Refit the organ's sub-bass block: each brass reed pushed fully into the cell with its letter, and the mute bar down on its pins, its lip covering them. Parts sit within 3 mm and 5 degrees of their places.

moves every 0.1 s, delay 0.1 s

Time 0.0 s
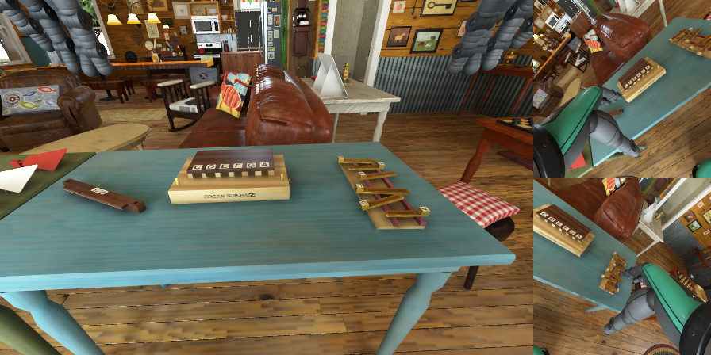C532 R552508301500600501507499600096t515488623i521606624m504606625r487607622l472604602e611516254 L457506298500600501493501400096t515512623i521394624m504394625r487393622l472396602e392513261 E504513

hold
R500495498 L500495499
R500487497501500500500e499488496 L500487497501500500500e500488496
R500477496e499479494 L500477496e500479493
R499470496e497474494 L500470495e501474494
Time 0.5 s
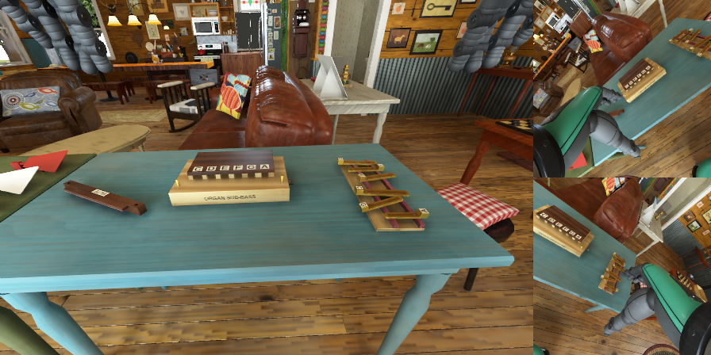C531 R552507302500600501507499600096t515488623i521606624m504606625r487607622l472604602e610517255 L457505299500600501493501400096t515512623i521394624m504394625r487393622l472396602e393514262 E504513

R499472497e495477497 L500473497e503477498
R500476502e496479497 L500477502e503479499
R501484505e499481495 L500484505e500481496
R501494505499500500500e500489496 L500493505499500500500e499489497
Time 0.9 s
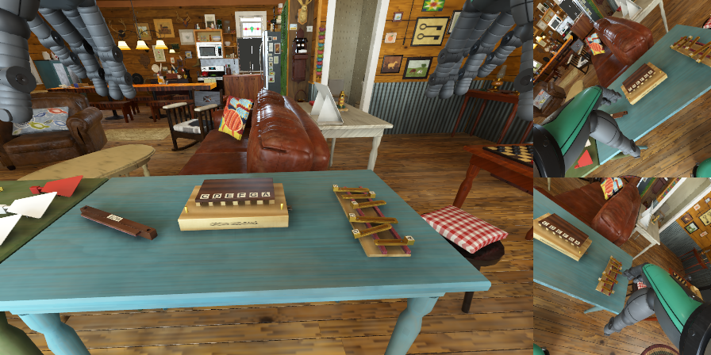C527 R553510309500600502507498600096t515488623i521606624m504606625r487607622l472604602e609522261 L458509306500600501493501400096t515512623i521394624m504394625r487393622l472396602e394519269 E504513

R500500502e501497498 L500499502
R500503501e499502502
hold
hold
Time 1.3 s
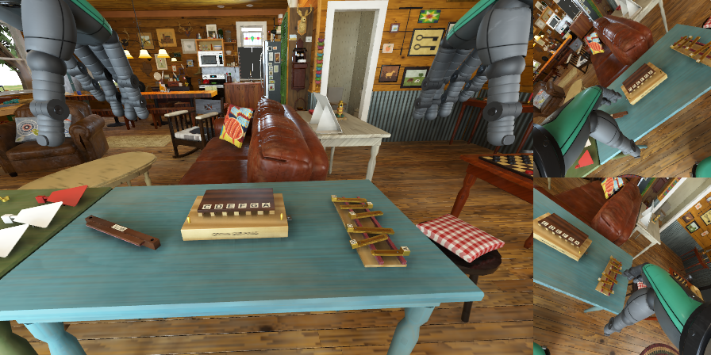C526 R553515313500600501507499600096t515488623i521606624m504606625r487607622l472604602e609524262 L458512309500600500493500400096t515512623i521394624m504394625r487393622l472396602e394521270 E504513

hold
B500499500
B503495498
B508487496
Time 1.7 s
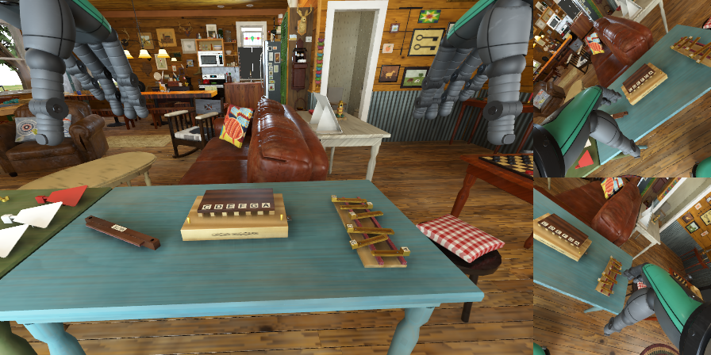C526 R553514312500600501507499600096t515488623i521606624m504606625r487607622l472604602e609524263 L458512309500600501493501400096t515512623i521394624m504394625r487393622l472396602e394521270 E504513

B514477493
B519468490
B525460487
B529453485
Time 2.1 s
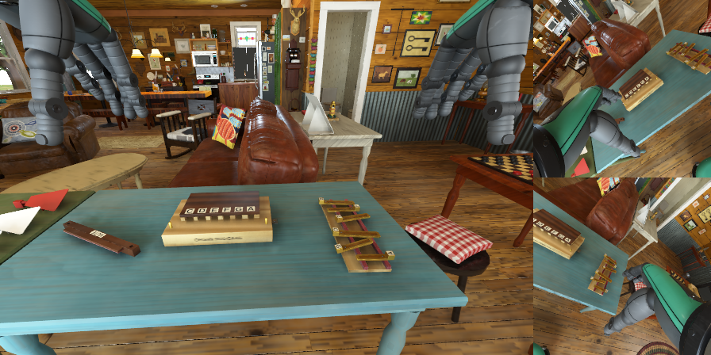C526 R553514312500600501507499600096t515488623i521606624m504606625r487607622l472604602e607524262 L458512309500600501493501400096t515512623i521394624m504394625r487393622l472396602e392521269 E504513

B532446484
B534442482
B537439481
B538437480
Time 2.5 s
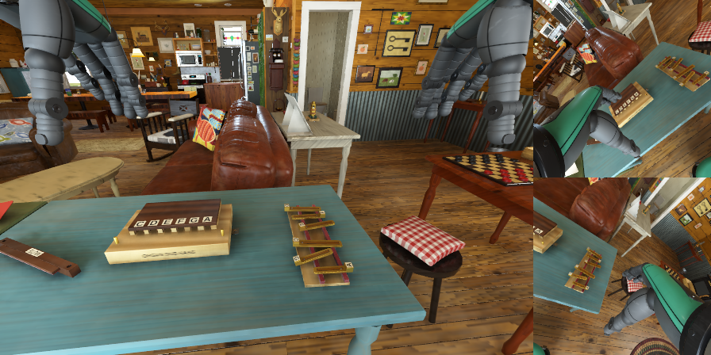C526 R553514312500600501507499600096t515488623i521606624m504606625r487607622l472604602e606524262 L458512309500600501493501400096t515512623i521394624m504394625r487393622l472396602e391521268 E504513

B538436481
B537438481
B535442482
B532446483
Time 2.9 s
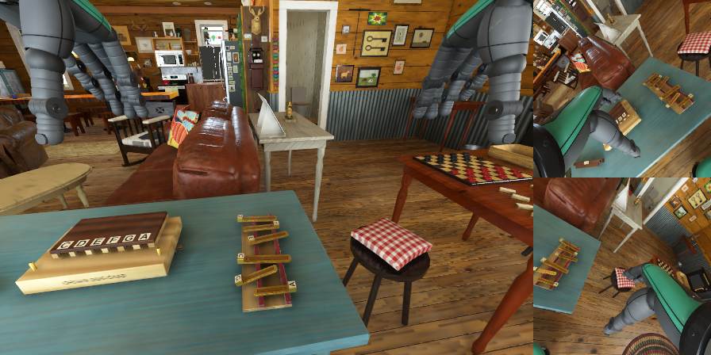C526 R553515312500600501507499600096t515488623i521606624m504606625r487607622l472604602e605524261 L458512309500600501493501400096t515512623i521394624m504394625r487393622l472396602e390520268 E504513

B528452485
B525459487
B520468489
B515476492
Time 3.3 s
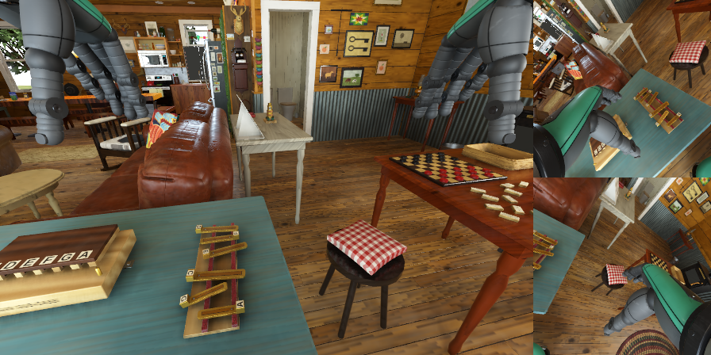C526 R553515312500600501507499600096t515488623i521606624m504606625r487607622l472604602e607524262 L458512309500600501493501400096t515512623i521394624m504394625r487393622l472396602e391520269 E504513

B508486496
hold
hold
hold
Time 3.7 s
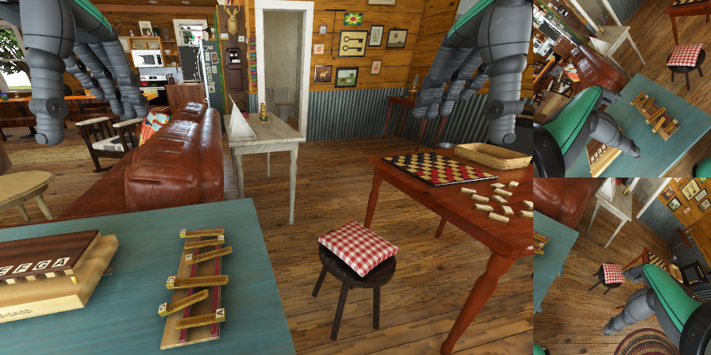C526 R553515312500600501507499600096t515488623i521606624m504606625r487607622l472604602e609524262 L458512309500600501493501400096t515512623i521394624m504394625r487393622l472396602e394520270 E504513

hold
hold
hold
hold
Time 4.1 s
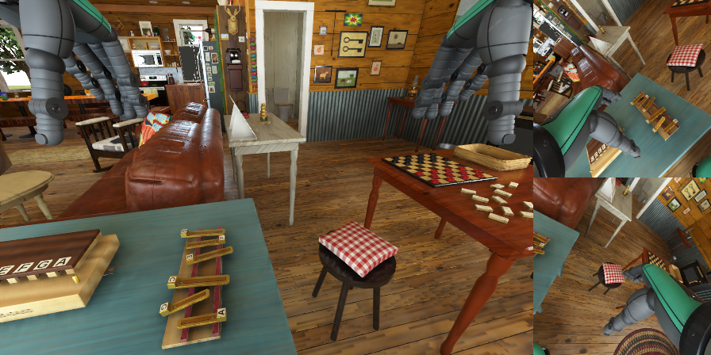C526 R553515312500600501507499600096t515488623i521606624m504606625r487607622l472604602e609524262 L458512309500600501493501400096t515512623i521394624m504394625r487393622l472396602e394520270 E504513

hold
E505500
E527500
E559500
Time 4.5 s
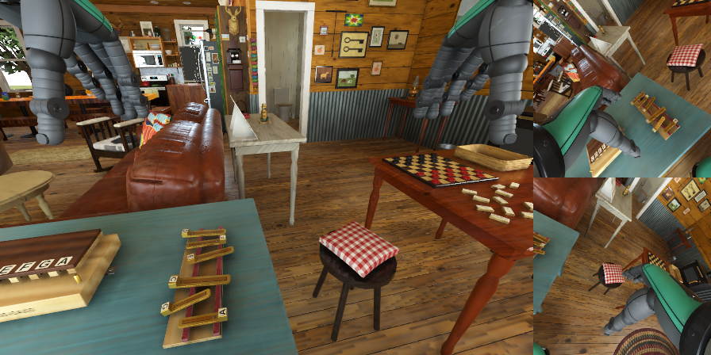C526 R554514312500600501508499600096t515488623i521606624m504606625r487607622l472604602e610524262 L459512310500600501492501400096t515512623i521394624m504394625r487393622l472396602e394520271 E505513

E591500
E610500
E608500
E584500
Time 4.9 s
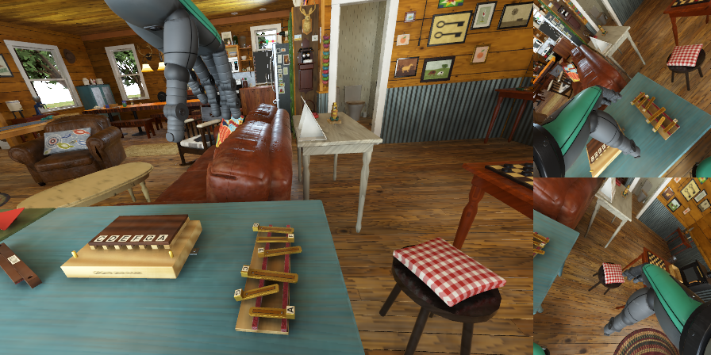C525 R579515290500600501540499592096t515488623i521606624m504606625r487607622l472604602e615524224 L488513319500600501460501408096t515512623i521394624m504394625r487393622l472396602e415521304 E525513

hold
hold
hold
hold
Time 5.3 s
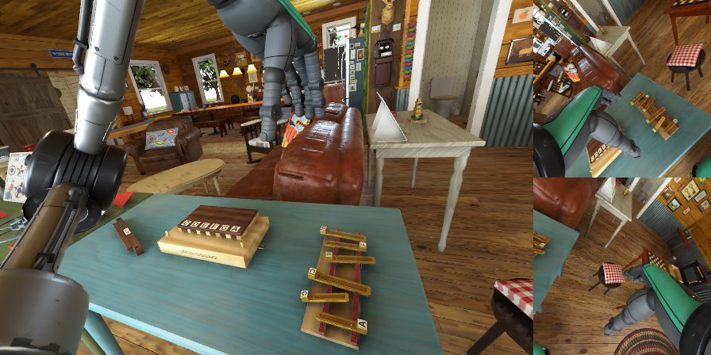C523 R591516271501600501560499580096t515488623i521606624m504606625r487607622l472604602e611525199 L509513320500600501440501420096t515512623i521394624m504394625r487393622l472396602e434522321 E538513

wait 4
Li498500500m500512501r500507501l500501500
Li496500500m500543488r500533498l502518507
Li495500500m501559464r502561474l505549500
Lm502545454r502556453l507563475
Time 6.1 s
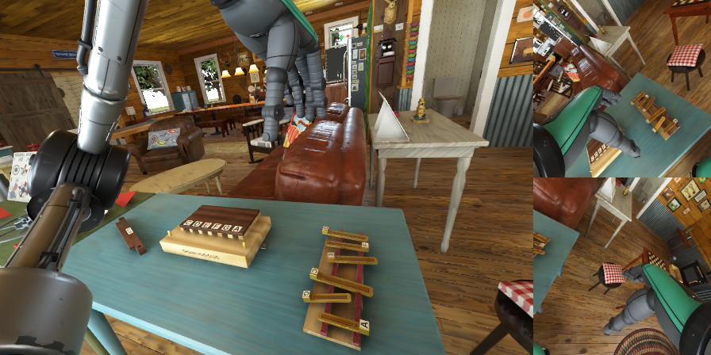C523 R591516271501600501560499580096t515488623i521606624m504606625r487607622l472604602e611525199 L509513320500600501440501420095t515512623i519394624m504410625r487404623l472400604e434522322 E538513

Li498500500m502521465r504532452l505545455
Lr502506471l504516460
Lm501502493r500501491l501501481
Lm500500495r500500494l501499493
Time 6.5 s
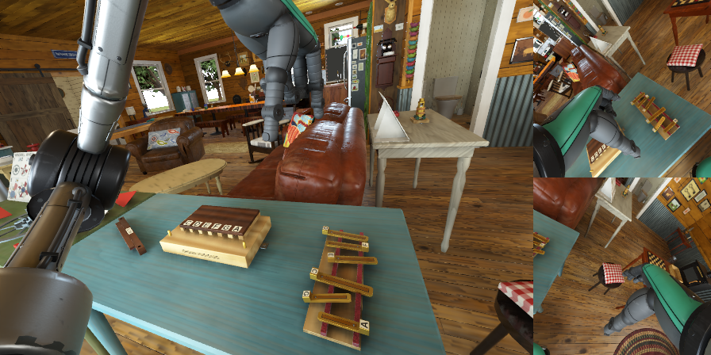C523 R591516271501600501560499580096t515488623i521606624m504606625r487607622l472604602e611525199 L509513320500600501440501420071t515512623i516395624m506456579r490460572l478462568e434522322 E538513

L500503500500501500500t500495501i500505501l500500496
L500510500500503500500t500490501i500510501e490505499
L499523501501506499500t500488501i500511501e482512498
L499537502502512498500t500489500i499513496e470524497
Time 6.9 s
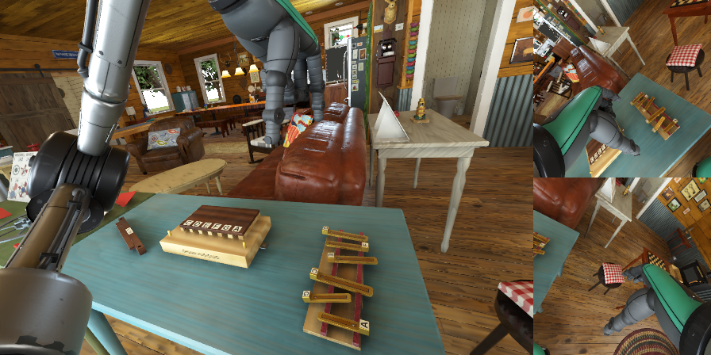C523 R591516271501600501560499580096t515488623i521606624m504606625r487607622l472604602e611525199 L509515320500600501439501421064t515507624i516400625m506456574r490460566l478461560e433522322 E538513

L499550503503518496500t500489494i499513488
L498556504503523495500t500488487i501514483
L498557505503526494500t500488484i501511487
L498556505502528494500t501491487i501503493
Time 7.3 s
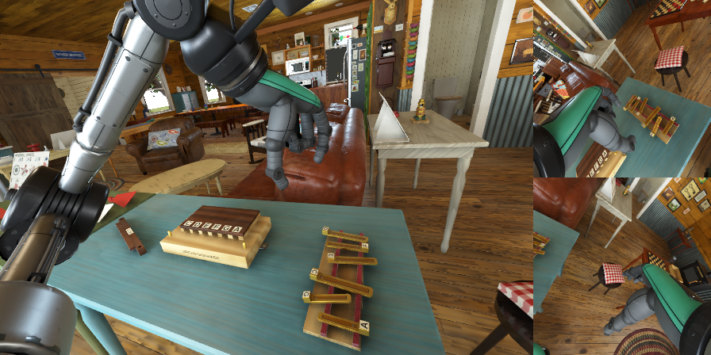C523 R591516271501600501560499580096t515488623i521606624m504606625r487607622l472604602e611525198 L509533321505600504423506436039t515492619i515419614m506456574r490460566l478461560e419534319 E538513

L498555506502528493500i500503498
L498554507501529492500t500496497
L498554508501529492500t500495499i500503500
L498554511500529492500t500499500i500501500
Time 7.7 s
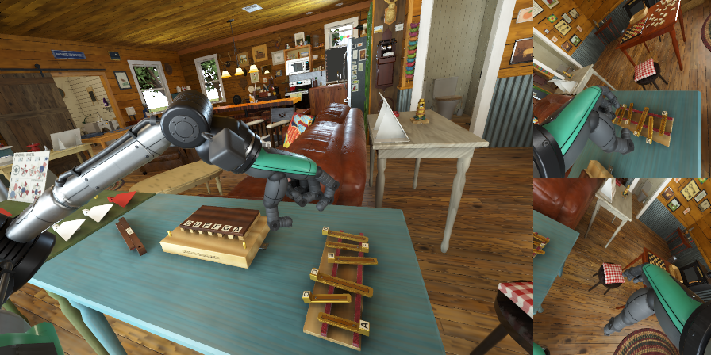C523 R591516271501600501560499580096t515488623i521606624m504606625r487607622l472604602e611525198 L509556324514599503405514471027t516482607i516424607m506456574r490460566l478461560e401542306 E538513

L498555514500528492500t500498500i500502500l501500499
L499556516499526493500t500501500i500500501l501500500
L499554517499523494500i500499500
L499548517500519495500i500499500
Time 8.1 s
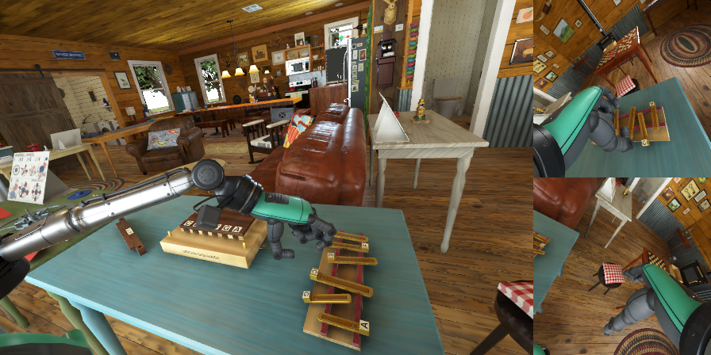C523 R591516271501600501560499580096t515488623i521606624m504606625r487607622l472604602e611525198 L509578328523597495403524509023t516480606i516426608m506456574r490460566l479461559e398543303 E538513

L499538514500514496500
L499526509500508498500
L499515505500504499500
hold
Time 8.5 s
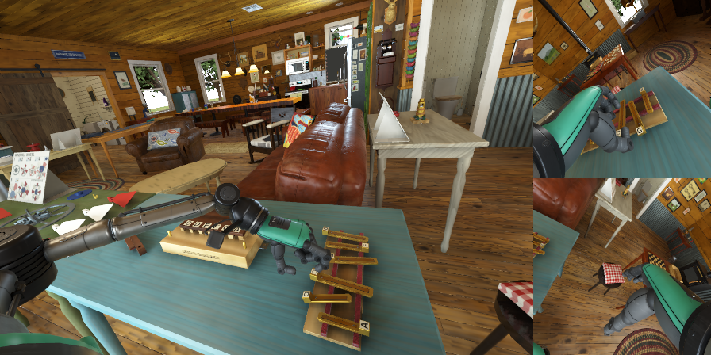C523 R591516271501600501560499580096t515488623i521606624m504606625r487607622l472604602e611525198 L509594333527596489409529528025t516481606i516425608m506456574r490460566l479461560e402548308 E538513

L500501501
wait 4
L500499499
hold
L500499500
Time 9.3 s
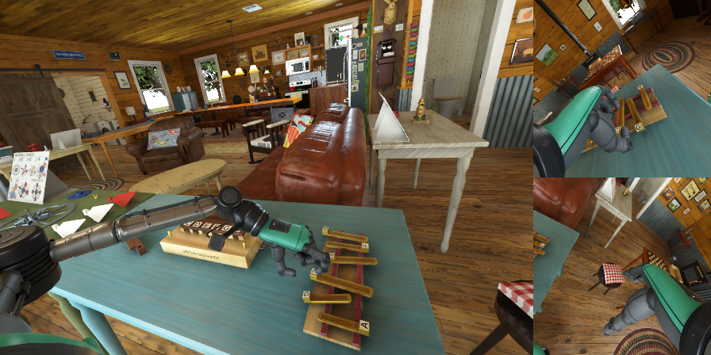C523 R591516271501600501560499580096t515488623i521606624m504606625r487607622l472604602e611525198 L509595334527596489409529529025t516481606i516425608m506456574r490460566l479461560e403549308 E538513

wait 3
L499505499500501500500t501496500i501505500
L498511498
L498520498500502500500i501505500
L498525498500502501500t500498500i500505500
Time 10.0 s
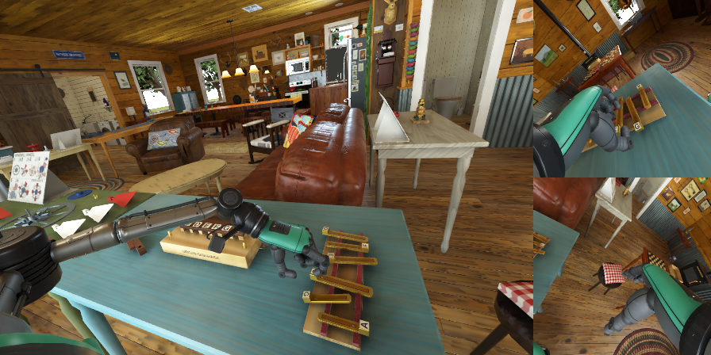C523 R591516271501600501560499580096t515488623i521606624m504606625r487607622l472604602e611525198 L509597334527596488409529530020t517478606i517429608m506456574r490460566l479461560e403549308 E538513

L500526497i500505500
L501522497t500497500i500505500
L502515498t501497500i501505500
L502509499t501496500i501505500
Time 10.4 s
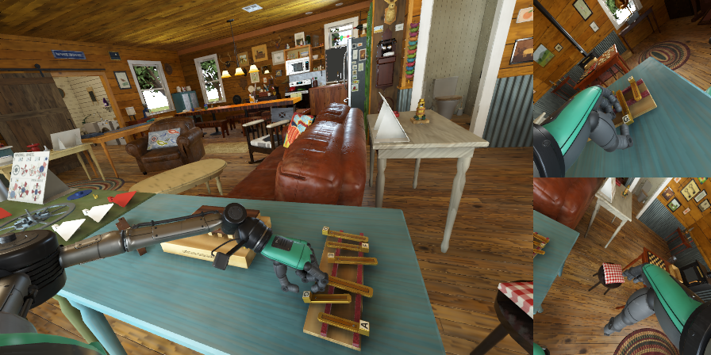C523 R591516271501600501560499580096t515488623i521606624m504606625r487607622l472604602e611525198 L508607333526596488410529532015t517476606i517434608m506456574r490460566l479461560e404551309 E538513

L501504499t501496500i501505500
Lt500496500i500505500
Lt500496500i500505500
Lt500496500i500505500
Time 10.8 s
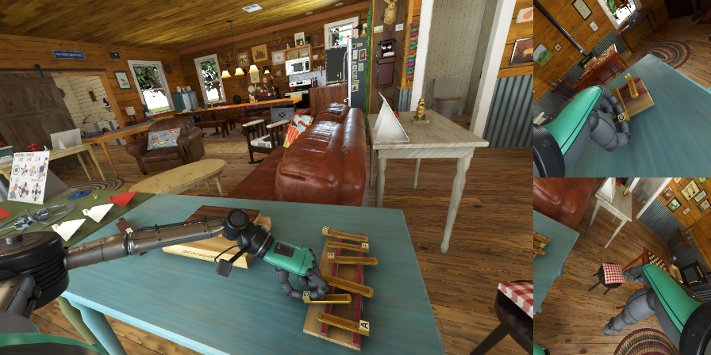C523 R591516271501600501560499580096t515488623i521606624m504606625r487607622l472604602e611525198 L509609333526596488410529532007t518471606i518440608m506456574r490460566l479461560e404552309 E538513

Lt500500499i500502499
L500500500t500497498i501504497m500500498r500499498l500500498
Lt501493496i502507495m500500497r500500497
Lm500500497l501500497
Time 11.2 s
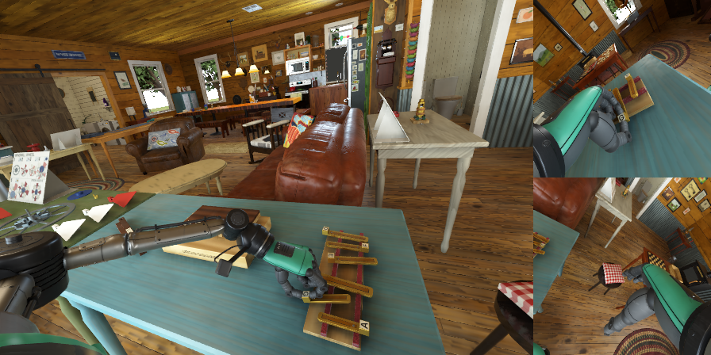C523 R591516271501600501560499580096t515488623i521606624m504606625r487607622l472604602e611525198 L509609333526596488410529532005t518469606i518442608m506456573r490460565l479461559e404552309 E538513

Lt500492496i501510495m500500497r500500497
Li501510495m500500497r500500497l501499497
Lm500500497
Lt500493496r500500498l501501501
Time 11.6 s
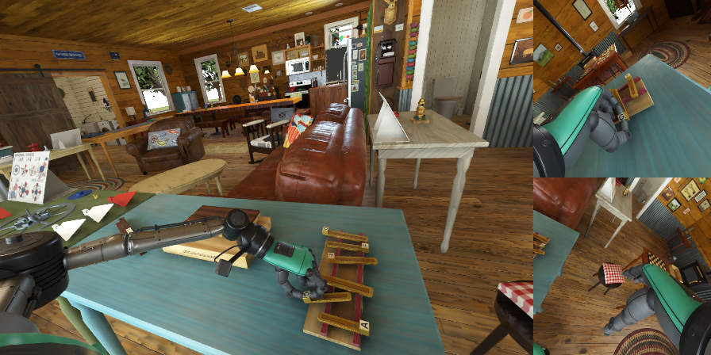C523 R591516271501600501560499580096t515488623i521606624m504606625r487607622l472604602e611525198 L509609333526596488410529532004t518468607i518441608m506456569r490460562l479460555e404552309 E538513

Ll501501501
hold
Ll501501501
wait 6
L500492502
L499482504501499500500
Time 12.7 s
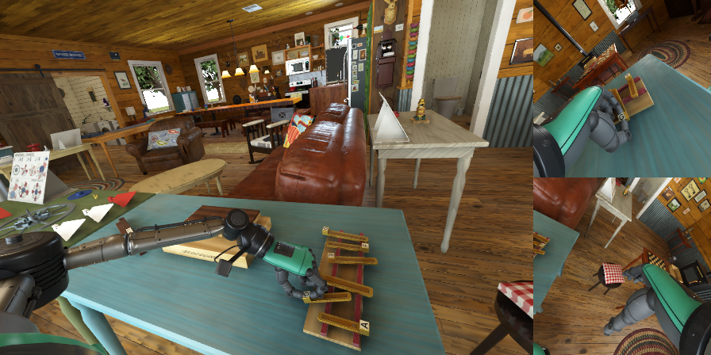C523 R591516271501600501560499580096t515488623i521606624m504606625r487607622l472604602e611525198 L509609333526596488410529532004t518468607i518441608m506456568r490460561l480462557e404552309 E538513

L494467508501494501500
L488457511501486502500
L477456514501477503500
L468464515501471504500
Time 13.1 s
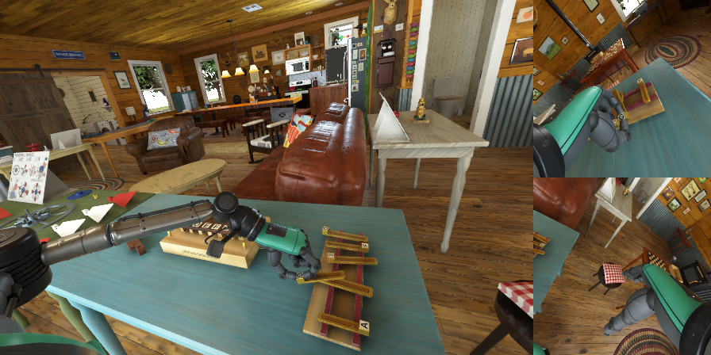C523 R591516271501600501560499580096t515488623i521606624m504606625r487607622l472604602e611525198 L506596336525596492406526520004t518468607i518441609m506456568r490460561l480462557e401548307 E538513

L462476515500468505500
L460485515500467505500
L460491514499466506500
L460495513498466506500e486476465
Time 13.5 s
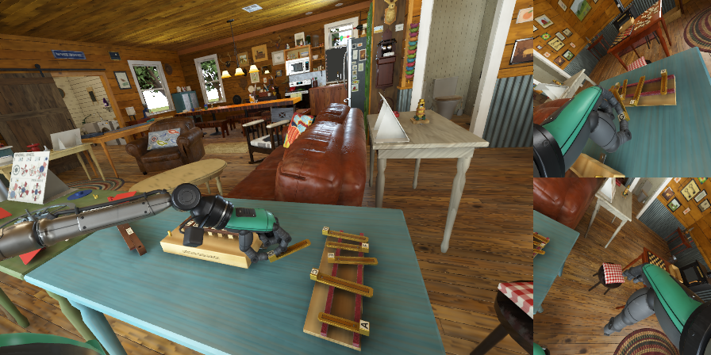C523 R591516271501600501560499580096t515488623i521606624m504606625r487607622l472604602e611525198 L490587343520598503405520477004t518468607i518441609m506456568r490460561l480462557e390537292 E538513

L461497513498466505500e490477468
L460499513498466505500
L458500513497466505500
L456502514496466504500
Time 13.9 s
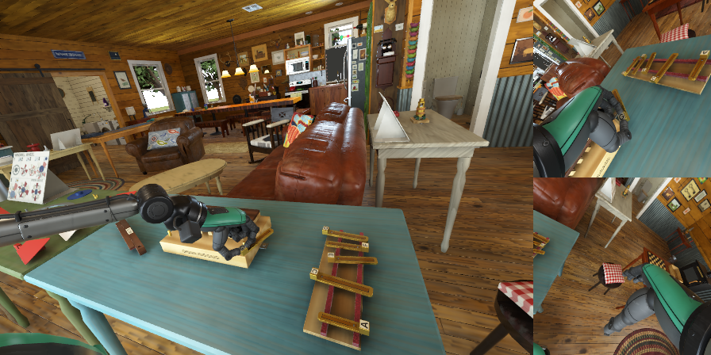C523 R591516271501600501560499580096t515488623i521606624m504606625r487607622l472604602e611525198 L474586349510599507424512436004t518468607i518441609m506456568r490460561l480462557e386527279 E538513

L453505515496467504500
L450508516496470503500e500489486
L452513514497478502500e499494488
L458516511498487501500
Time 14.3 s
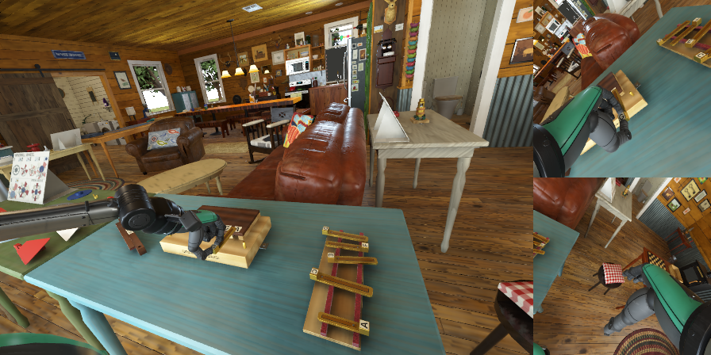C523 R591516271501600501560499580096t515488623i521606624m504606625r487607622l472604602e611525199 L454589355503600505458506409004t518468607i518441609m506456568r490460561l480462557e386519271 E538513

L472517505
L486514501
L496509499500500501500
hold
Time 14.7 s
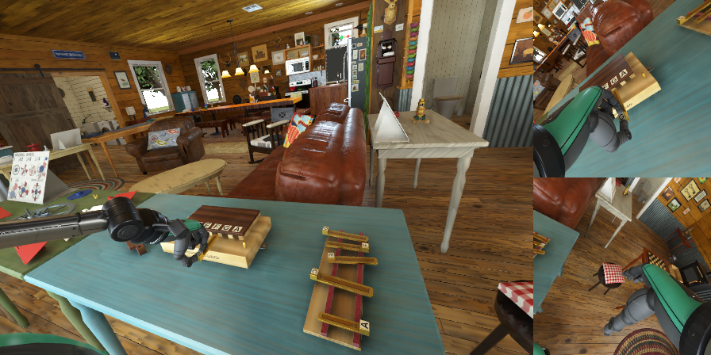C523 R591516271501600501560499580096t515488623i521606624m504606625r487607622l472604602e611525198 L445595356502600504465504407004t518468607i518441609m506456568r490460561l480462557e386518269 E538513

hold
hold
L503504505498503500500
L506508510496506501500
L507510514494506502500
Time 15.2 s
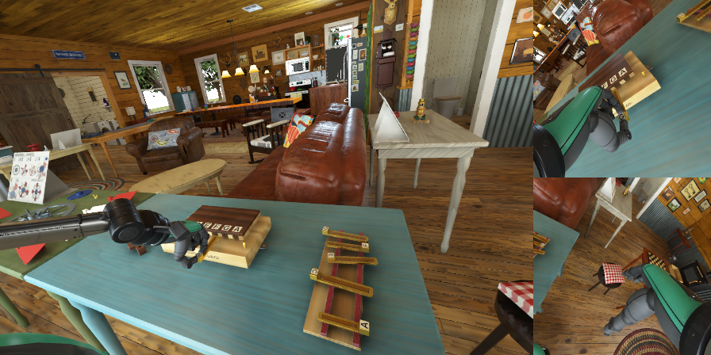C523 R591516271501600501560499580096t515488623i521606624m504606625r487607622l472604602e611525199 L445596357502600503464503407004t518468607i518441609m506456568r490460561l480462557e386519270 E538513

L506507514494504502500
L505504513496501501500
L505501511
L503500507500500500500
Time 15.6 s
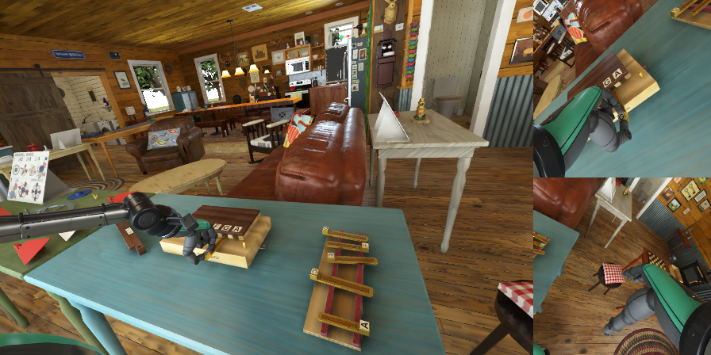C523 R591516271501600501560499580096t515488623i521606624m504606625r487607622l472604602e611525198 L447599362499600495458495409004t518468607i518441609m506456568r490460561l480462557e387523279 E538513

hold
hold
hold
L503501506503500499500t500497498i501505497l500501501
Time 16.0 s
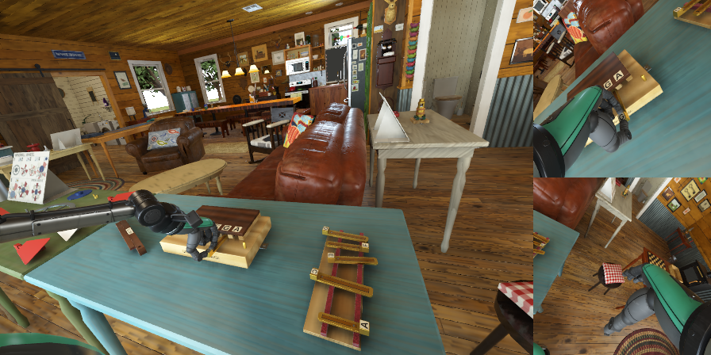C523 R591516271501600501560499580096t515488623i521606624m504606625r487607622l472604602e611525198 L448600364500600495458495409004t519468607i518441608m506456568r490460561l480462557e387524281 E538513

L505502513506500498500t500501500i500501500l500500501
L507502518506500498500i500499500l500499500
L507501517t500502500i500498500l500499500
L505499511t500502500i500497500
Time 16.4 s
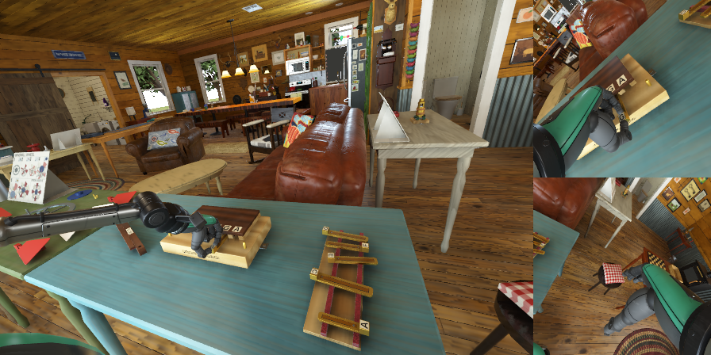C523 R591516271501600501560499580096t515488623i521606624m504606625r487607622l472604602e611525198 L450600369502600501458501409006t518469607i518440609m506456568r490460560l479462557e388526283 E538513

L502497504t500503500l501500500
L500493500500499500500t500503500i500497500
L499490497500497501500i500497500m500500501r500500501
L495491489499496501500t499499500i499498499m500500504r500500502l500500501
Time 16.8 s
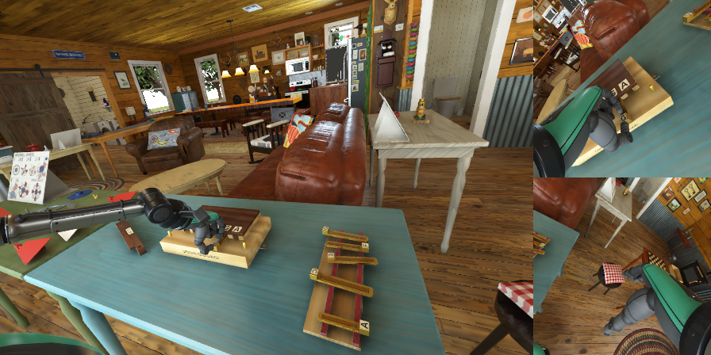C523 R591516271501600501560499580096t515488623i521606624m504606625r487607622l472604602e611525198 L451599371502600501459502409011t519472607i518437609m506456568r490460560l480462557e388527286 E538513

L492494479499496501500m500500505
L488499470499497501500i500500499r500500502l500500501
L488502468m500500502r500500502l500500501
L491509475m500500502r500500502
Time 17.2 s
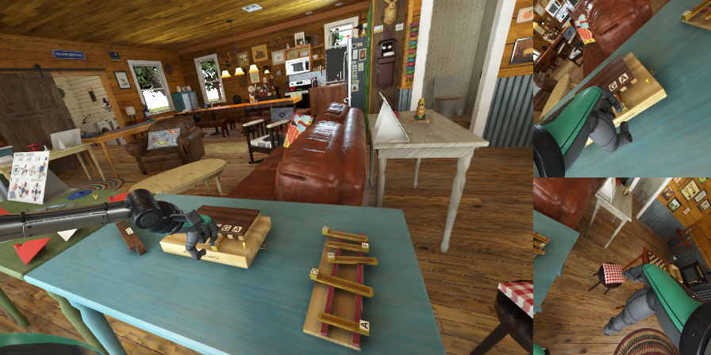C523 R591516271501600501560499580096t515488623i521606624m504606625r487607622l472604602e611525198 L448597362500600500464500407010t518471607i518435608m506457573r490460563l479462558e387522279 E538513

L496513488r500500502l500499501
L502511505r500500502
L506506518500500500500l500499501
L509501524
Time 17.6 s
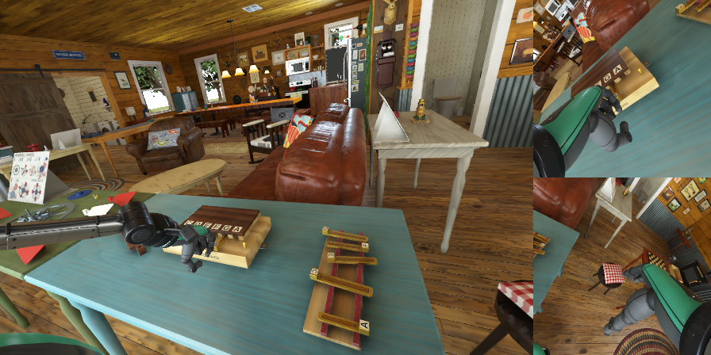C523 R591516271501600501560499580096t515488623i521606624m504606625r487607622l472604602e611525199 L447601360500600500464500407010t518471607i518436608m506457574r490460565l479461559e387520276 E538513

L510500524
L508499519
L506500514
L503500508
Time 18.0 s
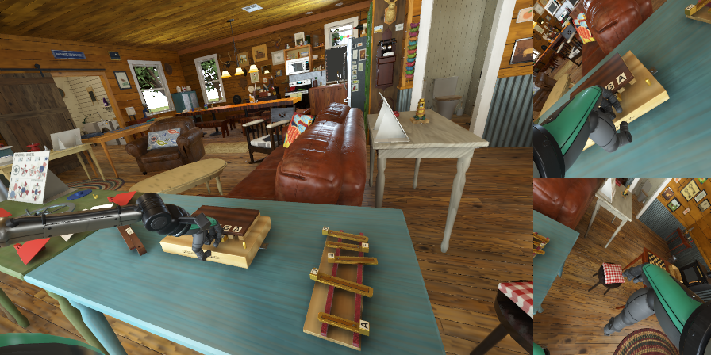C523 R591516271501600501560499580096t515488623i521606624m504606625r487607622l472604602e611525198 L450601368500600500464500407009t518471607i518436608m506457574r490460566l479461560e388525284 E538513

hold
L501500502i499497501
hold
Li499496502
Li499495502
Li499494502
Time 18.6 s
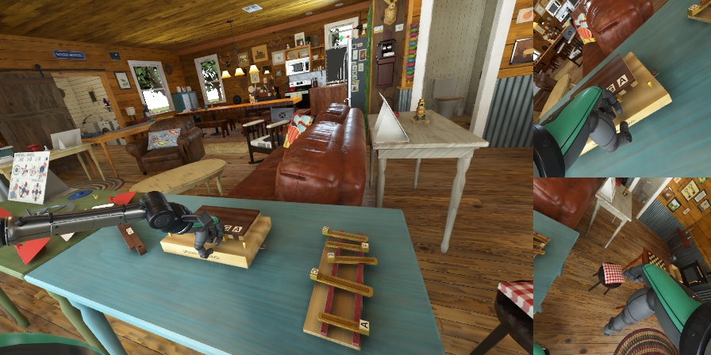C523 R591516271501600501560499580096t515488623i521606624m504606625r487607622l472604602e611525199 L451601370500600501464501407008t517471607i518438607m506457574r490460566l479461560e388527286 E538513

L500496500t499505499i498489501
L501489498t499510501i497481501e498501496
L508480492500505500500i497481500
L518473484501513499500t500506500i499492499
L529472479503521498500t500502499i501502500
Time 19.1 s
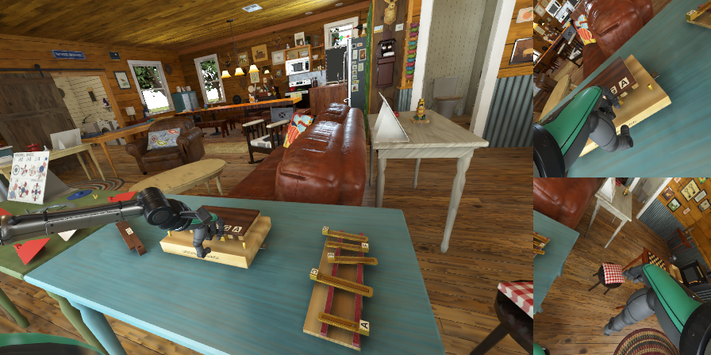C523 R591516271501600501560499580096t515488623i521606624m504606625r487607622l472604602e611525198 L452597368500600501462501408025t517479607i516422608m506457574r490460566l479461560e388526284 E538513

L538478479504527497500i501506500
L542486481504531497500
L541493484504533496500
L540497485504533495500
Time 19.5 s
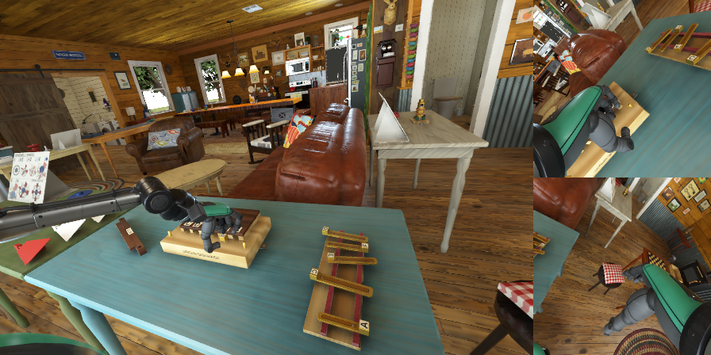C523 R591516271501600501560499580096t515488623i521606624m504606625r487607622l472604602e611525199 L465588361504600505433506426025t517481606i517425608m506457574r490460566l479461560e387527283 E538513

L539499486503534494500
L538501487503534494500
L538503488502534494500
L538505489502533494500
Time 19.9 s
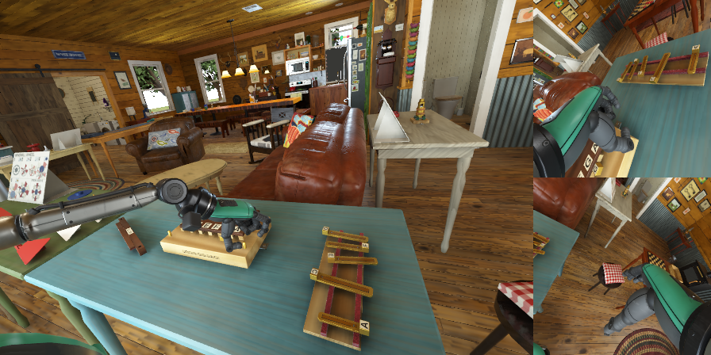C523 R591516271501600501560499580096t515488623i521606624m504606625r487607622l472604602e611525199 L481588355513599506408514465025t517481606i517425608m506457574r490460566l479461560e389535290 E538513

L539507489501533494500
L540509489501533494500
L542512488500533494500
L541514488499529495500
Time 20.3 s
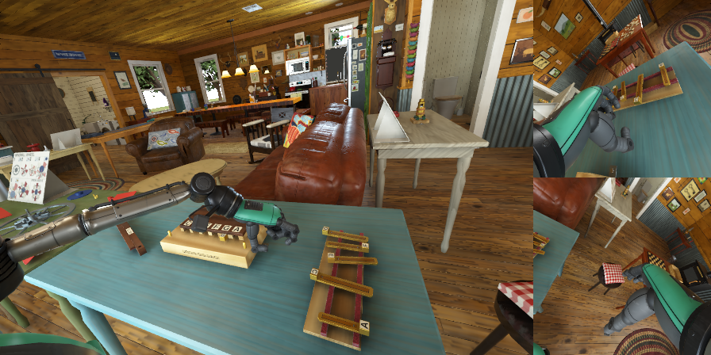C523 R591516271501600501560499580096t515488623i521606624m504606625r487607622l472604602e611525198 L497590350522597499403522509025t517481606i517425608m506457574r490460566l479461560e398545304 E538513

L537517489499524496500
L529515491499518497500
L519513494500511498500
L510508496500506499500
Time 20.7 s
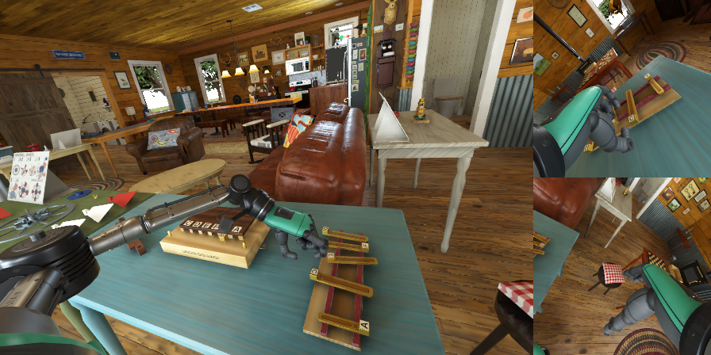C523 R591516271501600501560499580096t515488623i521606624m504606625r487607622l472604602e611525198 L512596345526596489414528542025t517481606i517425608m506457574r490460566l479461560e412555315 E538513

hold
hold
hold
hold
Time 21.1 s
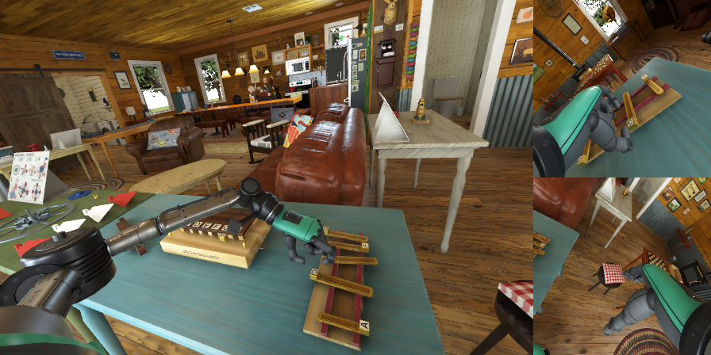C523 R591516271501600501560499580096t515488623i521606624m504606625r487607622l472604602e611525198 L515599344526596488416529546025t517481606i517425608m506457574r490460566l479461560e415557317 E538513

L500504501t500498500i500503500
L501509501t500496500i500505500
L501516500
L501520499500499500500i500505500e501502500
L500520499i500505500
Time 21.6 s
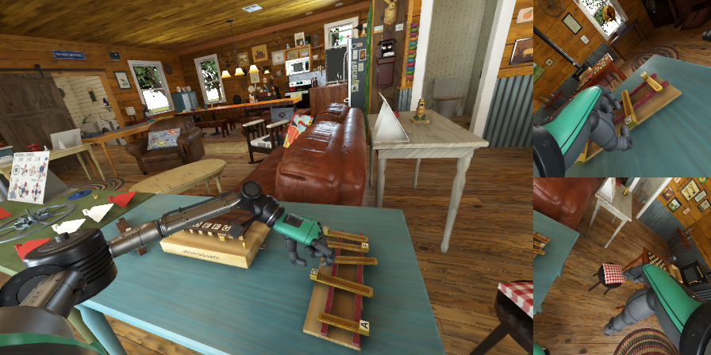C523 R591516271501600501560499580096t515488623i521606624m504606625r487607622l472604602e611525198 L515602345526596488416529546020t517478606i517429608m506457574r490460566l479461560e416558317 E538513

L500517501t500498500i500505500
L500513500t501497500i501505500
L500508500t501496500i501505500
Lt501496500i501505500
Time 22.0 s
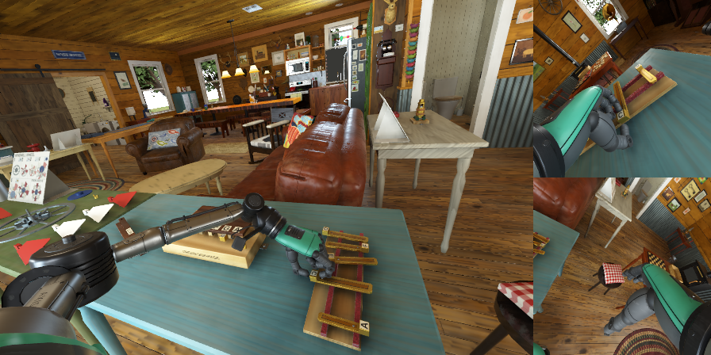C523 R591516271501600501560499580096t515488623i521606624m504606625r487607622l472604602e611525198 L515609345527596488416529546015t517476607i517435608m506457574r490460566l479461560e417559317 E538513

Lt500496500i500504501
Lt500496500i500504501
L500502500t500496500i500504501
Lt500496500i500504501
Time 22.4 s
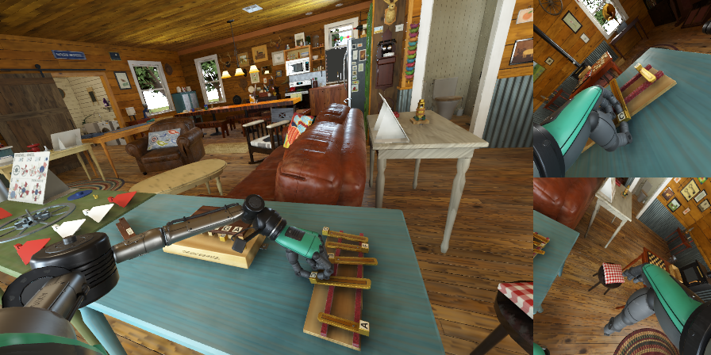C523 R591516271501600501560499580096t515488623i521606624m504606625r487607622l472604602e611525199 L515610345527596488416529545007t517471607i518440607m506457574r490460566l479461560e417560317 E538513

Lt500500499i500501500
Lt501496497i501504498m500500498r500500499l500500498
Lt501493496i502507496m500500497r500500497
Lt501491496i502508496m500500497l501500497
Lt500491496i501509496m500500497r500500497
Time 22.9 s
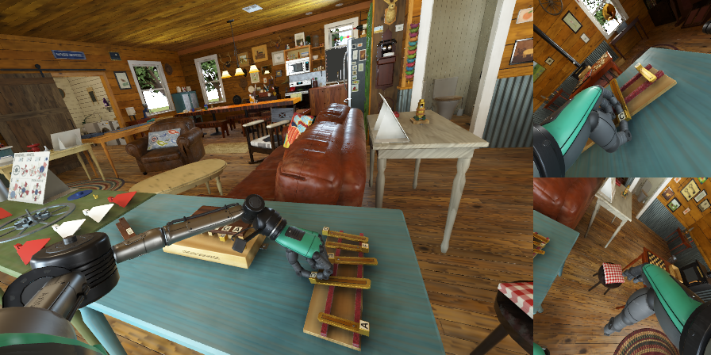C523 R591516271501600501560499580096t515488623i521606624m504606625r487607622l472604602e611525198 L515610345527596488416529545004t518468606i519441607m506457572r490460564l479461558e417560317 E538513

Lm500500497r500500497l501499497
Li501508497l502501501
Ll501501501
hold
Ll501501501
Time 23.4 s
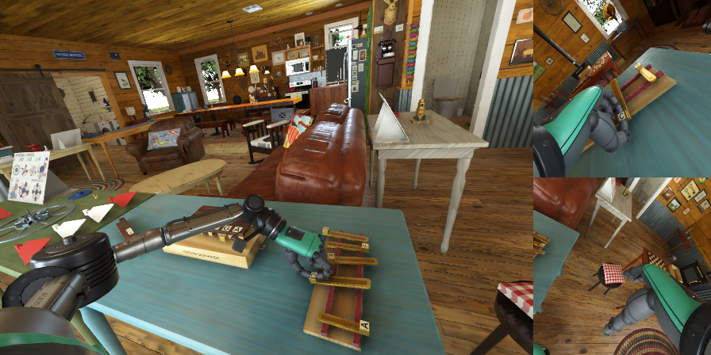C523 R591516271501600501560499580096t515488623i521606624m504606625r487607622l472604602e611525199 L515610345527596488416529545004t518468607i519441608m506457569r491460561l480462557e417560317 E538513

hold
Li500507497l501501501
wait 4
L500494500
L499484500
L492466501501497501500
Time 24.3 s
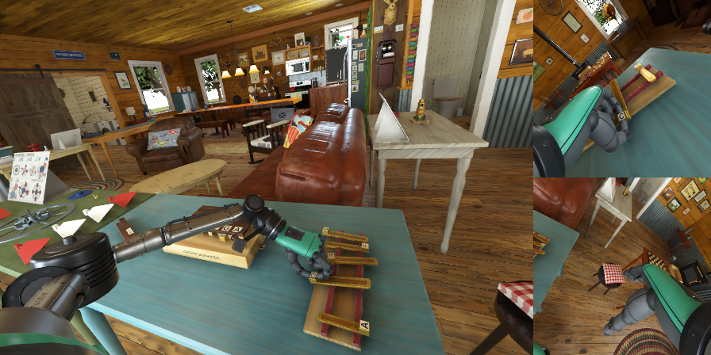C523 R591516271501600501560499580096t515488623i521606624m504606625r487607622l472604602e611525199 L515609345527596488416529546004t518467606i518441608m506457569r491460561l480463557e417559317 E538513

L482454502501493501500
L464454504501485502500
L451464506500478502500
L443476507500473503500
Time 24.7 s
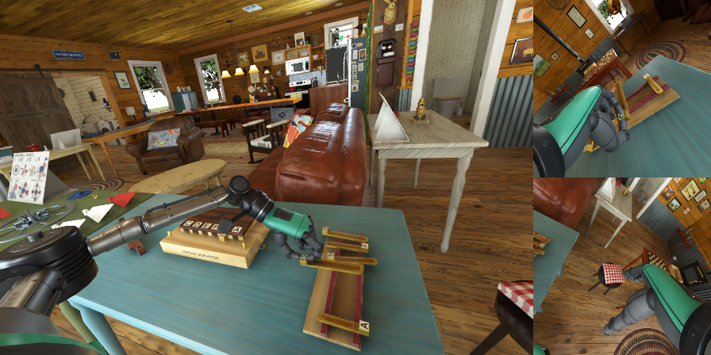C523 R591516271501600501560499580096t515488623i521606624m504606625r487607622l472604602e611525198 L508594346526596492411527537004t517467606i518440609m506457569r491460561l480463557e408552312 E538513

L442485507500471503500
L443491507499470504500e465466449
L445495507499469504500e473470450
L446497508498468504500
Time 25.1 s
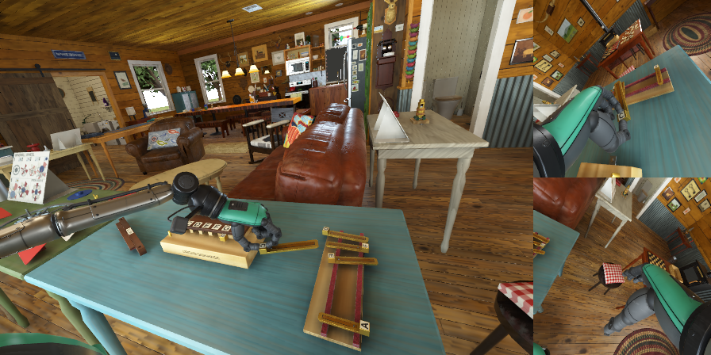C523 R591516271501600501560499580096t515488623i521606624m504606625r487607622l472604602e611525198 L485587349523597502403523500004t517467606i518440609m506457569r491460561l480463557e391537293 E538513

L446497508498468504500
L446499507498468504500
L447500508498469504500
L446501508497469504500
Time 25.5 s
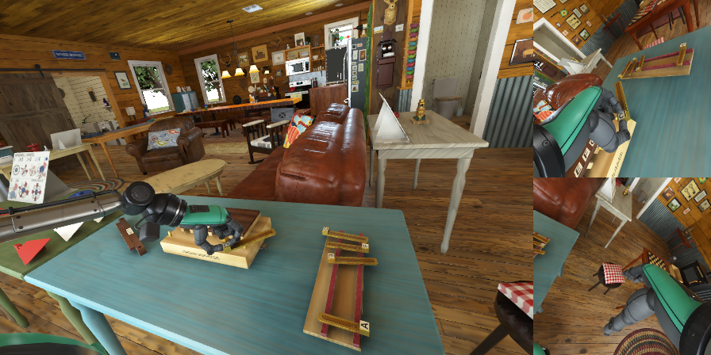C523 R591516271501600501560499580096t515488623i521606624m504606625r487607622l472604602e611525198 L463587353515598508411517457004t517467606i518440609m506457569r491460561l480463557e385526275 E538513

L445502509497469504500
L443504509497470503500
L440505510497471502500
L437508511497474502500
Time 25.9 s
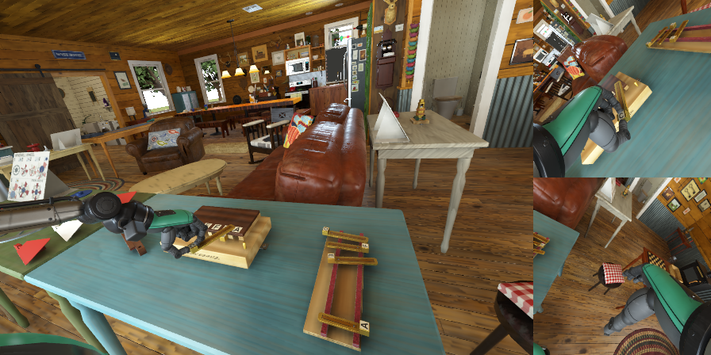C523 R591516271501600501560499580096t515488623i521606624m504606625r487607622l472604602e611525198 L441588356507599509437511423004t517467606i518440609m506457569r491460561l480463557e387513264 E538513

L437511512498478502500
L444515511499486501500e499503501
L455517510500494501500e492516502
L472517507e491518504
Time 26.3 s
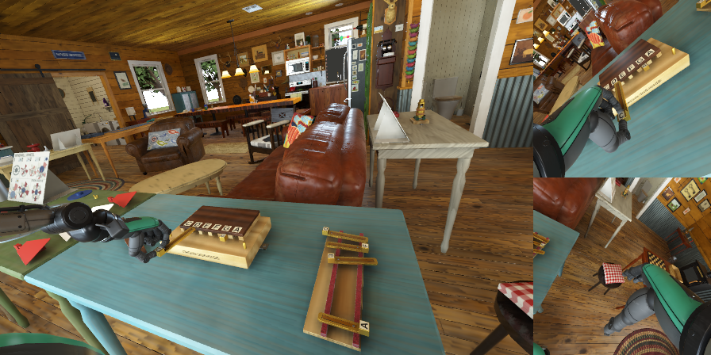C523 R591516271501600501560499580096t515488623i521606624m504606625r487607622l472604602e611525198 L417592360503600507463508407004t517467606i518440609m506457569r491460561l480463557e389509261 E538513

L485514504
L495508501
hold
L501500500
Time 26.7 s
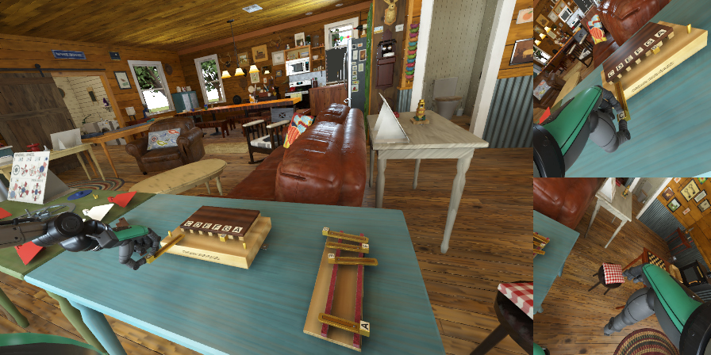C523 R591516271501600501560499580096t515488623i521606624m504606625r487607622l472604602e611525198 L409598363503600507464507407004t517467606i518440609m506457569r491460561l480463557e386515262 E538513

hold
hold
hold
L502501503500496501500
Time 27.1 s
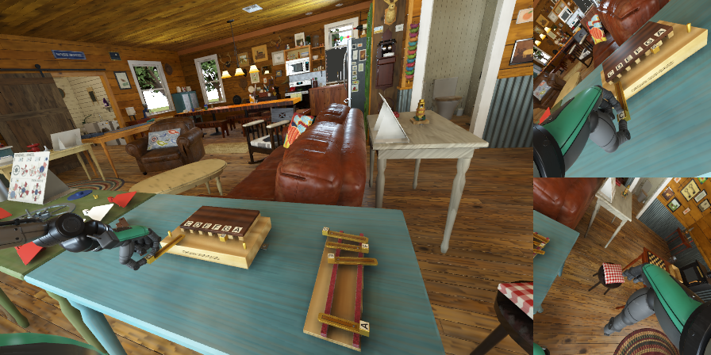C523 R591516271501600501560499580096t515488623i521606624m504606625r487607622l472604602e611525198 L409598363503600507463507407004t517467606i518440609m506457569r491460561l480463557e386515263 E538513

L504503506500493501500
L506504509498494502500
L506503512497497502500
L506502513
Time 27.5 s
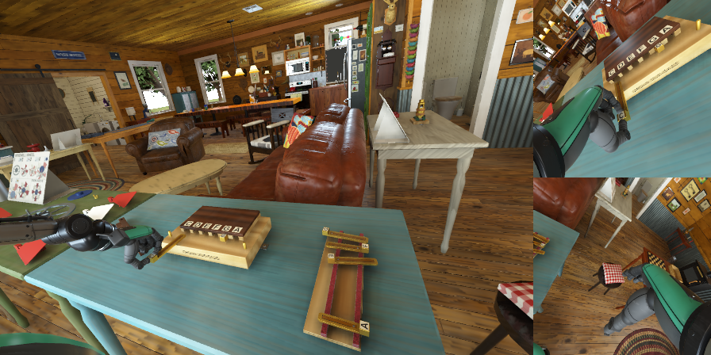C523 R591516271501600501560499580096t515488623i521606624m504606625r487607622l472604602e611525198 L410600365501600506469506405004t517467606i518440609m506457569r491460561l480463557e389510268 E538513

L505501512
L503500507
L501500503
hold
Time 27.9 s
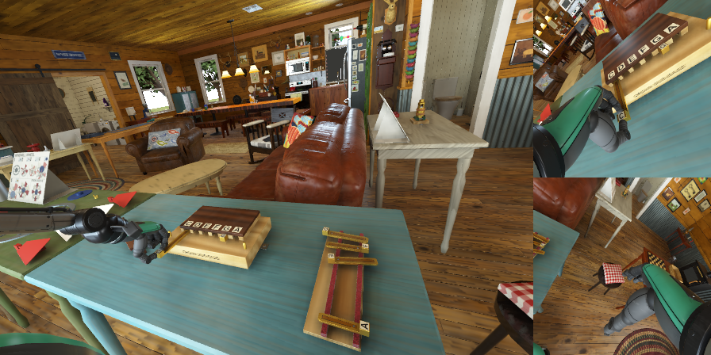C523 R591516271501600501560499580096t515488623i521606624m504606625r487607622l472604602e611525198 L412600369500600504470503405004t517467606i518440608m506457569r491460561l480463557e391509273 E538513

hold
hold
L503501509502500499500t501496498i501504498l500501501
L507502518505500498500t501500500i500501500l500500501
L510502524t500501500i500499500l500499500
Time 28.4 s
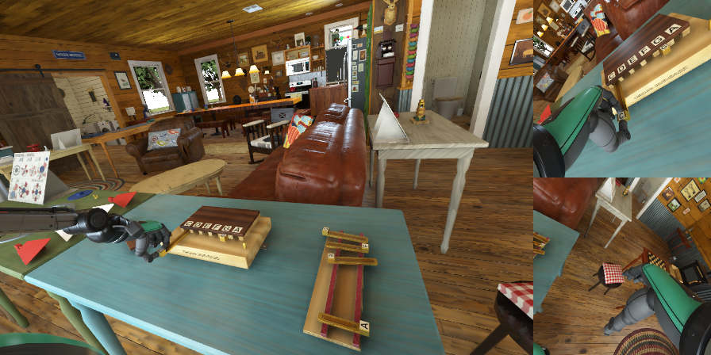C523 R591516271501600501560499580096t515488623i521606624m504606625r487607622l472604602e611525199 L413601372500600506470505405004t517467606i518440609m506457569r491460561l480463558e391510275 E538513

L510501525t500502501i500498500l500499499
L509500525t500503501i500498500
L509499523t500503499i500497499l501500500
L506498514t500504499
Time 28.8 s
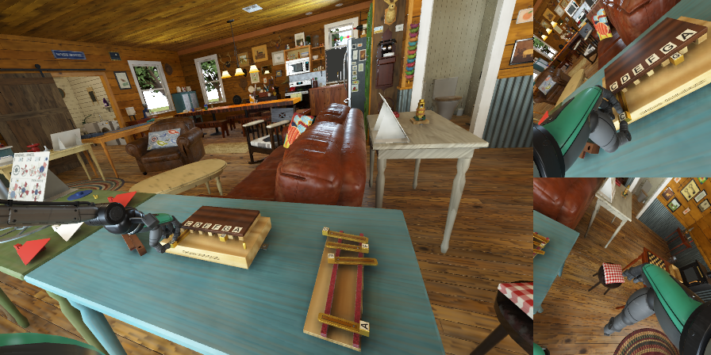C523 R591516271501600501560499580096t515488623i521606624m504606625r487607622l472604602e611525198 L416601381501600508470508405007t517470607i518438609m506457569r491460560l479462557e392514282 E538513

L502497506
L500494501499501500500t500501500
L500490498497503501500t500499500i500499500m500500501r500500501l500500501
L497490489495505501500t500498500m500500503r500500502
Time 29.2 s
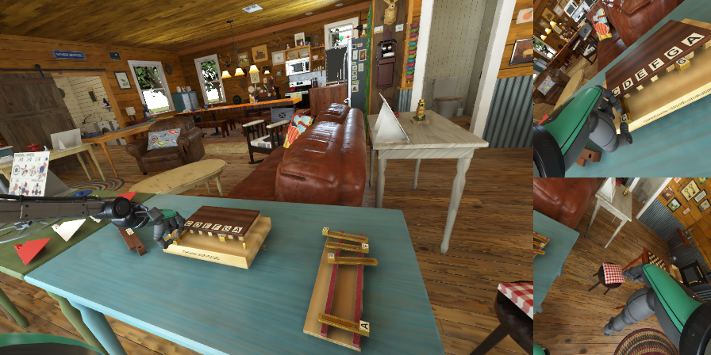C523 R591516271501600501560499580096t515488623i521606624m504606625r487607622l472604602e611525198 L418600384501600507470507405011t517473606i518436608m506457569r491460560l480462557e393515285 E538513

L493493479494506501500m500500504
L489499471495504501500m500500504r500500502l500499501
L487503469r500500502e496491478
L490509476m500500502e498493484
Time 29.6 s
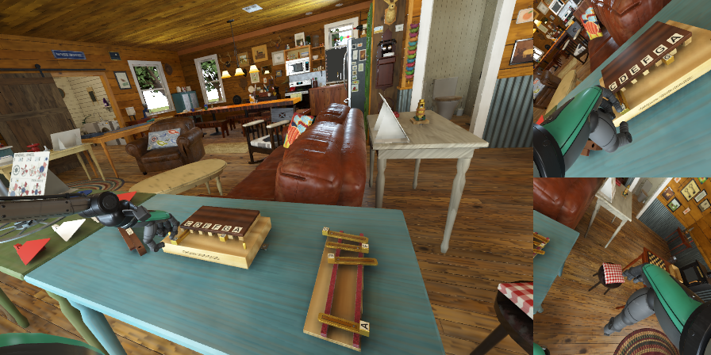C523 R591516271501600501560499580096t515488623i521606624m504606625r487607622l472604602e611525198 L415598375500600500464500407010t517471606i518435608m506457573r491460563l479462559e390515279 E538513

L496512488r499500502l500499501e499500494
L503511505e501505508
L507506518r500500502e503507517
L509501524e504508521
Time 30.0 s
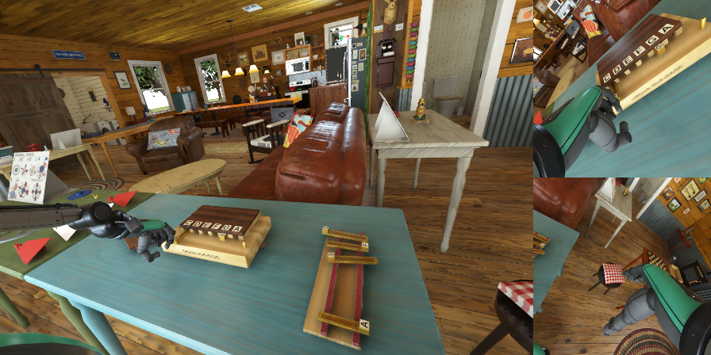C523 R591516271501600501560499580096t515488623i521606624m504606625r487607622l472604602e611525199 L413601373500600500463500407010t517471606i518435608m506457574r490460565l479461560e390514276 E538513

L509500524r500500501e504509520
L508500519i499500500e503508516
L506500514e503506511
L503499508e502503506
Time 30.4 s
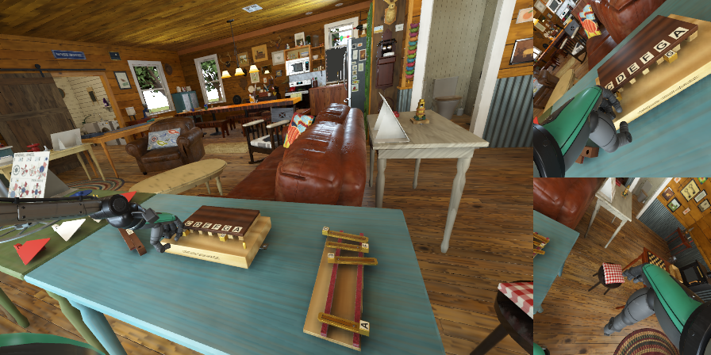C523 R591516271501600501560499580096t515488623i521606624m504606625r487607622l472604602e611525198 L417602381500600500463500407010t517471606i518436608m506457574r490460566l479461560e391518284 E538513

L502500504e501502503
L501500503e500501502
Li499496501e500500501
hold
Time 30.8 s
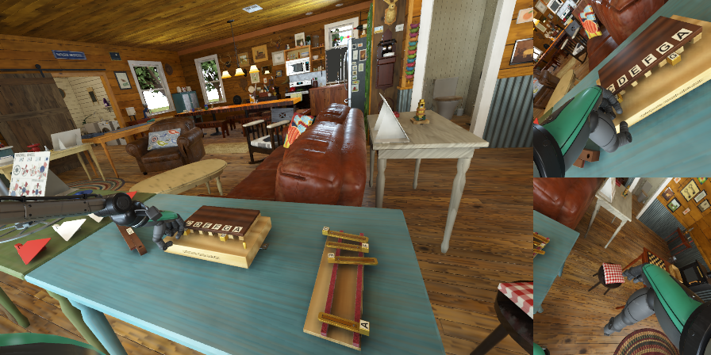C523 R591516271501600501560499580096t515488623i521606624m504606625r487607622l472604602e611525199 L417602383500600500464500407008t517471606i518439607m506457574r490460566l479461560e392519286 E538513

Li499494502
hold
L501497500t500505501i498488502
L503490497t499510501i497481501
L513481493500502500500t499509501i497480501
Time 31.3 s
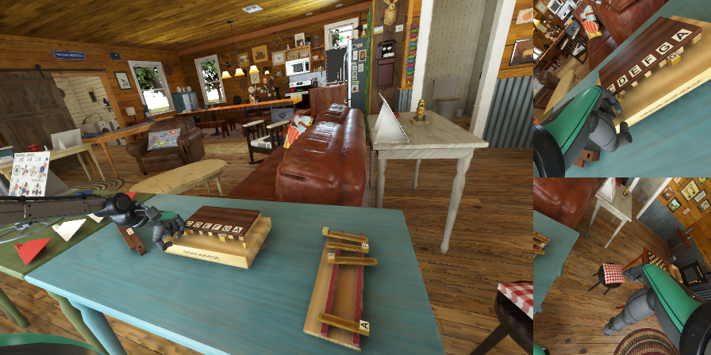C523 R591516271501600501560499580096t515488623i521606624m504606625r487607622l472604602e611525199 L417601382500600500464500407012t517473607i518435607m506457574r490460566l479461560e392518286 E538513

L528475486500506500500i498489499
L544473482500511500500t500502499i500502499
L556478480499516500500i501506500e503492497
L562486481499521500500i501506500e502501505
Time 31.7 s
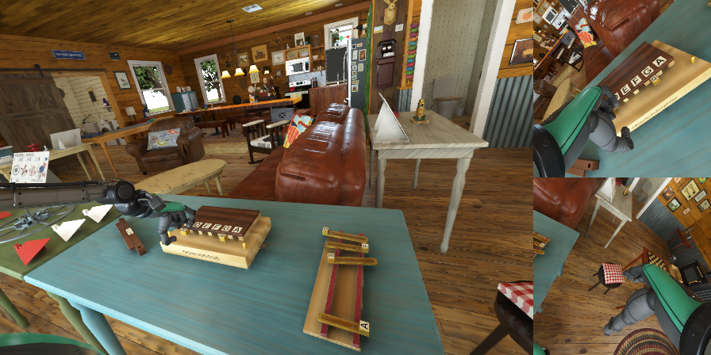C523 R591516271501600501560499580096t515488623i521606624m504606625r487607622l472604602e611525199 L430592377500600501454501411027t516481607i516421607m506457574r490460566l479461560e392513282 E538513

L564492483499524500500e501510512
L564495485500526499500e500518518
L564497486499527499500
L563499487499527499500
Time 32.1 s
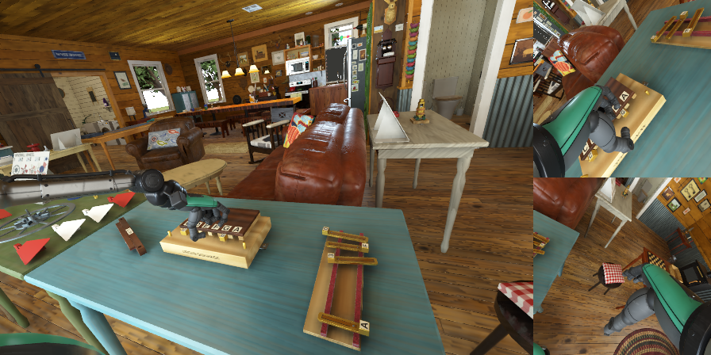C523 R591516271501600501560499580096t515488623i521606624m504606625r487607622l472604602e611525198 L455588370499600501428500431025t517481606i517425607m506457574r490460566l479461560e393515286 E538513

L562501487500528499500
L561502487500528499500
L559503487500527499500
L557505488500525499500e531587537
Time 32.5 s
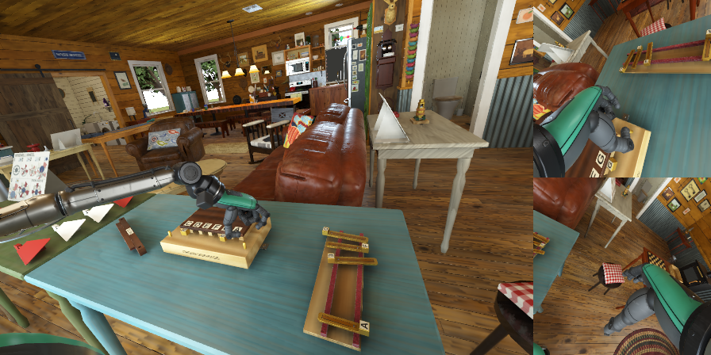C523 R591516271501600501560499580096t515488623i521606624m504606625r487607622l472604602e611525198 L480588365500600500407500463025t517481606i517425607m506457574r490460566l479461560e395532299 E538513

L559506489500525499500e547583535
L564507488500525500500e559564533
L566508486500524500500
L563510486500521500500
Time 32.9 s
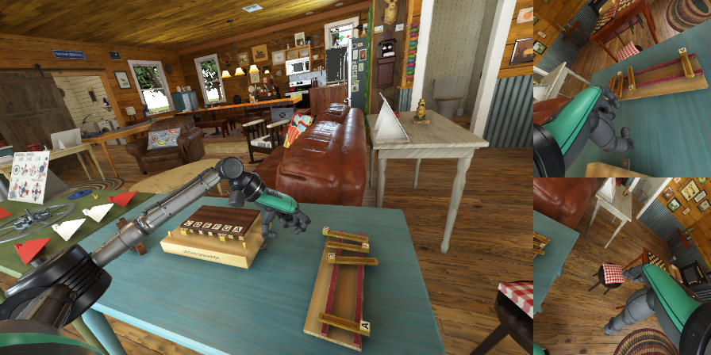C523 R591516271501600501560499580096t515488623i521606624m504606625r487607622l472604602e611525198 L504591360500600500400500497025t517481606i517425607m506457574r490460566l479461560e412563313 E538513

L555511487500517500500
L543511490501512500500
L529509493501507499500
L516506496500504499500
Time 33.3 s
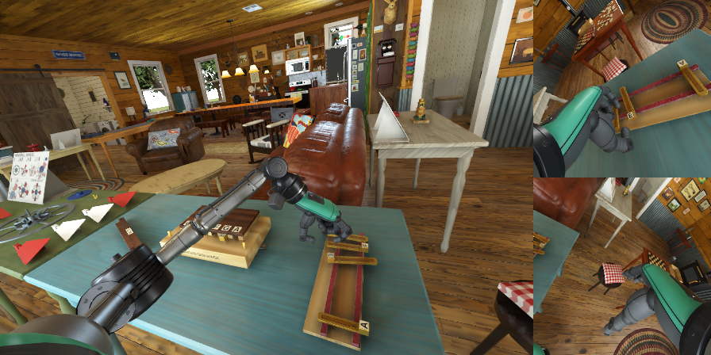C523 R591516271501600501560499580096t515488623i521606624m504606625r487607622l472604602e611525198 L524595356500600500402500519025t517481606i517425607m506457574r490460566l479461560e433572320 E538513

L506503498
hold
hold
L500504500t500497500i500504500
L500509501t500496500i500505500
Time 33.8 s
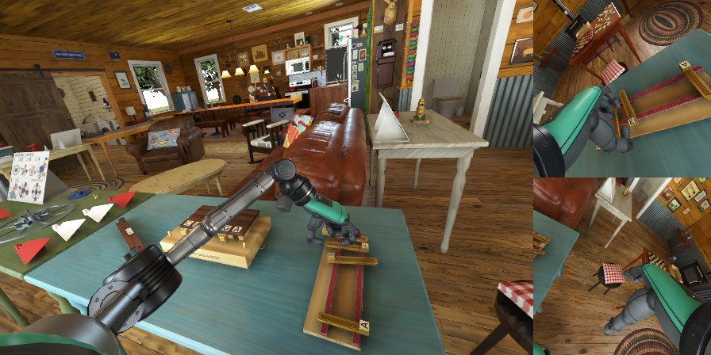C523 R591516271501600501560499580096t515488623i521606624m504606625r487607622l472604602e611525198 L527596355500600500402500521025t517481606i517425607m506457574r490460566l479461560e437573320 E538513

L500516501
L499519501i500505500
L499519500t500499500i500505500
L499517500t501498500i501505500
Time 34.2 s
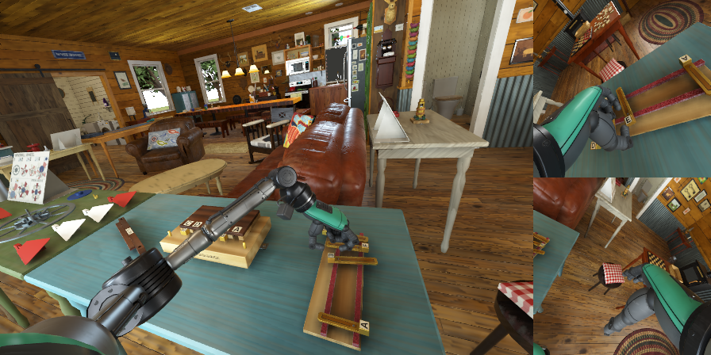C523 R591516271501600501560499580096t515488623i521606624m504606625r487607622l472604602e611525198 L527602356500600499402500521019t516477606i517431607m506457574r490460566l479461560e437575319 E538513

L500512500t501497500i501505500
L500508500t501496500i501505500
L500503500501499500500t500496500i500505500
Lt500496500i500504501
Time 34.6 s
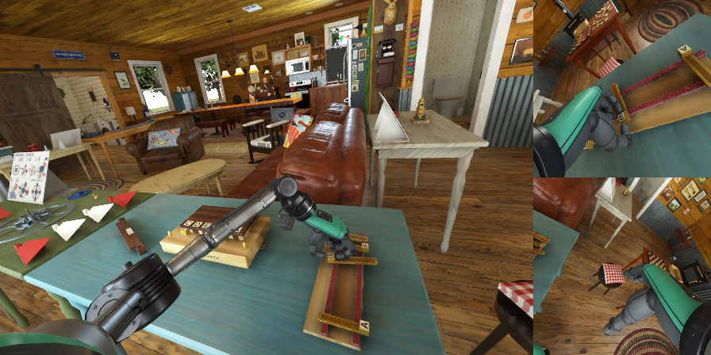C523 R591516271501600501560499580096t515488623i521606624m504606625r487607622l472604602e611525198 L527607356500600500402501521012t517474606i518437607m506457574r490460566l479461560e436577319 E538513

Lt500496500i500504501
Lt500496500i500504501
Lt500501500i501505500
Lt500500499i500501500
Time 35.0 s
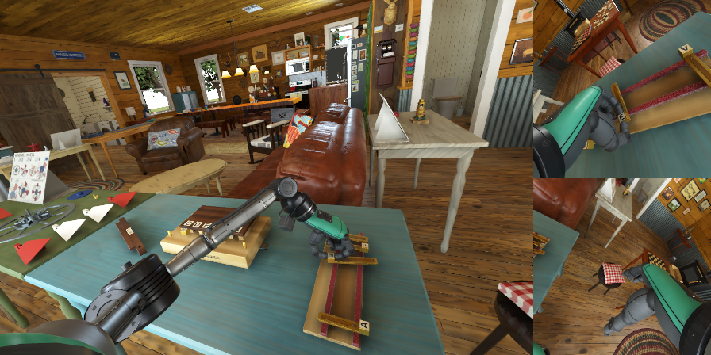C523 R591516271501600501560499580096t515488623i521606624m504606625r487607622l472604602e611525199 L527607356501600500402501520006t517470607i518442608m506457574r490460566l479461560e436577319 E538513

Lt501496498i501503498m500500499r500500499l500500499
L499502500t501491497i501505497m500500497r500500497l500500497
Lt501490496i501507496
Lm500500497r500500497l501500497
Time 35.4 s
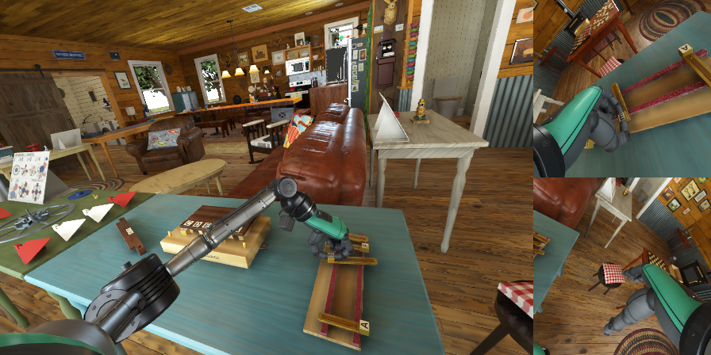C523 R591516271501600501560499580096t515488623i521606624m504606625r487607622l472604602e611525199 L527607356501600500402501520004t518469607i519442607m506457572r490460564l479461558e436577318 E538513

Lm500500497r500500497l501499497
Lt500493496i501507497l502501500
Lt500494497
hold
Ll501501501
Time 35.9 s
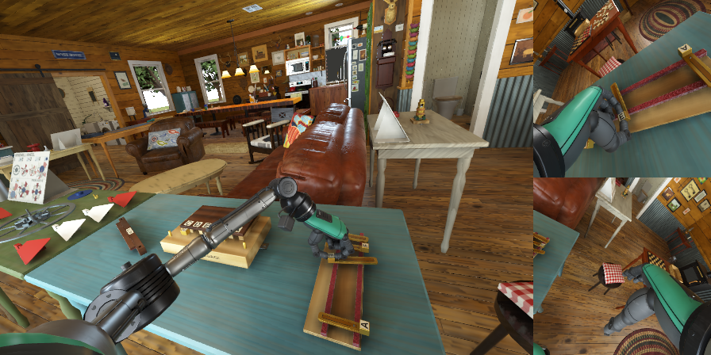C523 R591516271501600501560499580096t515488623i521606624m504606625r487607622l472604602e611525199 L527607356501600500402501520004t518468607i518441608m507457569r490460561l480462557e436577319 E538513

Ll501501501
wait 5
L500494500
L498485500
L490468500500497500500
L479457500500493500500
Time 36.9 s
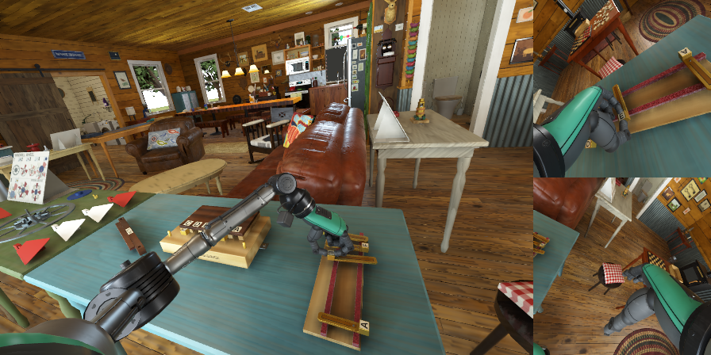C523 R591516271501600501560499580096t515488623i521606624m504606625r487607622l472604602e611525198 L526604356500600500402500520004t518468607i518441608m507457569r490460561l480463557e436576319 E538513

L461457501500486500500
L447468501499479499500e443474486
L438482501499474499500e429464475
L439489501499473499500e429447468
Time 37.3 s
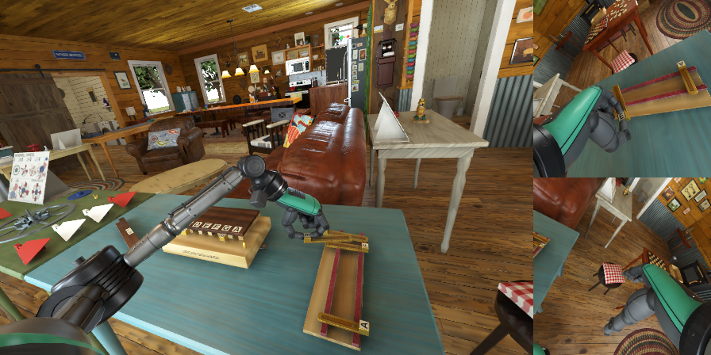C523 R591516271501600501560499580096t515488623i521606624m504606625r487607622l472604602e611525198 L510589356501600500400501497004t518468607i518441608m507457569r490460561l480463557e422569317 E538513

L447494500500475499500
L456495500500478499500e457415464
L459497500500478500500
L451498502500474499500
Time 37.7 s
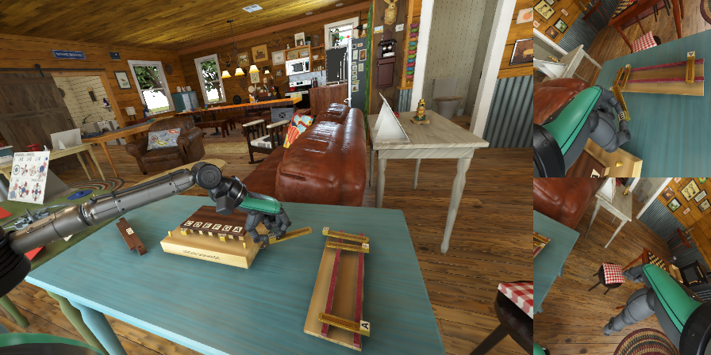C523 R591516271501600501560499580096t515488623i521606624m504606625r487607622l472604602e611525199 L490587356502600501406503465004t517468607i518441608m507457569r490460561l480463557e398542303 E538513

L444500502500471499500
L439500502501470499500
L439502502501470499500
L439504502501471500500
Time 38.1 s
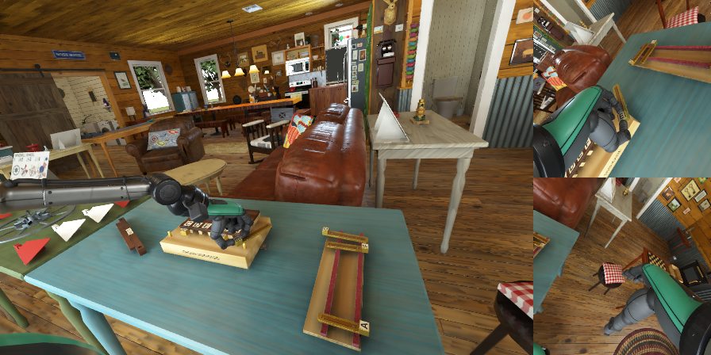C523 R591516271501600501560499580096t515488623i521606624m504606625r487607622l472604602e611525198 L468587357503600503427504432004t517468607i518441608m507457569r490460561l480463557e393515285 E538513

L438506502501473500500
L436508502501476500500
L437511502501480500500
L444515503501487501500
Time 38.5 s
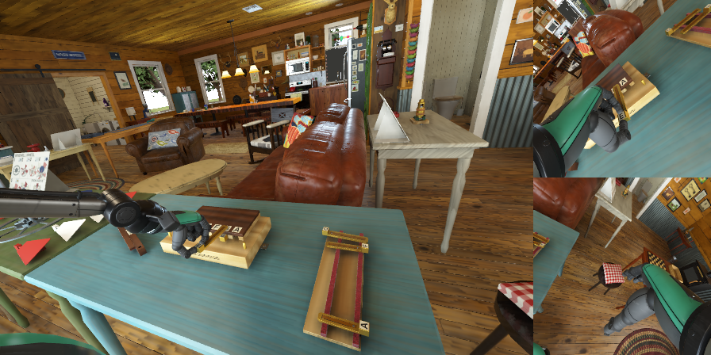C523 R591516271501600501560499580096t515488623i521606624m504606625r487607622l472604602e611525198 L443590358503600505456506410004t518468607i518441608m506457569r490460561l480463557e395502271 E538513

L455518504500495501500
L472517503
L487514502
L496508501
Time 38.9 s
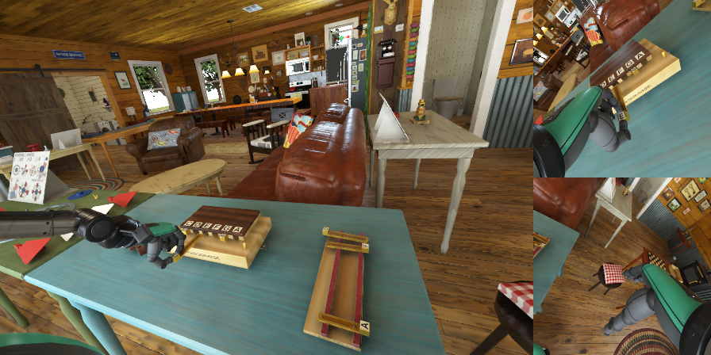C523 R591516271501600501560499580096t515488623i521606624m504606625r487607622l472604602e611525198 L428597359503600505463506407004t517468607i518441608m506457569r490460561l480463557e392506267 E538513

hold
hold
hold
L500499500
L502500504500499501500
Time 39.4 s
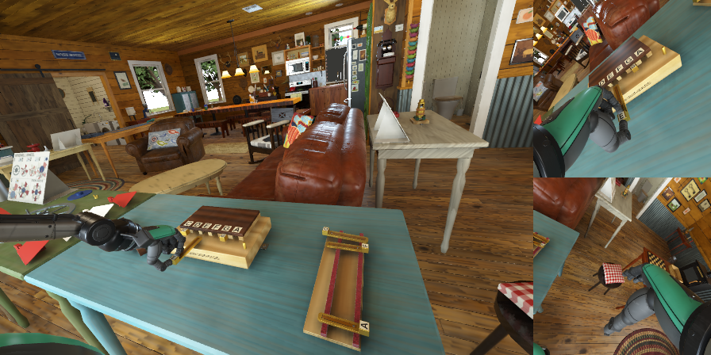C523 R591516271501600501560499580096t515488623i521606624m504606625r487607622l472604602e611525198 L427599360502600505463506407004t517468607i518441608m507457569r490460561l480463557e391507268 E538513

L504502508500499502500
L506504511498499502500
L506504512496500502500e505502518
L505502513
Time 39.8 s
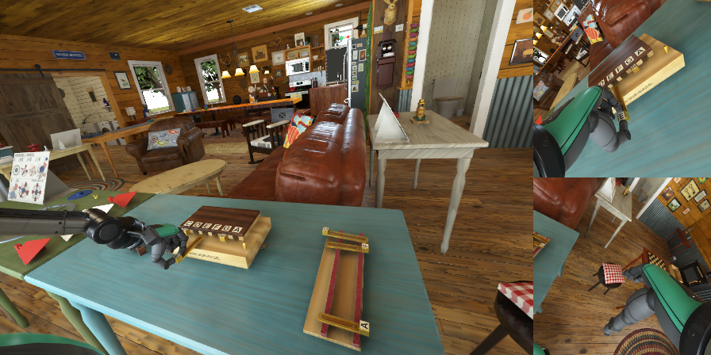C523 R591516271501600501560499580096t515488623i521606624m504606625r487607622l472604602e611525198 L428600362500600504464504407004t517468607i518441608m506457569r490460561l480463557e393505273 E538513

L504501512
L503500508
hold
L500499500
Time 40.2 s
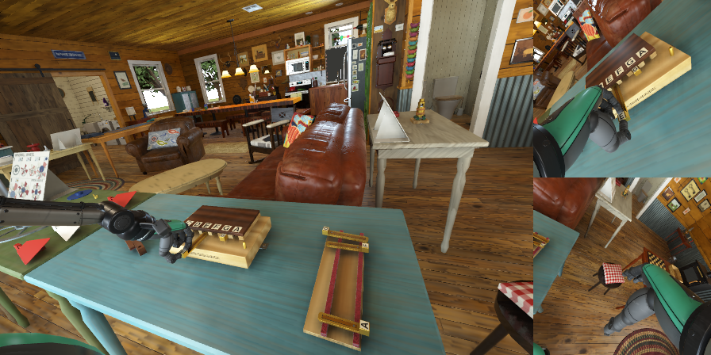C523 R591516271501600501560499580096t515488623i521606624m504606625r487607622l472604602e611525198 L430600366499600501464501407004t518468607i518441608m507457569r490460561l480463557e394507278 E538513

hold
hold
L503501506503500499500t500497498i501504498l500501501
L505503513505500498500t501500500i500501500l500500501
L507502518504500498500t500501500i500499500l500499500
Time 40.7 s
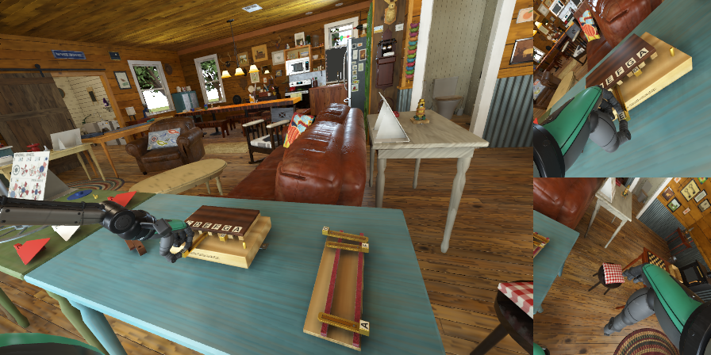C523 R591516271501600501560499580096t515488623i521606624m504606625r487607622l472604602e611525199 L430600367499600503464502407004t518468607i518441608m506457569r490460561l480463557e395506278 E538513

L507500519t500502501i500498500l500499500
L508499519501500500500t500503501i500498500
L507499517t500504501i500497499l501500500
L504498511t500504499
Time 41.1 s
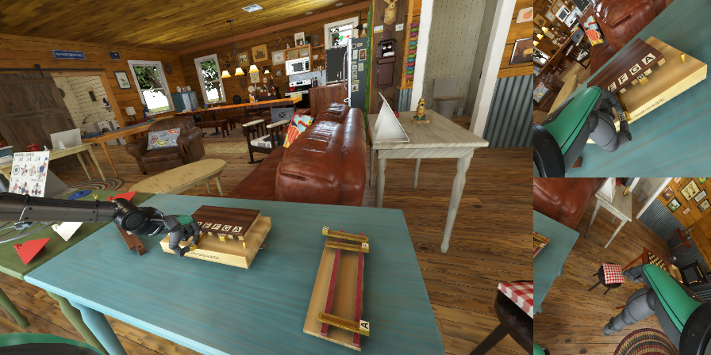C523 R591516271501600501560499580096t515488623i521606624m504606625r487607622l472604602e611525198 L433601375501600506464506407007t518470608i518439609m506457569r490460561l479462557e395509284 E538513

L501497504t500502500
L500493501499500500500t500500499
L499491497497500500500
L497491489496500501500i499499500m500500501r500500501l500500501
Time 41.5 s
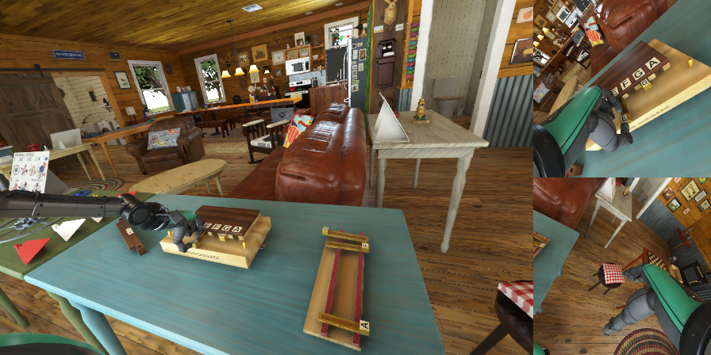C523 R591516271501600501560499580096t515488623i521606624m504606625r487607622l472604602e611525198 L434600378501600506464506407011t518473607i518436608m506457569r490460561l480462557e395511285 E538513

L493494479495500501500t500498499m500500503r500500502
L489498470i500499500m500500504l500499501
L488503468m500500504r500500502l500499501
L490509475r500500502
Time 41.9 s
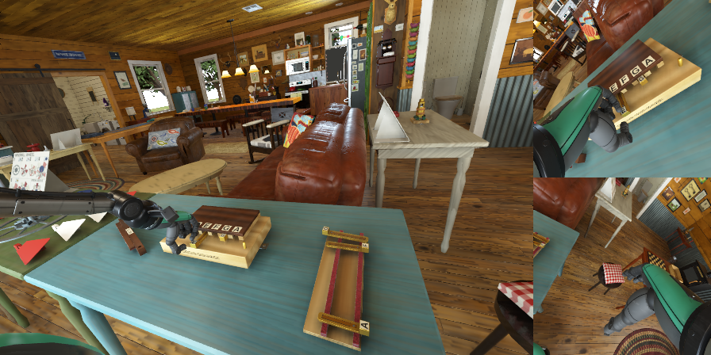C523 R591516271501600501560499580096t515488623i521606624m504606625r487607622l472604602e611525198 L432597370500600501464501407010t518471606i517435608m506457572r490460562l479462558e394509279 E538513

L495513488r500500502l500499501
L502511505r500500502
L507506518
L510501524e503510521
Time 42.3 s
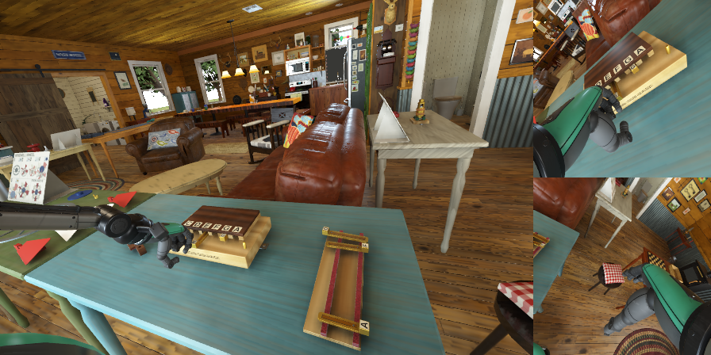C523 R591516271501600501560499580096t515488623i521606624m504606625r487607622l472604602e611525199 L430602365500600501464501407010t518471606i518435608m506457574r490460565l479461559e394507277 E538513

L510500524e503510520
L508499520e503509516
L505499514e502507511
L503500508i499500500
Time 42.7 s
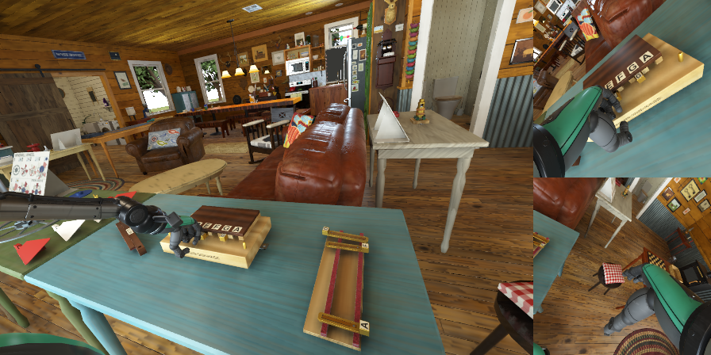C523 R591516271501600501560499580096t515488623i521606624m504606625r487607622l472604602e611525198 L433602374500600500464500407009t518471606i518436608m506457574r490460565l479461560e394511284 E538513

L502500504
Li499497501
hold
Li499495501
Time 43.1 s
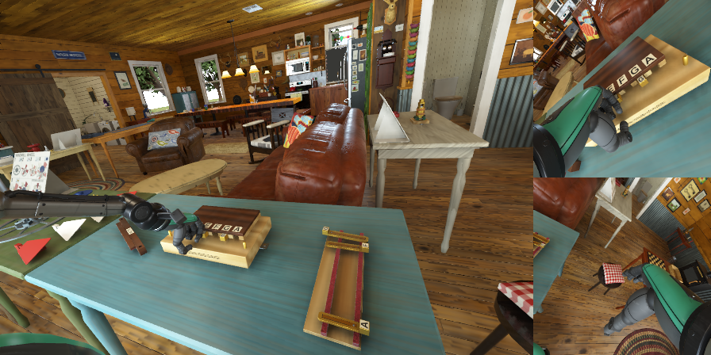C523 R591516271501600501560499580096t515488623i521606624m504606625r487607622l472604602e611525199 L434602376500600501464501407008t518471606i518439607m506457574r490460565l479461560e395512286 E538513

Li499495502
Li499494502
L501496501t499505501i498488502
L502490499t499509501i497481501
L512481497500503501500i497480501
L527474495501508501500t499506501i498490500
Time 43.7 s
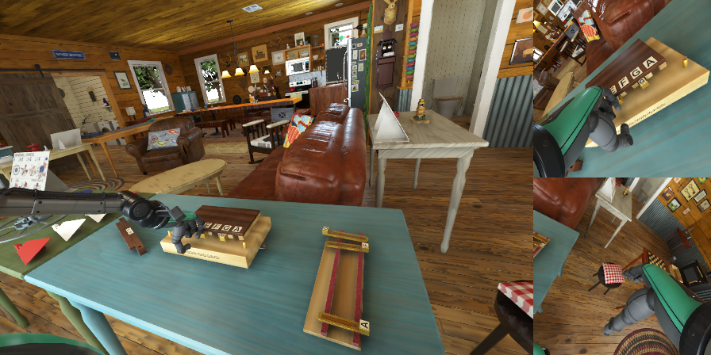C523 R591516271501600501560499580096t515488623i521606624m504606625r487607622l472604602e611525199 L434599376500600501464501407021t517477607i516425608m506457574r490460565l479461560e395511285 E538513

L543472495503515502500t499503499i500502499
L553478497505521502500i501506499
L558487501507525502500i501506500
L558493503508528501500
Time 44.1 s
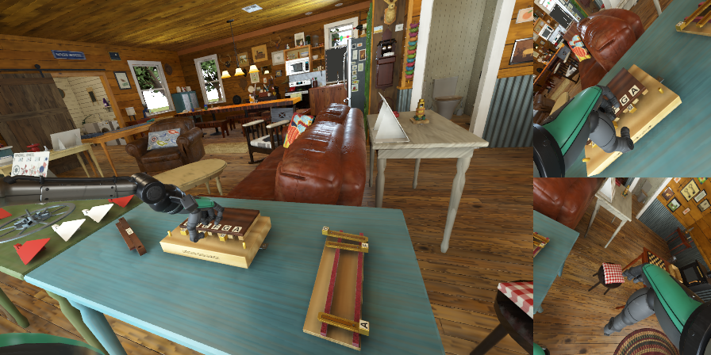C523 R591516271501600501560499580096t515488623i521606624m504606625r487607622l472604602e611525199 L452590375498600506444504417026t516481606i516424607m506457574r490460565l479461560e395512286 E538513

L556497504508529500500
L553498503508530499500
L552500504508530498500
L551501504509530497500
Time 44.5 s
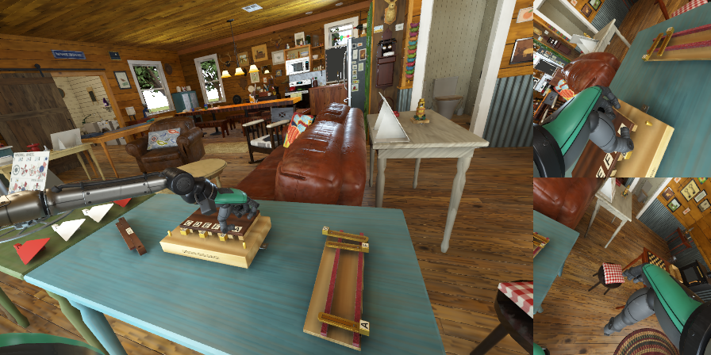C523 R591516271501600501560499580096t515488623i521606624m504606625r487607622l472604602e611525198 L474588376502598517416511447025t516481606i517426608m506457574r490460565l479461560e394526295 E538513

L551504505508530497500
L550505506508530496500
L550506506508530495500
L551507506507530494500
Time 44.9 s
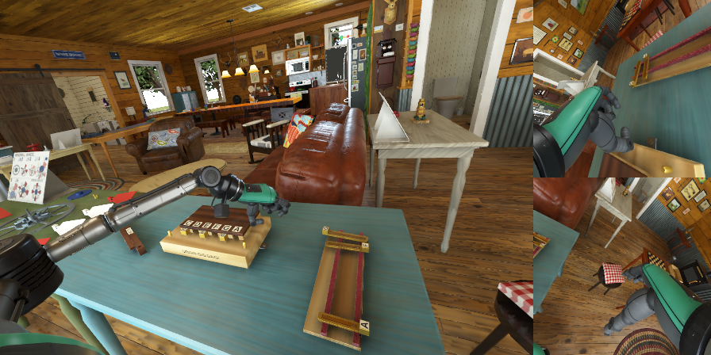C523 R591516271501600501560499580096t515488623i521606624m504606625r487607622l472604602e611525198 L495589379515596525403519487025t516481606i517426608m506457574r490460565l479461560e402552307 E538513

L553510506507529494500
L555512507506528494500
L553514507505524495500
L547515506504519495500
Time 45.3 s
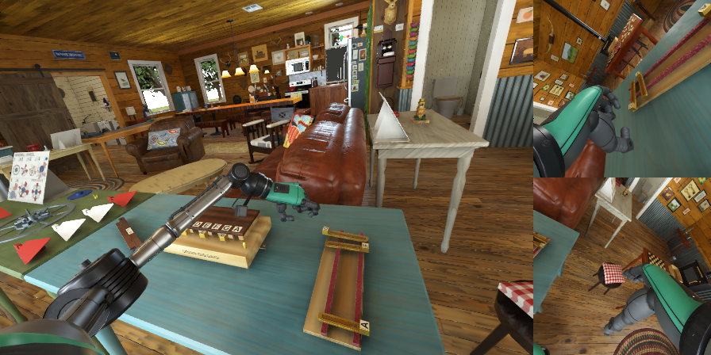C523 R591516271501600501560499580096t515488623i521606624m504606625r487607622l472604602e611525198 L516593382533592523407526527025t516481606i517426608m506457574r490460565l479461560e423570317 E538513

L536514504503513497500
L523511502502508498500
L512506501501504499500
L504503500
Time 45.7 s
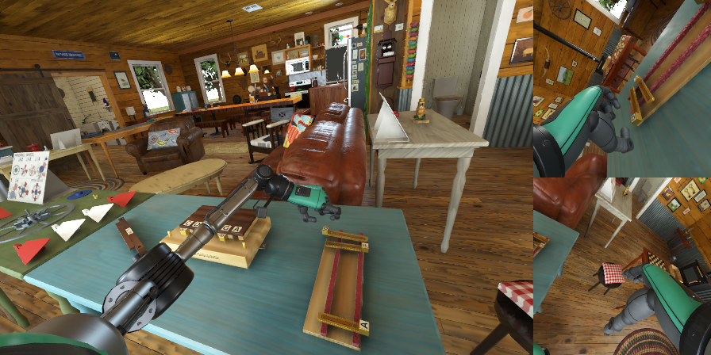C523 R591516271501600501560499580096t515488623i521606624m504606625r487607622l472604602e611525198 L530599383540590519415529544025t516481606i517426608m506457574r490460565l479461560e442574321 E538513

hold
hold
hold
L500503500t501496500i501505500
L500508499
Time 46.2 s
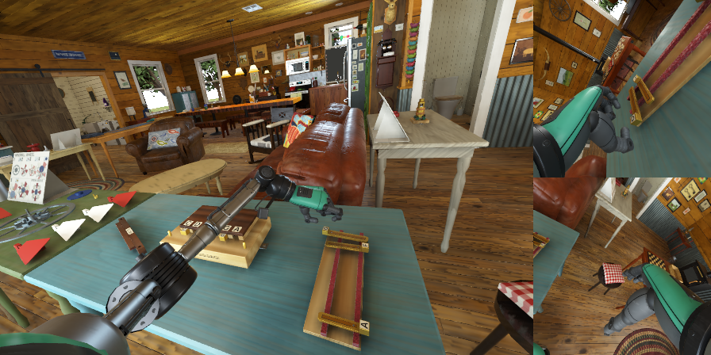C523 R591516271501600501560499580096t515488623i521606624m504606625r487607622l472604602e611525198 L531599383540590519415529544025t516481606i517426608m506457574r490460565l479461560e444574321 E538513

L500514499501500499500i500505500
L499518499i500505500
L499518499t500499500i500505500
L499516499t500497500i501505500
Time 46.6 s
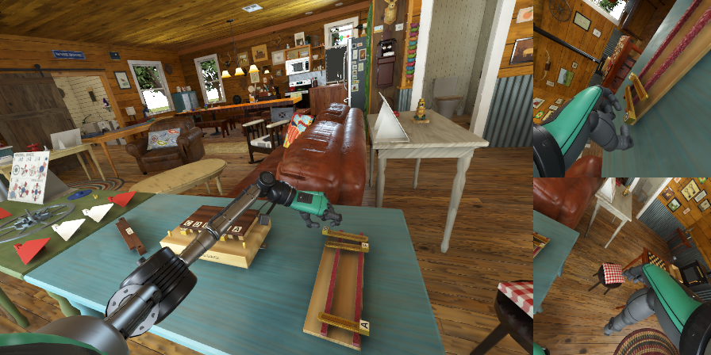C523 R591516271501600501560499580096t515488623i521606624m504606625r487607622l472604602e611525198 L531604383541589520415529544018t517477606i517432608m506457574r490460565l479461560e443576320 E538513

L500511499t500496500i501505500
L500507500t501496500i501505500
L500503500t500496500i500505500
Lt500496500i500505500
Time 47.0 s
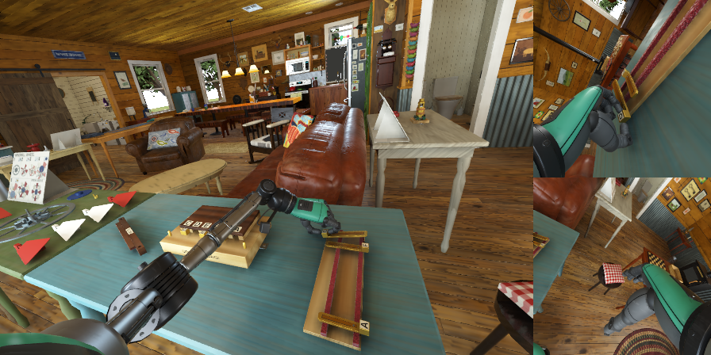C523 R591516271501600501560499580096t515488623i521606624m504606625r487607622l472604602e611525198 L530609382541589520415529544011t517473606i518438608m506457574r490460565l479461560e444578319 E538513

Lt500496500i500505500
Lt500496500i500505500
Lt500499499i500502499
Lt501496497i501504497m500500498r500499498l500500498
Lt501492496i502508495m500500497r500500497
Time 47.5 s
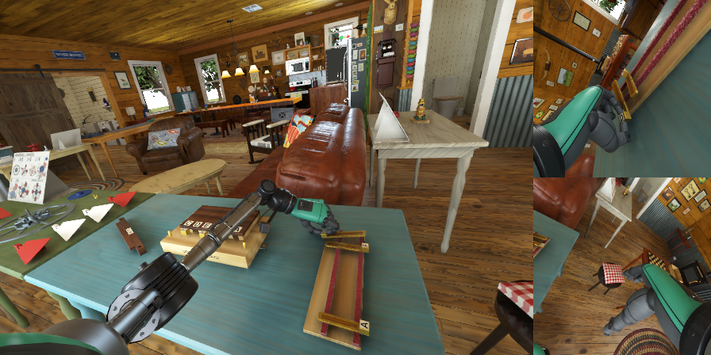C523 R591516271501600501560499580096t515488623i521606624m504606625r487607622l472604602e611525199 L530609383541589520415529544005t517470607i518442608m506457574r490460565l479461560e444578319 E538513

Lt500494497i501507496m500500497l501500497
Lt500494497i501508496m500500497r500500497
Lm500500497r500500497l501499497
Lm500500497
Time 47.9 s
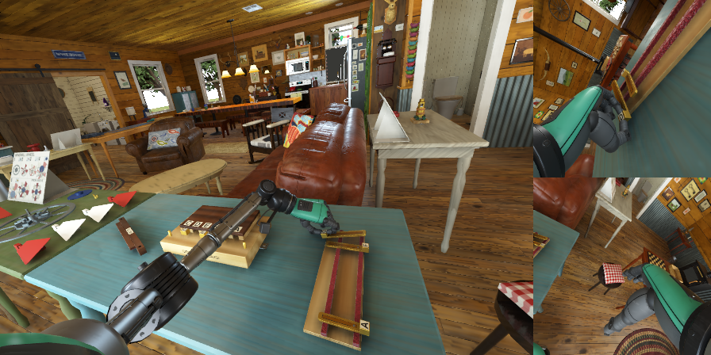C523 R591516271501600501560499580096t515488623i521606624m504606625r487607622l472604602e611525199 L530609383541589520415529544004t518468606i518441608m507457571r490460562l479461557e444578319 E538513

Li502509495l501501501
Ll501501501
hold
Ll501501501
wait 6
L501493499
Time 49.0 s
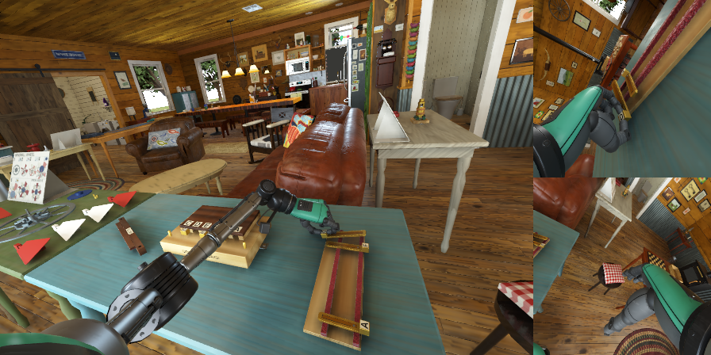C523 R591516271501600501560499580096t515488623i521606624m504606625r487607622l472604602e611525199 L530609383541589520415529544004t518468606i519441608m507457568r491460560l480462556e444578319 E538513

L499482499
L490465497501498501500e482488502
L478454495501493501500e466485500
L460456491500486501500
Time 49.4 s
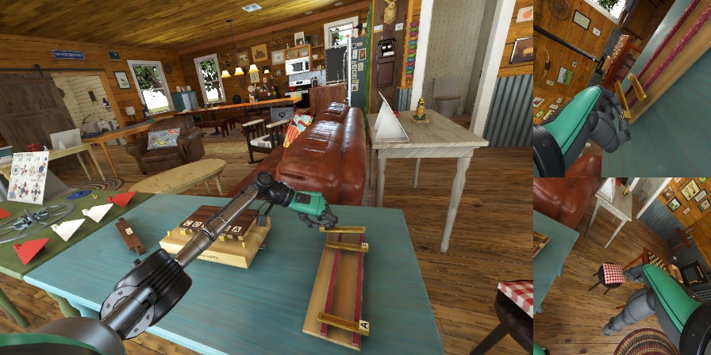C523 R591516271501600501560499580096t515488623i521606624m504606625r487607622l472604602e611525198 L528600382540589521414528543004t517467606i519441608m507457568r491460560l480462556e441576320 E538513

L446468488500479502500
L439479487500474503500
L441486486500472504500
L448492487499473504500
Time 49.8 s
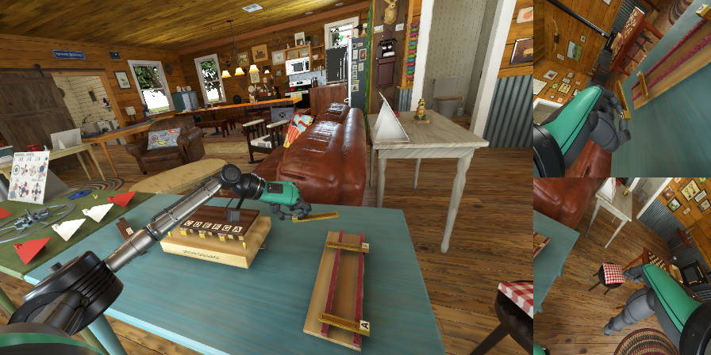C523 R591516271501600501560499580096t515488623i521606624m504606625r487607622l472604602e611525198 L506589378528590533404525515004t517467606i519441608m507457568r491460560l480462556e415568313 E538513

L456495488499475504500
L458496489499476503500e478403470
L454497491499473504500e492410466
L450497492499471503500
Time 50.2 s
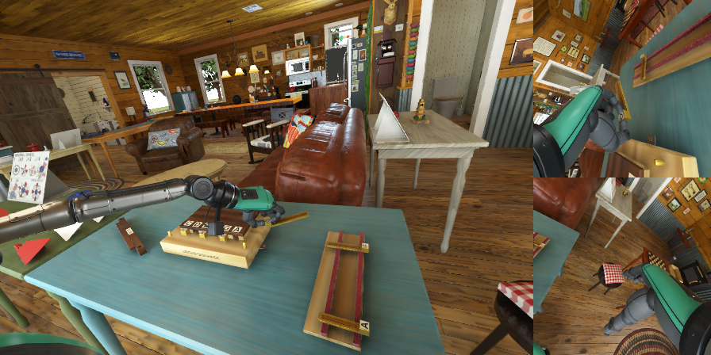C523 R591516271501600501560499580096t515488623i521606624m504606625r487607622l472604602e611525199 L488587373511592539404520480004t517467606i519441608m507457568r491460560l480462556e397533301 E538513

L453499490498473503500e512433469
L458499490497476503500e503466473
L457500492497475503500
L449501492497471503500
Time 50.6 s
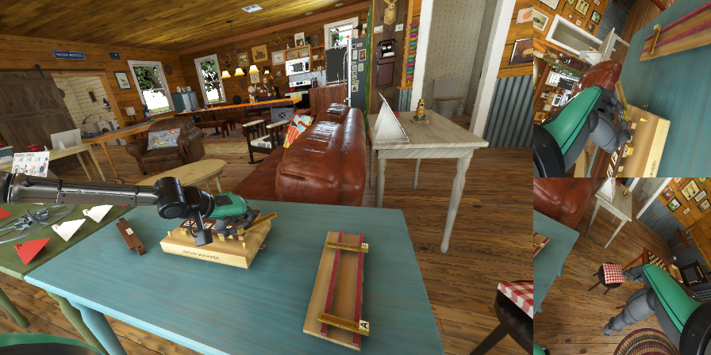C523 R591516271501600501560499580096t515488623i521606624m504606625r487607622l472604602e611525199 L469587370493593537416515447004t517467606i519441608m507457568r491460560l480462556e398508288 E538513

L443502491497469503500
L439503490497469503500
L437505490497471503500
L434508491497474502500
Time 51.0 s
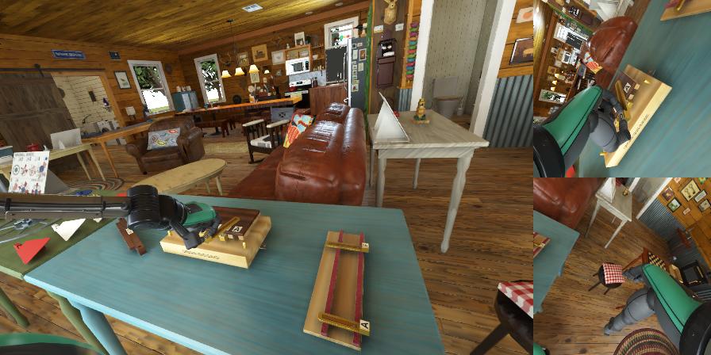C523 R591516271501600501560499580096t515488623i521606624m504606625r487607622l472604602e611525199 L446589365477594527444510418004t517467606i519441608m507457568r491460560l480462556e394507277 E538513

L436512491497481501500
L443515492498490501500
L458515494499496501500
L475515498
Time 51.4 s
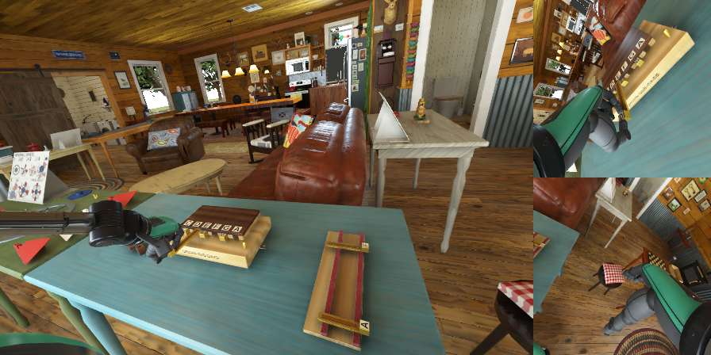C523 R591516271501600501560499580096t515488623i521606624m504606625r487607622l472604602e611525199 L422594361471594518463506407004t517467606i519441608m507457568r491460560l480462556e393504268 E538513

L489511500
L497506501
L499501500
hold
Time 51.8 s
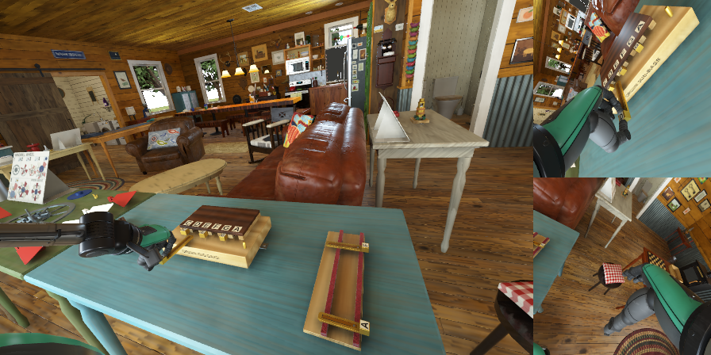C523 R591516271501600501560499580096t515488623i521606624m504606625r487607622l472604602e611525198 L417598361470594518463506407004t517467606i519441608m507457568r491460560l480462556e392506267 E538513

hold
L502500504501499501500
L503500508
L505502512500499502500
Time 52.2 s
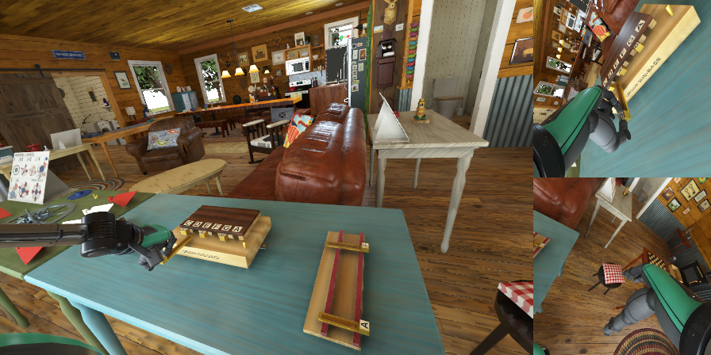C523 R591516271501600501560499580096t515488623i521606624m504606625r487607622l472604602e611525199 L417598362470594518464506407004t517467606i519441608m507457568r491460560l480462556e391506267 E538513

L505502512498499502500
L506502512
L505500512499500500500
L503500508
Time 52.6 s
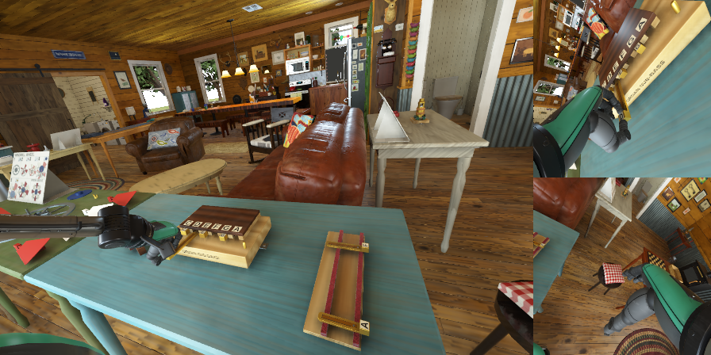C523 R591516271501600501560499580096t515488623i521606624m504606625r487607622l472604602e611525198 L419599367468593516465504406004t518467606i519441608m507457568r491460560l480462556e392508273 E538513

hold
hold
hold
L503501508503500499500t500498498i501505497l500501501
L506502516505500498500t500501500i500501500l500500501
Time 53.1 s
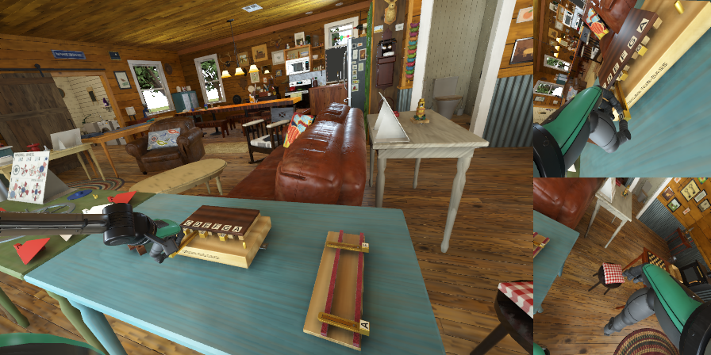C523 R591516271501600501560499580096t515488623i521606624m504606625r487607622l472604602e611525199 L420599368468593516465503406004t518467606i519441608m507457568r491460560l480462556e392509275 E538513

L508502521i500499500l500499500
L509501521t500502500i500498500l500499500
L509500521501500500500t500503500i500497499
L508499520t500503501i500497500
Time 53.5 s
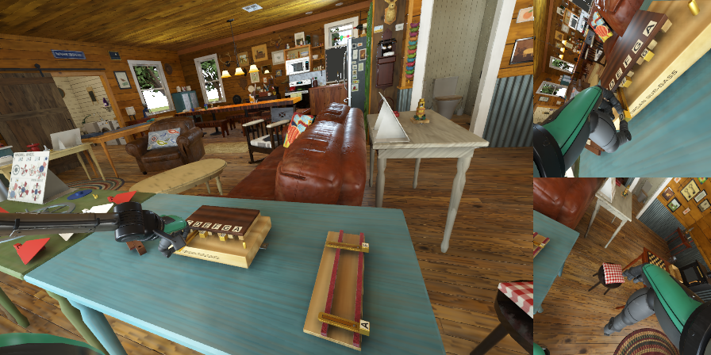C523 R591516271501600501560499580096t515488623i521606624m504606625r487607622l472604602e611525198 L423600376469593519465508407006t518469607i519439609m507457568r491460560l479462557e391514280 E538513

L505498513t500503501l501500500
L502497506t500502500
L500494500498500501500
L500491497497501501500t500500499
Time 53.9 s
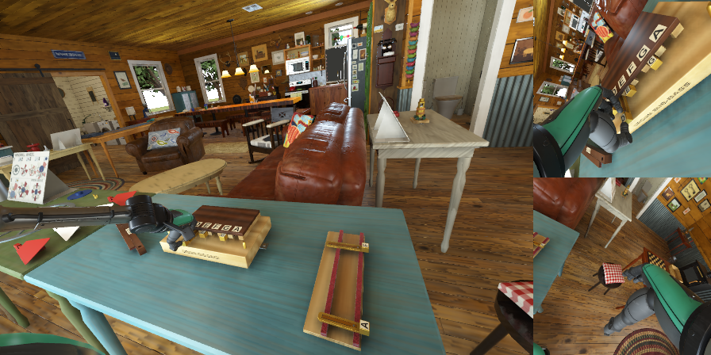C523 R591516271501600501560499580096t515488623i521606624m504606625r487607622l472604602e611525198 L425600381469593520465509407011t518473607i519437609m507457568r491460560l480462557e391517284 E538513

L497491489495502501500t500499499i499498499m500500502r500500502l500500501
L493493479494502501500t500498500i499499499m500500504r500500503
L489498470m500500505r500499503
L488503468498500500500m500500504r499499503l500500501
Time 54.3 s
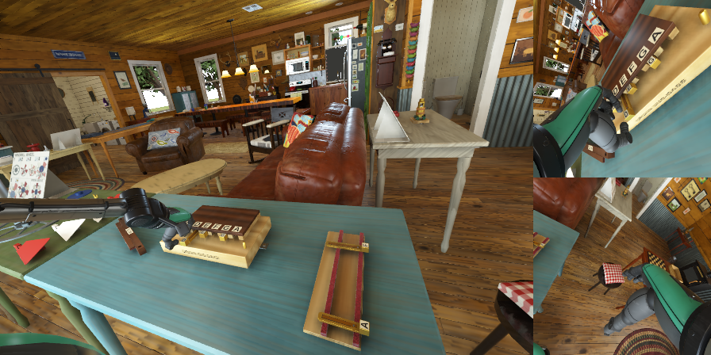C523 R591516271501600501560499580096t515488623i521606624m504606625r487607622l472604602e611525198 L423597377468594515463502407011t518472606i518435608m507457569r491460562l479462557e393512281 E538513

L490509476r500500502
L495513488m500500502r500500502l500500501
L502511505l500499501
L508506518
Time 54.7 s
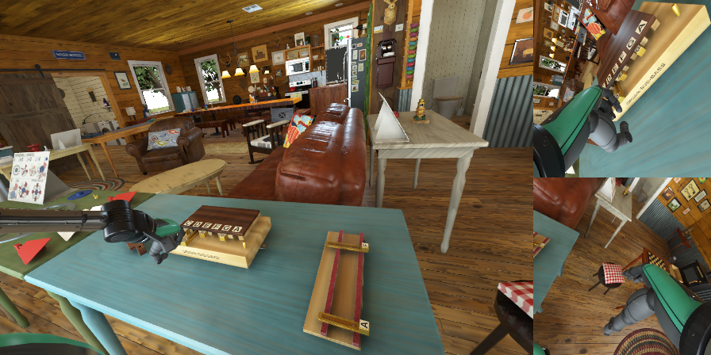C523 R591516271501600501560499580096t515488623i521606624m504606625r487607622l472604602e611525199 L420599368468594514463501407010t518471607i518435608m507457574r490460565l479462558e392509275 E538513

L510501524
L509500524
L507500519
L506500514
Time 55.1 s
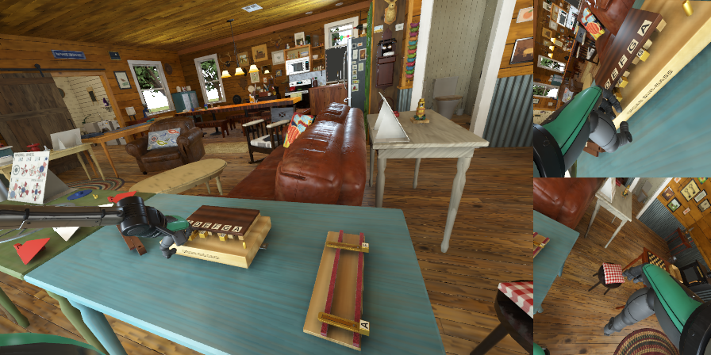C523 R591516271501600501560499580096t515488623i521606624m504606625r487607622l472604602e611525198 L423601376468594513463500407009t518471607i518436608m507457574r490459565l479461559e392513282 E538513

L504500508
L502499504
L501499502i499497501
hold
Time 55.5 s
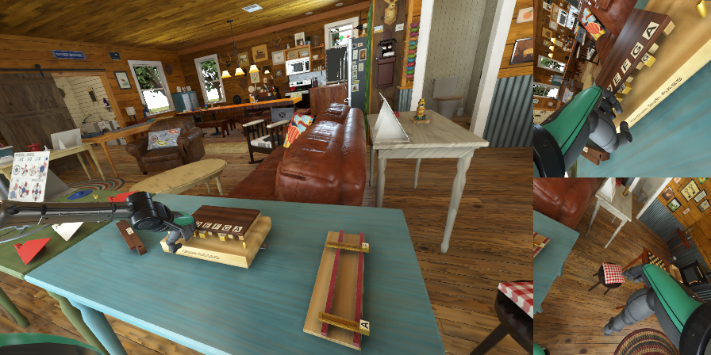C523 R591516271501600501560499580096t515488623i521606624m504606625r487607622l472604602e611525199 L425601380468594513463501407008t518471607i518438607m507457574r490459565l479461559e393516286 E538513

Li499496502
hold
Li499495502
L499496497t499505500i498490501
L495489489t499510501i498483500
L492473481i498483499
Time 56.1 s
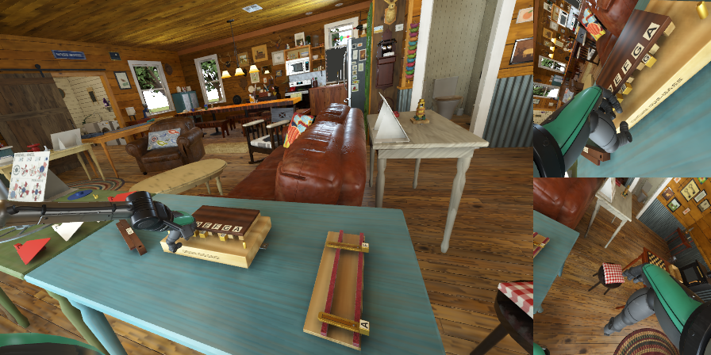C523 R591516271501600501560499580096t515488623i521606624m504606625r487607622l472604602e611525199 L425600379468594513463501407011t517472607i517435608m507457574r490459565l479461559e393516285 E538513

L489455474t499506500i499494499
L491449475i500502500
L494459482i501505500e502482468
L497477490t500500499e497496482
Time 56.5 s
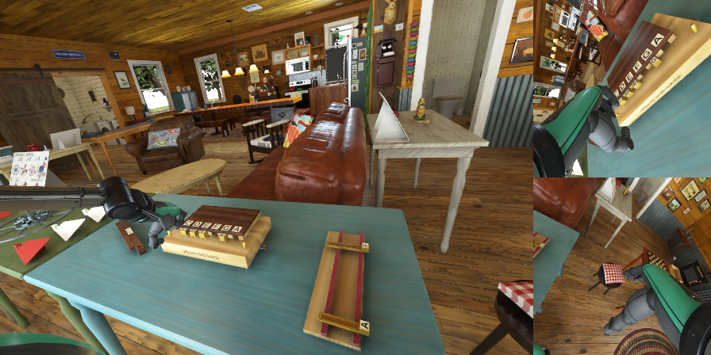C523 R591516271501600501560499580096t515488623i521606624m504606625r487607622l472604602e611525199 L421586371468594514463501407026t516481607i516422607m507457574r490459566l479461559e394504272 E538513

L498490497e497502492
Li500501500
hold
hold
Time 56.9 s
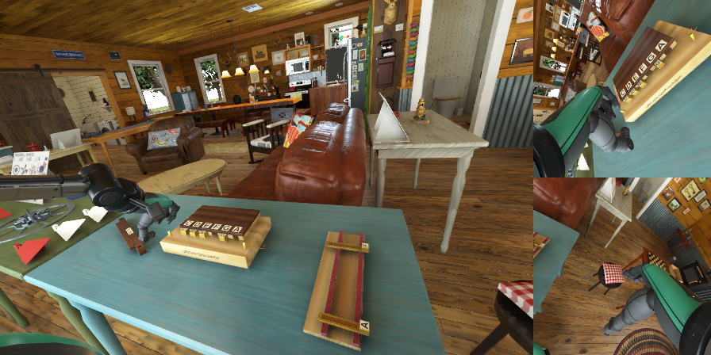C523 R591516271501600501560499580096t515488623i521606624m504606625r487607622l472604602e611525198 L420580368468594513463500407025t516481606i517425607m507457574r490459566l479461559e393503267 E538513

B500499499
L500500500 B498493491
B494483475
B490472457
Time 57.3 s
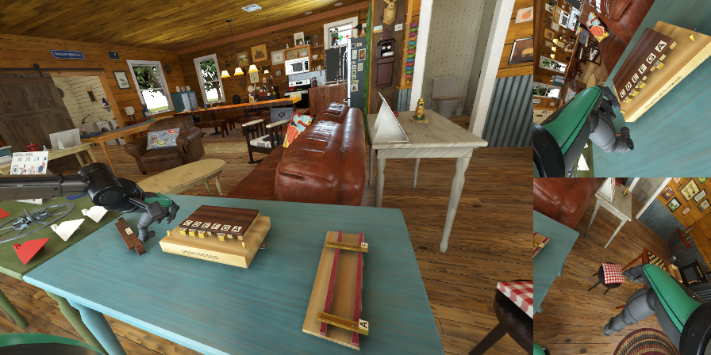C523 R591516271501600501560499580096t515488623i521606624m504606625r487607622l472604602e611525198 L420580368468594513463500407024t516481606i516426607m507457574r490459566l479461559e394503267 E538513

B486462442
B483455433
B481453429
B482455430
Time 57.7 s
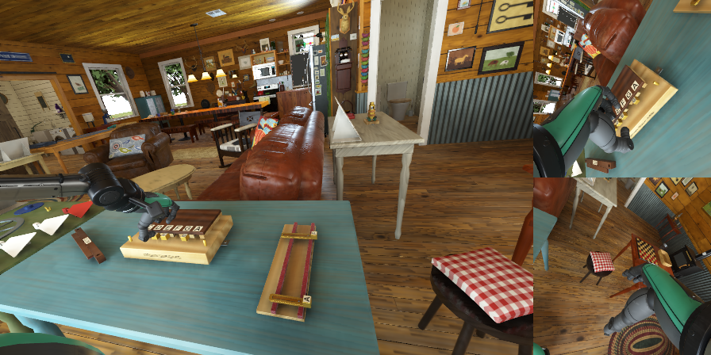C523 R591516271501600500560499580096t515488623i521606624m504606625r487607622l472604602e611525198 L420580368468594513463500407024t516481606i516426607m507457574r490459566l479461559e393503267 E538513

B484459437
B488467450
B492478467
hold
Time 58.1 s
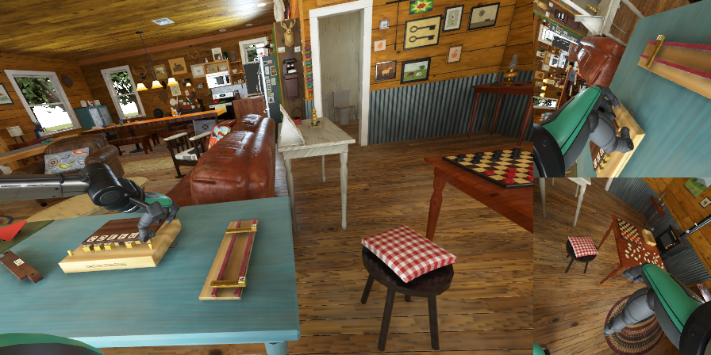C523 R591516271500600501560499580096t515488623i521606624m504606625r487607622l472604602e610525199 L420579368468594513463500407024t516481606i516426607m507457574r490459566l479461559e393504268 E538513

hold
hold
hold
hold
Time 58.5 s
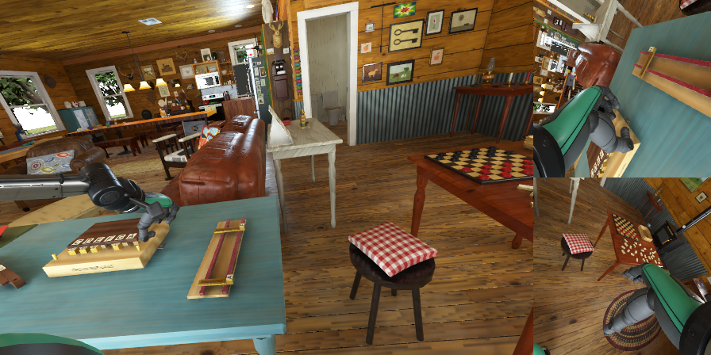C523 R591516271501600501560499580096t515488623i521606624m504606625r487607622l472604602e611525198 L420580368468594513463500407024t516481606i516426607m507457574r490459566l479461559e394503267 E538513

hold
hold
hold
L504502498500497499500
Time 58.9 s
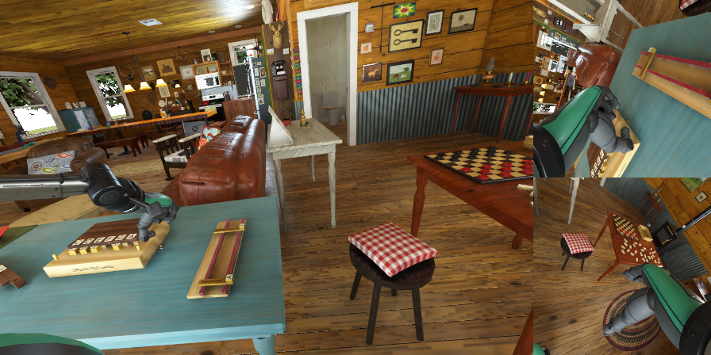C523 R591516271501600501560499580096t515488623i521606624m504606625r487607622l472604602e611525199 L420579368468594513463500407024t516481606i516426607m507457574r490459566l479461559e393503268 E538513

L511503494499492499500
L519504490499484497500
L524506488499476496500
L527507487499470495500
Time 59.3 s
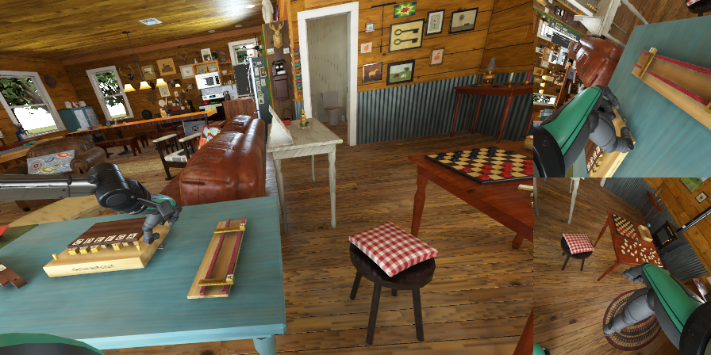C523 R591516271501600501560499580096t515488623i521606624m504606625r487607622l472604602e611525199 L424581366469595509473500404024t516481606i516426607m507457574r490459566l479461559e394503269 E538513

L526507487499467494500
L524506488500466494500
L523505489501466494500
L522505489502466494500
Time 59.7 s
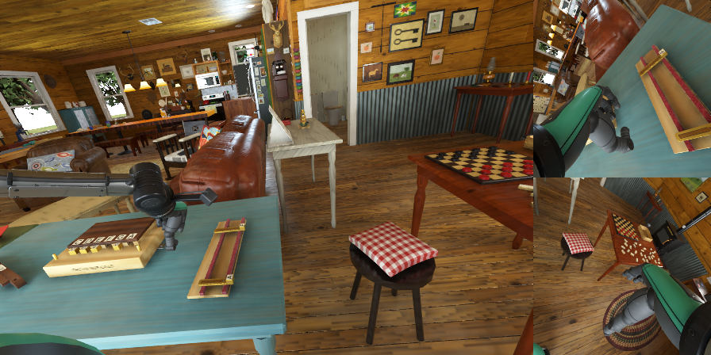C523 R591516271501600501560499580096t515488623i521606624m504606625r487607622l472604602e611525198 L434583360476597496517500401024t516481606i516426607m507457574r490459566l479461559e396504279 E538513

L522506488502466494500
L521506488503466495500e510517533
L521506488503466495500e512519533
L522506487504466496500e514520532
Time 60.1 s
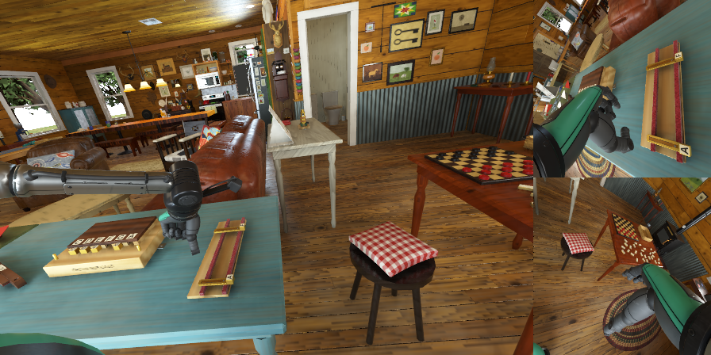C523 R591516271501600501560499580096t515488623i521606624m504606625r487607622l472604602e611525199 L444586356487599491560500420024t516481606i516426607m507457574r490459566l479461559e399510291 E538513

L523507487504466496500e518515530
L524508486505466497500e528496526
L525508486506467497500e534485522
L525509486505471498500e534485519
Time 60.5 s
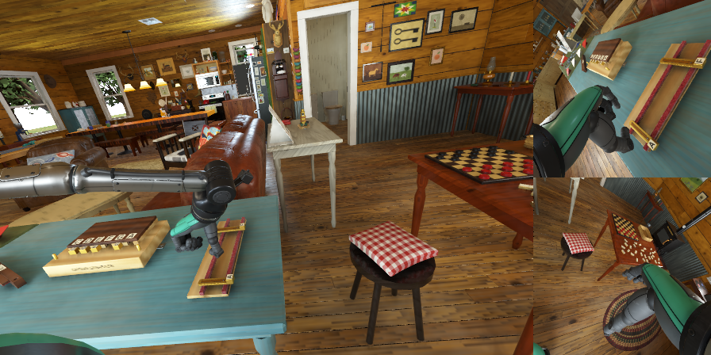C523 R591516271501600501560499580096t515488623i521606624m504606625r487607622l472604602e611525198 L453588350497600493590500456024t516481606i516426607m507457574r490459566l479461559e407515303 E538513

L523510487504476498500
L517509491503483499500
L512507494502490499500
L506504497501495499500
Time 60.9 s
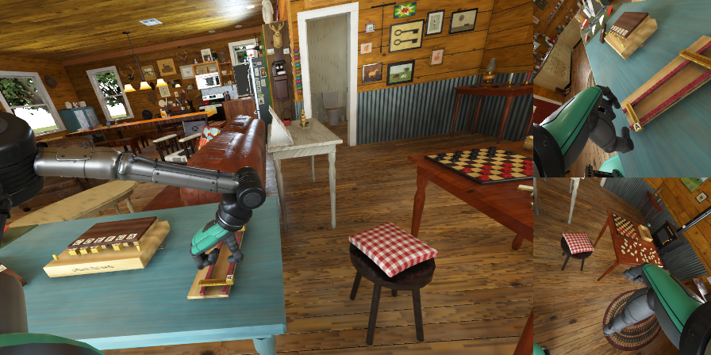C523 R591516271501600501560499580096t515488623i521606624m504606625r487607622l472604602e611525198 L462593346499600499599501489024t516481606i516426607m507457574r490459566l479461559e419511310 E538513

hold
hold
hold
L499505500t500498500i500503500
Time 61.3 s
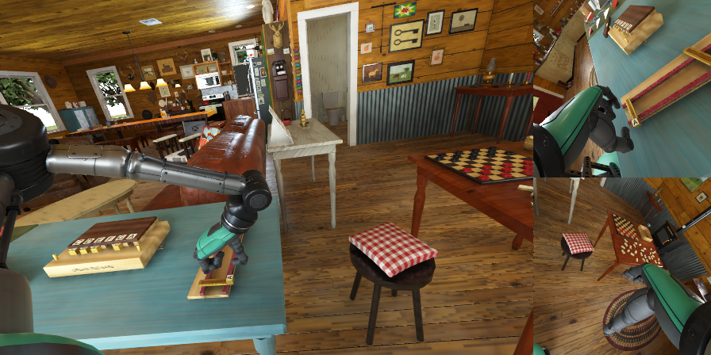C523 R591516271501600501560499580096t515488623i521606624m504606625r487607622l472604602e611525199 L463594345500600500600500494024t516481606i516426607m507457574r490459566l479461559e421510311 E538513

L499511500t501496500i501505500
L499520500
L500524501i501505500
L500525500i500505500
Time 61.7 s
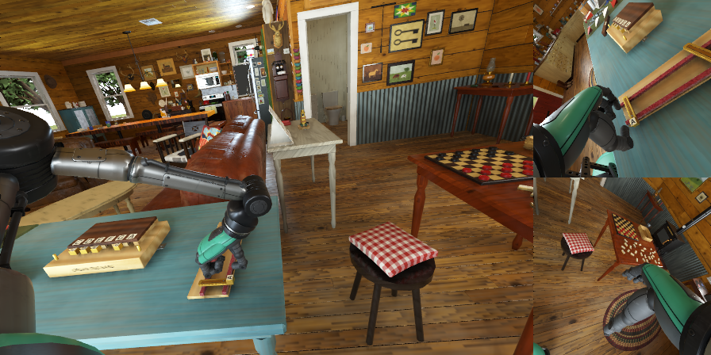C523 R591516271501600501560499580096t515488623i521606624m504606625r487607622l472604602e611525199 L463598345500600500600500494019t517478606i517430607m507457574r490459566l479461559e421511312 E538513

L500521500t500497500i500505500
L500515500t500497500i500505500
L500509500t500496500i500505500
L500504500t500496500i500505500
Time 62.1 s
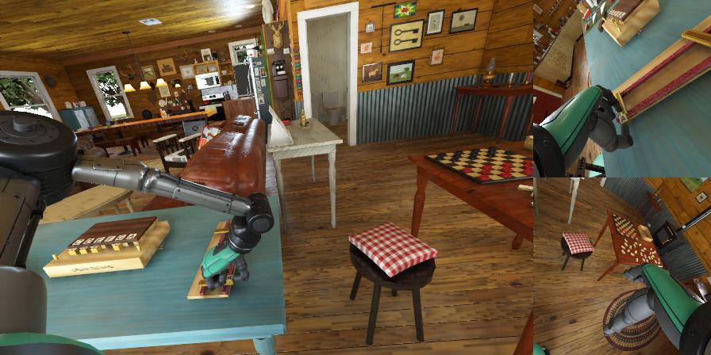C523 R591516271501600501560499580096t515488623i521606624m504606625r487607622l472604602e611525198 L463607345500600500600500494014t517475606i518436608m507457574r490459566l479461559e424514315 E538513

Lt500496500i500504501
Lt500499500i500504501
Lt500502500i500504501
Li500504501
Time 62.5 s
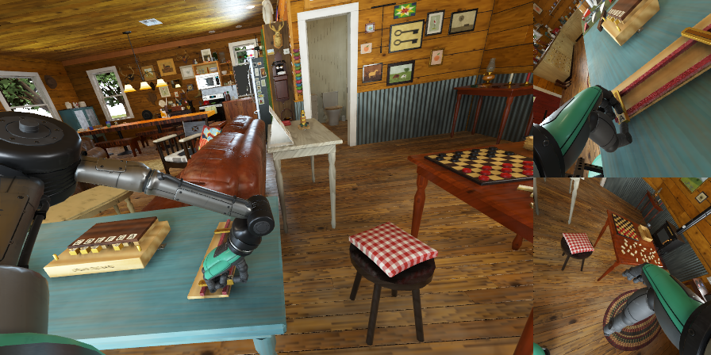C523 R591516271501600501560499580096t515488623i521606624m504606625r487607622l472604602e611525199 L463607346500600500600500494008t517472607i518440607m507457574r490459566l479461559e425514315 E538513

Li500504501
Li500504501
Li500500501
Lt500496499i500501499m500500499
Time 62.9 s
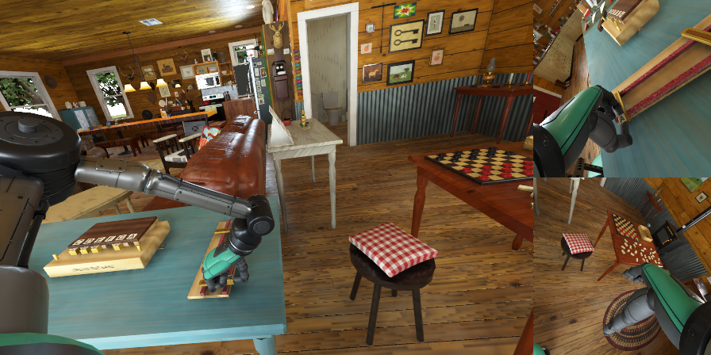C523 R591516271501600501560499580096t515488623i521606624m504606625r487607622l472604602e611525199 L463607346500600500600500494008t517474607i519445607m507457574r490459566l479461559e425514315 E538513

Lt501493498i501504498m500500497r500500497l500500498
Lt501491497i501506497l501500497
Ll502502499
hold
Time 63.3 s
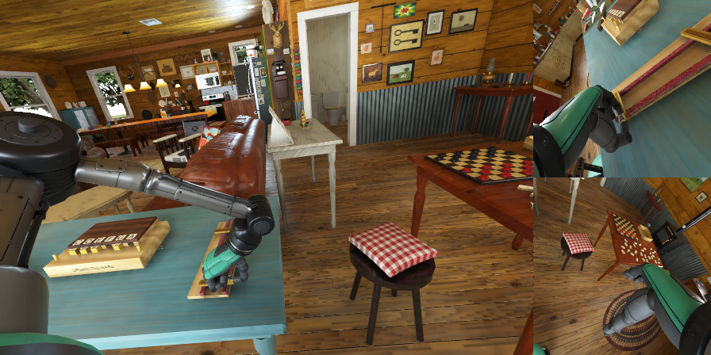C523 R591516271501600501560499580096t515488623i521606624m504606625r487607622l472604602e611525199 L463607346500600500600500494005t517471607i519444608m507457572r490459563l479461558e425514315 E538513

Lt500497497i501506497
Ll501501501
hold
Ll501501501
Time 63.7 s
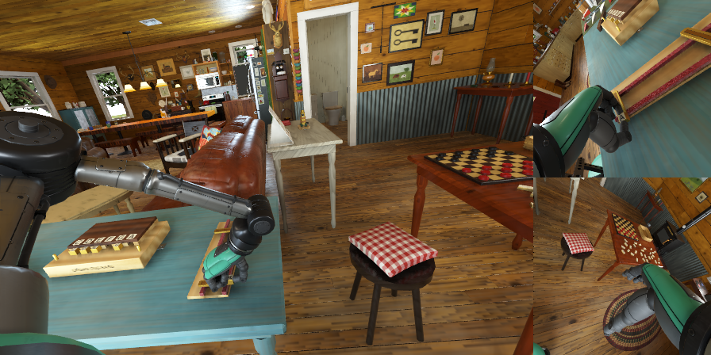C523 R591516271501600501560499580096t515488623i521606624m504606625r487607622l472604602e611525199 L463607346500600500600500494005t518470607i518443608m507457572r491460563l481464559e425514315 E538513

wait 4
L498493500
L496483502499501500500
L489467505499506500500
L480457507500511500500l500501502
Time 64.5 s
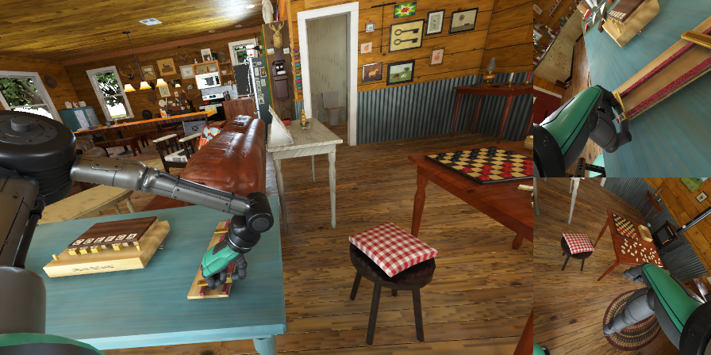C523 R591516271501600501560499580096t515488623i521606624m504606625r487607622l472604602e611525198 L463604346500600500600500493005t518470607i518443608m507457572r491460563l481464559e423513314 E538513

L470461507500516500500i501506497e451511472
L465474506500519500500e455508468
L463485506500521501500l501501501e470487462
L457487507501526502500i501505498l501501501e480464449
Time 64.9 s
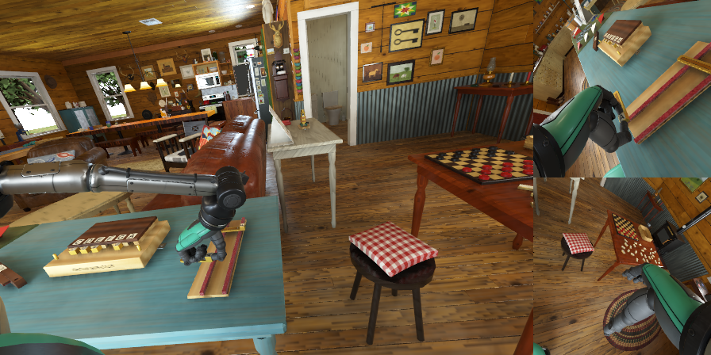C523 R591516271501600501560499580096t515488623i521606624m504606625r487607622l472604602e611525199 L453590348501600499596499474005t518470607i518443608m507457572r491460563l480465560e407515303 E538513

L449490507501531502500e482462438
L445492506501534501500e482470432
L444495506501534500500e481485434
L445497506501535500500e476504437
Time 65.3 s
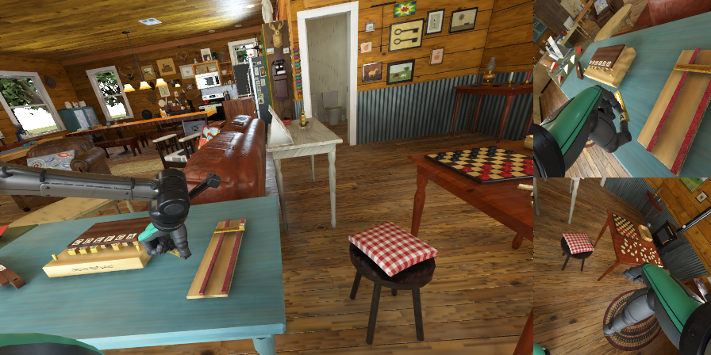C523 R591516271500600501560499580096t515488623i521606624m504606625r487607622l472604602e611525199 L434587351499600500578501438005t517469607i518442609m507457572r491460563l481466561e399502281 E538513

L446500506501535501500e473521442
L445502507501535501500e475531449
L443504507502534500500e483526460
L442505507502531500500e489520473
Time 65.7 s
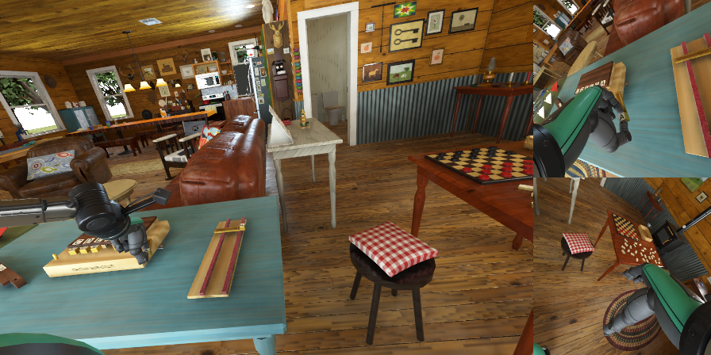C523 R591516271501600501560499580096t515488623i521606624m504606625r487607622l472604602e611525199 L412587354499600501540501408005t517469607i518442609m507457572r491460563l481466561e389508258 E538513

L442505507503527501500e487529482
L446508508502521501500e484542490
L451513507501514500500e486541498
L461516505500507501500e491527503
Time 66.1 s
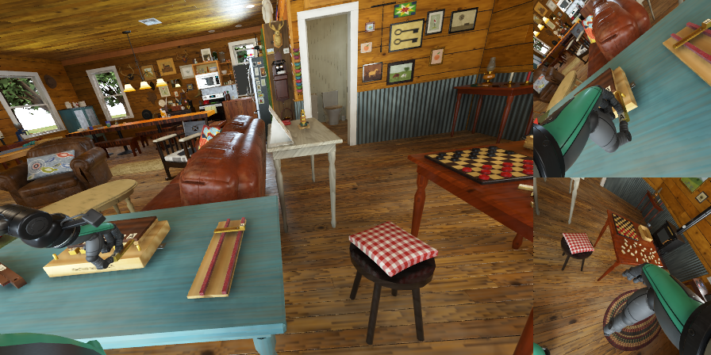C523 R591516271501600501560499580096t515488623i521606624m504606625r487607622l472604602e611525199 L390589357500600503504503400005t517469607i518442609m507457572r491460563l481466561e383520249 E538513

L476515503
L490510501
L497505500
hold
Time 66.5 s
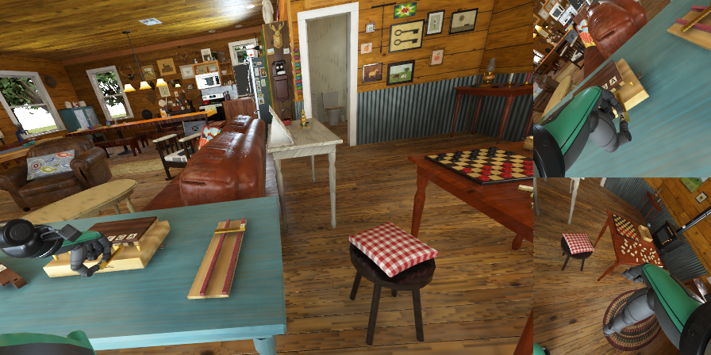C523 R591516271501600501560499580096t515488623i521606624m504606625r487607622l472604602e611525198 L379596358500600503498503400005t517469607i518442609m507457572r491460563l481466561e381528251 E538513

hold
hold
L501504508500500499500
L502509515499500499500
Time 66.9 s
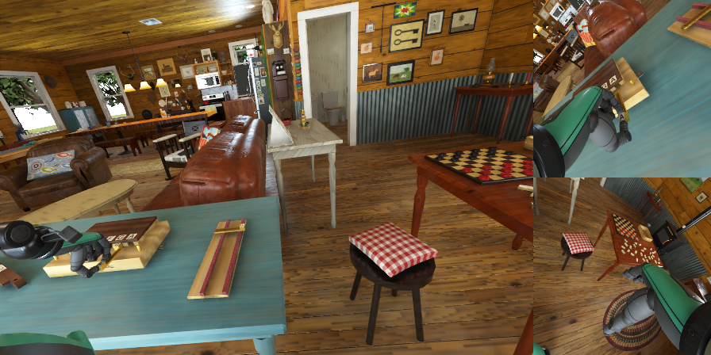C523 R591516271501600501560499580096t515488623i521606624m504606625r487607622l472604602e611525198 L379596359500600503498503400005t517469607i518442609m507457572r491460563l481466561e381528251 E538513

L502511519497500499500
L501508517495500500500
L500504515496500500500
L501501513
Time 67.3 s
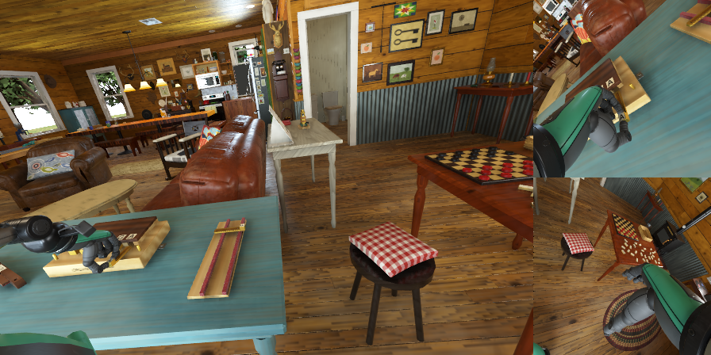C523 R591516271501600501560499580096t515488623i521606624m504606625r487607622l472604602e611525198 L380600365501600498498498400005t517469607i518442609m507457572r491460563l481466561e381530259 E538513

L500500508
hold
hold
hold
L500501505504500500500t500499499i500503499
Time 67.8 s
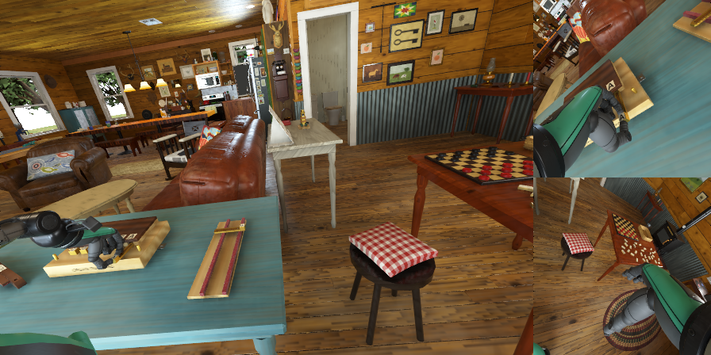C523 R591516271501600501560499580096t515488623i521606624m504606625r487607622l472604602e611525198 L380600368501600497498498400005t517469607i519442609m507457572r491460563l481466561e381531264 E538513

L500502510507500500500t500501500i500501500
L501502514506500500500i500499500
L501500514t500502500i500498500
L501499509t500502500i500497499
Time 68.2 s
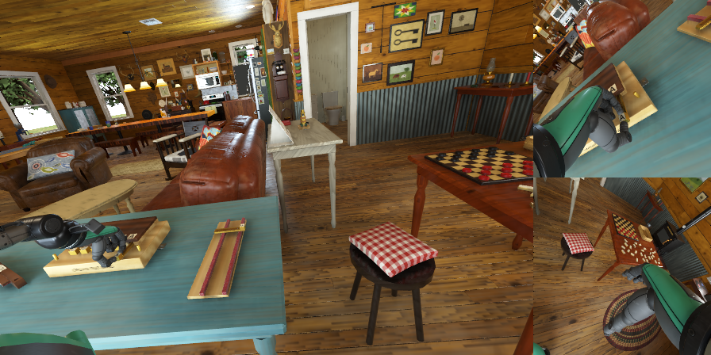C523 R591516271501600501560499580096t515488623i521606624m504606625r487607622l472604602e611525199 L380601373501600504498504400006t517471607i518442609m507457572r491460563l481466561e381532264 E538513

L500497503t500503501i500497500
L500493499t500503500i500497500
L500490496498500501500t500501500i499495500m500500501r500500501l500499500
L500491487497500501500t500498499m500500502r500500502
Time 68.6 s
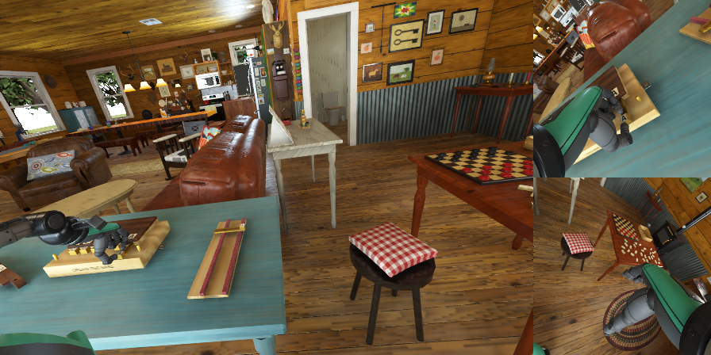C523 R591516271501600501560499580096t515488623i521606624m504606625r487607622l472604602e611525198 L380599374501600504498504400012t517474607i518438609m507457572r491460563l481466561e381533266 E538513

L500494477496500500500t500497499i499498499l499497498
L500498468r500500502l499497499
L500502466m500500501l500498500
L499509474t500499500l500499500
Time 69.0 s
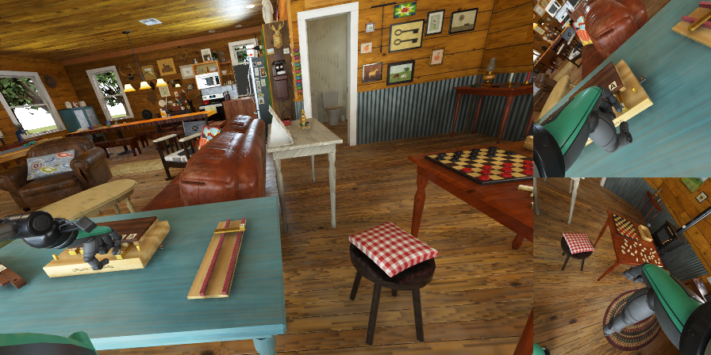C523 R591516271501600501560499580096t515488623i521606624m504606625r487607622l472604602e611525198 L380597364500600500498500400010t518471606i517435608m507457573r491460565l479463560e381530260 E538513

L499513487l500499500
L500511506
L501505519l500499500
L501501526l500499500
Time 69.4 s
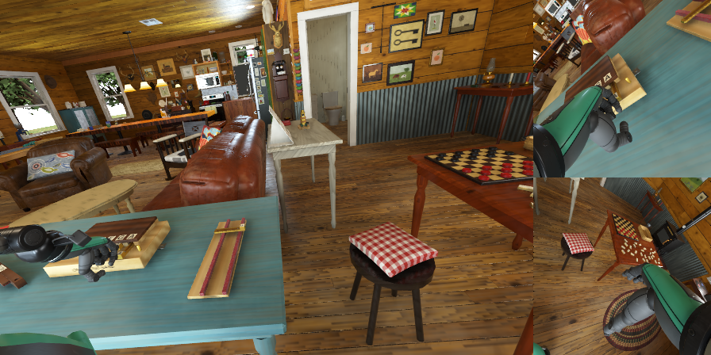C523 R591516271501600501560499580096t515488623i521606624m504606625r487607622l472604602e611525199 L380601362501600500498500400010t518471606i518435608m507457574r491460566l479462560e381529255 E538513

L501500525
L500500521
L500500515
L500499509
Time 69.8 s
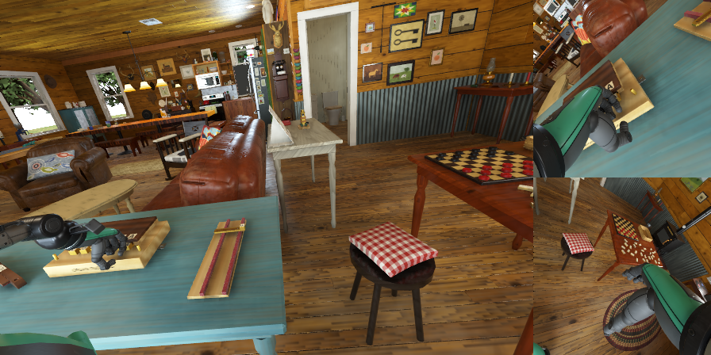C523 R591516271501600501560499580096t515488623i521606624m504606625r487607622l472604602e611525198 L380602371501600500498500400009t518471606i518435608m507457574r491460566l479461560e381532264 E538513

L500499504
L500500502
hold
Li500497501
hold
Li499496502
L501497500t499505500i498490501
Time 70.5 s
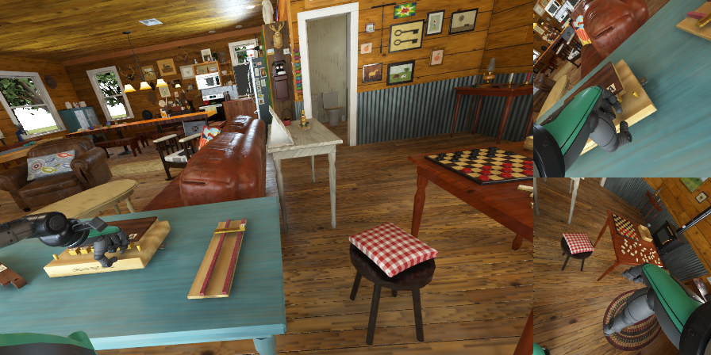C523 R591516271501600501560499580096t515488623i521606624m504606625r487607622l472604602e611525199 L380601372501600500498500400008t518470606i518438607m507457574r491460566l479461560e381532267 E538513

L503489498t499509500i498483501
L513480498500497500500i498482500
L528473500500491500500t500506501i499491500
L544472505500484499500t500503500i500501500e507477505
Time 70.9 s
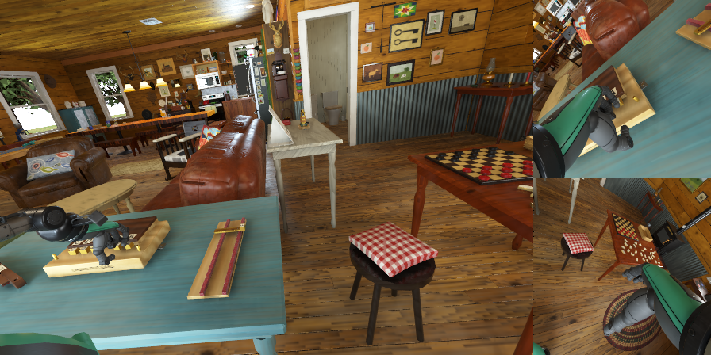C523 R591516271501600501560499580096t515488623i521606624m504606625r487607622l472604602e611525198 L383596372501600501500501400025t517479606i516421608m507457574r491460566l479461560e381530265 E538513

L554478510499477497500i501505500e508481515
L557487514500472496500e509490526
L556493516501469497500e509499534
L554498516501468497500i500501500e510511542
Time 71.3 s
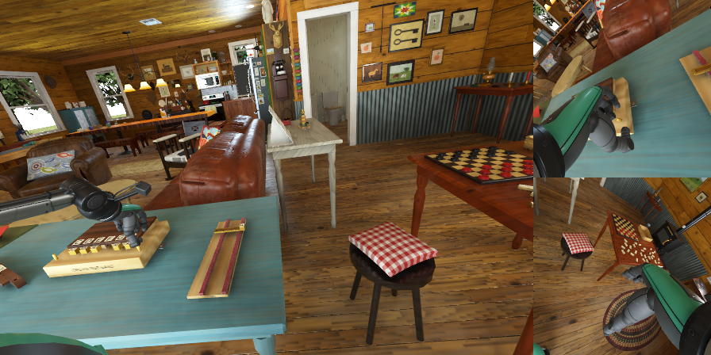C523 R591516271501600501560499580096t515488623i521606624m504606625r487607622l472604602e611525199 L404588376504600501532500405025t517481606i517425608m507457574r491460566l479461560e384522270 E538513

L552499517502467497500
L551501516502467497500
L551503516503467497500
L551505517503467498500
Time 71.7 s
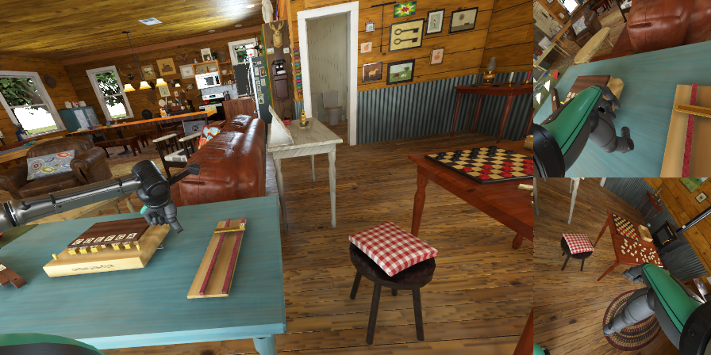C523 R591515271501600501560499580096t515488623i521606624m504606625r487607622l472604602e611525199 L425588382506600506570500429025t517481606i517425608m507457574r491460566l479461560e389529288 E538513

L552507518503467498500
L553509518503468498500e556557553
L555512518503470499500e567546547
L554513517502473500500e567523539
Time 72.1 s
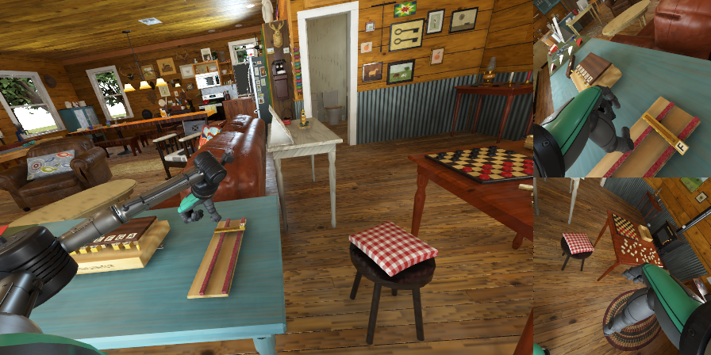C523 R591516271501600501560499580096t515488623i521606624m504606625r487607622l472604602e611525198 L445590390505599514594499467025t517481606i517425608m507457574r491460566l479461560e405551310 E538513

L549515514502478500500e559503530
L537511512502485500500e544494520
L524509508502491500500e529497511
L513507504501496500500
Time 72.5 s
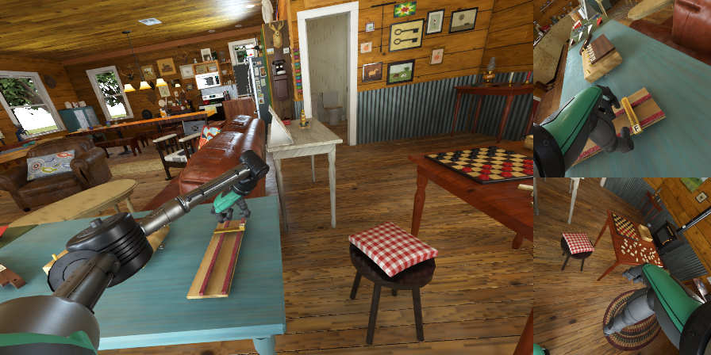C523 R591516271501600501560499580096t515488623i521606624m504606625r487607622l472604602e611525198 L462596395501599517600500494025t517481606i517425608m507457574r491460566l479461560e428556323 E538513

hold
hold
hold
hold
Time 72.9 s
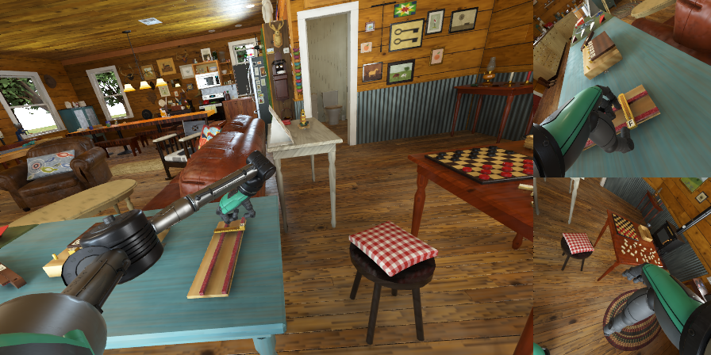C523 R591516271501600501560499580096t515488623i521606624m504606625r487607622l472604602e611525199 L465597396500598517600500496025t517481606i517425608m507457574r491460566l479461560e433556324 E538513

L503504501500499500500t500498500i500503500
L505509503t500496500i500505500
L505515503i500505500
L503518502t500497500i500505500
L501515501i500505500
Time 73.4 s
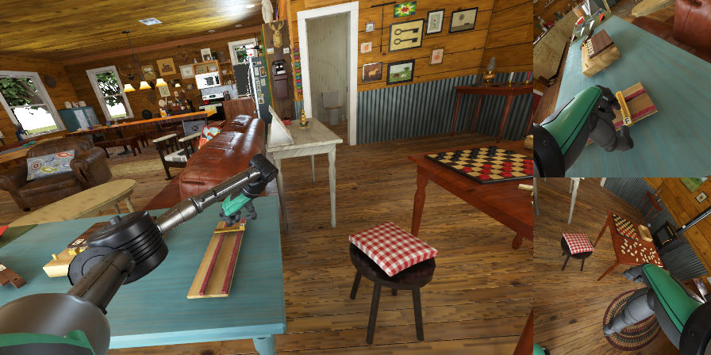C523 R591516271501600501560499580096t515488623i521606624m504606625r487607622l472604602e611525199 L466600397500599517600500497020t517478606i517430608m507457574r491460566l479461560e435557324 E538513

L500509501500499499500t501497500i501505500
L500504500i501505500
Lt501497500i501505500
Lt500496500i500505500
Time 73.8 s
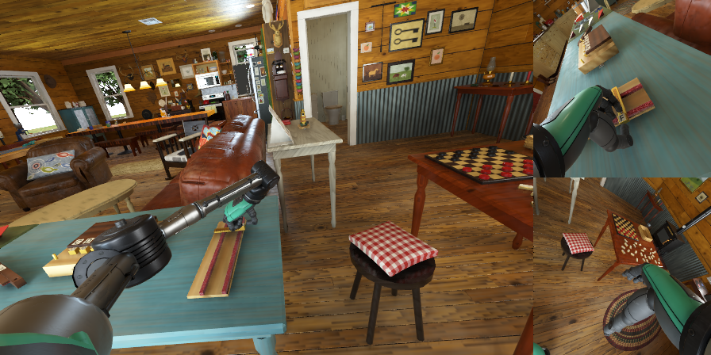C523 R591516271501600501560499580096t515488623i521606624m504606625r487607622l472604602e611525199 L467605397501599517600499498014t517475606i518435608m507457574r491460566l479461560e436559324 E538513

Lt500496500i500505500
Lt500496500i500505500
Lt500496500i500499500
Lt500496500i500498500
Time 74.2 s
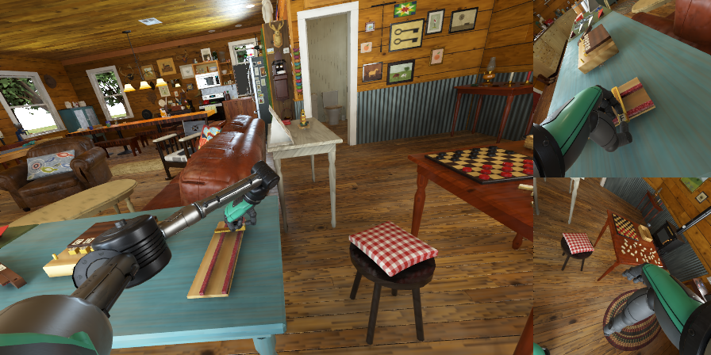C523 R591516271501600501560499580096t515488623i521606624m504606625r487607622l472604602e611525199 L467605397501599517600499498006t517470606i518441608m507457574r491460566l479461560e436559324 E538513

Lt500501500i500501500
Lt500498498i501506498m500500499r499500499l500500499
Lm500500497r499500498l500500498
Li501505498r500500497l500500497
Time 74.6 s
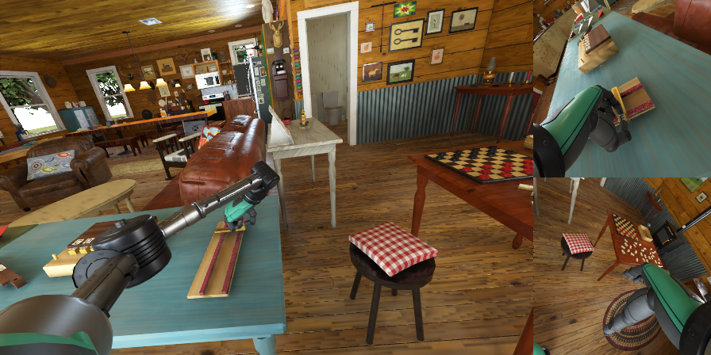C523 R591516271501600501560499580096t515488623i521606624m504606625r487607622l472604602e611525199 L467605397501599517600499498004t517469606i518442608m507457574r490460566l479461560e436559324 E538513

Lt500496498i501506497m500500497r500500497
Li501507497m500500497r500500497l501499497
Ll502501500
hold
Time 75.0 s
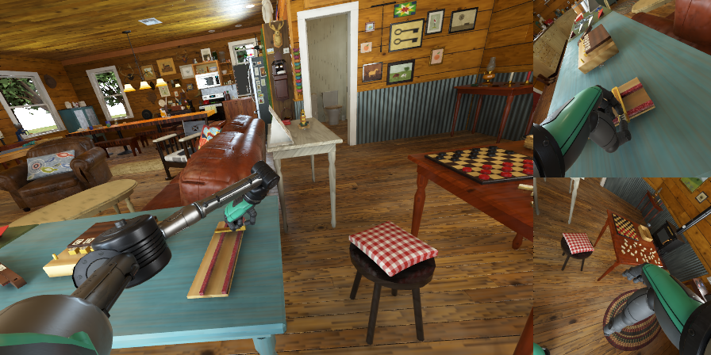C523 R591516271501600501560499580096t515488623i521606624m504606625r487607622l472604602e611525199 L467605397501599517600499498004t517468607i518441608m507457570r490460562l479461557e436559324 E538513

Ll501501501
Ll501501501
hold
Ll501501501
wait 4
L500500500t500498499i501504499
L500499500t499500500i500501500
L500498500t500501500i500499500
L500497500t500502500i500498499
L500494499t500503500i499497500
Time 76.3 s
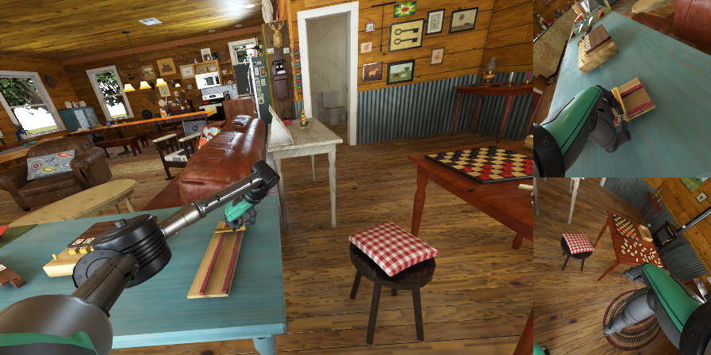C523 R591516271501600501560499580096t515488623i521606624m504606625r487607622l472604602e611525199 L467604397501599517600499498004t517468607i518441609m507457569r490460561l480463558e436559324 E538513

L499489497t500506500i499492499m500500502r500500502l500499501
L499481496t499511499i498488499m500500504l499499501
L500477496t499509500i499487499r500500502l499499502e495486501
L500479497i499492500m499499503r500500502l500499501e496483501
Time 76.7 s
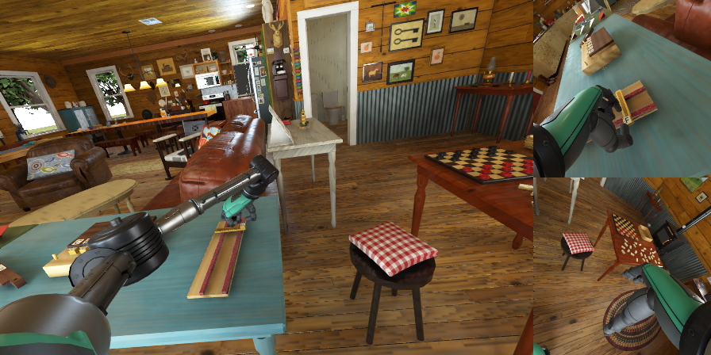C523 R591516271501600501560499580096t515488623i521606624m504606625r487607622l472604602e611525199 L467599396501598517600499498018t517477607i517431608m507457571r490460563l479462558e435558324 E538513

L500486497t500502500r500500502l500499501e497486501
L499493498r500500502e498492500
Lm500500501
hold
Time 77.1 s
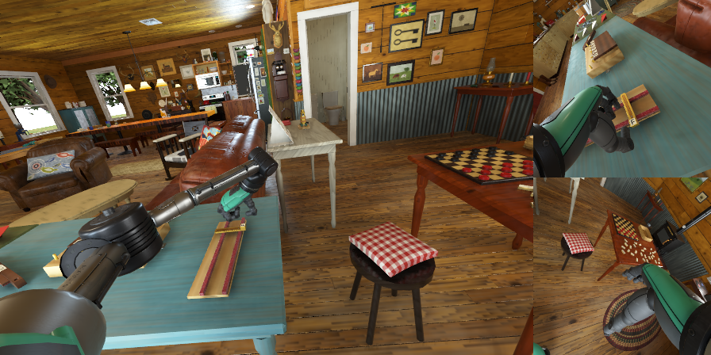C523 R591516271501600501560499580096t515488623i521606624m504606625r487607622l472604602e611525199 L467595395501598517600499498025t517481607i516426608m506456573r490460565l479461560e433553325 E538513

L500500500
hold
L501501501t500496500i501505500
L502505503
L502510504500501501500t500496500i500505500
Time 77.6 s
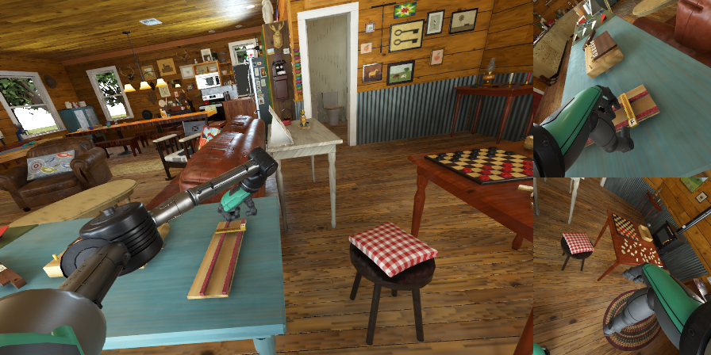C523 R591516271501600501560499580096t515488623i521606624m504606625r487607622l472604602e611525199 L467595396501599517600499498022t517479607i517428608m506456574r490460566l479461560e434553325 E538513

L502515505i500505500
L502518504t500497500i500505500
L501517502501500500500i501505500
L500513501t501497500i501505500
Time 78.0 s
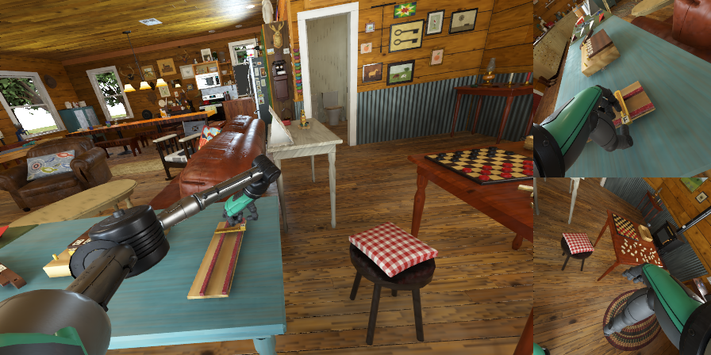C523 R591516271501600501560499580096t515488623i521606624m504606625r487607622l472604602e611525198 L468601397500599517600500497015t517475607i517434608m506456574r490460566l479461560e436555325 E538513

L500509500t501497500i501505500
L500505500t500496500i500505500
Lt500496500i500505500
Lt500496500i500505500
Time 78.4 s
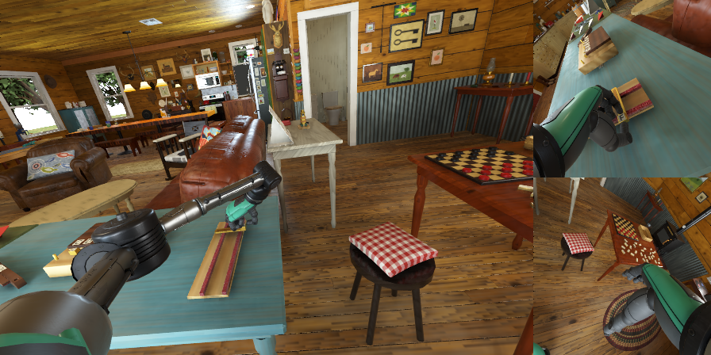C523 R591516271501600501560499580096t515488623i521606624m504606625r487607622l472604602e611525199 L468605398500598518600500497008t517471607i518440608m506456574r490460566l479461560e436556325 E538513

Lt500496500i500505500
Lt500496500i501505500
Lt500496500i501505500
Lt500496500i500504500
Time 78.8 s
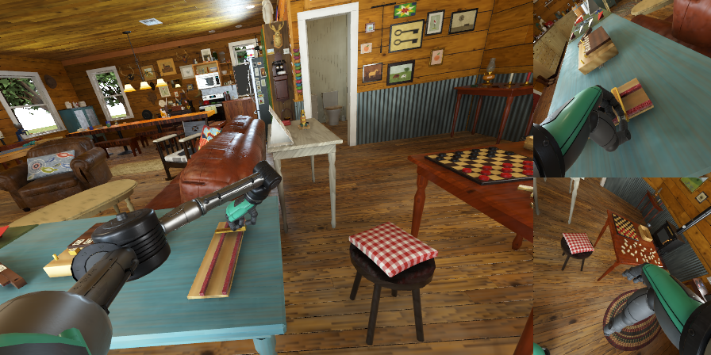C523 R591516271501600501560499580096t515488623i521606624m504606625r487607622l472604602e611525199 L468605398500598518600500497001t517466607i519445608m506456574r490460566l479461560e436556325 E538513

Lt500496500i500503500
Lt500501499i500501500
Lt501498497i501503498m500500499r500500499l500500499
Lt501495496i501505496m500500497r500500497l501500497
L500499500t501492496i501508495m500500498r500500498l501500498
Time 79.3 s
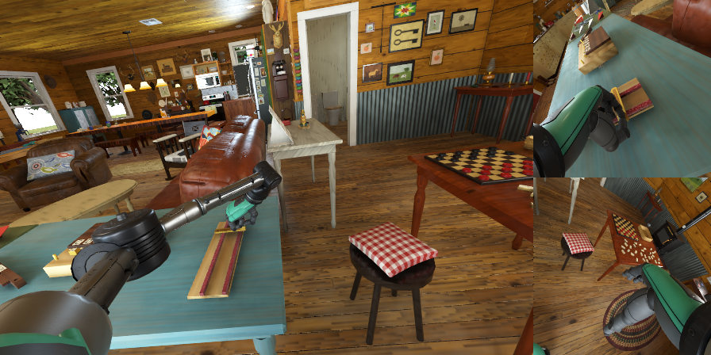C523 R591516271501600501560499580096t515488623i521606624m504606625r487607622l472604602e611525198 L468605398500598518600500497000t518464605i520450607m506456573r490460565l479461559e436556325 E538513

L500493499t500499501i500499499
L500486497t499510502i498485502m500500501r500500502l500500501
L500478496t499517502i497477502m500500502l500500502
L500475495t499516502i497479502m500500502r500500502
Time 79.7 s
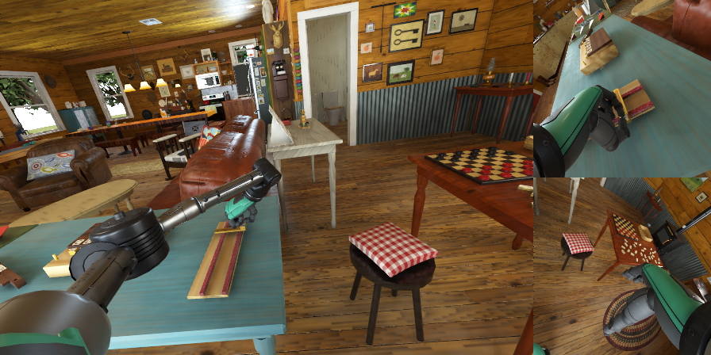C523 R591516271501600501560499580096t515488623i521606624m504606625r487607622l472604602e611525198 L468601397500598518600500497002t518466606i520443607m506456572r490460564l479461558e436556325 E538513

L500478496t499510501i497487500
L500486498t499505500m500500501r500500501e498491501
L500493499
Lt500501499
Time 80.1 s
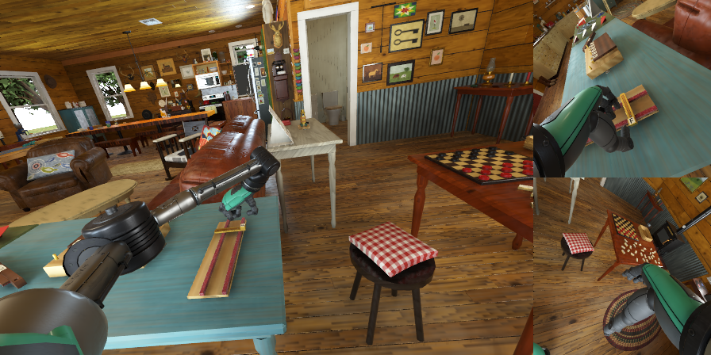C523 R591516271501600501560499580096t515488623i521606624m504606625r487607622l472604602e611525199 L468594396500598518600500497024t516480607i516426608m506457574r490460566l479461560e434552325 E538513

hold
hold
L499504501t500498500i500503500
L499509503t500496500i500505500
L499516504i501505500
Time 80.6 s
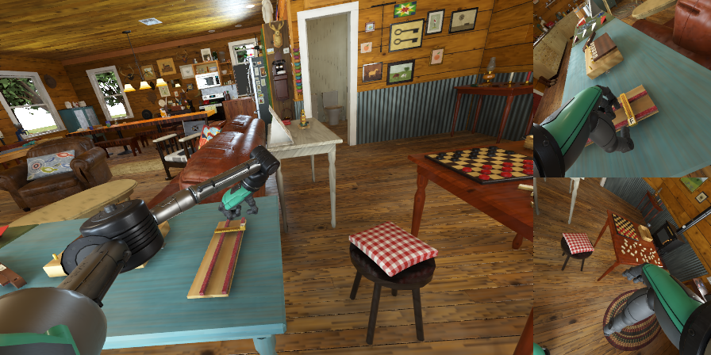C523 R591516271501600501560499580096t515488623i521606624m504606625r487607622l472604602e611525199 L467594396500598518600500497023t516480606i516427608m506457574r490460566l479461560e434552325 E538513

L499520504499499499500i501505500
L499521502t501498500i501505500
L499518501500500500500t500497500i500505500
L500513500t500497500i500505500
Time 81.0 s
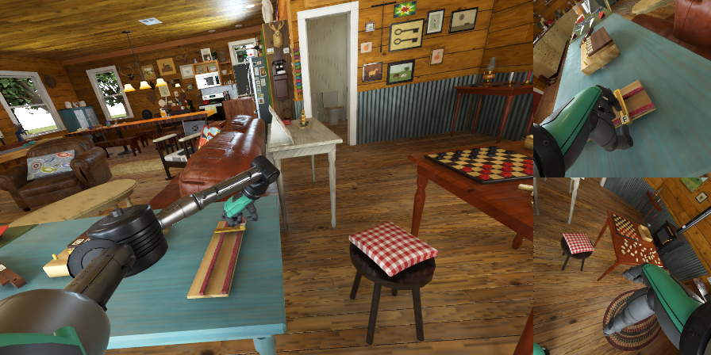C523 R591516271501600501560499580096t515488623i521606624m504606625r487607622l472604602e611525198 L467602397501599517600500498016t517476606i518433608m506457574r490460566l479461560e435554325 E538513

L500508500t500497500i500505500
Lt501497500i501505500
Lt501497500i501505500
Lt501496500i501505500
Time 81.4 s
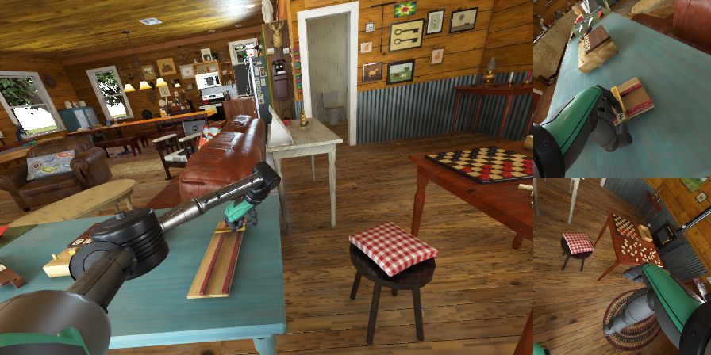C523 R591516271501600501560499580096t515488623i521606624m504606625r487607622l472604602e611525199 L467605397500599517600500497009t517472607i518439608m506457574r490460566l479461560e436556325 E538513

Lt500496500i500499500
Lt500496500
Lt500501500i500501500
Lt500498498i500506498m500500499r500500499l500500499
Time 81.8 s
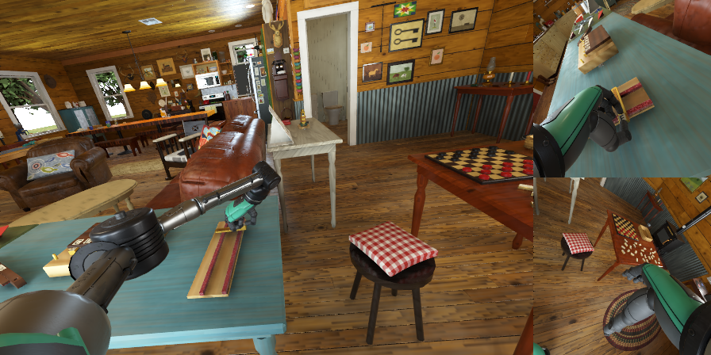C523 R591516271501600501560499580096t515488623i521606624m504606625r487607622l472604602e611525199 L467605397500599517600500497005t518468607i518439608m506457574r490460566l479461560e436556325 E538513

Lm500500497r500500497l500500498
Lt500497498i501505498l500500497
Lt500496498i501506498m500500497r500500497
Lt500496498i501506497m500500497r500500497l501499498
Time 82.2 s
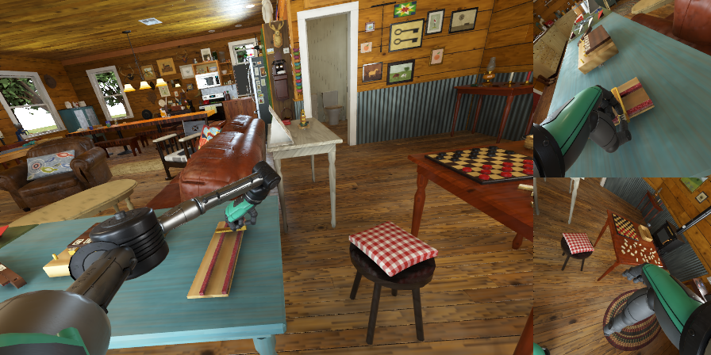C523 R591516271501600501560499580096t515488623i521606624m504606625r487607622l472604602e611525199 L467605397500599517600500497004t518468607i518441608m506456572r490460563l479461557e436556325 E538513

Ll502501500
hold
Ll501501501
Ll501501501
Li501507497
Ll501501501
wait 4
Lt500498499i501504499l500501501
L500500500t500500499i500501500l500499500
L500499500t500501500i500499500l500499500
L500498500t500502500i500498500
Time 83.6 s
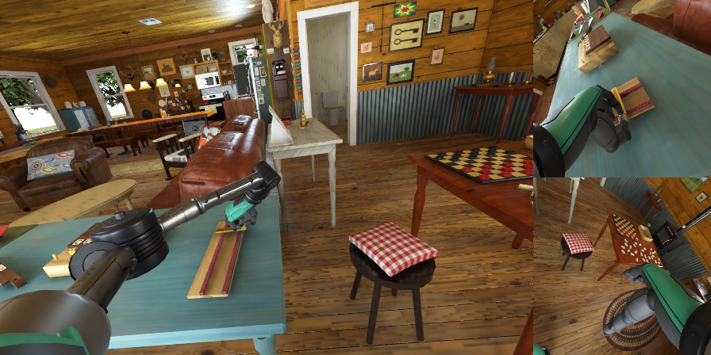C523 R591516271501600501560499580096t515488623i521606624m504606625r487607622l472604602e611525199 L467605397500599517600500498004t518468607i518442609m506456569r490460561l480463558e436556325 E538513

L500493499t500503500i500497500l501500500
L499488498t500505501i499493500m500500501r500500501l500500501
L499480496t499509500i498489499m500500503r500500502
L500476495t498509499i498487499m500500504
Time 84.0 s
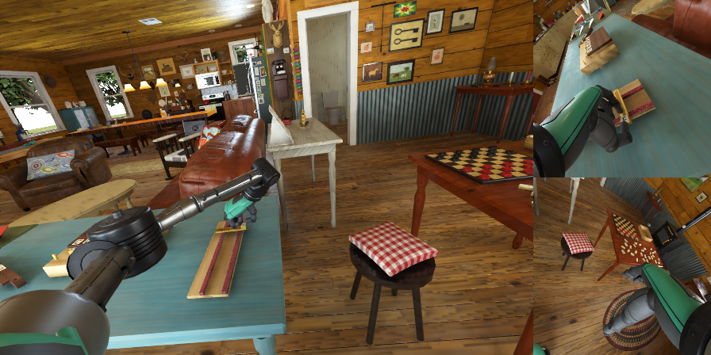C523 R591516271501600501560499580096t515488623i521606624m504606625r487607622l472604602e611525199 L467602397500598517600500498011t518473607i518436609m506457569r490460562l480462558e435555325 E538513

L500478496t499507499i499491499m500500504r500500502l500499501
L500485498r500500502
L500492499t500501500
L500497500r500500502l500499501
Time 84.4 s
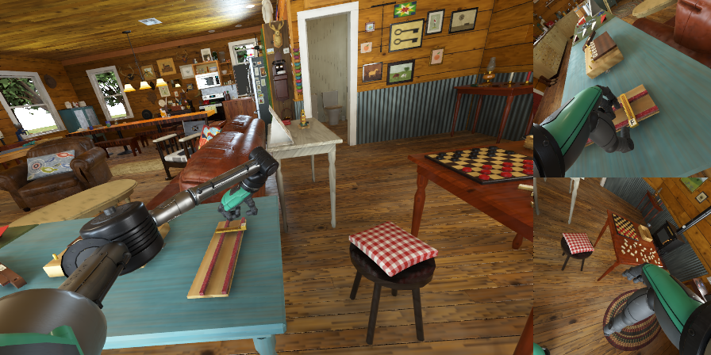C523 R591516271501600501560499580096t515488623i521606624m504606625r487607622l472604602e611525199 L467594396500598517600500497025t517481606i516426607m506457574r490460564l479462559e434553325 E538513

hold
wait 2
L500505501t500498500i500503500
L500510502500499500500t500496500i500505500
L500518502e502501500
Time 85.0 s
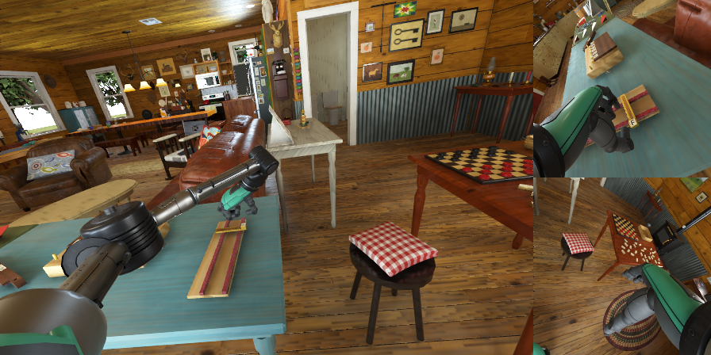C523 R591516271501600501560499580096t515488623i521606624m504606625r487607622l472604602e611525199 L467594396500598517600500497024t516481606i516426607m506457574r490460566l479461560e434553325 E538513

L500522502500499500500i500505500e503504500
L499522502i500505500e502506500
L500520501t501497500i501505500
L500514501i501505500
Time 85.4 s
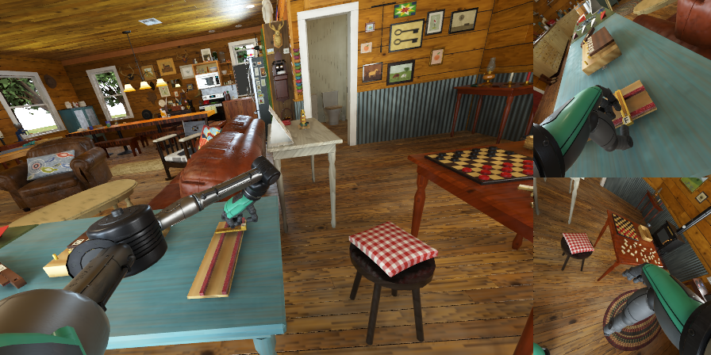C523 R591516271501600501560499580096t515488623i521606624m504606625r487607622l472604602e611525199 L467602397500599517600500499017t516477606i517432608m506457574r490460566l479461560e435554325 E538513

L500509500t501496500i501505500
Lt500496500i500505500
Lt500496500i500505500
Lt500496500i500505500
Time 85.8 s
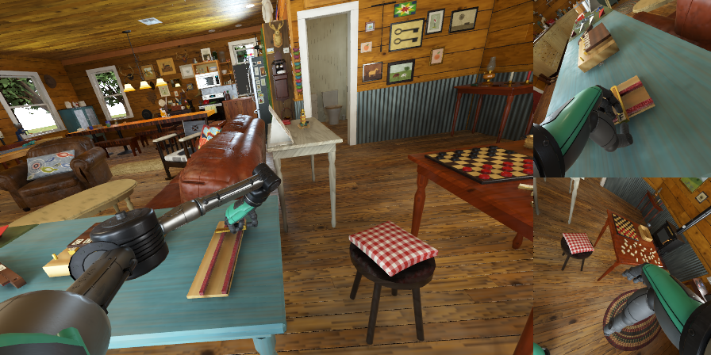C523 R591516271501600501560499580096t515488623i521606624m504606625r487607622l472604602e611525199 L467607397500599517600500499010t517473606i518438608m506457574r490460566l479461560e436556325 E538513

Lt500496500i500505500
Lt500501500i500503500
Lt501498498i501503498l500500499
Lt501495497i501505496m500500497r500500497l500500497
Lt501491496i502507495
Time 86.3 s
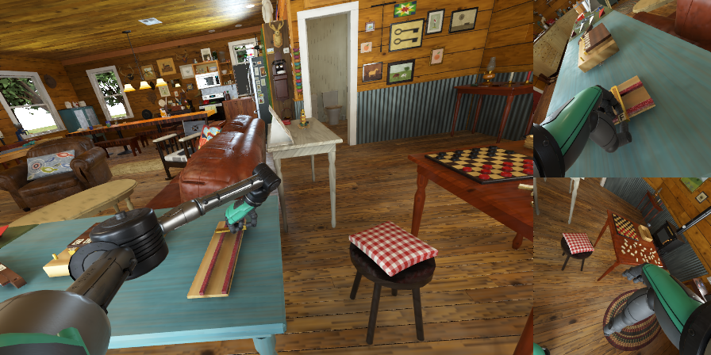C523 R591516271501600501560499580096t515488623i521606624m504606625r487607622l472604602e611525199 L467606397500599517600500499006t517471607i518442608m506457574r490460566l479461560e436556325 E538513

Lm500500497l501500497
Lt500492496i502510495m500500497r500500497l501499497
Lm500500497
Ll501501501
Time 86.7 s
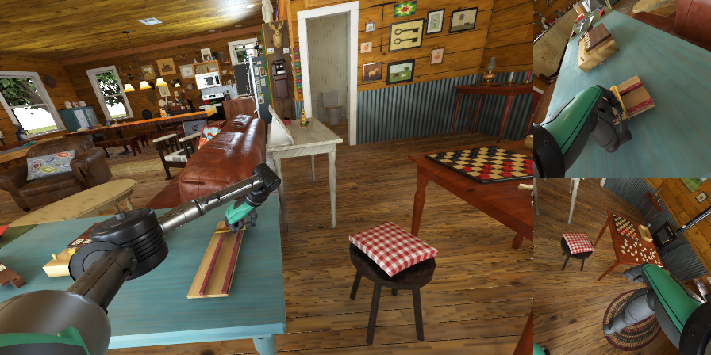C523 R591516271501600501560499580096t515488623i521606624m504606625r487607622l472604602e611525199 L467607397500599517600500499004t519468606i519441608m506457570r491460562l479461556e436556325 E538513

Ll501501501
hold
Ll501501501
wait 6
L499492500
L497482499
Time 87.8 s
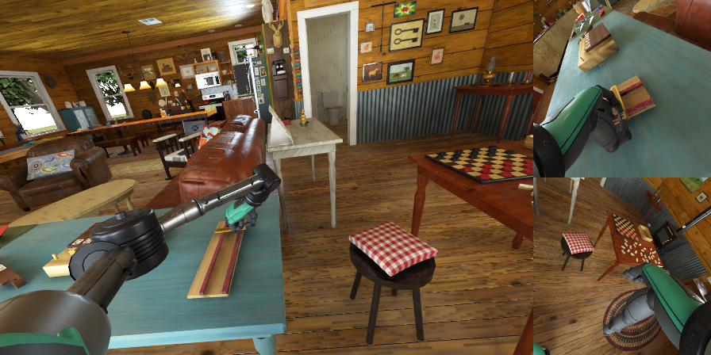C523 R591516271501600501560499580096t515488623i521606624m504606625r487607622l472604602e611525199 L467607397500599517600500499004t519468607i519441608m506457568r491460561l480462557e436556325 E538513

L489468496501502500500
L478459491500506500500
L461461485500513500500
L449471479500520500500
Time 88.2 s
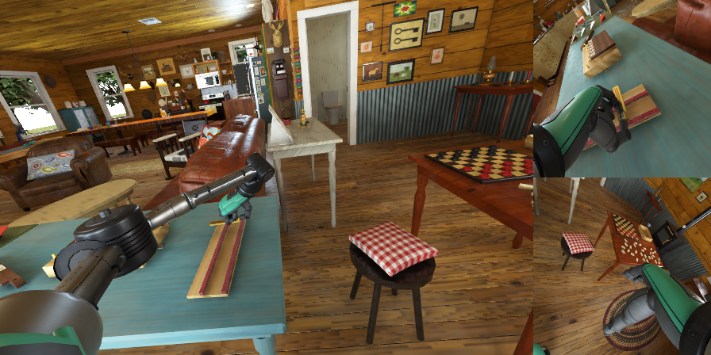C523 R591516271501600501560499580096t515488623i521606624m504606625r487607622l472604602e611525198 L463596395501598518600500495004t518467606i519441609m506457568r491460561l480462557e429552323 E538513

L442483477500525501500
L441489477500527501500
L443494477499529501500
L445496477500530500500
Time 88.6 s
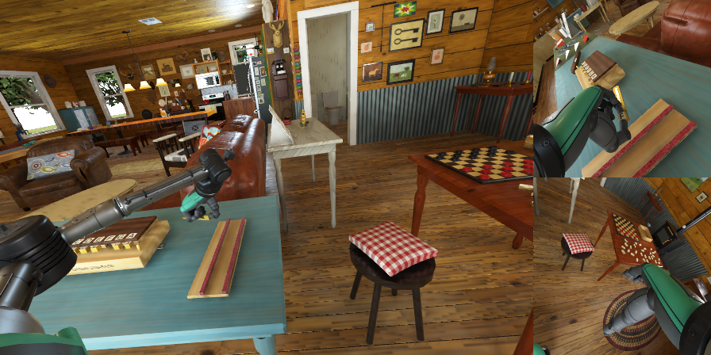C523 R591516271501600501560499580096t515488623i521606624m504606625r487607622l472604602e611525199 L441587387505598517593501464004t518467606i519441609m506457568r491460561l480462557e403546308 E538513

L446497478500530500500e456481431
L445497479501530500500
L446499480501531500500
L445501479501531500500
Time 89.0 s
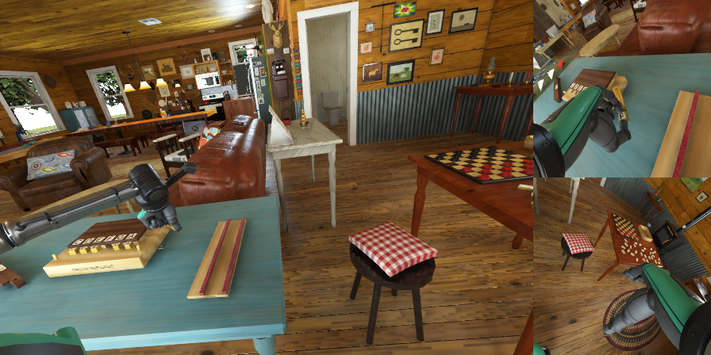C523 R591516271501600501560499580096t515488623i521606624m504606625r487607622l472604602e611525199 L420587379511598514571502429003t518467606i519441609m506457568r491460561l480462557e385538282 E538513

L445501480501530500500e490497446
L443502480501529500500e494504454
L441504479501528500500e496513464
L439506479502527500500e498520473
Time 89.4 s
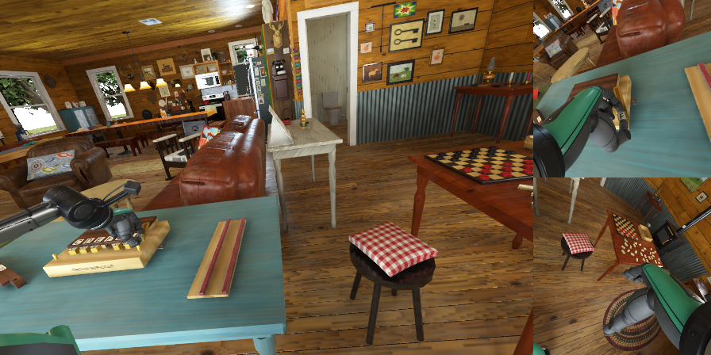C523 R591516271501600501560499580096t515488623i521606624m504606625r487607622l472604602e611525199 L399587370515598509535503407003t518467606i519441609m506457568r491460561l480462557e380536259 E538513

L438508479502525500500e499527483
L439512479501521500500
L446514481501513500500
L456517485
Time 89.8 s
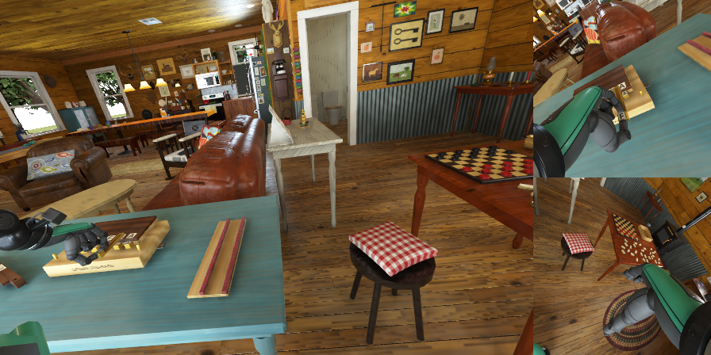C523 R591515271501600501560499580096t515488623i521606624m504606625r487607622l472604602e611525199 L374590361518598505503505400003t518467606i519441609m506457568r491460561l480462557e379545252 E538513

L472516491500501501500
L486514496
L496508500
hold
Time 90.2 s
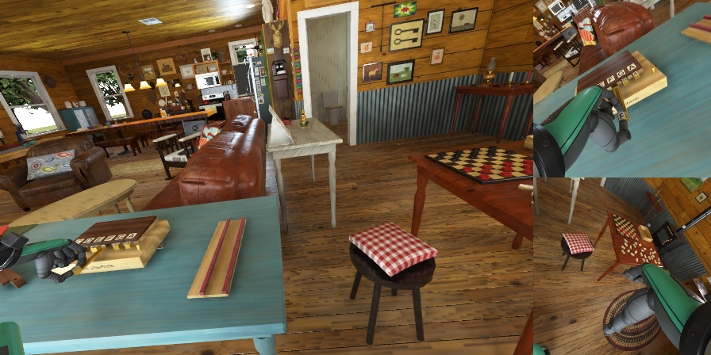C523 R591516271501600501560499580096t515488623i521606624m504606625r487607622l472604602e611525199 L361597357518598504498505400003t518467606i519441609m506457568r491460561l480462557e379550252 E538513

hold
L500499499
hold
L500500501499499501500
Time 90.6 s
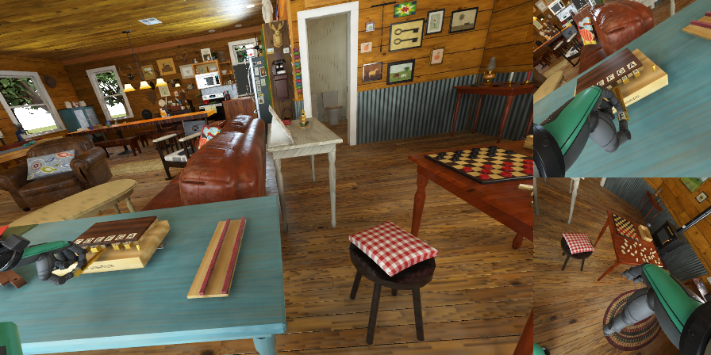C523 R591516271501600501560499580096t515488623i521606624m504606625r487607622l472604602e611525199 L361598357518598504498505400003t518467606i519441609m506457568r491460561l480462557e379551252 E538513

L501501505498497501500
L502501508497497502500
L501502511495497501500
L501502513495499501500
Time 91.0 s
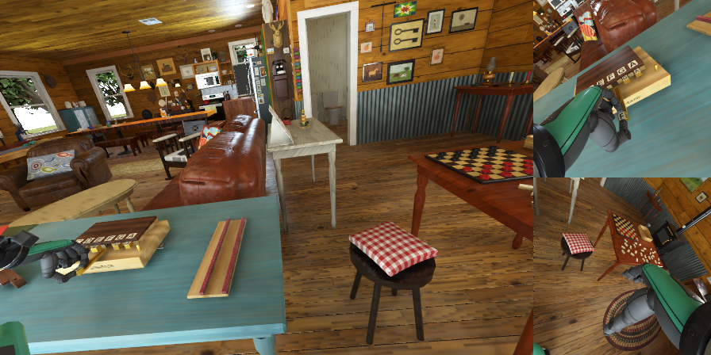C523 R591516271501600501560499580096t515488623i521606624m504606625r487607622l472604602e611525199 L361599359516599502501501400004t518467606i519441609m506457568r491460561l480462557e379549254 E538513

L500502514
L500501511
hold
L500499501
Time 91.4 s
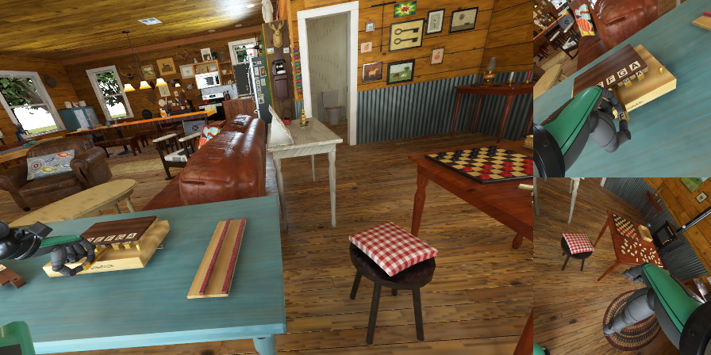C523 R591516271501600501560499580096t515488623i521606624m504606625r487607622l472604602e611525198 L361599364516599498501498400004t518467606i519441609m506457568r491460561l480462557e379548261 E538513

hold
hold
L500502509503499500500t500495497i501508496l500501501
L500503518506499500500t500498499i500503499
L501502525506500500500t500501500i500499500l500499500
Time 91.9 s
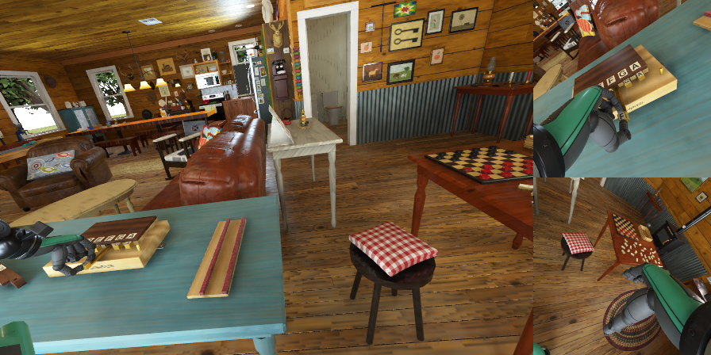C523 R591516271501600501560499580096t515488623i521606624m504606625r487607622l472604602e611525199 L361600365515599499502499400004t518467606i519441609m506457568r491460561l480462557e380548262 E538513

L501500524t500502500l500499499
L501499516t500503501i500498500
L500497505t500503501i500498500
L500493499499501500500t500504501i500496500l501500500
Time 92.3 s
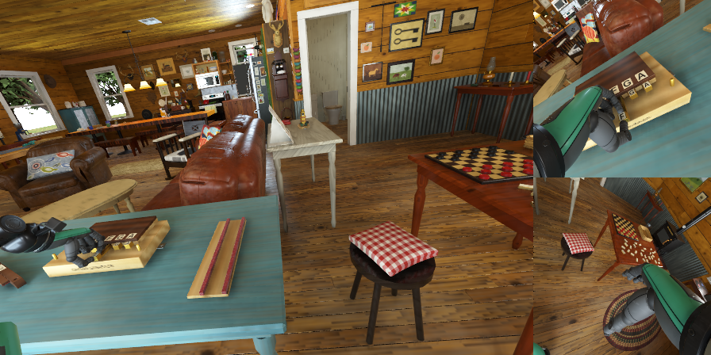C523 R591516271501600501560499580096t515488623i521606624m504606625r487607622l472604602e611525198 L362600374516599504502504400006t518469607i519439609m506457568r491460561l479462556e381549268 E538513

L500491497498502499500t500502499i499496499m500500501r500500501l501500501
L500492489497503499500t500499499m500500503r500500502l500500502
L500494478497503499500i499499499m500500505r499499503
L499498468r499499503
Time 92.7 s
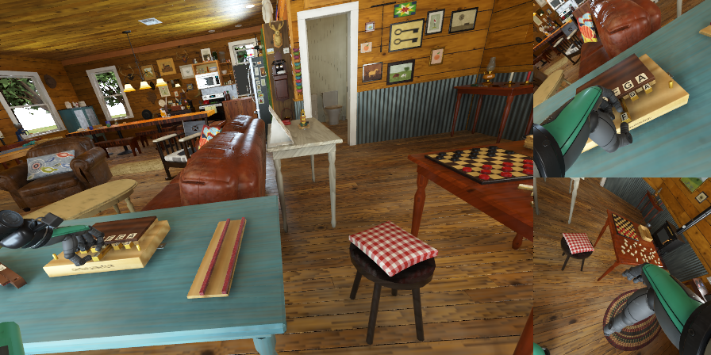C523 R591516271501600501560499580096t515488623i521606624m504606625r487607622l472604602e611525199 L362597372517599502500502400011t518472607i518435608m506457569r491460562l480462557e381549269 E538513

L499502466m500500503r500500502l500499501
L499509474r500500502
L500513487l500499501
L501511506
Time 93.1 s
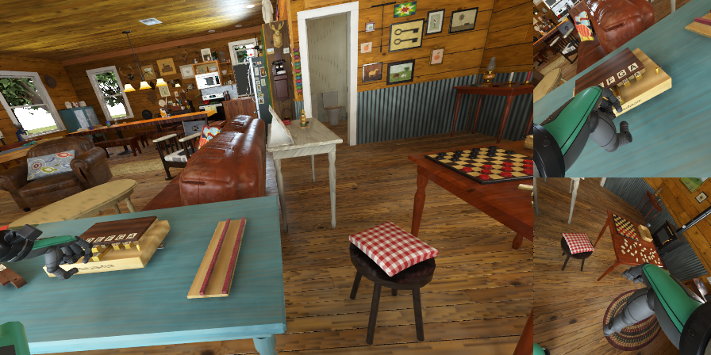C523 R591516271501600501560499580096t515488623i521606624m504606625r487607622l472604602e611525199 L361598360517599500498500400010t518471607i518435608m506457574r490459565l479461559e379549258 E538513

L501506519r500500501
L501501526
L500500526
L500500521i499500500
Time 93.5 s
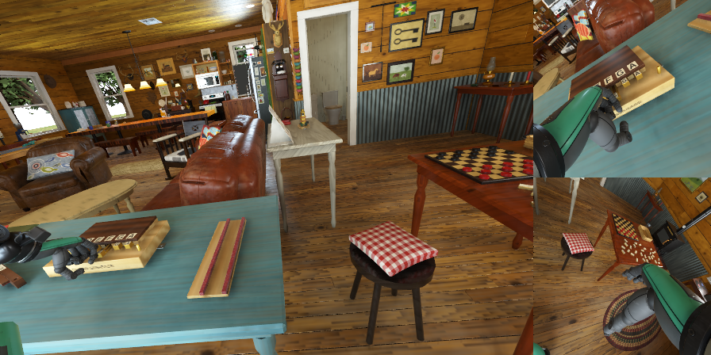C523 R591516271501600501560499580096t515488623i521606624m504606625r487607622l472604602e611525199 L362601365517598500498500400009t518470607i518435608m506457574r490459566l479461560e380550263 E538513

L501499515
L500499508
L500499504
L500500503
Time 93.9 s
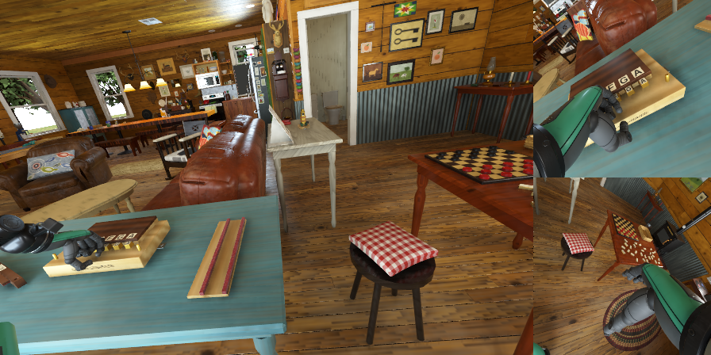C523 R591516271501600501560499580096t515488623i521606624m504606625r487607622l472604602e611525199 L362601372517598500498500400008t518470607i518437607m506457574r490459566l479461560e381550270 E538513

hold
Li499497501
hold
Li499495502
L500496497t499505500i498490502
L500488488t499509500i497482501
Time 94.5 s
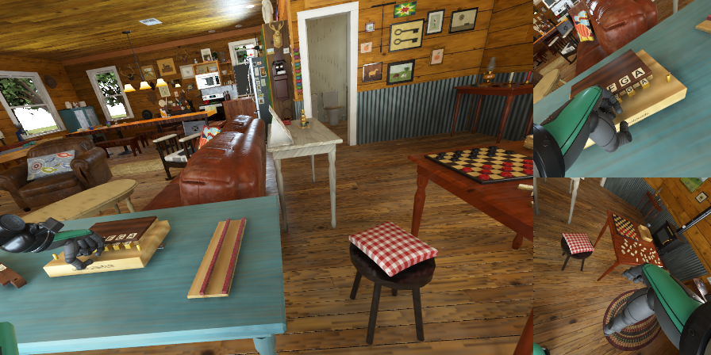C523 R591516271501600501560499580096t515488623i521606624m504606625r487607622l472604602e611525199 L362601372517599500498500400008t518470607i518438607m506457574r490459566l479461560e381550270 E538513

L500473479t499509501i497483500
L499455472t499506501i499493499
L500449473t499503499i500502499
L500458481t500501499i501505500
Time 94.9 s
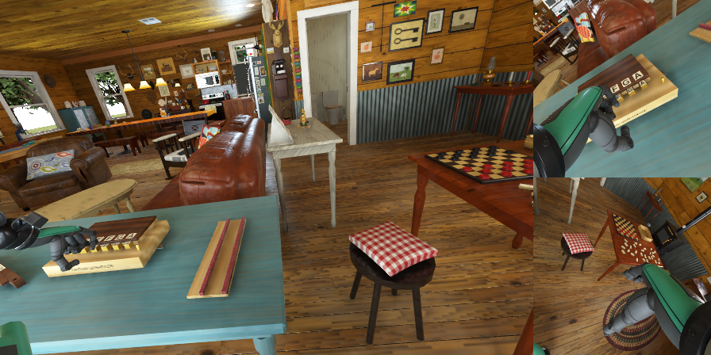C523 R591516271501600501560499580096t515488623i521606624m504606625r487607622l472604602e611525198 L362591365517599500498500400026t516479607i516420608m506457574r490459566l479461560e380547262 E538513

L500475491
L500490497
Li500501500
hold
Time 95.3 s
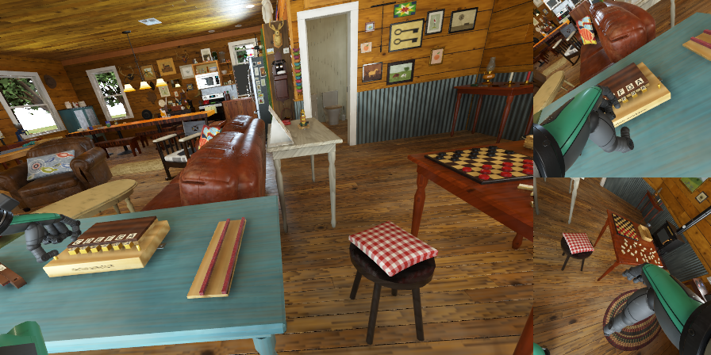C523 R591516271501600501560499580096t515488623i521606624m504606625r487607622l472604602e611525199 L362580360517599500498500400025t516481606i517425608m506457574r490459566l479461560e379544258 E538513

hold
L500499500 B499501500
B498504500
B496509500
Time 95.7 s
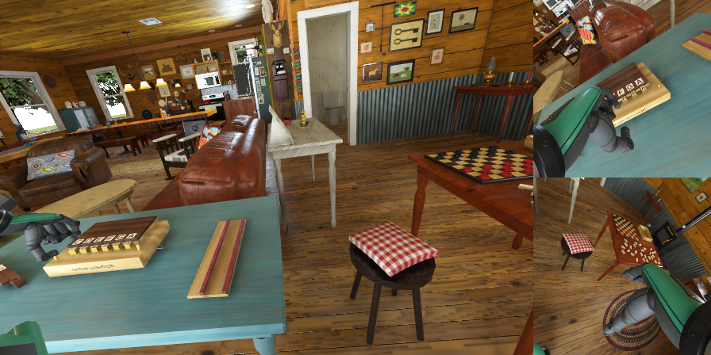C523 R591516271501600501560499580096t515488623i521606624m504606625r487607622l472604602e611525199 L362580360517599500498500400024t516480606i516426608m506457574r490459566l479461560e379544258 E538513

B494515500
B491521500
B489526500
B487531500
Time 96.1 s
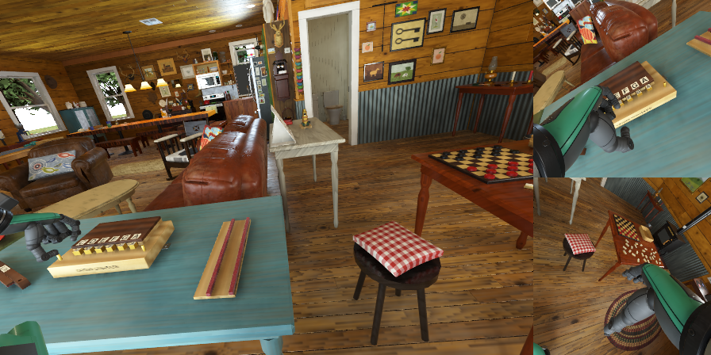C523 R591516271500600501560499580096t515488623i521606624m504606625r487607622l472604602e610525199 L361579360517599500498500400024t516480606i516426608m506457574r490459566l479461560e379544258 E538513

B486535500
B484540500
B483543500
B481546499
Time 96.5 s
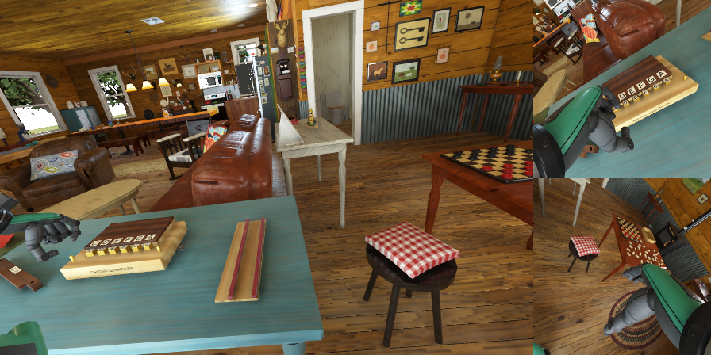C523 R591516271500600501560499580096t515488623i521606624m504606625r487607622l472604602e610525199 L361579360517599500498500400024t516480606i516426608m506457574r490459566l479461560e379544258 E538513

B480548500
B479550500
B479551500
B479552500
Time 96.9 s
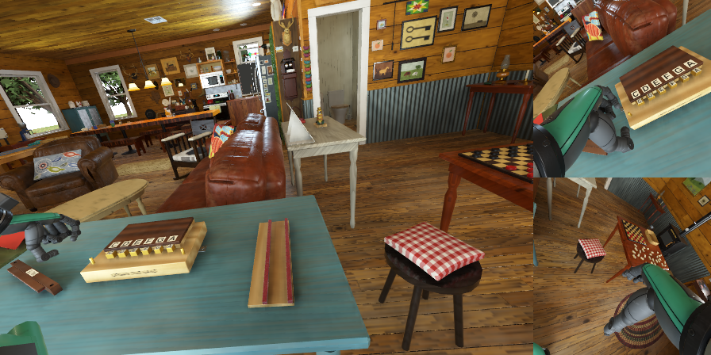C523 R591516271501600501560499580096t515488623i521606624m504606625r487607622l472604602e611525199 L362579360517599500498500400024t516480606i516426608m506457574r490459566l479461560e379544258 E538513

B479553500
B479552500
B479551500
B480549500
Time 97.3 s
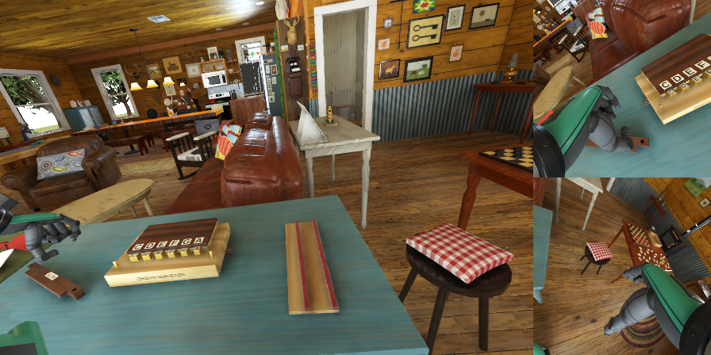C523 R591516271501600501560499580096t515488623i521606624m504606625r487607622l472604602e611525198 L362580360517599500498500400024t516480606i516426608m506457574r490459566l479461560e379544258 E538513

B481546500
B482543500
B483540500
B485537500
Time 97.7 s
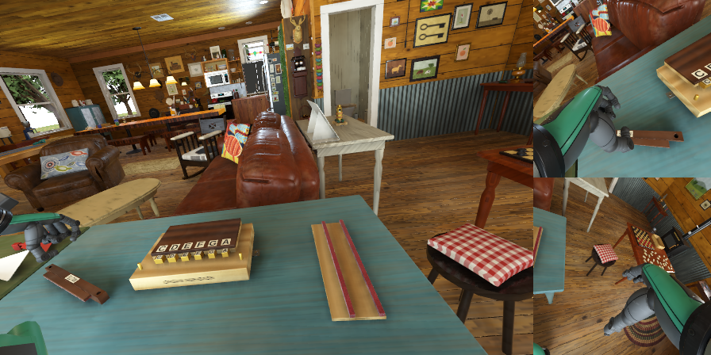C523 R591515271501600501560499580096t515488623i521606624m504606625r487607622l472604602e611525198 L362580360517599500498500400024t516480606i516426608m506457574r490459566l479461560e379544258 E538513

B487532500
B489527500
B491522500
B493517500
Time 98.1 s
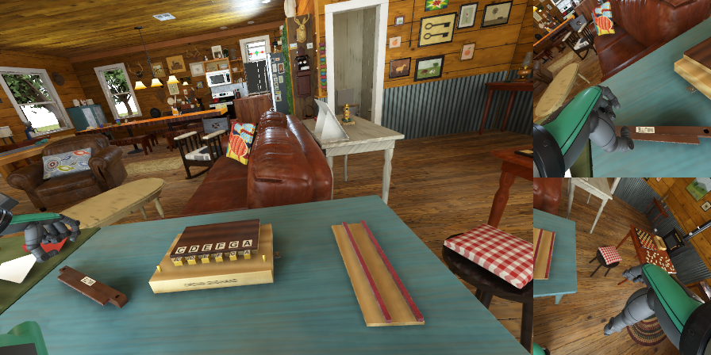C523 R591515271501600501560499580096t515488623i521606624m504606625r487607622l472604602e611525198 L362580360517598500498500400024t516480606i516426608m506457574r490459566l479461560e380544258 E538513

B495512500
hold
hold
hold
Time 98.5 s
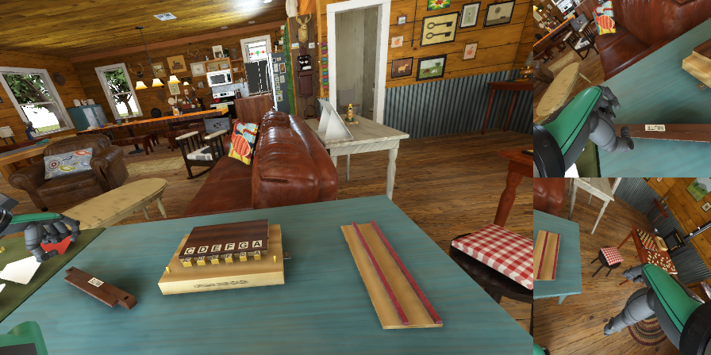C523 R591515271501600501560499580096t515488623i521606624m504606625r487607622l472604602e611525199 L362580360517598500498500400024t516480606i516426608m506457574r490459566l479461560e380544258 E538513

hold
hold
hold
hold
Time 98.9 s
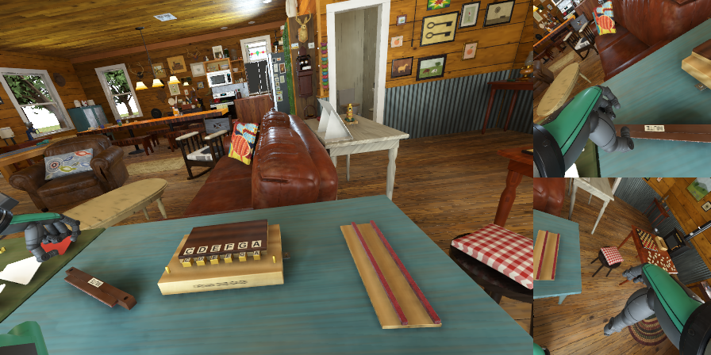C523 R591516271501600501560499580096t515488623i521606624m504606625r487607622l472604602e611525199 L362579360517599500498500400024t516480606i516426608m506457574r490459566l479461560e379544258 E538513

hold
L503499499500494500500t500501500i500499500
L505499497500487501500t499507504i499493504
L507500495500477502500t499511511i499492509
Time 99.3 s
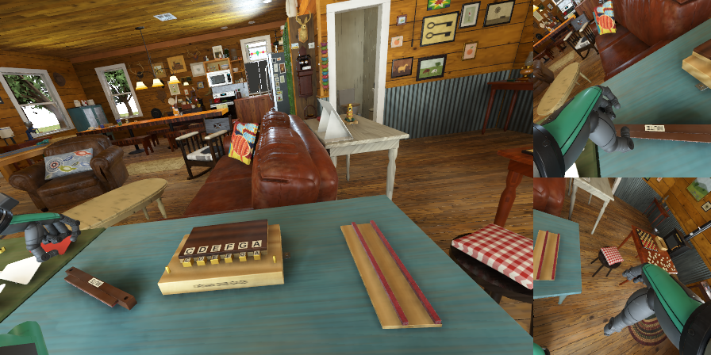C523 R591516271501600501560499580096t515488623i521606624m504606625r487607622l472604602e611525199 L362579360517599500500500400024t516481606i516425608m506457574r490459566l479461560e379543257 E538513

L508502495500469502500t499509510
L509504495499465502500t499505506i499495506
L508505496499463502500i500497502e505471492
L507506497499463502500
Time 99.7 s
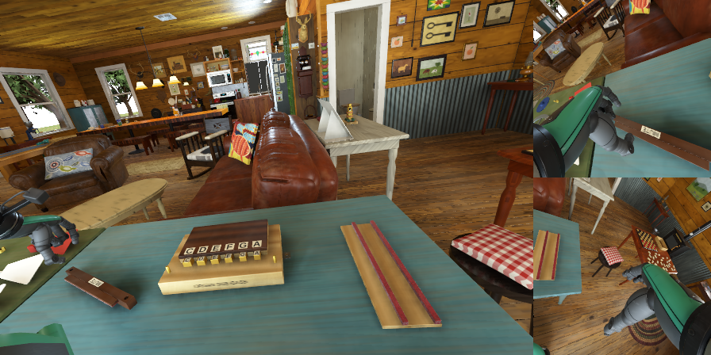C523 R591516271501600501560499580096t515488623i521606624m504606625r487607622l472604602e611525199 L365580358513599505538500407039t515491617i515417617m506457574r490459566l479461560e380535249 E538513

L505506498499463502500
L505506498498462501500
L505506499498462501500
L504507499498462501500e502494530
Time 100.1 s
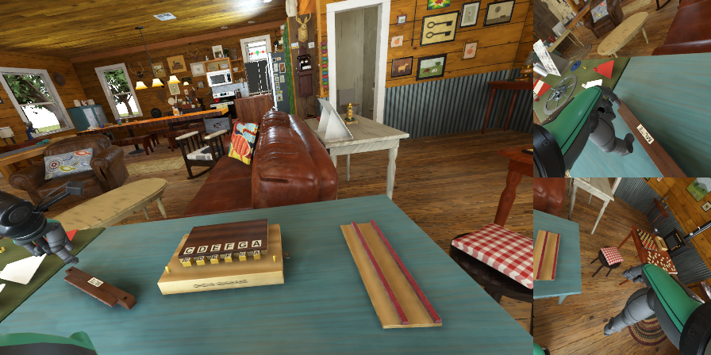C523 R591515271501600501560499580096t515488623i521606624m504606625r487607622l472604602e611525199 L367583357507599509578500438040t515491617i515415618m506457574r490459566l479461560e382525252 E538513

L504507499497463501500e501501533
L503506499497462500500
L503506499497462500500
L503507499497462500500
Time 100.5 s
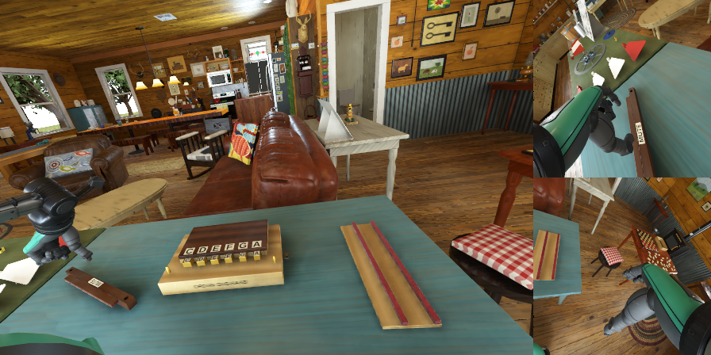C523 R591516271501600501560499580096t515488623i521606624m504606625r487607622l472604602e611525199 L368585357501600509599500485040t515491617i515415618m506457574r490459566l479461560e383524264 E538513

L504508499497462500500
L504508499497462499500
L503508499497463498500
L503508499497463498500
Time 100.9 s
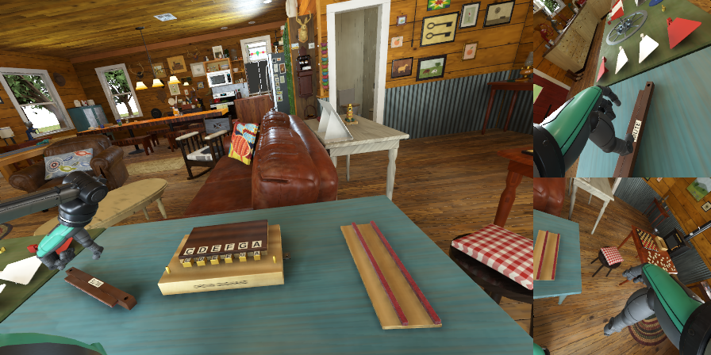C523 R591516271501600501560499580096t515488623i521606624m504606625r487607622l472604602e611525198 L369588356498600505593500536040t515491617i515415618m506457574r490459566l479461560e385528279 E538513

L503508499498463499500
L503508499498465499500
L502508500499469499500e512509522
L502507500499477499500e511501517
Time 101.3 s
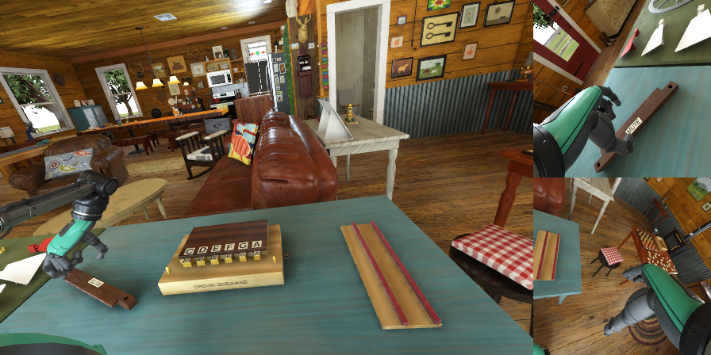C523 R591516271501600501560499580096t515488623i521606624m504606625r487607622l472604602e611525198 L370592356498600501564500577040t515491617i515415618m506457574r490459566l479461560e389535291 E538513

L501505499499485499500e508498511
L501502499500493499500
hold
hold
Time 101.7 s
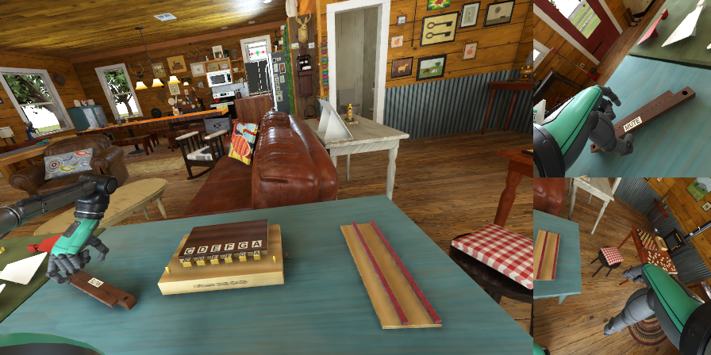C523 R591516271501600501560499580096t515488623i521606624m504606625r487607622l472604602e611525199 L371594355500600500543500590040t515491617i515415618m506457574r490459566l479461560e393535296 E538513

hold
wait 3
L499500500
hold
hold
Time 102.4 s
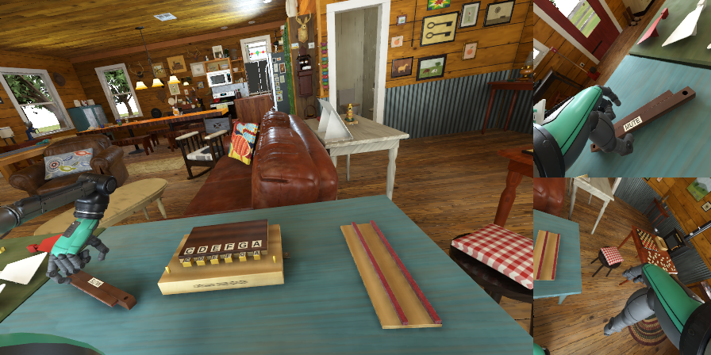C523 R591516271501600501560499580096t515488623i521606624m504606625r487607622l472604602e611525199 L371594355500600500544500590040t515491617i515415618m506457574r490459566l479461560e392535296 E538513

hold
L501505498t500495492i500505492
L501511496
L501518493i500505493
L501523493t501496496i501505496
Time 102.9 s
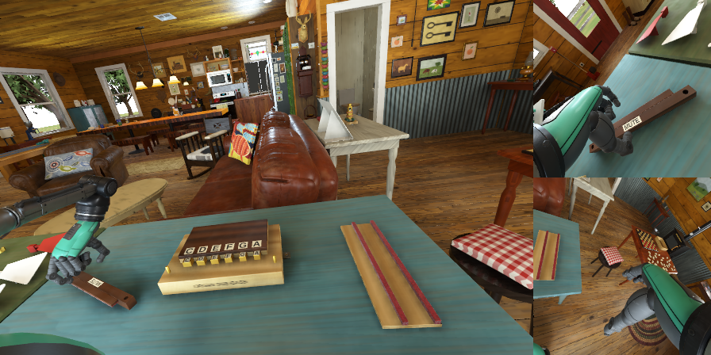C523 R591516271501600501560499580096t515488623i521606624m504606625r487607622l472604602e611525199 L371596355500600500544500590034t515487611i515419612m506457574r490459566l479461560e392535295 E538513

L501526495t501496497
L500524497t501495498i501504499
L500518498t501496499i501505500
L500511499t501495500i501505500
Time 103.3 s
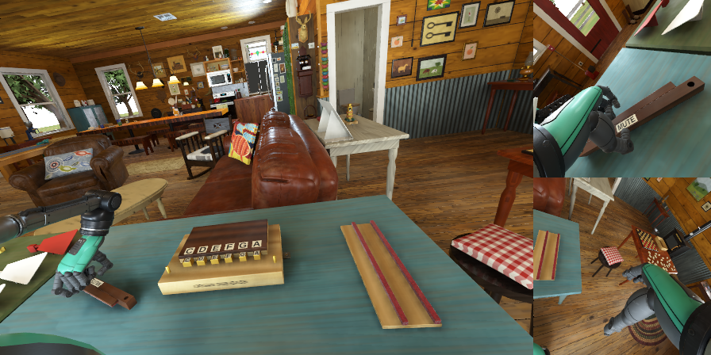C523 R591516271501600501560499580096t515488623i521606624m504606625r487607622l472604602e611525199 L371606353500600500544500590027t516482607i516424608m506457574r490459566l479461560e392536295 E538513

Li501505500
L500501500t500502500i500505500
Li500505500
Lt500500499i500502499
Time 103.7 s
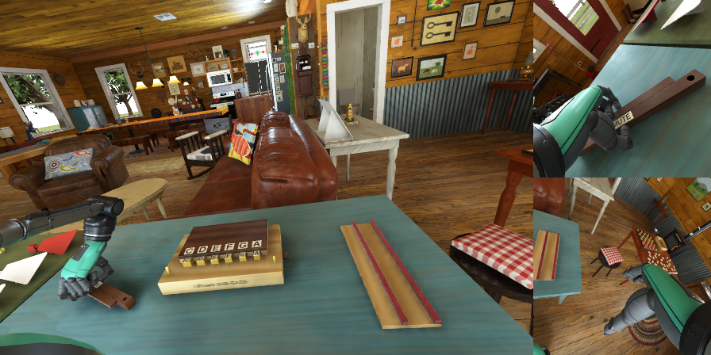C523 R591516271501600501560499580096t515488623i521606624m504606625r487607622l472604602e611525199 L372609353500600500544500590021t517479607i517430608m506457574r490459566l479461560e392536296 E538513

Lt500494498i501505497m500500498r500500498l500500498
Lt501489497i502508496m500500497r500500497
Lm500500497l501500497
Lt501489497i502511496m500500497r500500497
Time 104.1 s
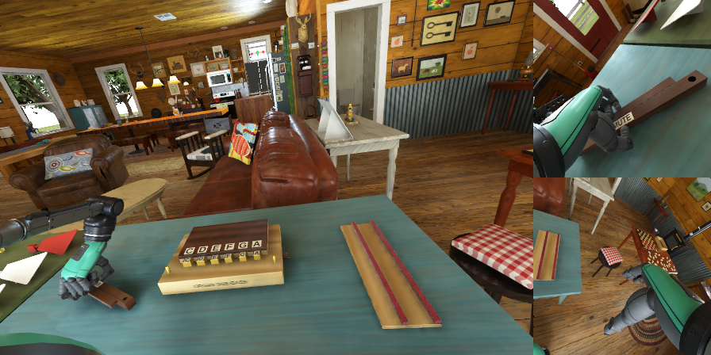C523 R591516271501600501560499580096t515488623i521606624m504606625r487607622l472604602e611525199 L372609353500600500544500590019t517479606i517432607m506457572r490459564l479461558e392536296 E538513

Li501512496m500500497r500500497l501499497
Lm500500497
Lm500500497r500500497l500500498
Li502512495l501501501
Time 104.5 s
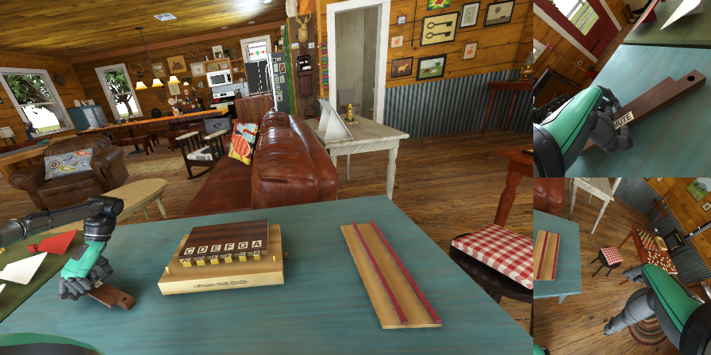C523 R591516271501600501560499580096t515488623i521606624m504606625r487607622l472604602e611525199 L371609353500600500544500590019t517478607i517431608m506457568r490459561l479460555e392536296 E538513

hold
hold
Ll501501502
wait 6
L500493499
L500484499
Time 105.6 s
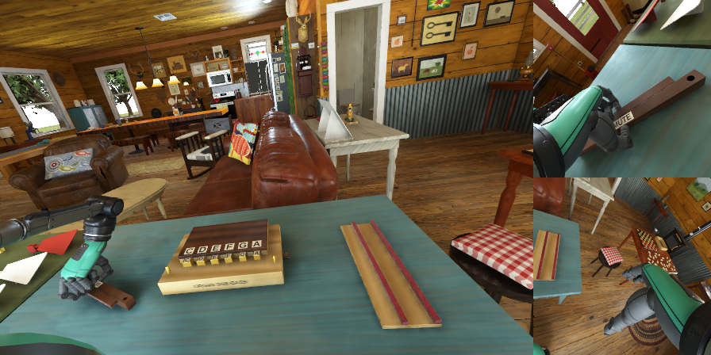C523 R591516271501600501560499580096t515488623i521606624m504606625r487607622l472604602e611525199 L371609353500600500544500590019t517478607i517431608m506457566r490460559l480462557e392536296 E538513

L503469500500501500500
L508459500500505500500
L516459499500513500500e498476489
L523468499500521500500e500469488
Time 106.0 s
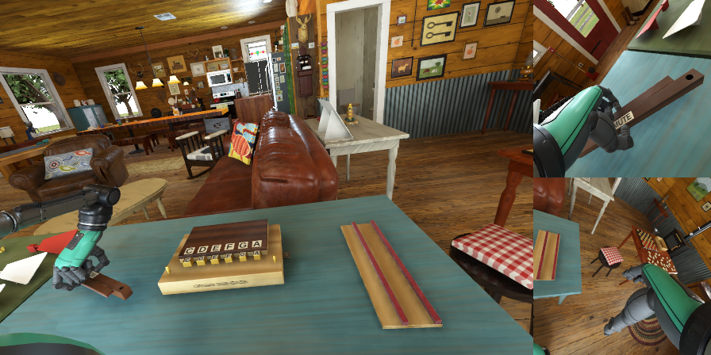C523 R591515271501600501560499580096t515488623i521606624m504606625r487607622l472604602e611525199 L373598353500600500546500589019t517478607i517431608m506457566r490460559l480462557e391533293 E538513

L528479499499526500500e504466489
L529485500500527500500e506467490
L529491499500527499500e507471490
L528493499500527499500e504478489
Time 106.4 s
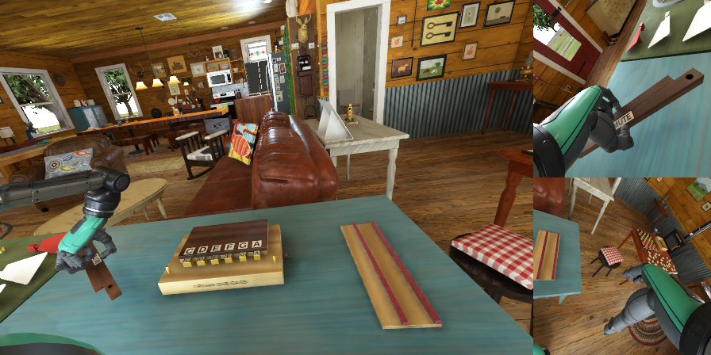C523 R591516271501600501560499580096t515488623i521606624m504606625r487607622l472604602e611525199 L383589352499600500572501569019t517478607i517431608m506457566r490460559l480462557e392520289 E538513

L527495499499527499500
L525496499500527500500
L524497499500527499500
L523498499500528499500
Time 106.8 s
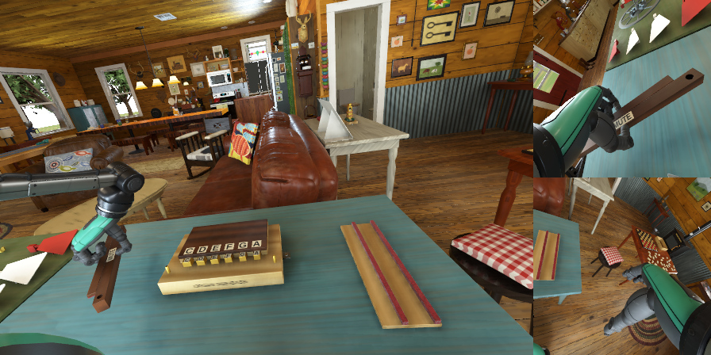C523 R591515271501600501560499580096t515488623i521606624m504606625r487607622l472604602e611525199 L394586352500600500593501538019t517478607i517431608m506457566r490460559l480462557e393513284 E538513

L523498500500528499500
L523498499500527500500
L523498499500527500500e495499488
L522498499500527500500
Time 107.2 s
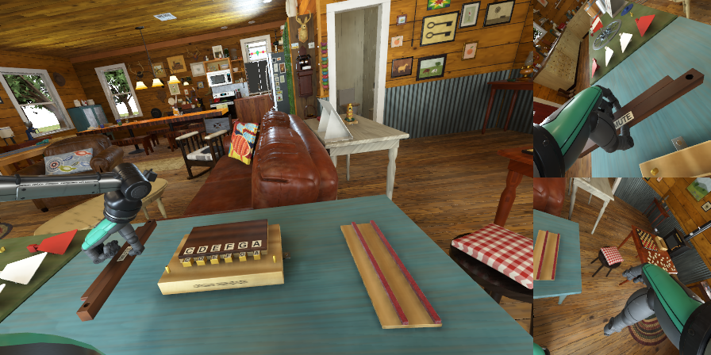C523 R591515271501600501560499580096t515488623i521606624m504606625r487607622l472604602e611525199 L403586352500600500600500500019t517478607i517431608m506457566r490460559l480462557e393510280 E538513

L522499500500528499500
L522500500500528499500
L523500500500527500500
L523499499500527500500
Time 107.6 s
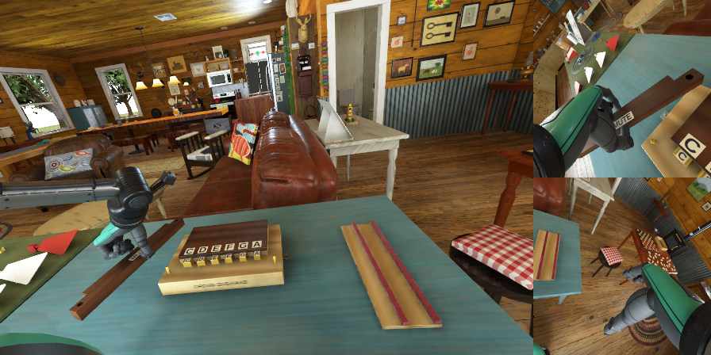C523 R591516271501600501560499580096t515488623i521606624m504606625r487607622l472604602e611525199 L412586352500600500593500462019t517478607i517431608m506457566r490460559l480462557e392509275 E538513

L523499500500527499500
L523499500500527499500
L525500500500528499500
L525500499501528500500
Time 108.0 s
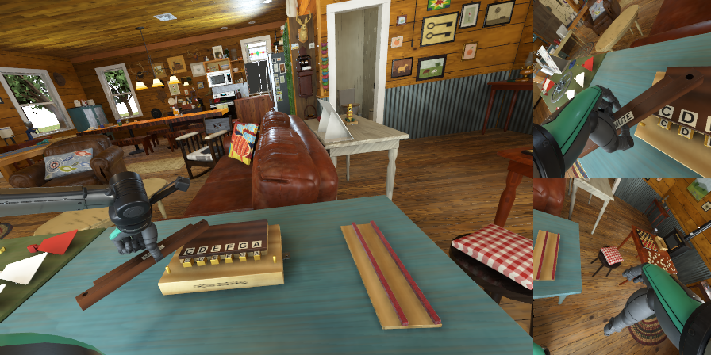C523 R591516271501600501560499580096t515488623i521606624m504606625r487607622l472604602e611525199 L422586352500600499572500431019t517478607i517431608m506457566r490460559l480462557e391509271 E538513

L526500500501527499500
L527500500500527499500
L529501501500527499500
L531501501500527500500
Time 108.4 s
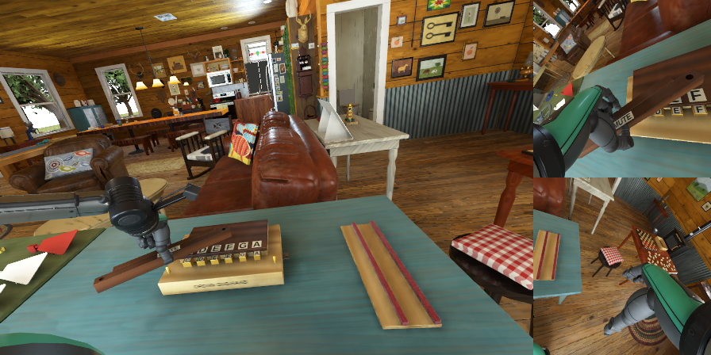C523 R591516271501600501560499580096t515488623i521606624m504606625r487607622l472604602e611525199 L432586352500600500541500409019t517478607i517431608m506457566r490460559l480462557e390509268 E538513

L534502501500527500500
L538502502500525499500
L540504503500517499500
L538504504
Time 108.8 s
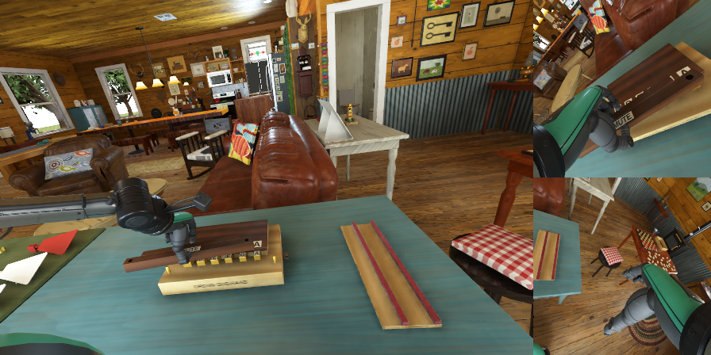C523 R591516271501600501560499580096t515488623i521606624m504606625r487607622l472604602e611525199 L446587353499600500505500400019t517478607i517431608m506457566r490460559l480462557e389512271 E538513

L528505505
L517504505
L507502503
L502500501
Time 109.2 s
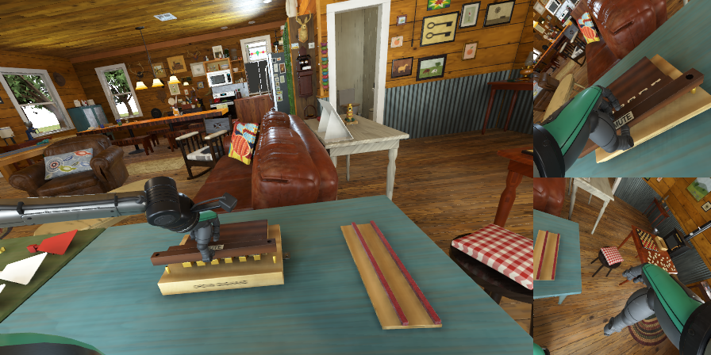C523 R591516271501600501560499580096t515488623i521606624m504606625r487607622l472604602e611525198 L457589355499600500498500400019t517478607i517431608m506457566r490460559l480462557e390517281 E538513

hold
hold
L500500500500501500500
hold
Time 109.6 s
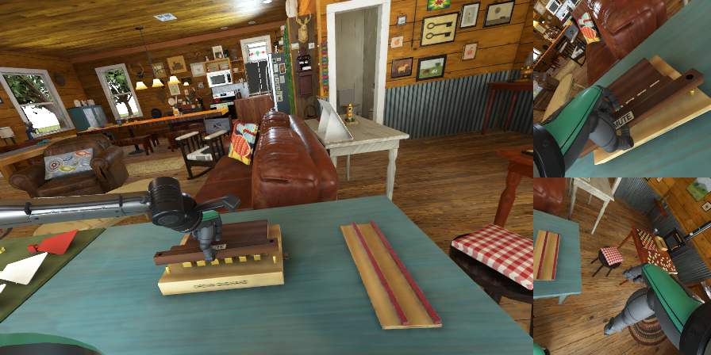C523 R591516271501600501560499580096t515488623i521606624m504606625r487607622l472604602e611525199 L458589355500600500499500400019t517478607i517431608m506457566r490460559l480462557e390518282 E538513

hold
hold
L500502499
L500504499501501500500
L500506499
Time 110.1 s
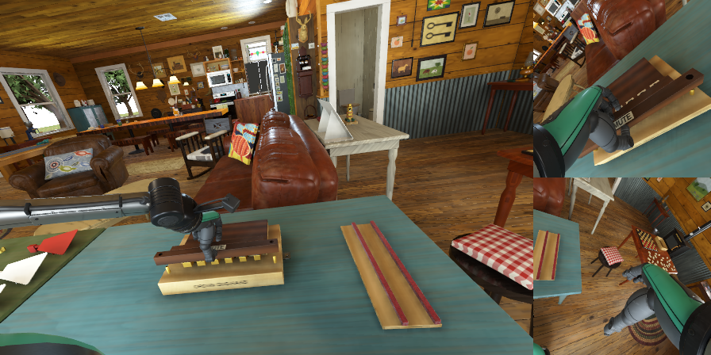C523 R591516271501600501560499580096t515488623i521606624m504606625r487607622l472604602e611525199 L458590355500600500498500400019t517478607i517431608m506457566r490460559l480462557e390518282 E538513

L499506499501501499500
L500505500
L500502500
hold
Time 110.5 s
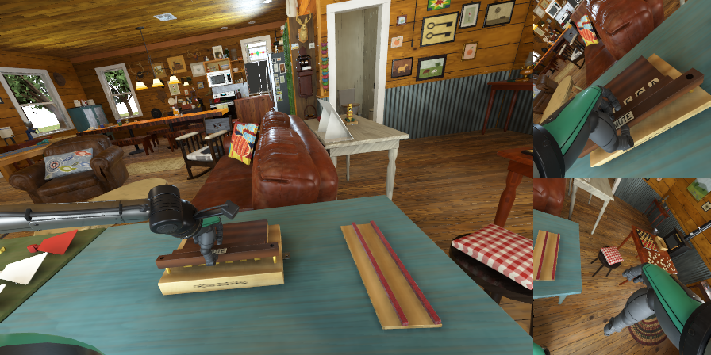C523 R591516271501600501560499580096t515488623i521606624m504606625r487607622l472604602e611525199 L458592355501600501496501400019t517478607i517431608m506457566r490460559l480462557e390518282 E538513

hold
hold
L500501500
L500503500500501500500
L500504500
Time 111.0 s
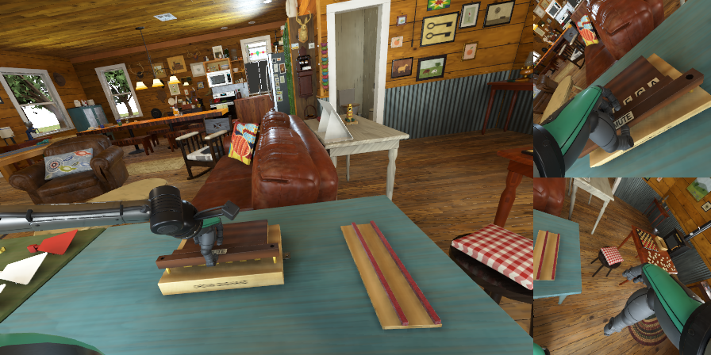C523 R591516271501600501560499580096t515488623i521606624m504606625r487607622l472604602e611525199 L458593355501600501496501400019t517478607i517431608m506457566r490460559l480462557e390518282 E538513

L500505500
L500505500
L500505500
L499505500
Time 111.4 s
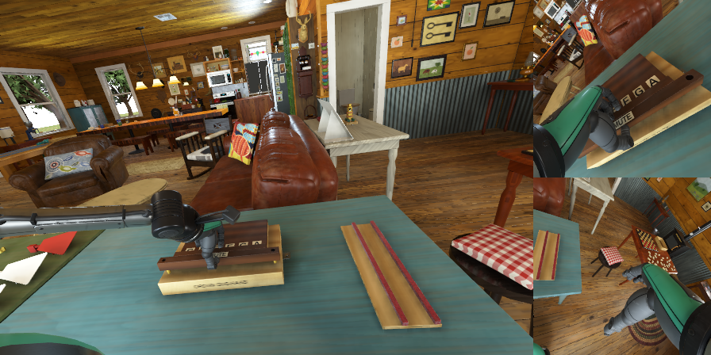C523 R591516271501600501560499580096t515488623i521606624m504606625r487607622l472604602e611525199 L458595355501600501496501400019t518478607i517431608m506457566r490460559l480462557e390518283 E538513

L499506500
L500505500
L500505500
L500499500
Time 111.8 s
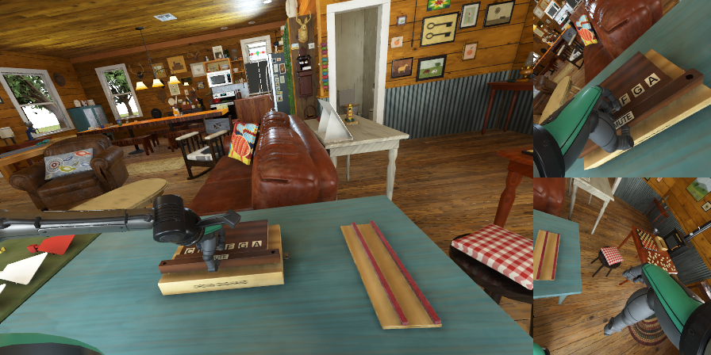C523 R591516271501600501560499580096t515488623i521606624m504606625r487607622l472604602e611525199 L458597355501600501496501400019t518478607i517431608m506457566r490460559l480462557e390519284 E538513

Li502509497l500501502
Lt500492497
Ll500501501
Ll501501501
L500500500
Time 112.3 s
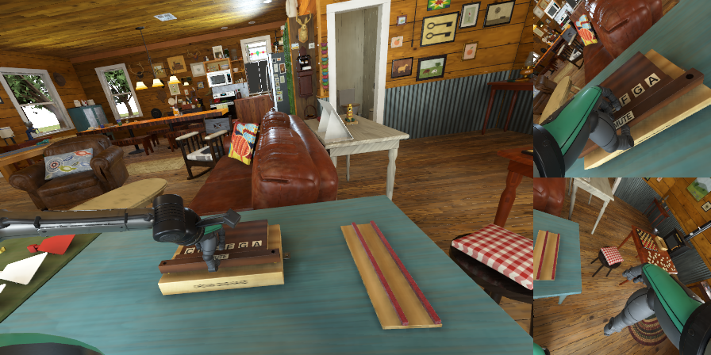C523 R591516271501600501560499580096t515488623i521606624m504606625r487607622l472604602e611525199 L458597355501600501496501400019t518478607i518431608m506457566r490460559l480464559e390519284 E538513

Lt500494498i501506498
Lt500498499i500502499l500499500
L500499500t500501500i500499500
L500498500t500502500
L500497498t500503500i500498500
L500495493499498501500t500503500i500498500
L500495487499497501500t498505500i499493500m500500503r500500502l500499500
L500497482499498501500t498503500m500500505r500500504l500499501
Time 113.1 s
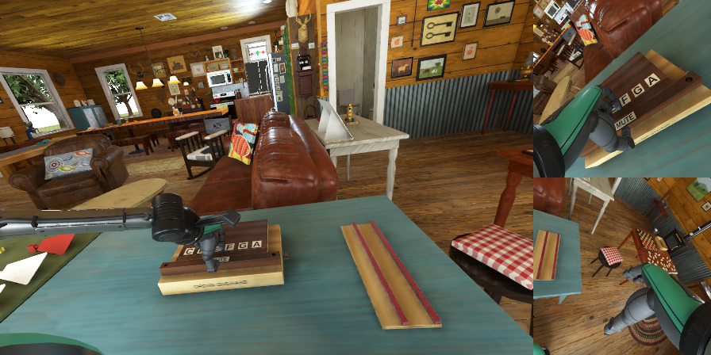C523 R591516271501600501560499580096t515488623i521606624m504606625r487607622l472604602e611525198 L458596354500600501496501400023t518480607i518429608m506457566r490459559l479463559e390518283 E538513

L500501480i499496499m500500506
L500506486t499499499r500500504l500499501
L500509493m500500503
L500507498
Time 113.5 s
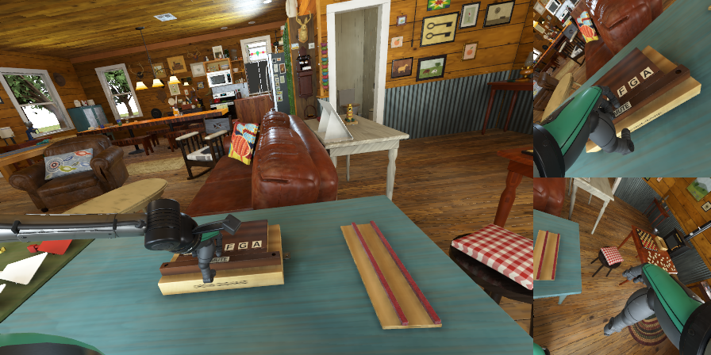C523 R591516271501600501560499580096t515488623i521606624m504606625r487607622l472604602e611525199 L458596348499600500498500400028t516483607i516423607m506457572r490460563l479462560e390516280 E538513

Lr500500502
hold
Li499500502
Lt500501500i499499502
L500497499t499507507i498493510
L499487499t499508509i498490513
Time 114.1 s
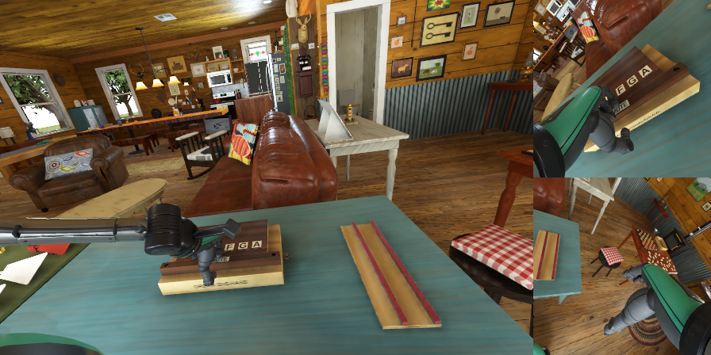C523 R591516271501600501560499580096t515488623i521606624m504606625r487607622l472604602e611525199 L458597347499600501498501400027t516482606i516423606m506457574r490460566l479461560e390516280 E538513

L496470500i498489512
L492453501i500491506
L489443501i501501499
L486446500i501503497
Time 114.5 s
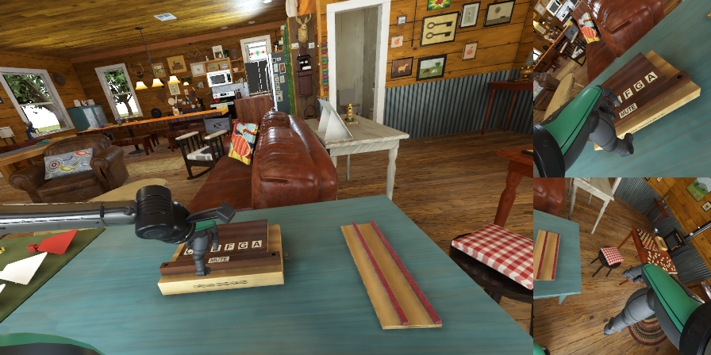C523 R591516271501600501560499580096t515488623i521606624m504606625r487607622l472604602e611525198 L457586347499600500498500400041t515490615i514412620m506457574r490460566l479461560e389513274 E538513

L486459500i500504497
L489473501
L493486501
hold
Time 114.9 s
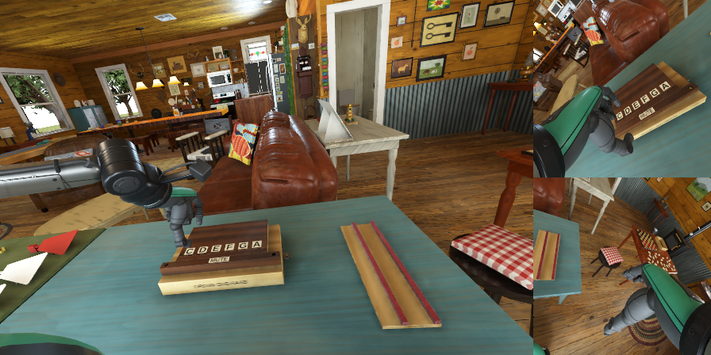C523 R591516271501600501560499580096t515488623i521606624m504606625r487607622l472604602e611525199 L452569347499600500498500400039t515490615i515416617m506457574r490460566l479461560e388510265 E538513

hold
hold
hold
hold
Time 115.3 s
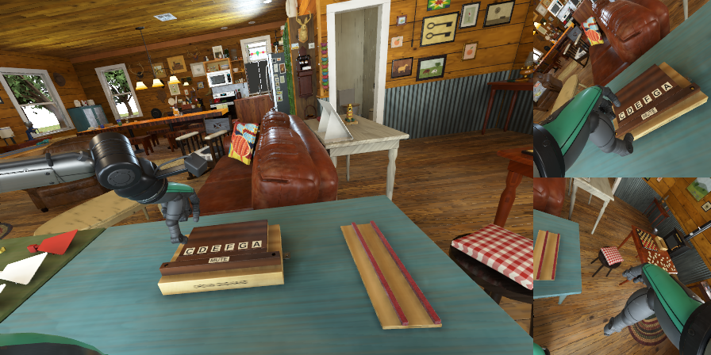C523 R591516271501600501560499580096t515488623i521606624m504606625r487607622l472604602e611525199 L451568347499600500498500400039t515490615i515416617m506457574r490460566l479461560e388510264 E538513

hold
hold
hold
hold
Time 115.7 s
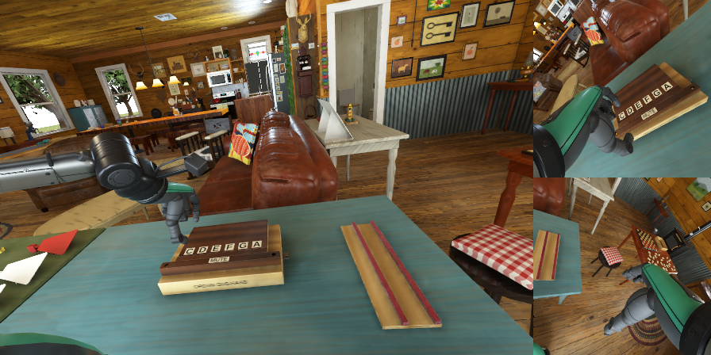C523 R591516271501600501560499580096t515488623i521606624m504606625r487607622l472604602e611525199 L451568347499600500498500400039t515490615i515416617m506457574r490460566l479461560e388510264 E538513

hold
hold
hold
hold
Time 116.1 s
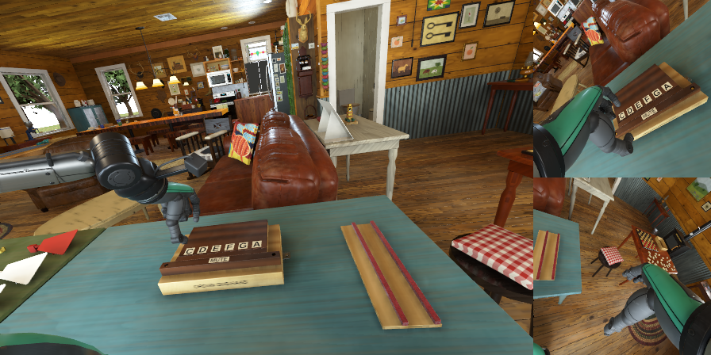C523 R591516271501600501560499580096t515488623i521606624m504606625r487607622l472604602e611525199 L451568347499600500498500400039t515490615i515416617m506457574r490460566l479461560e388510264 E538513

done
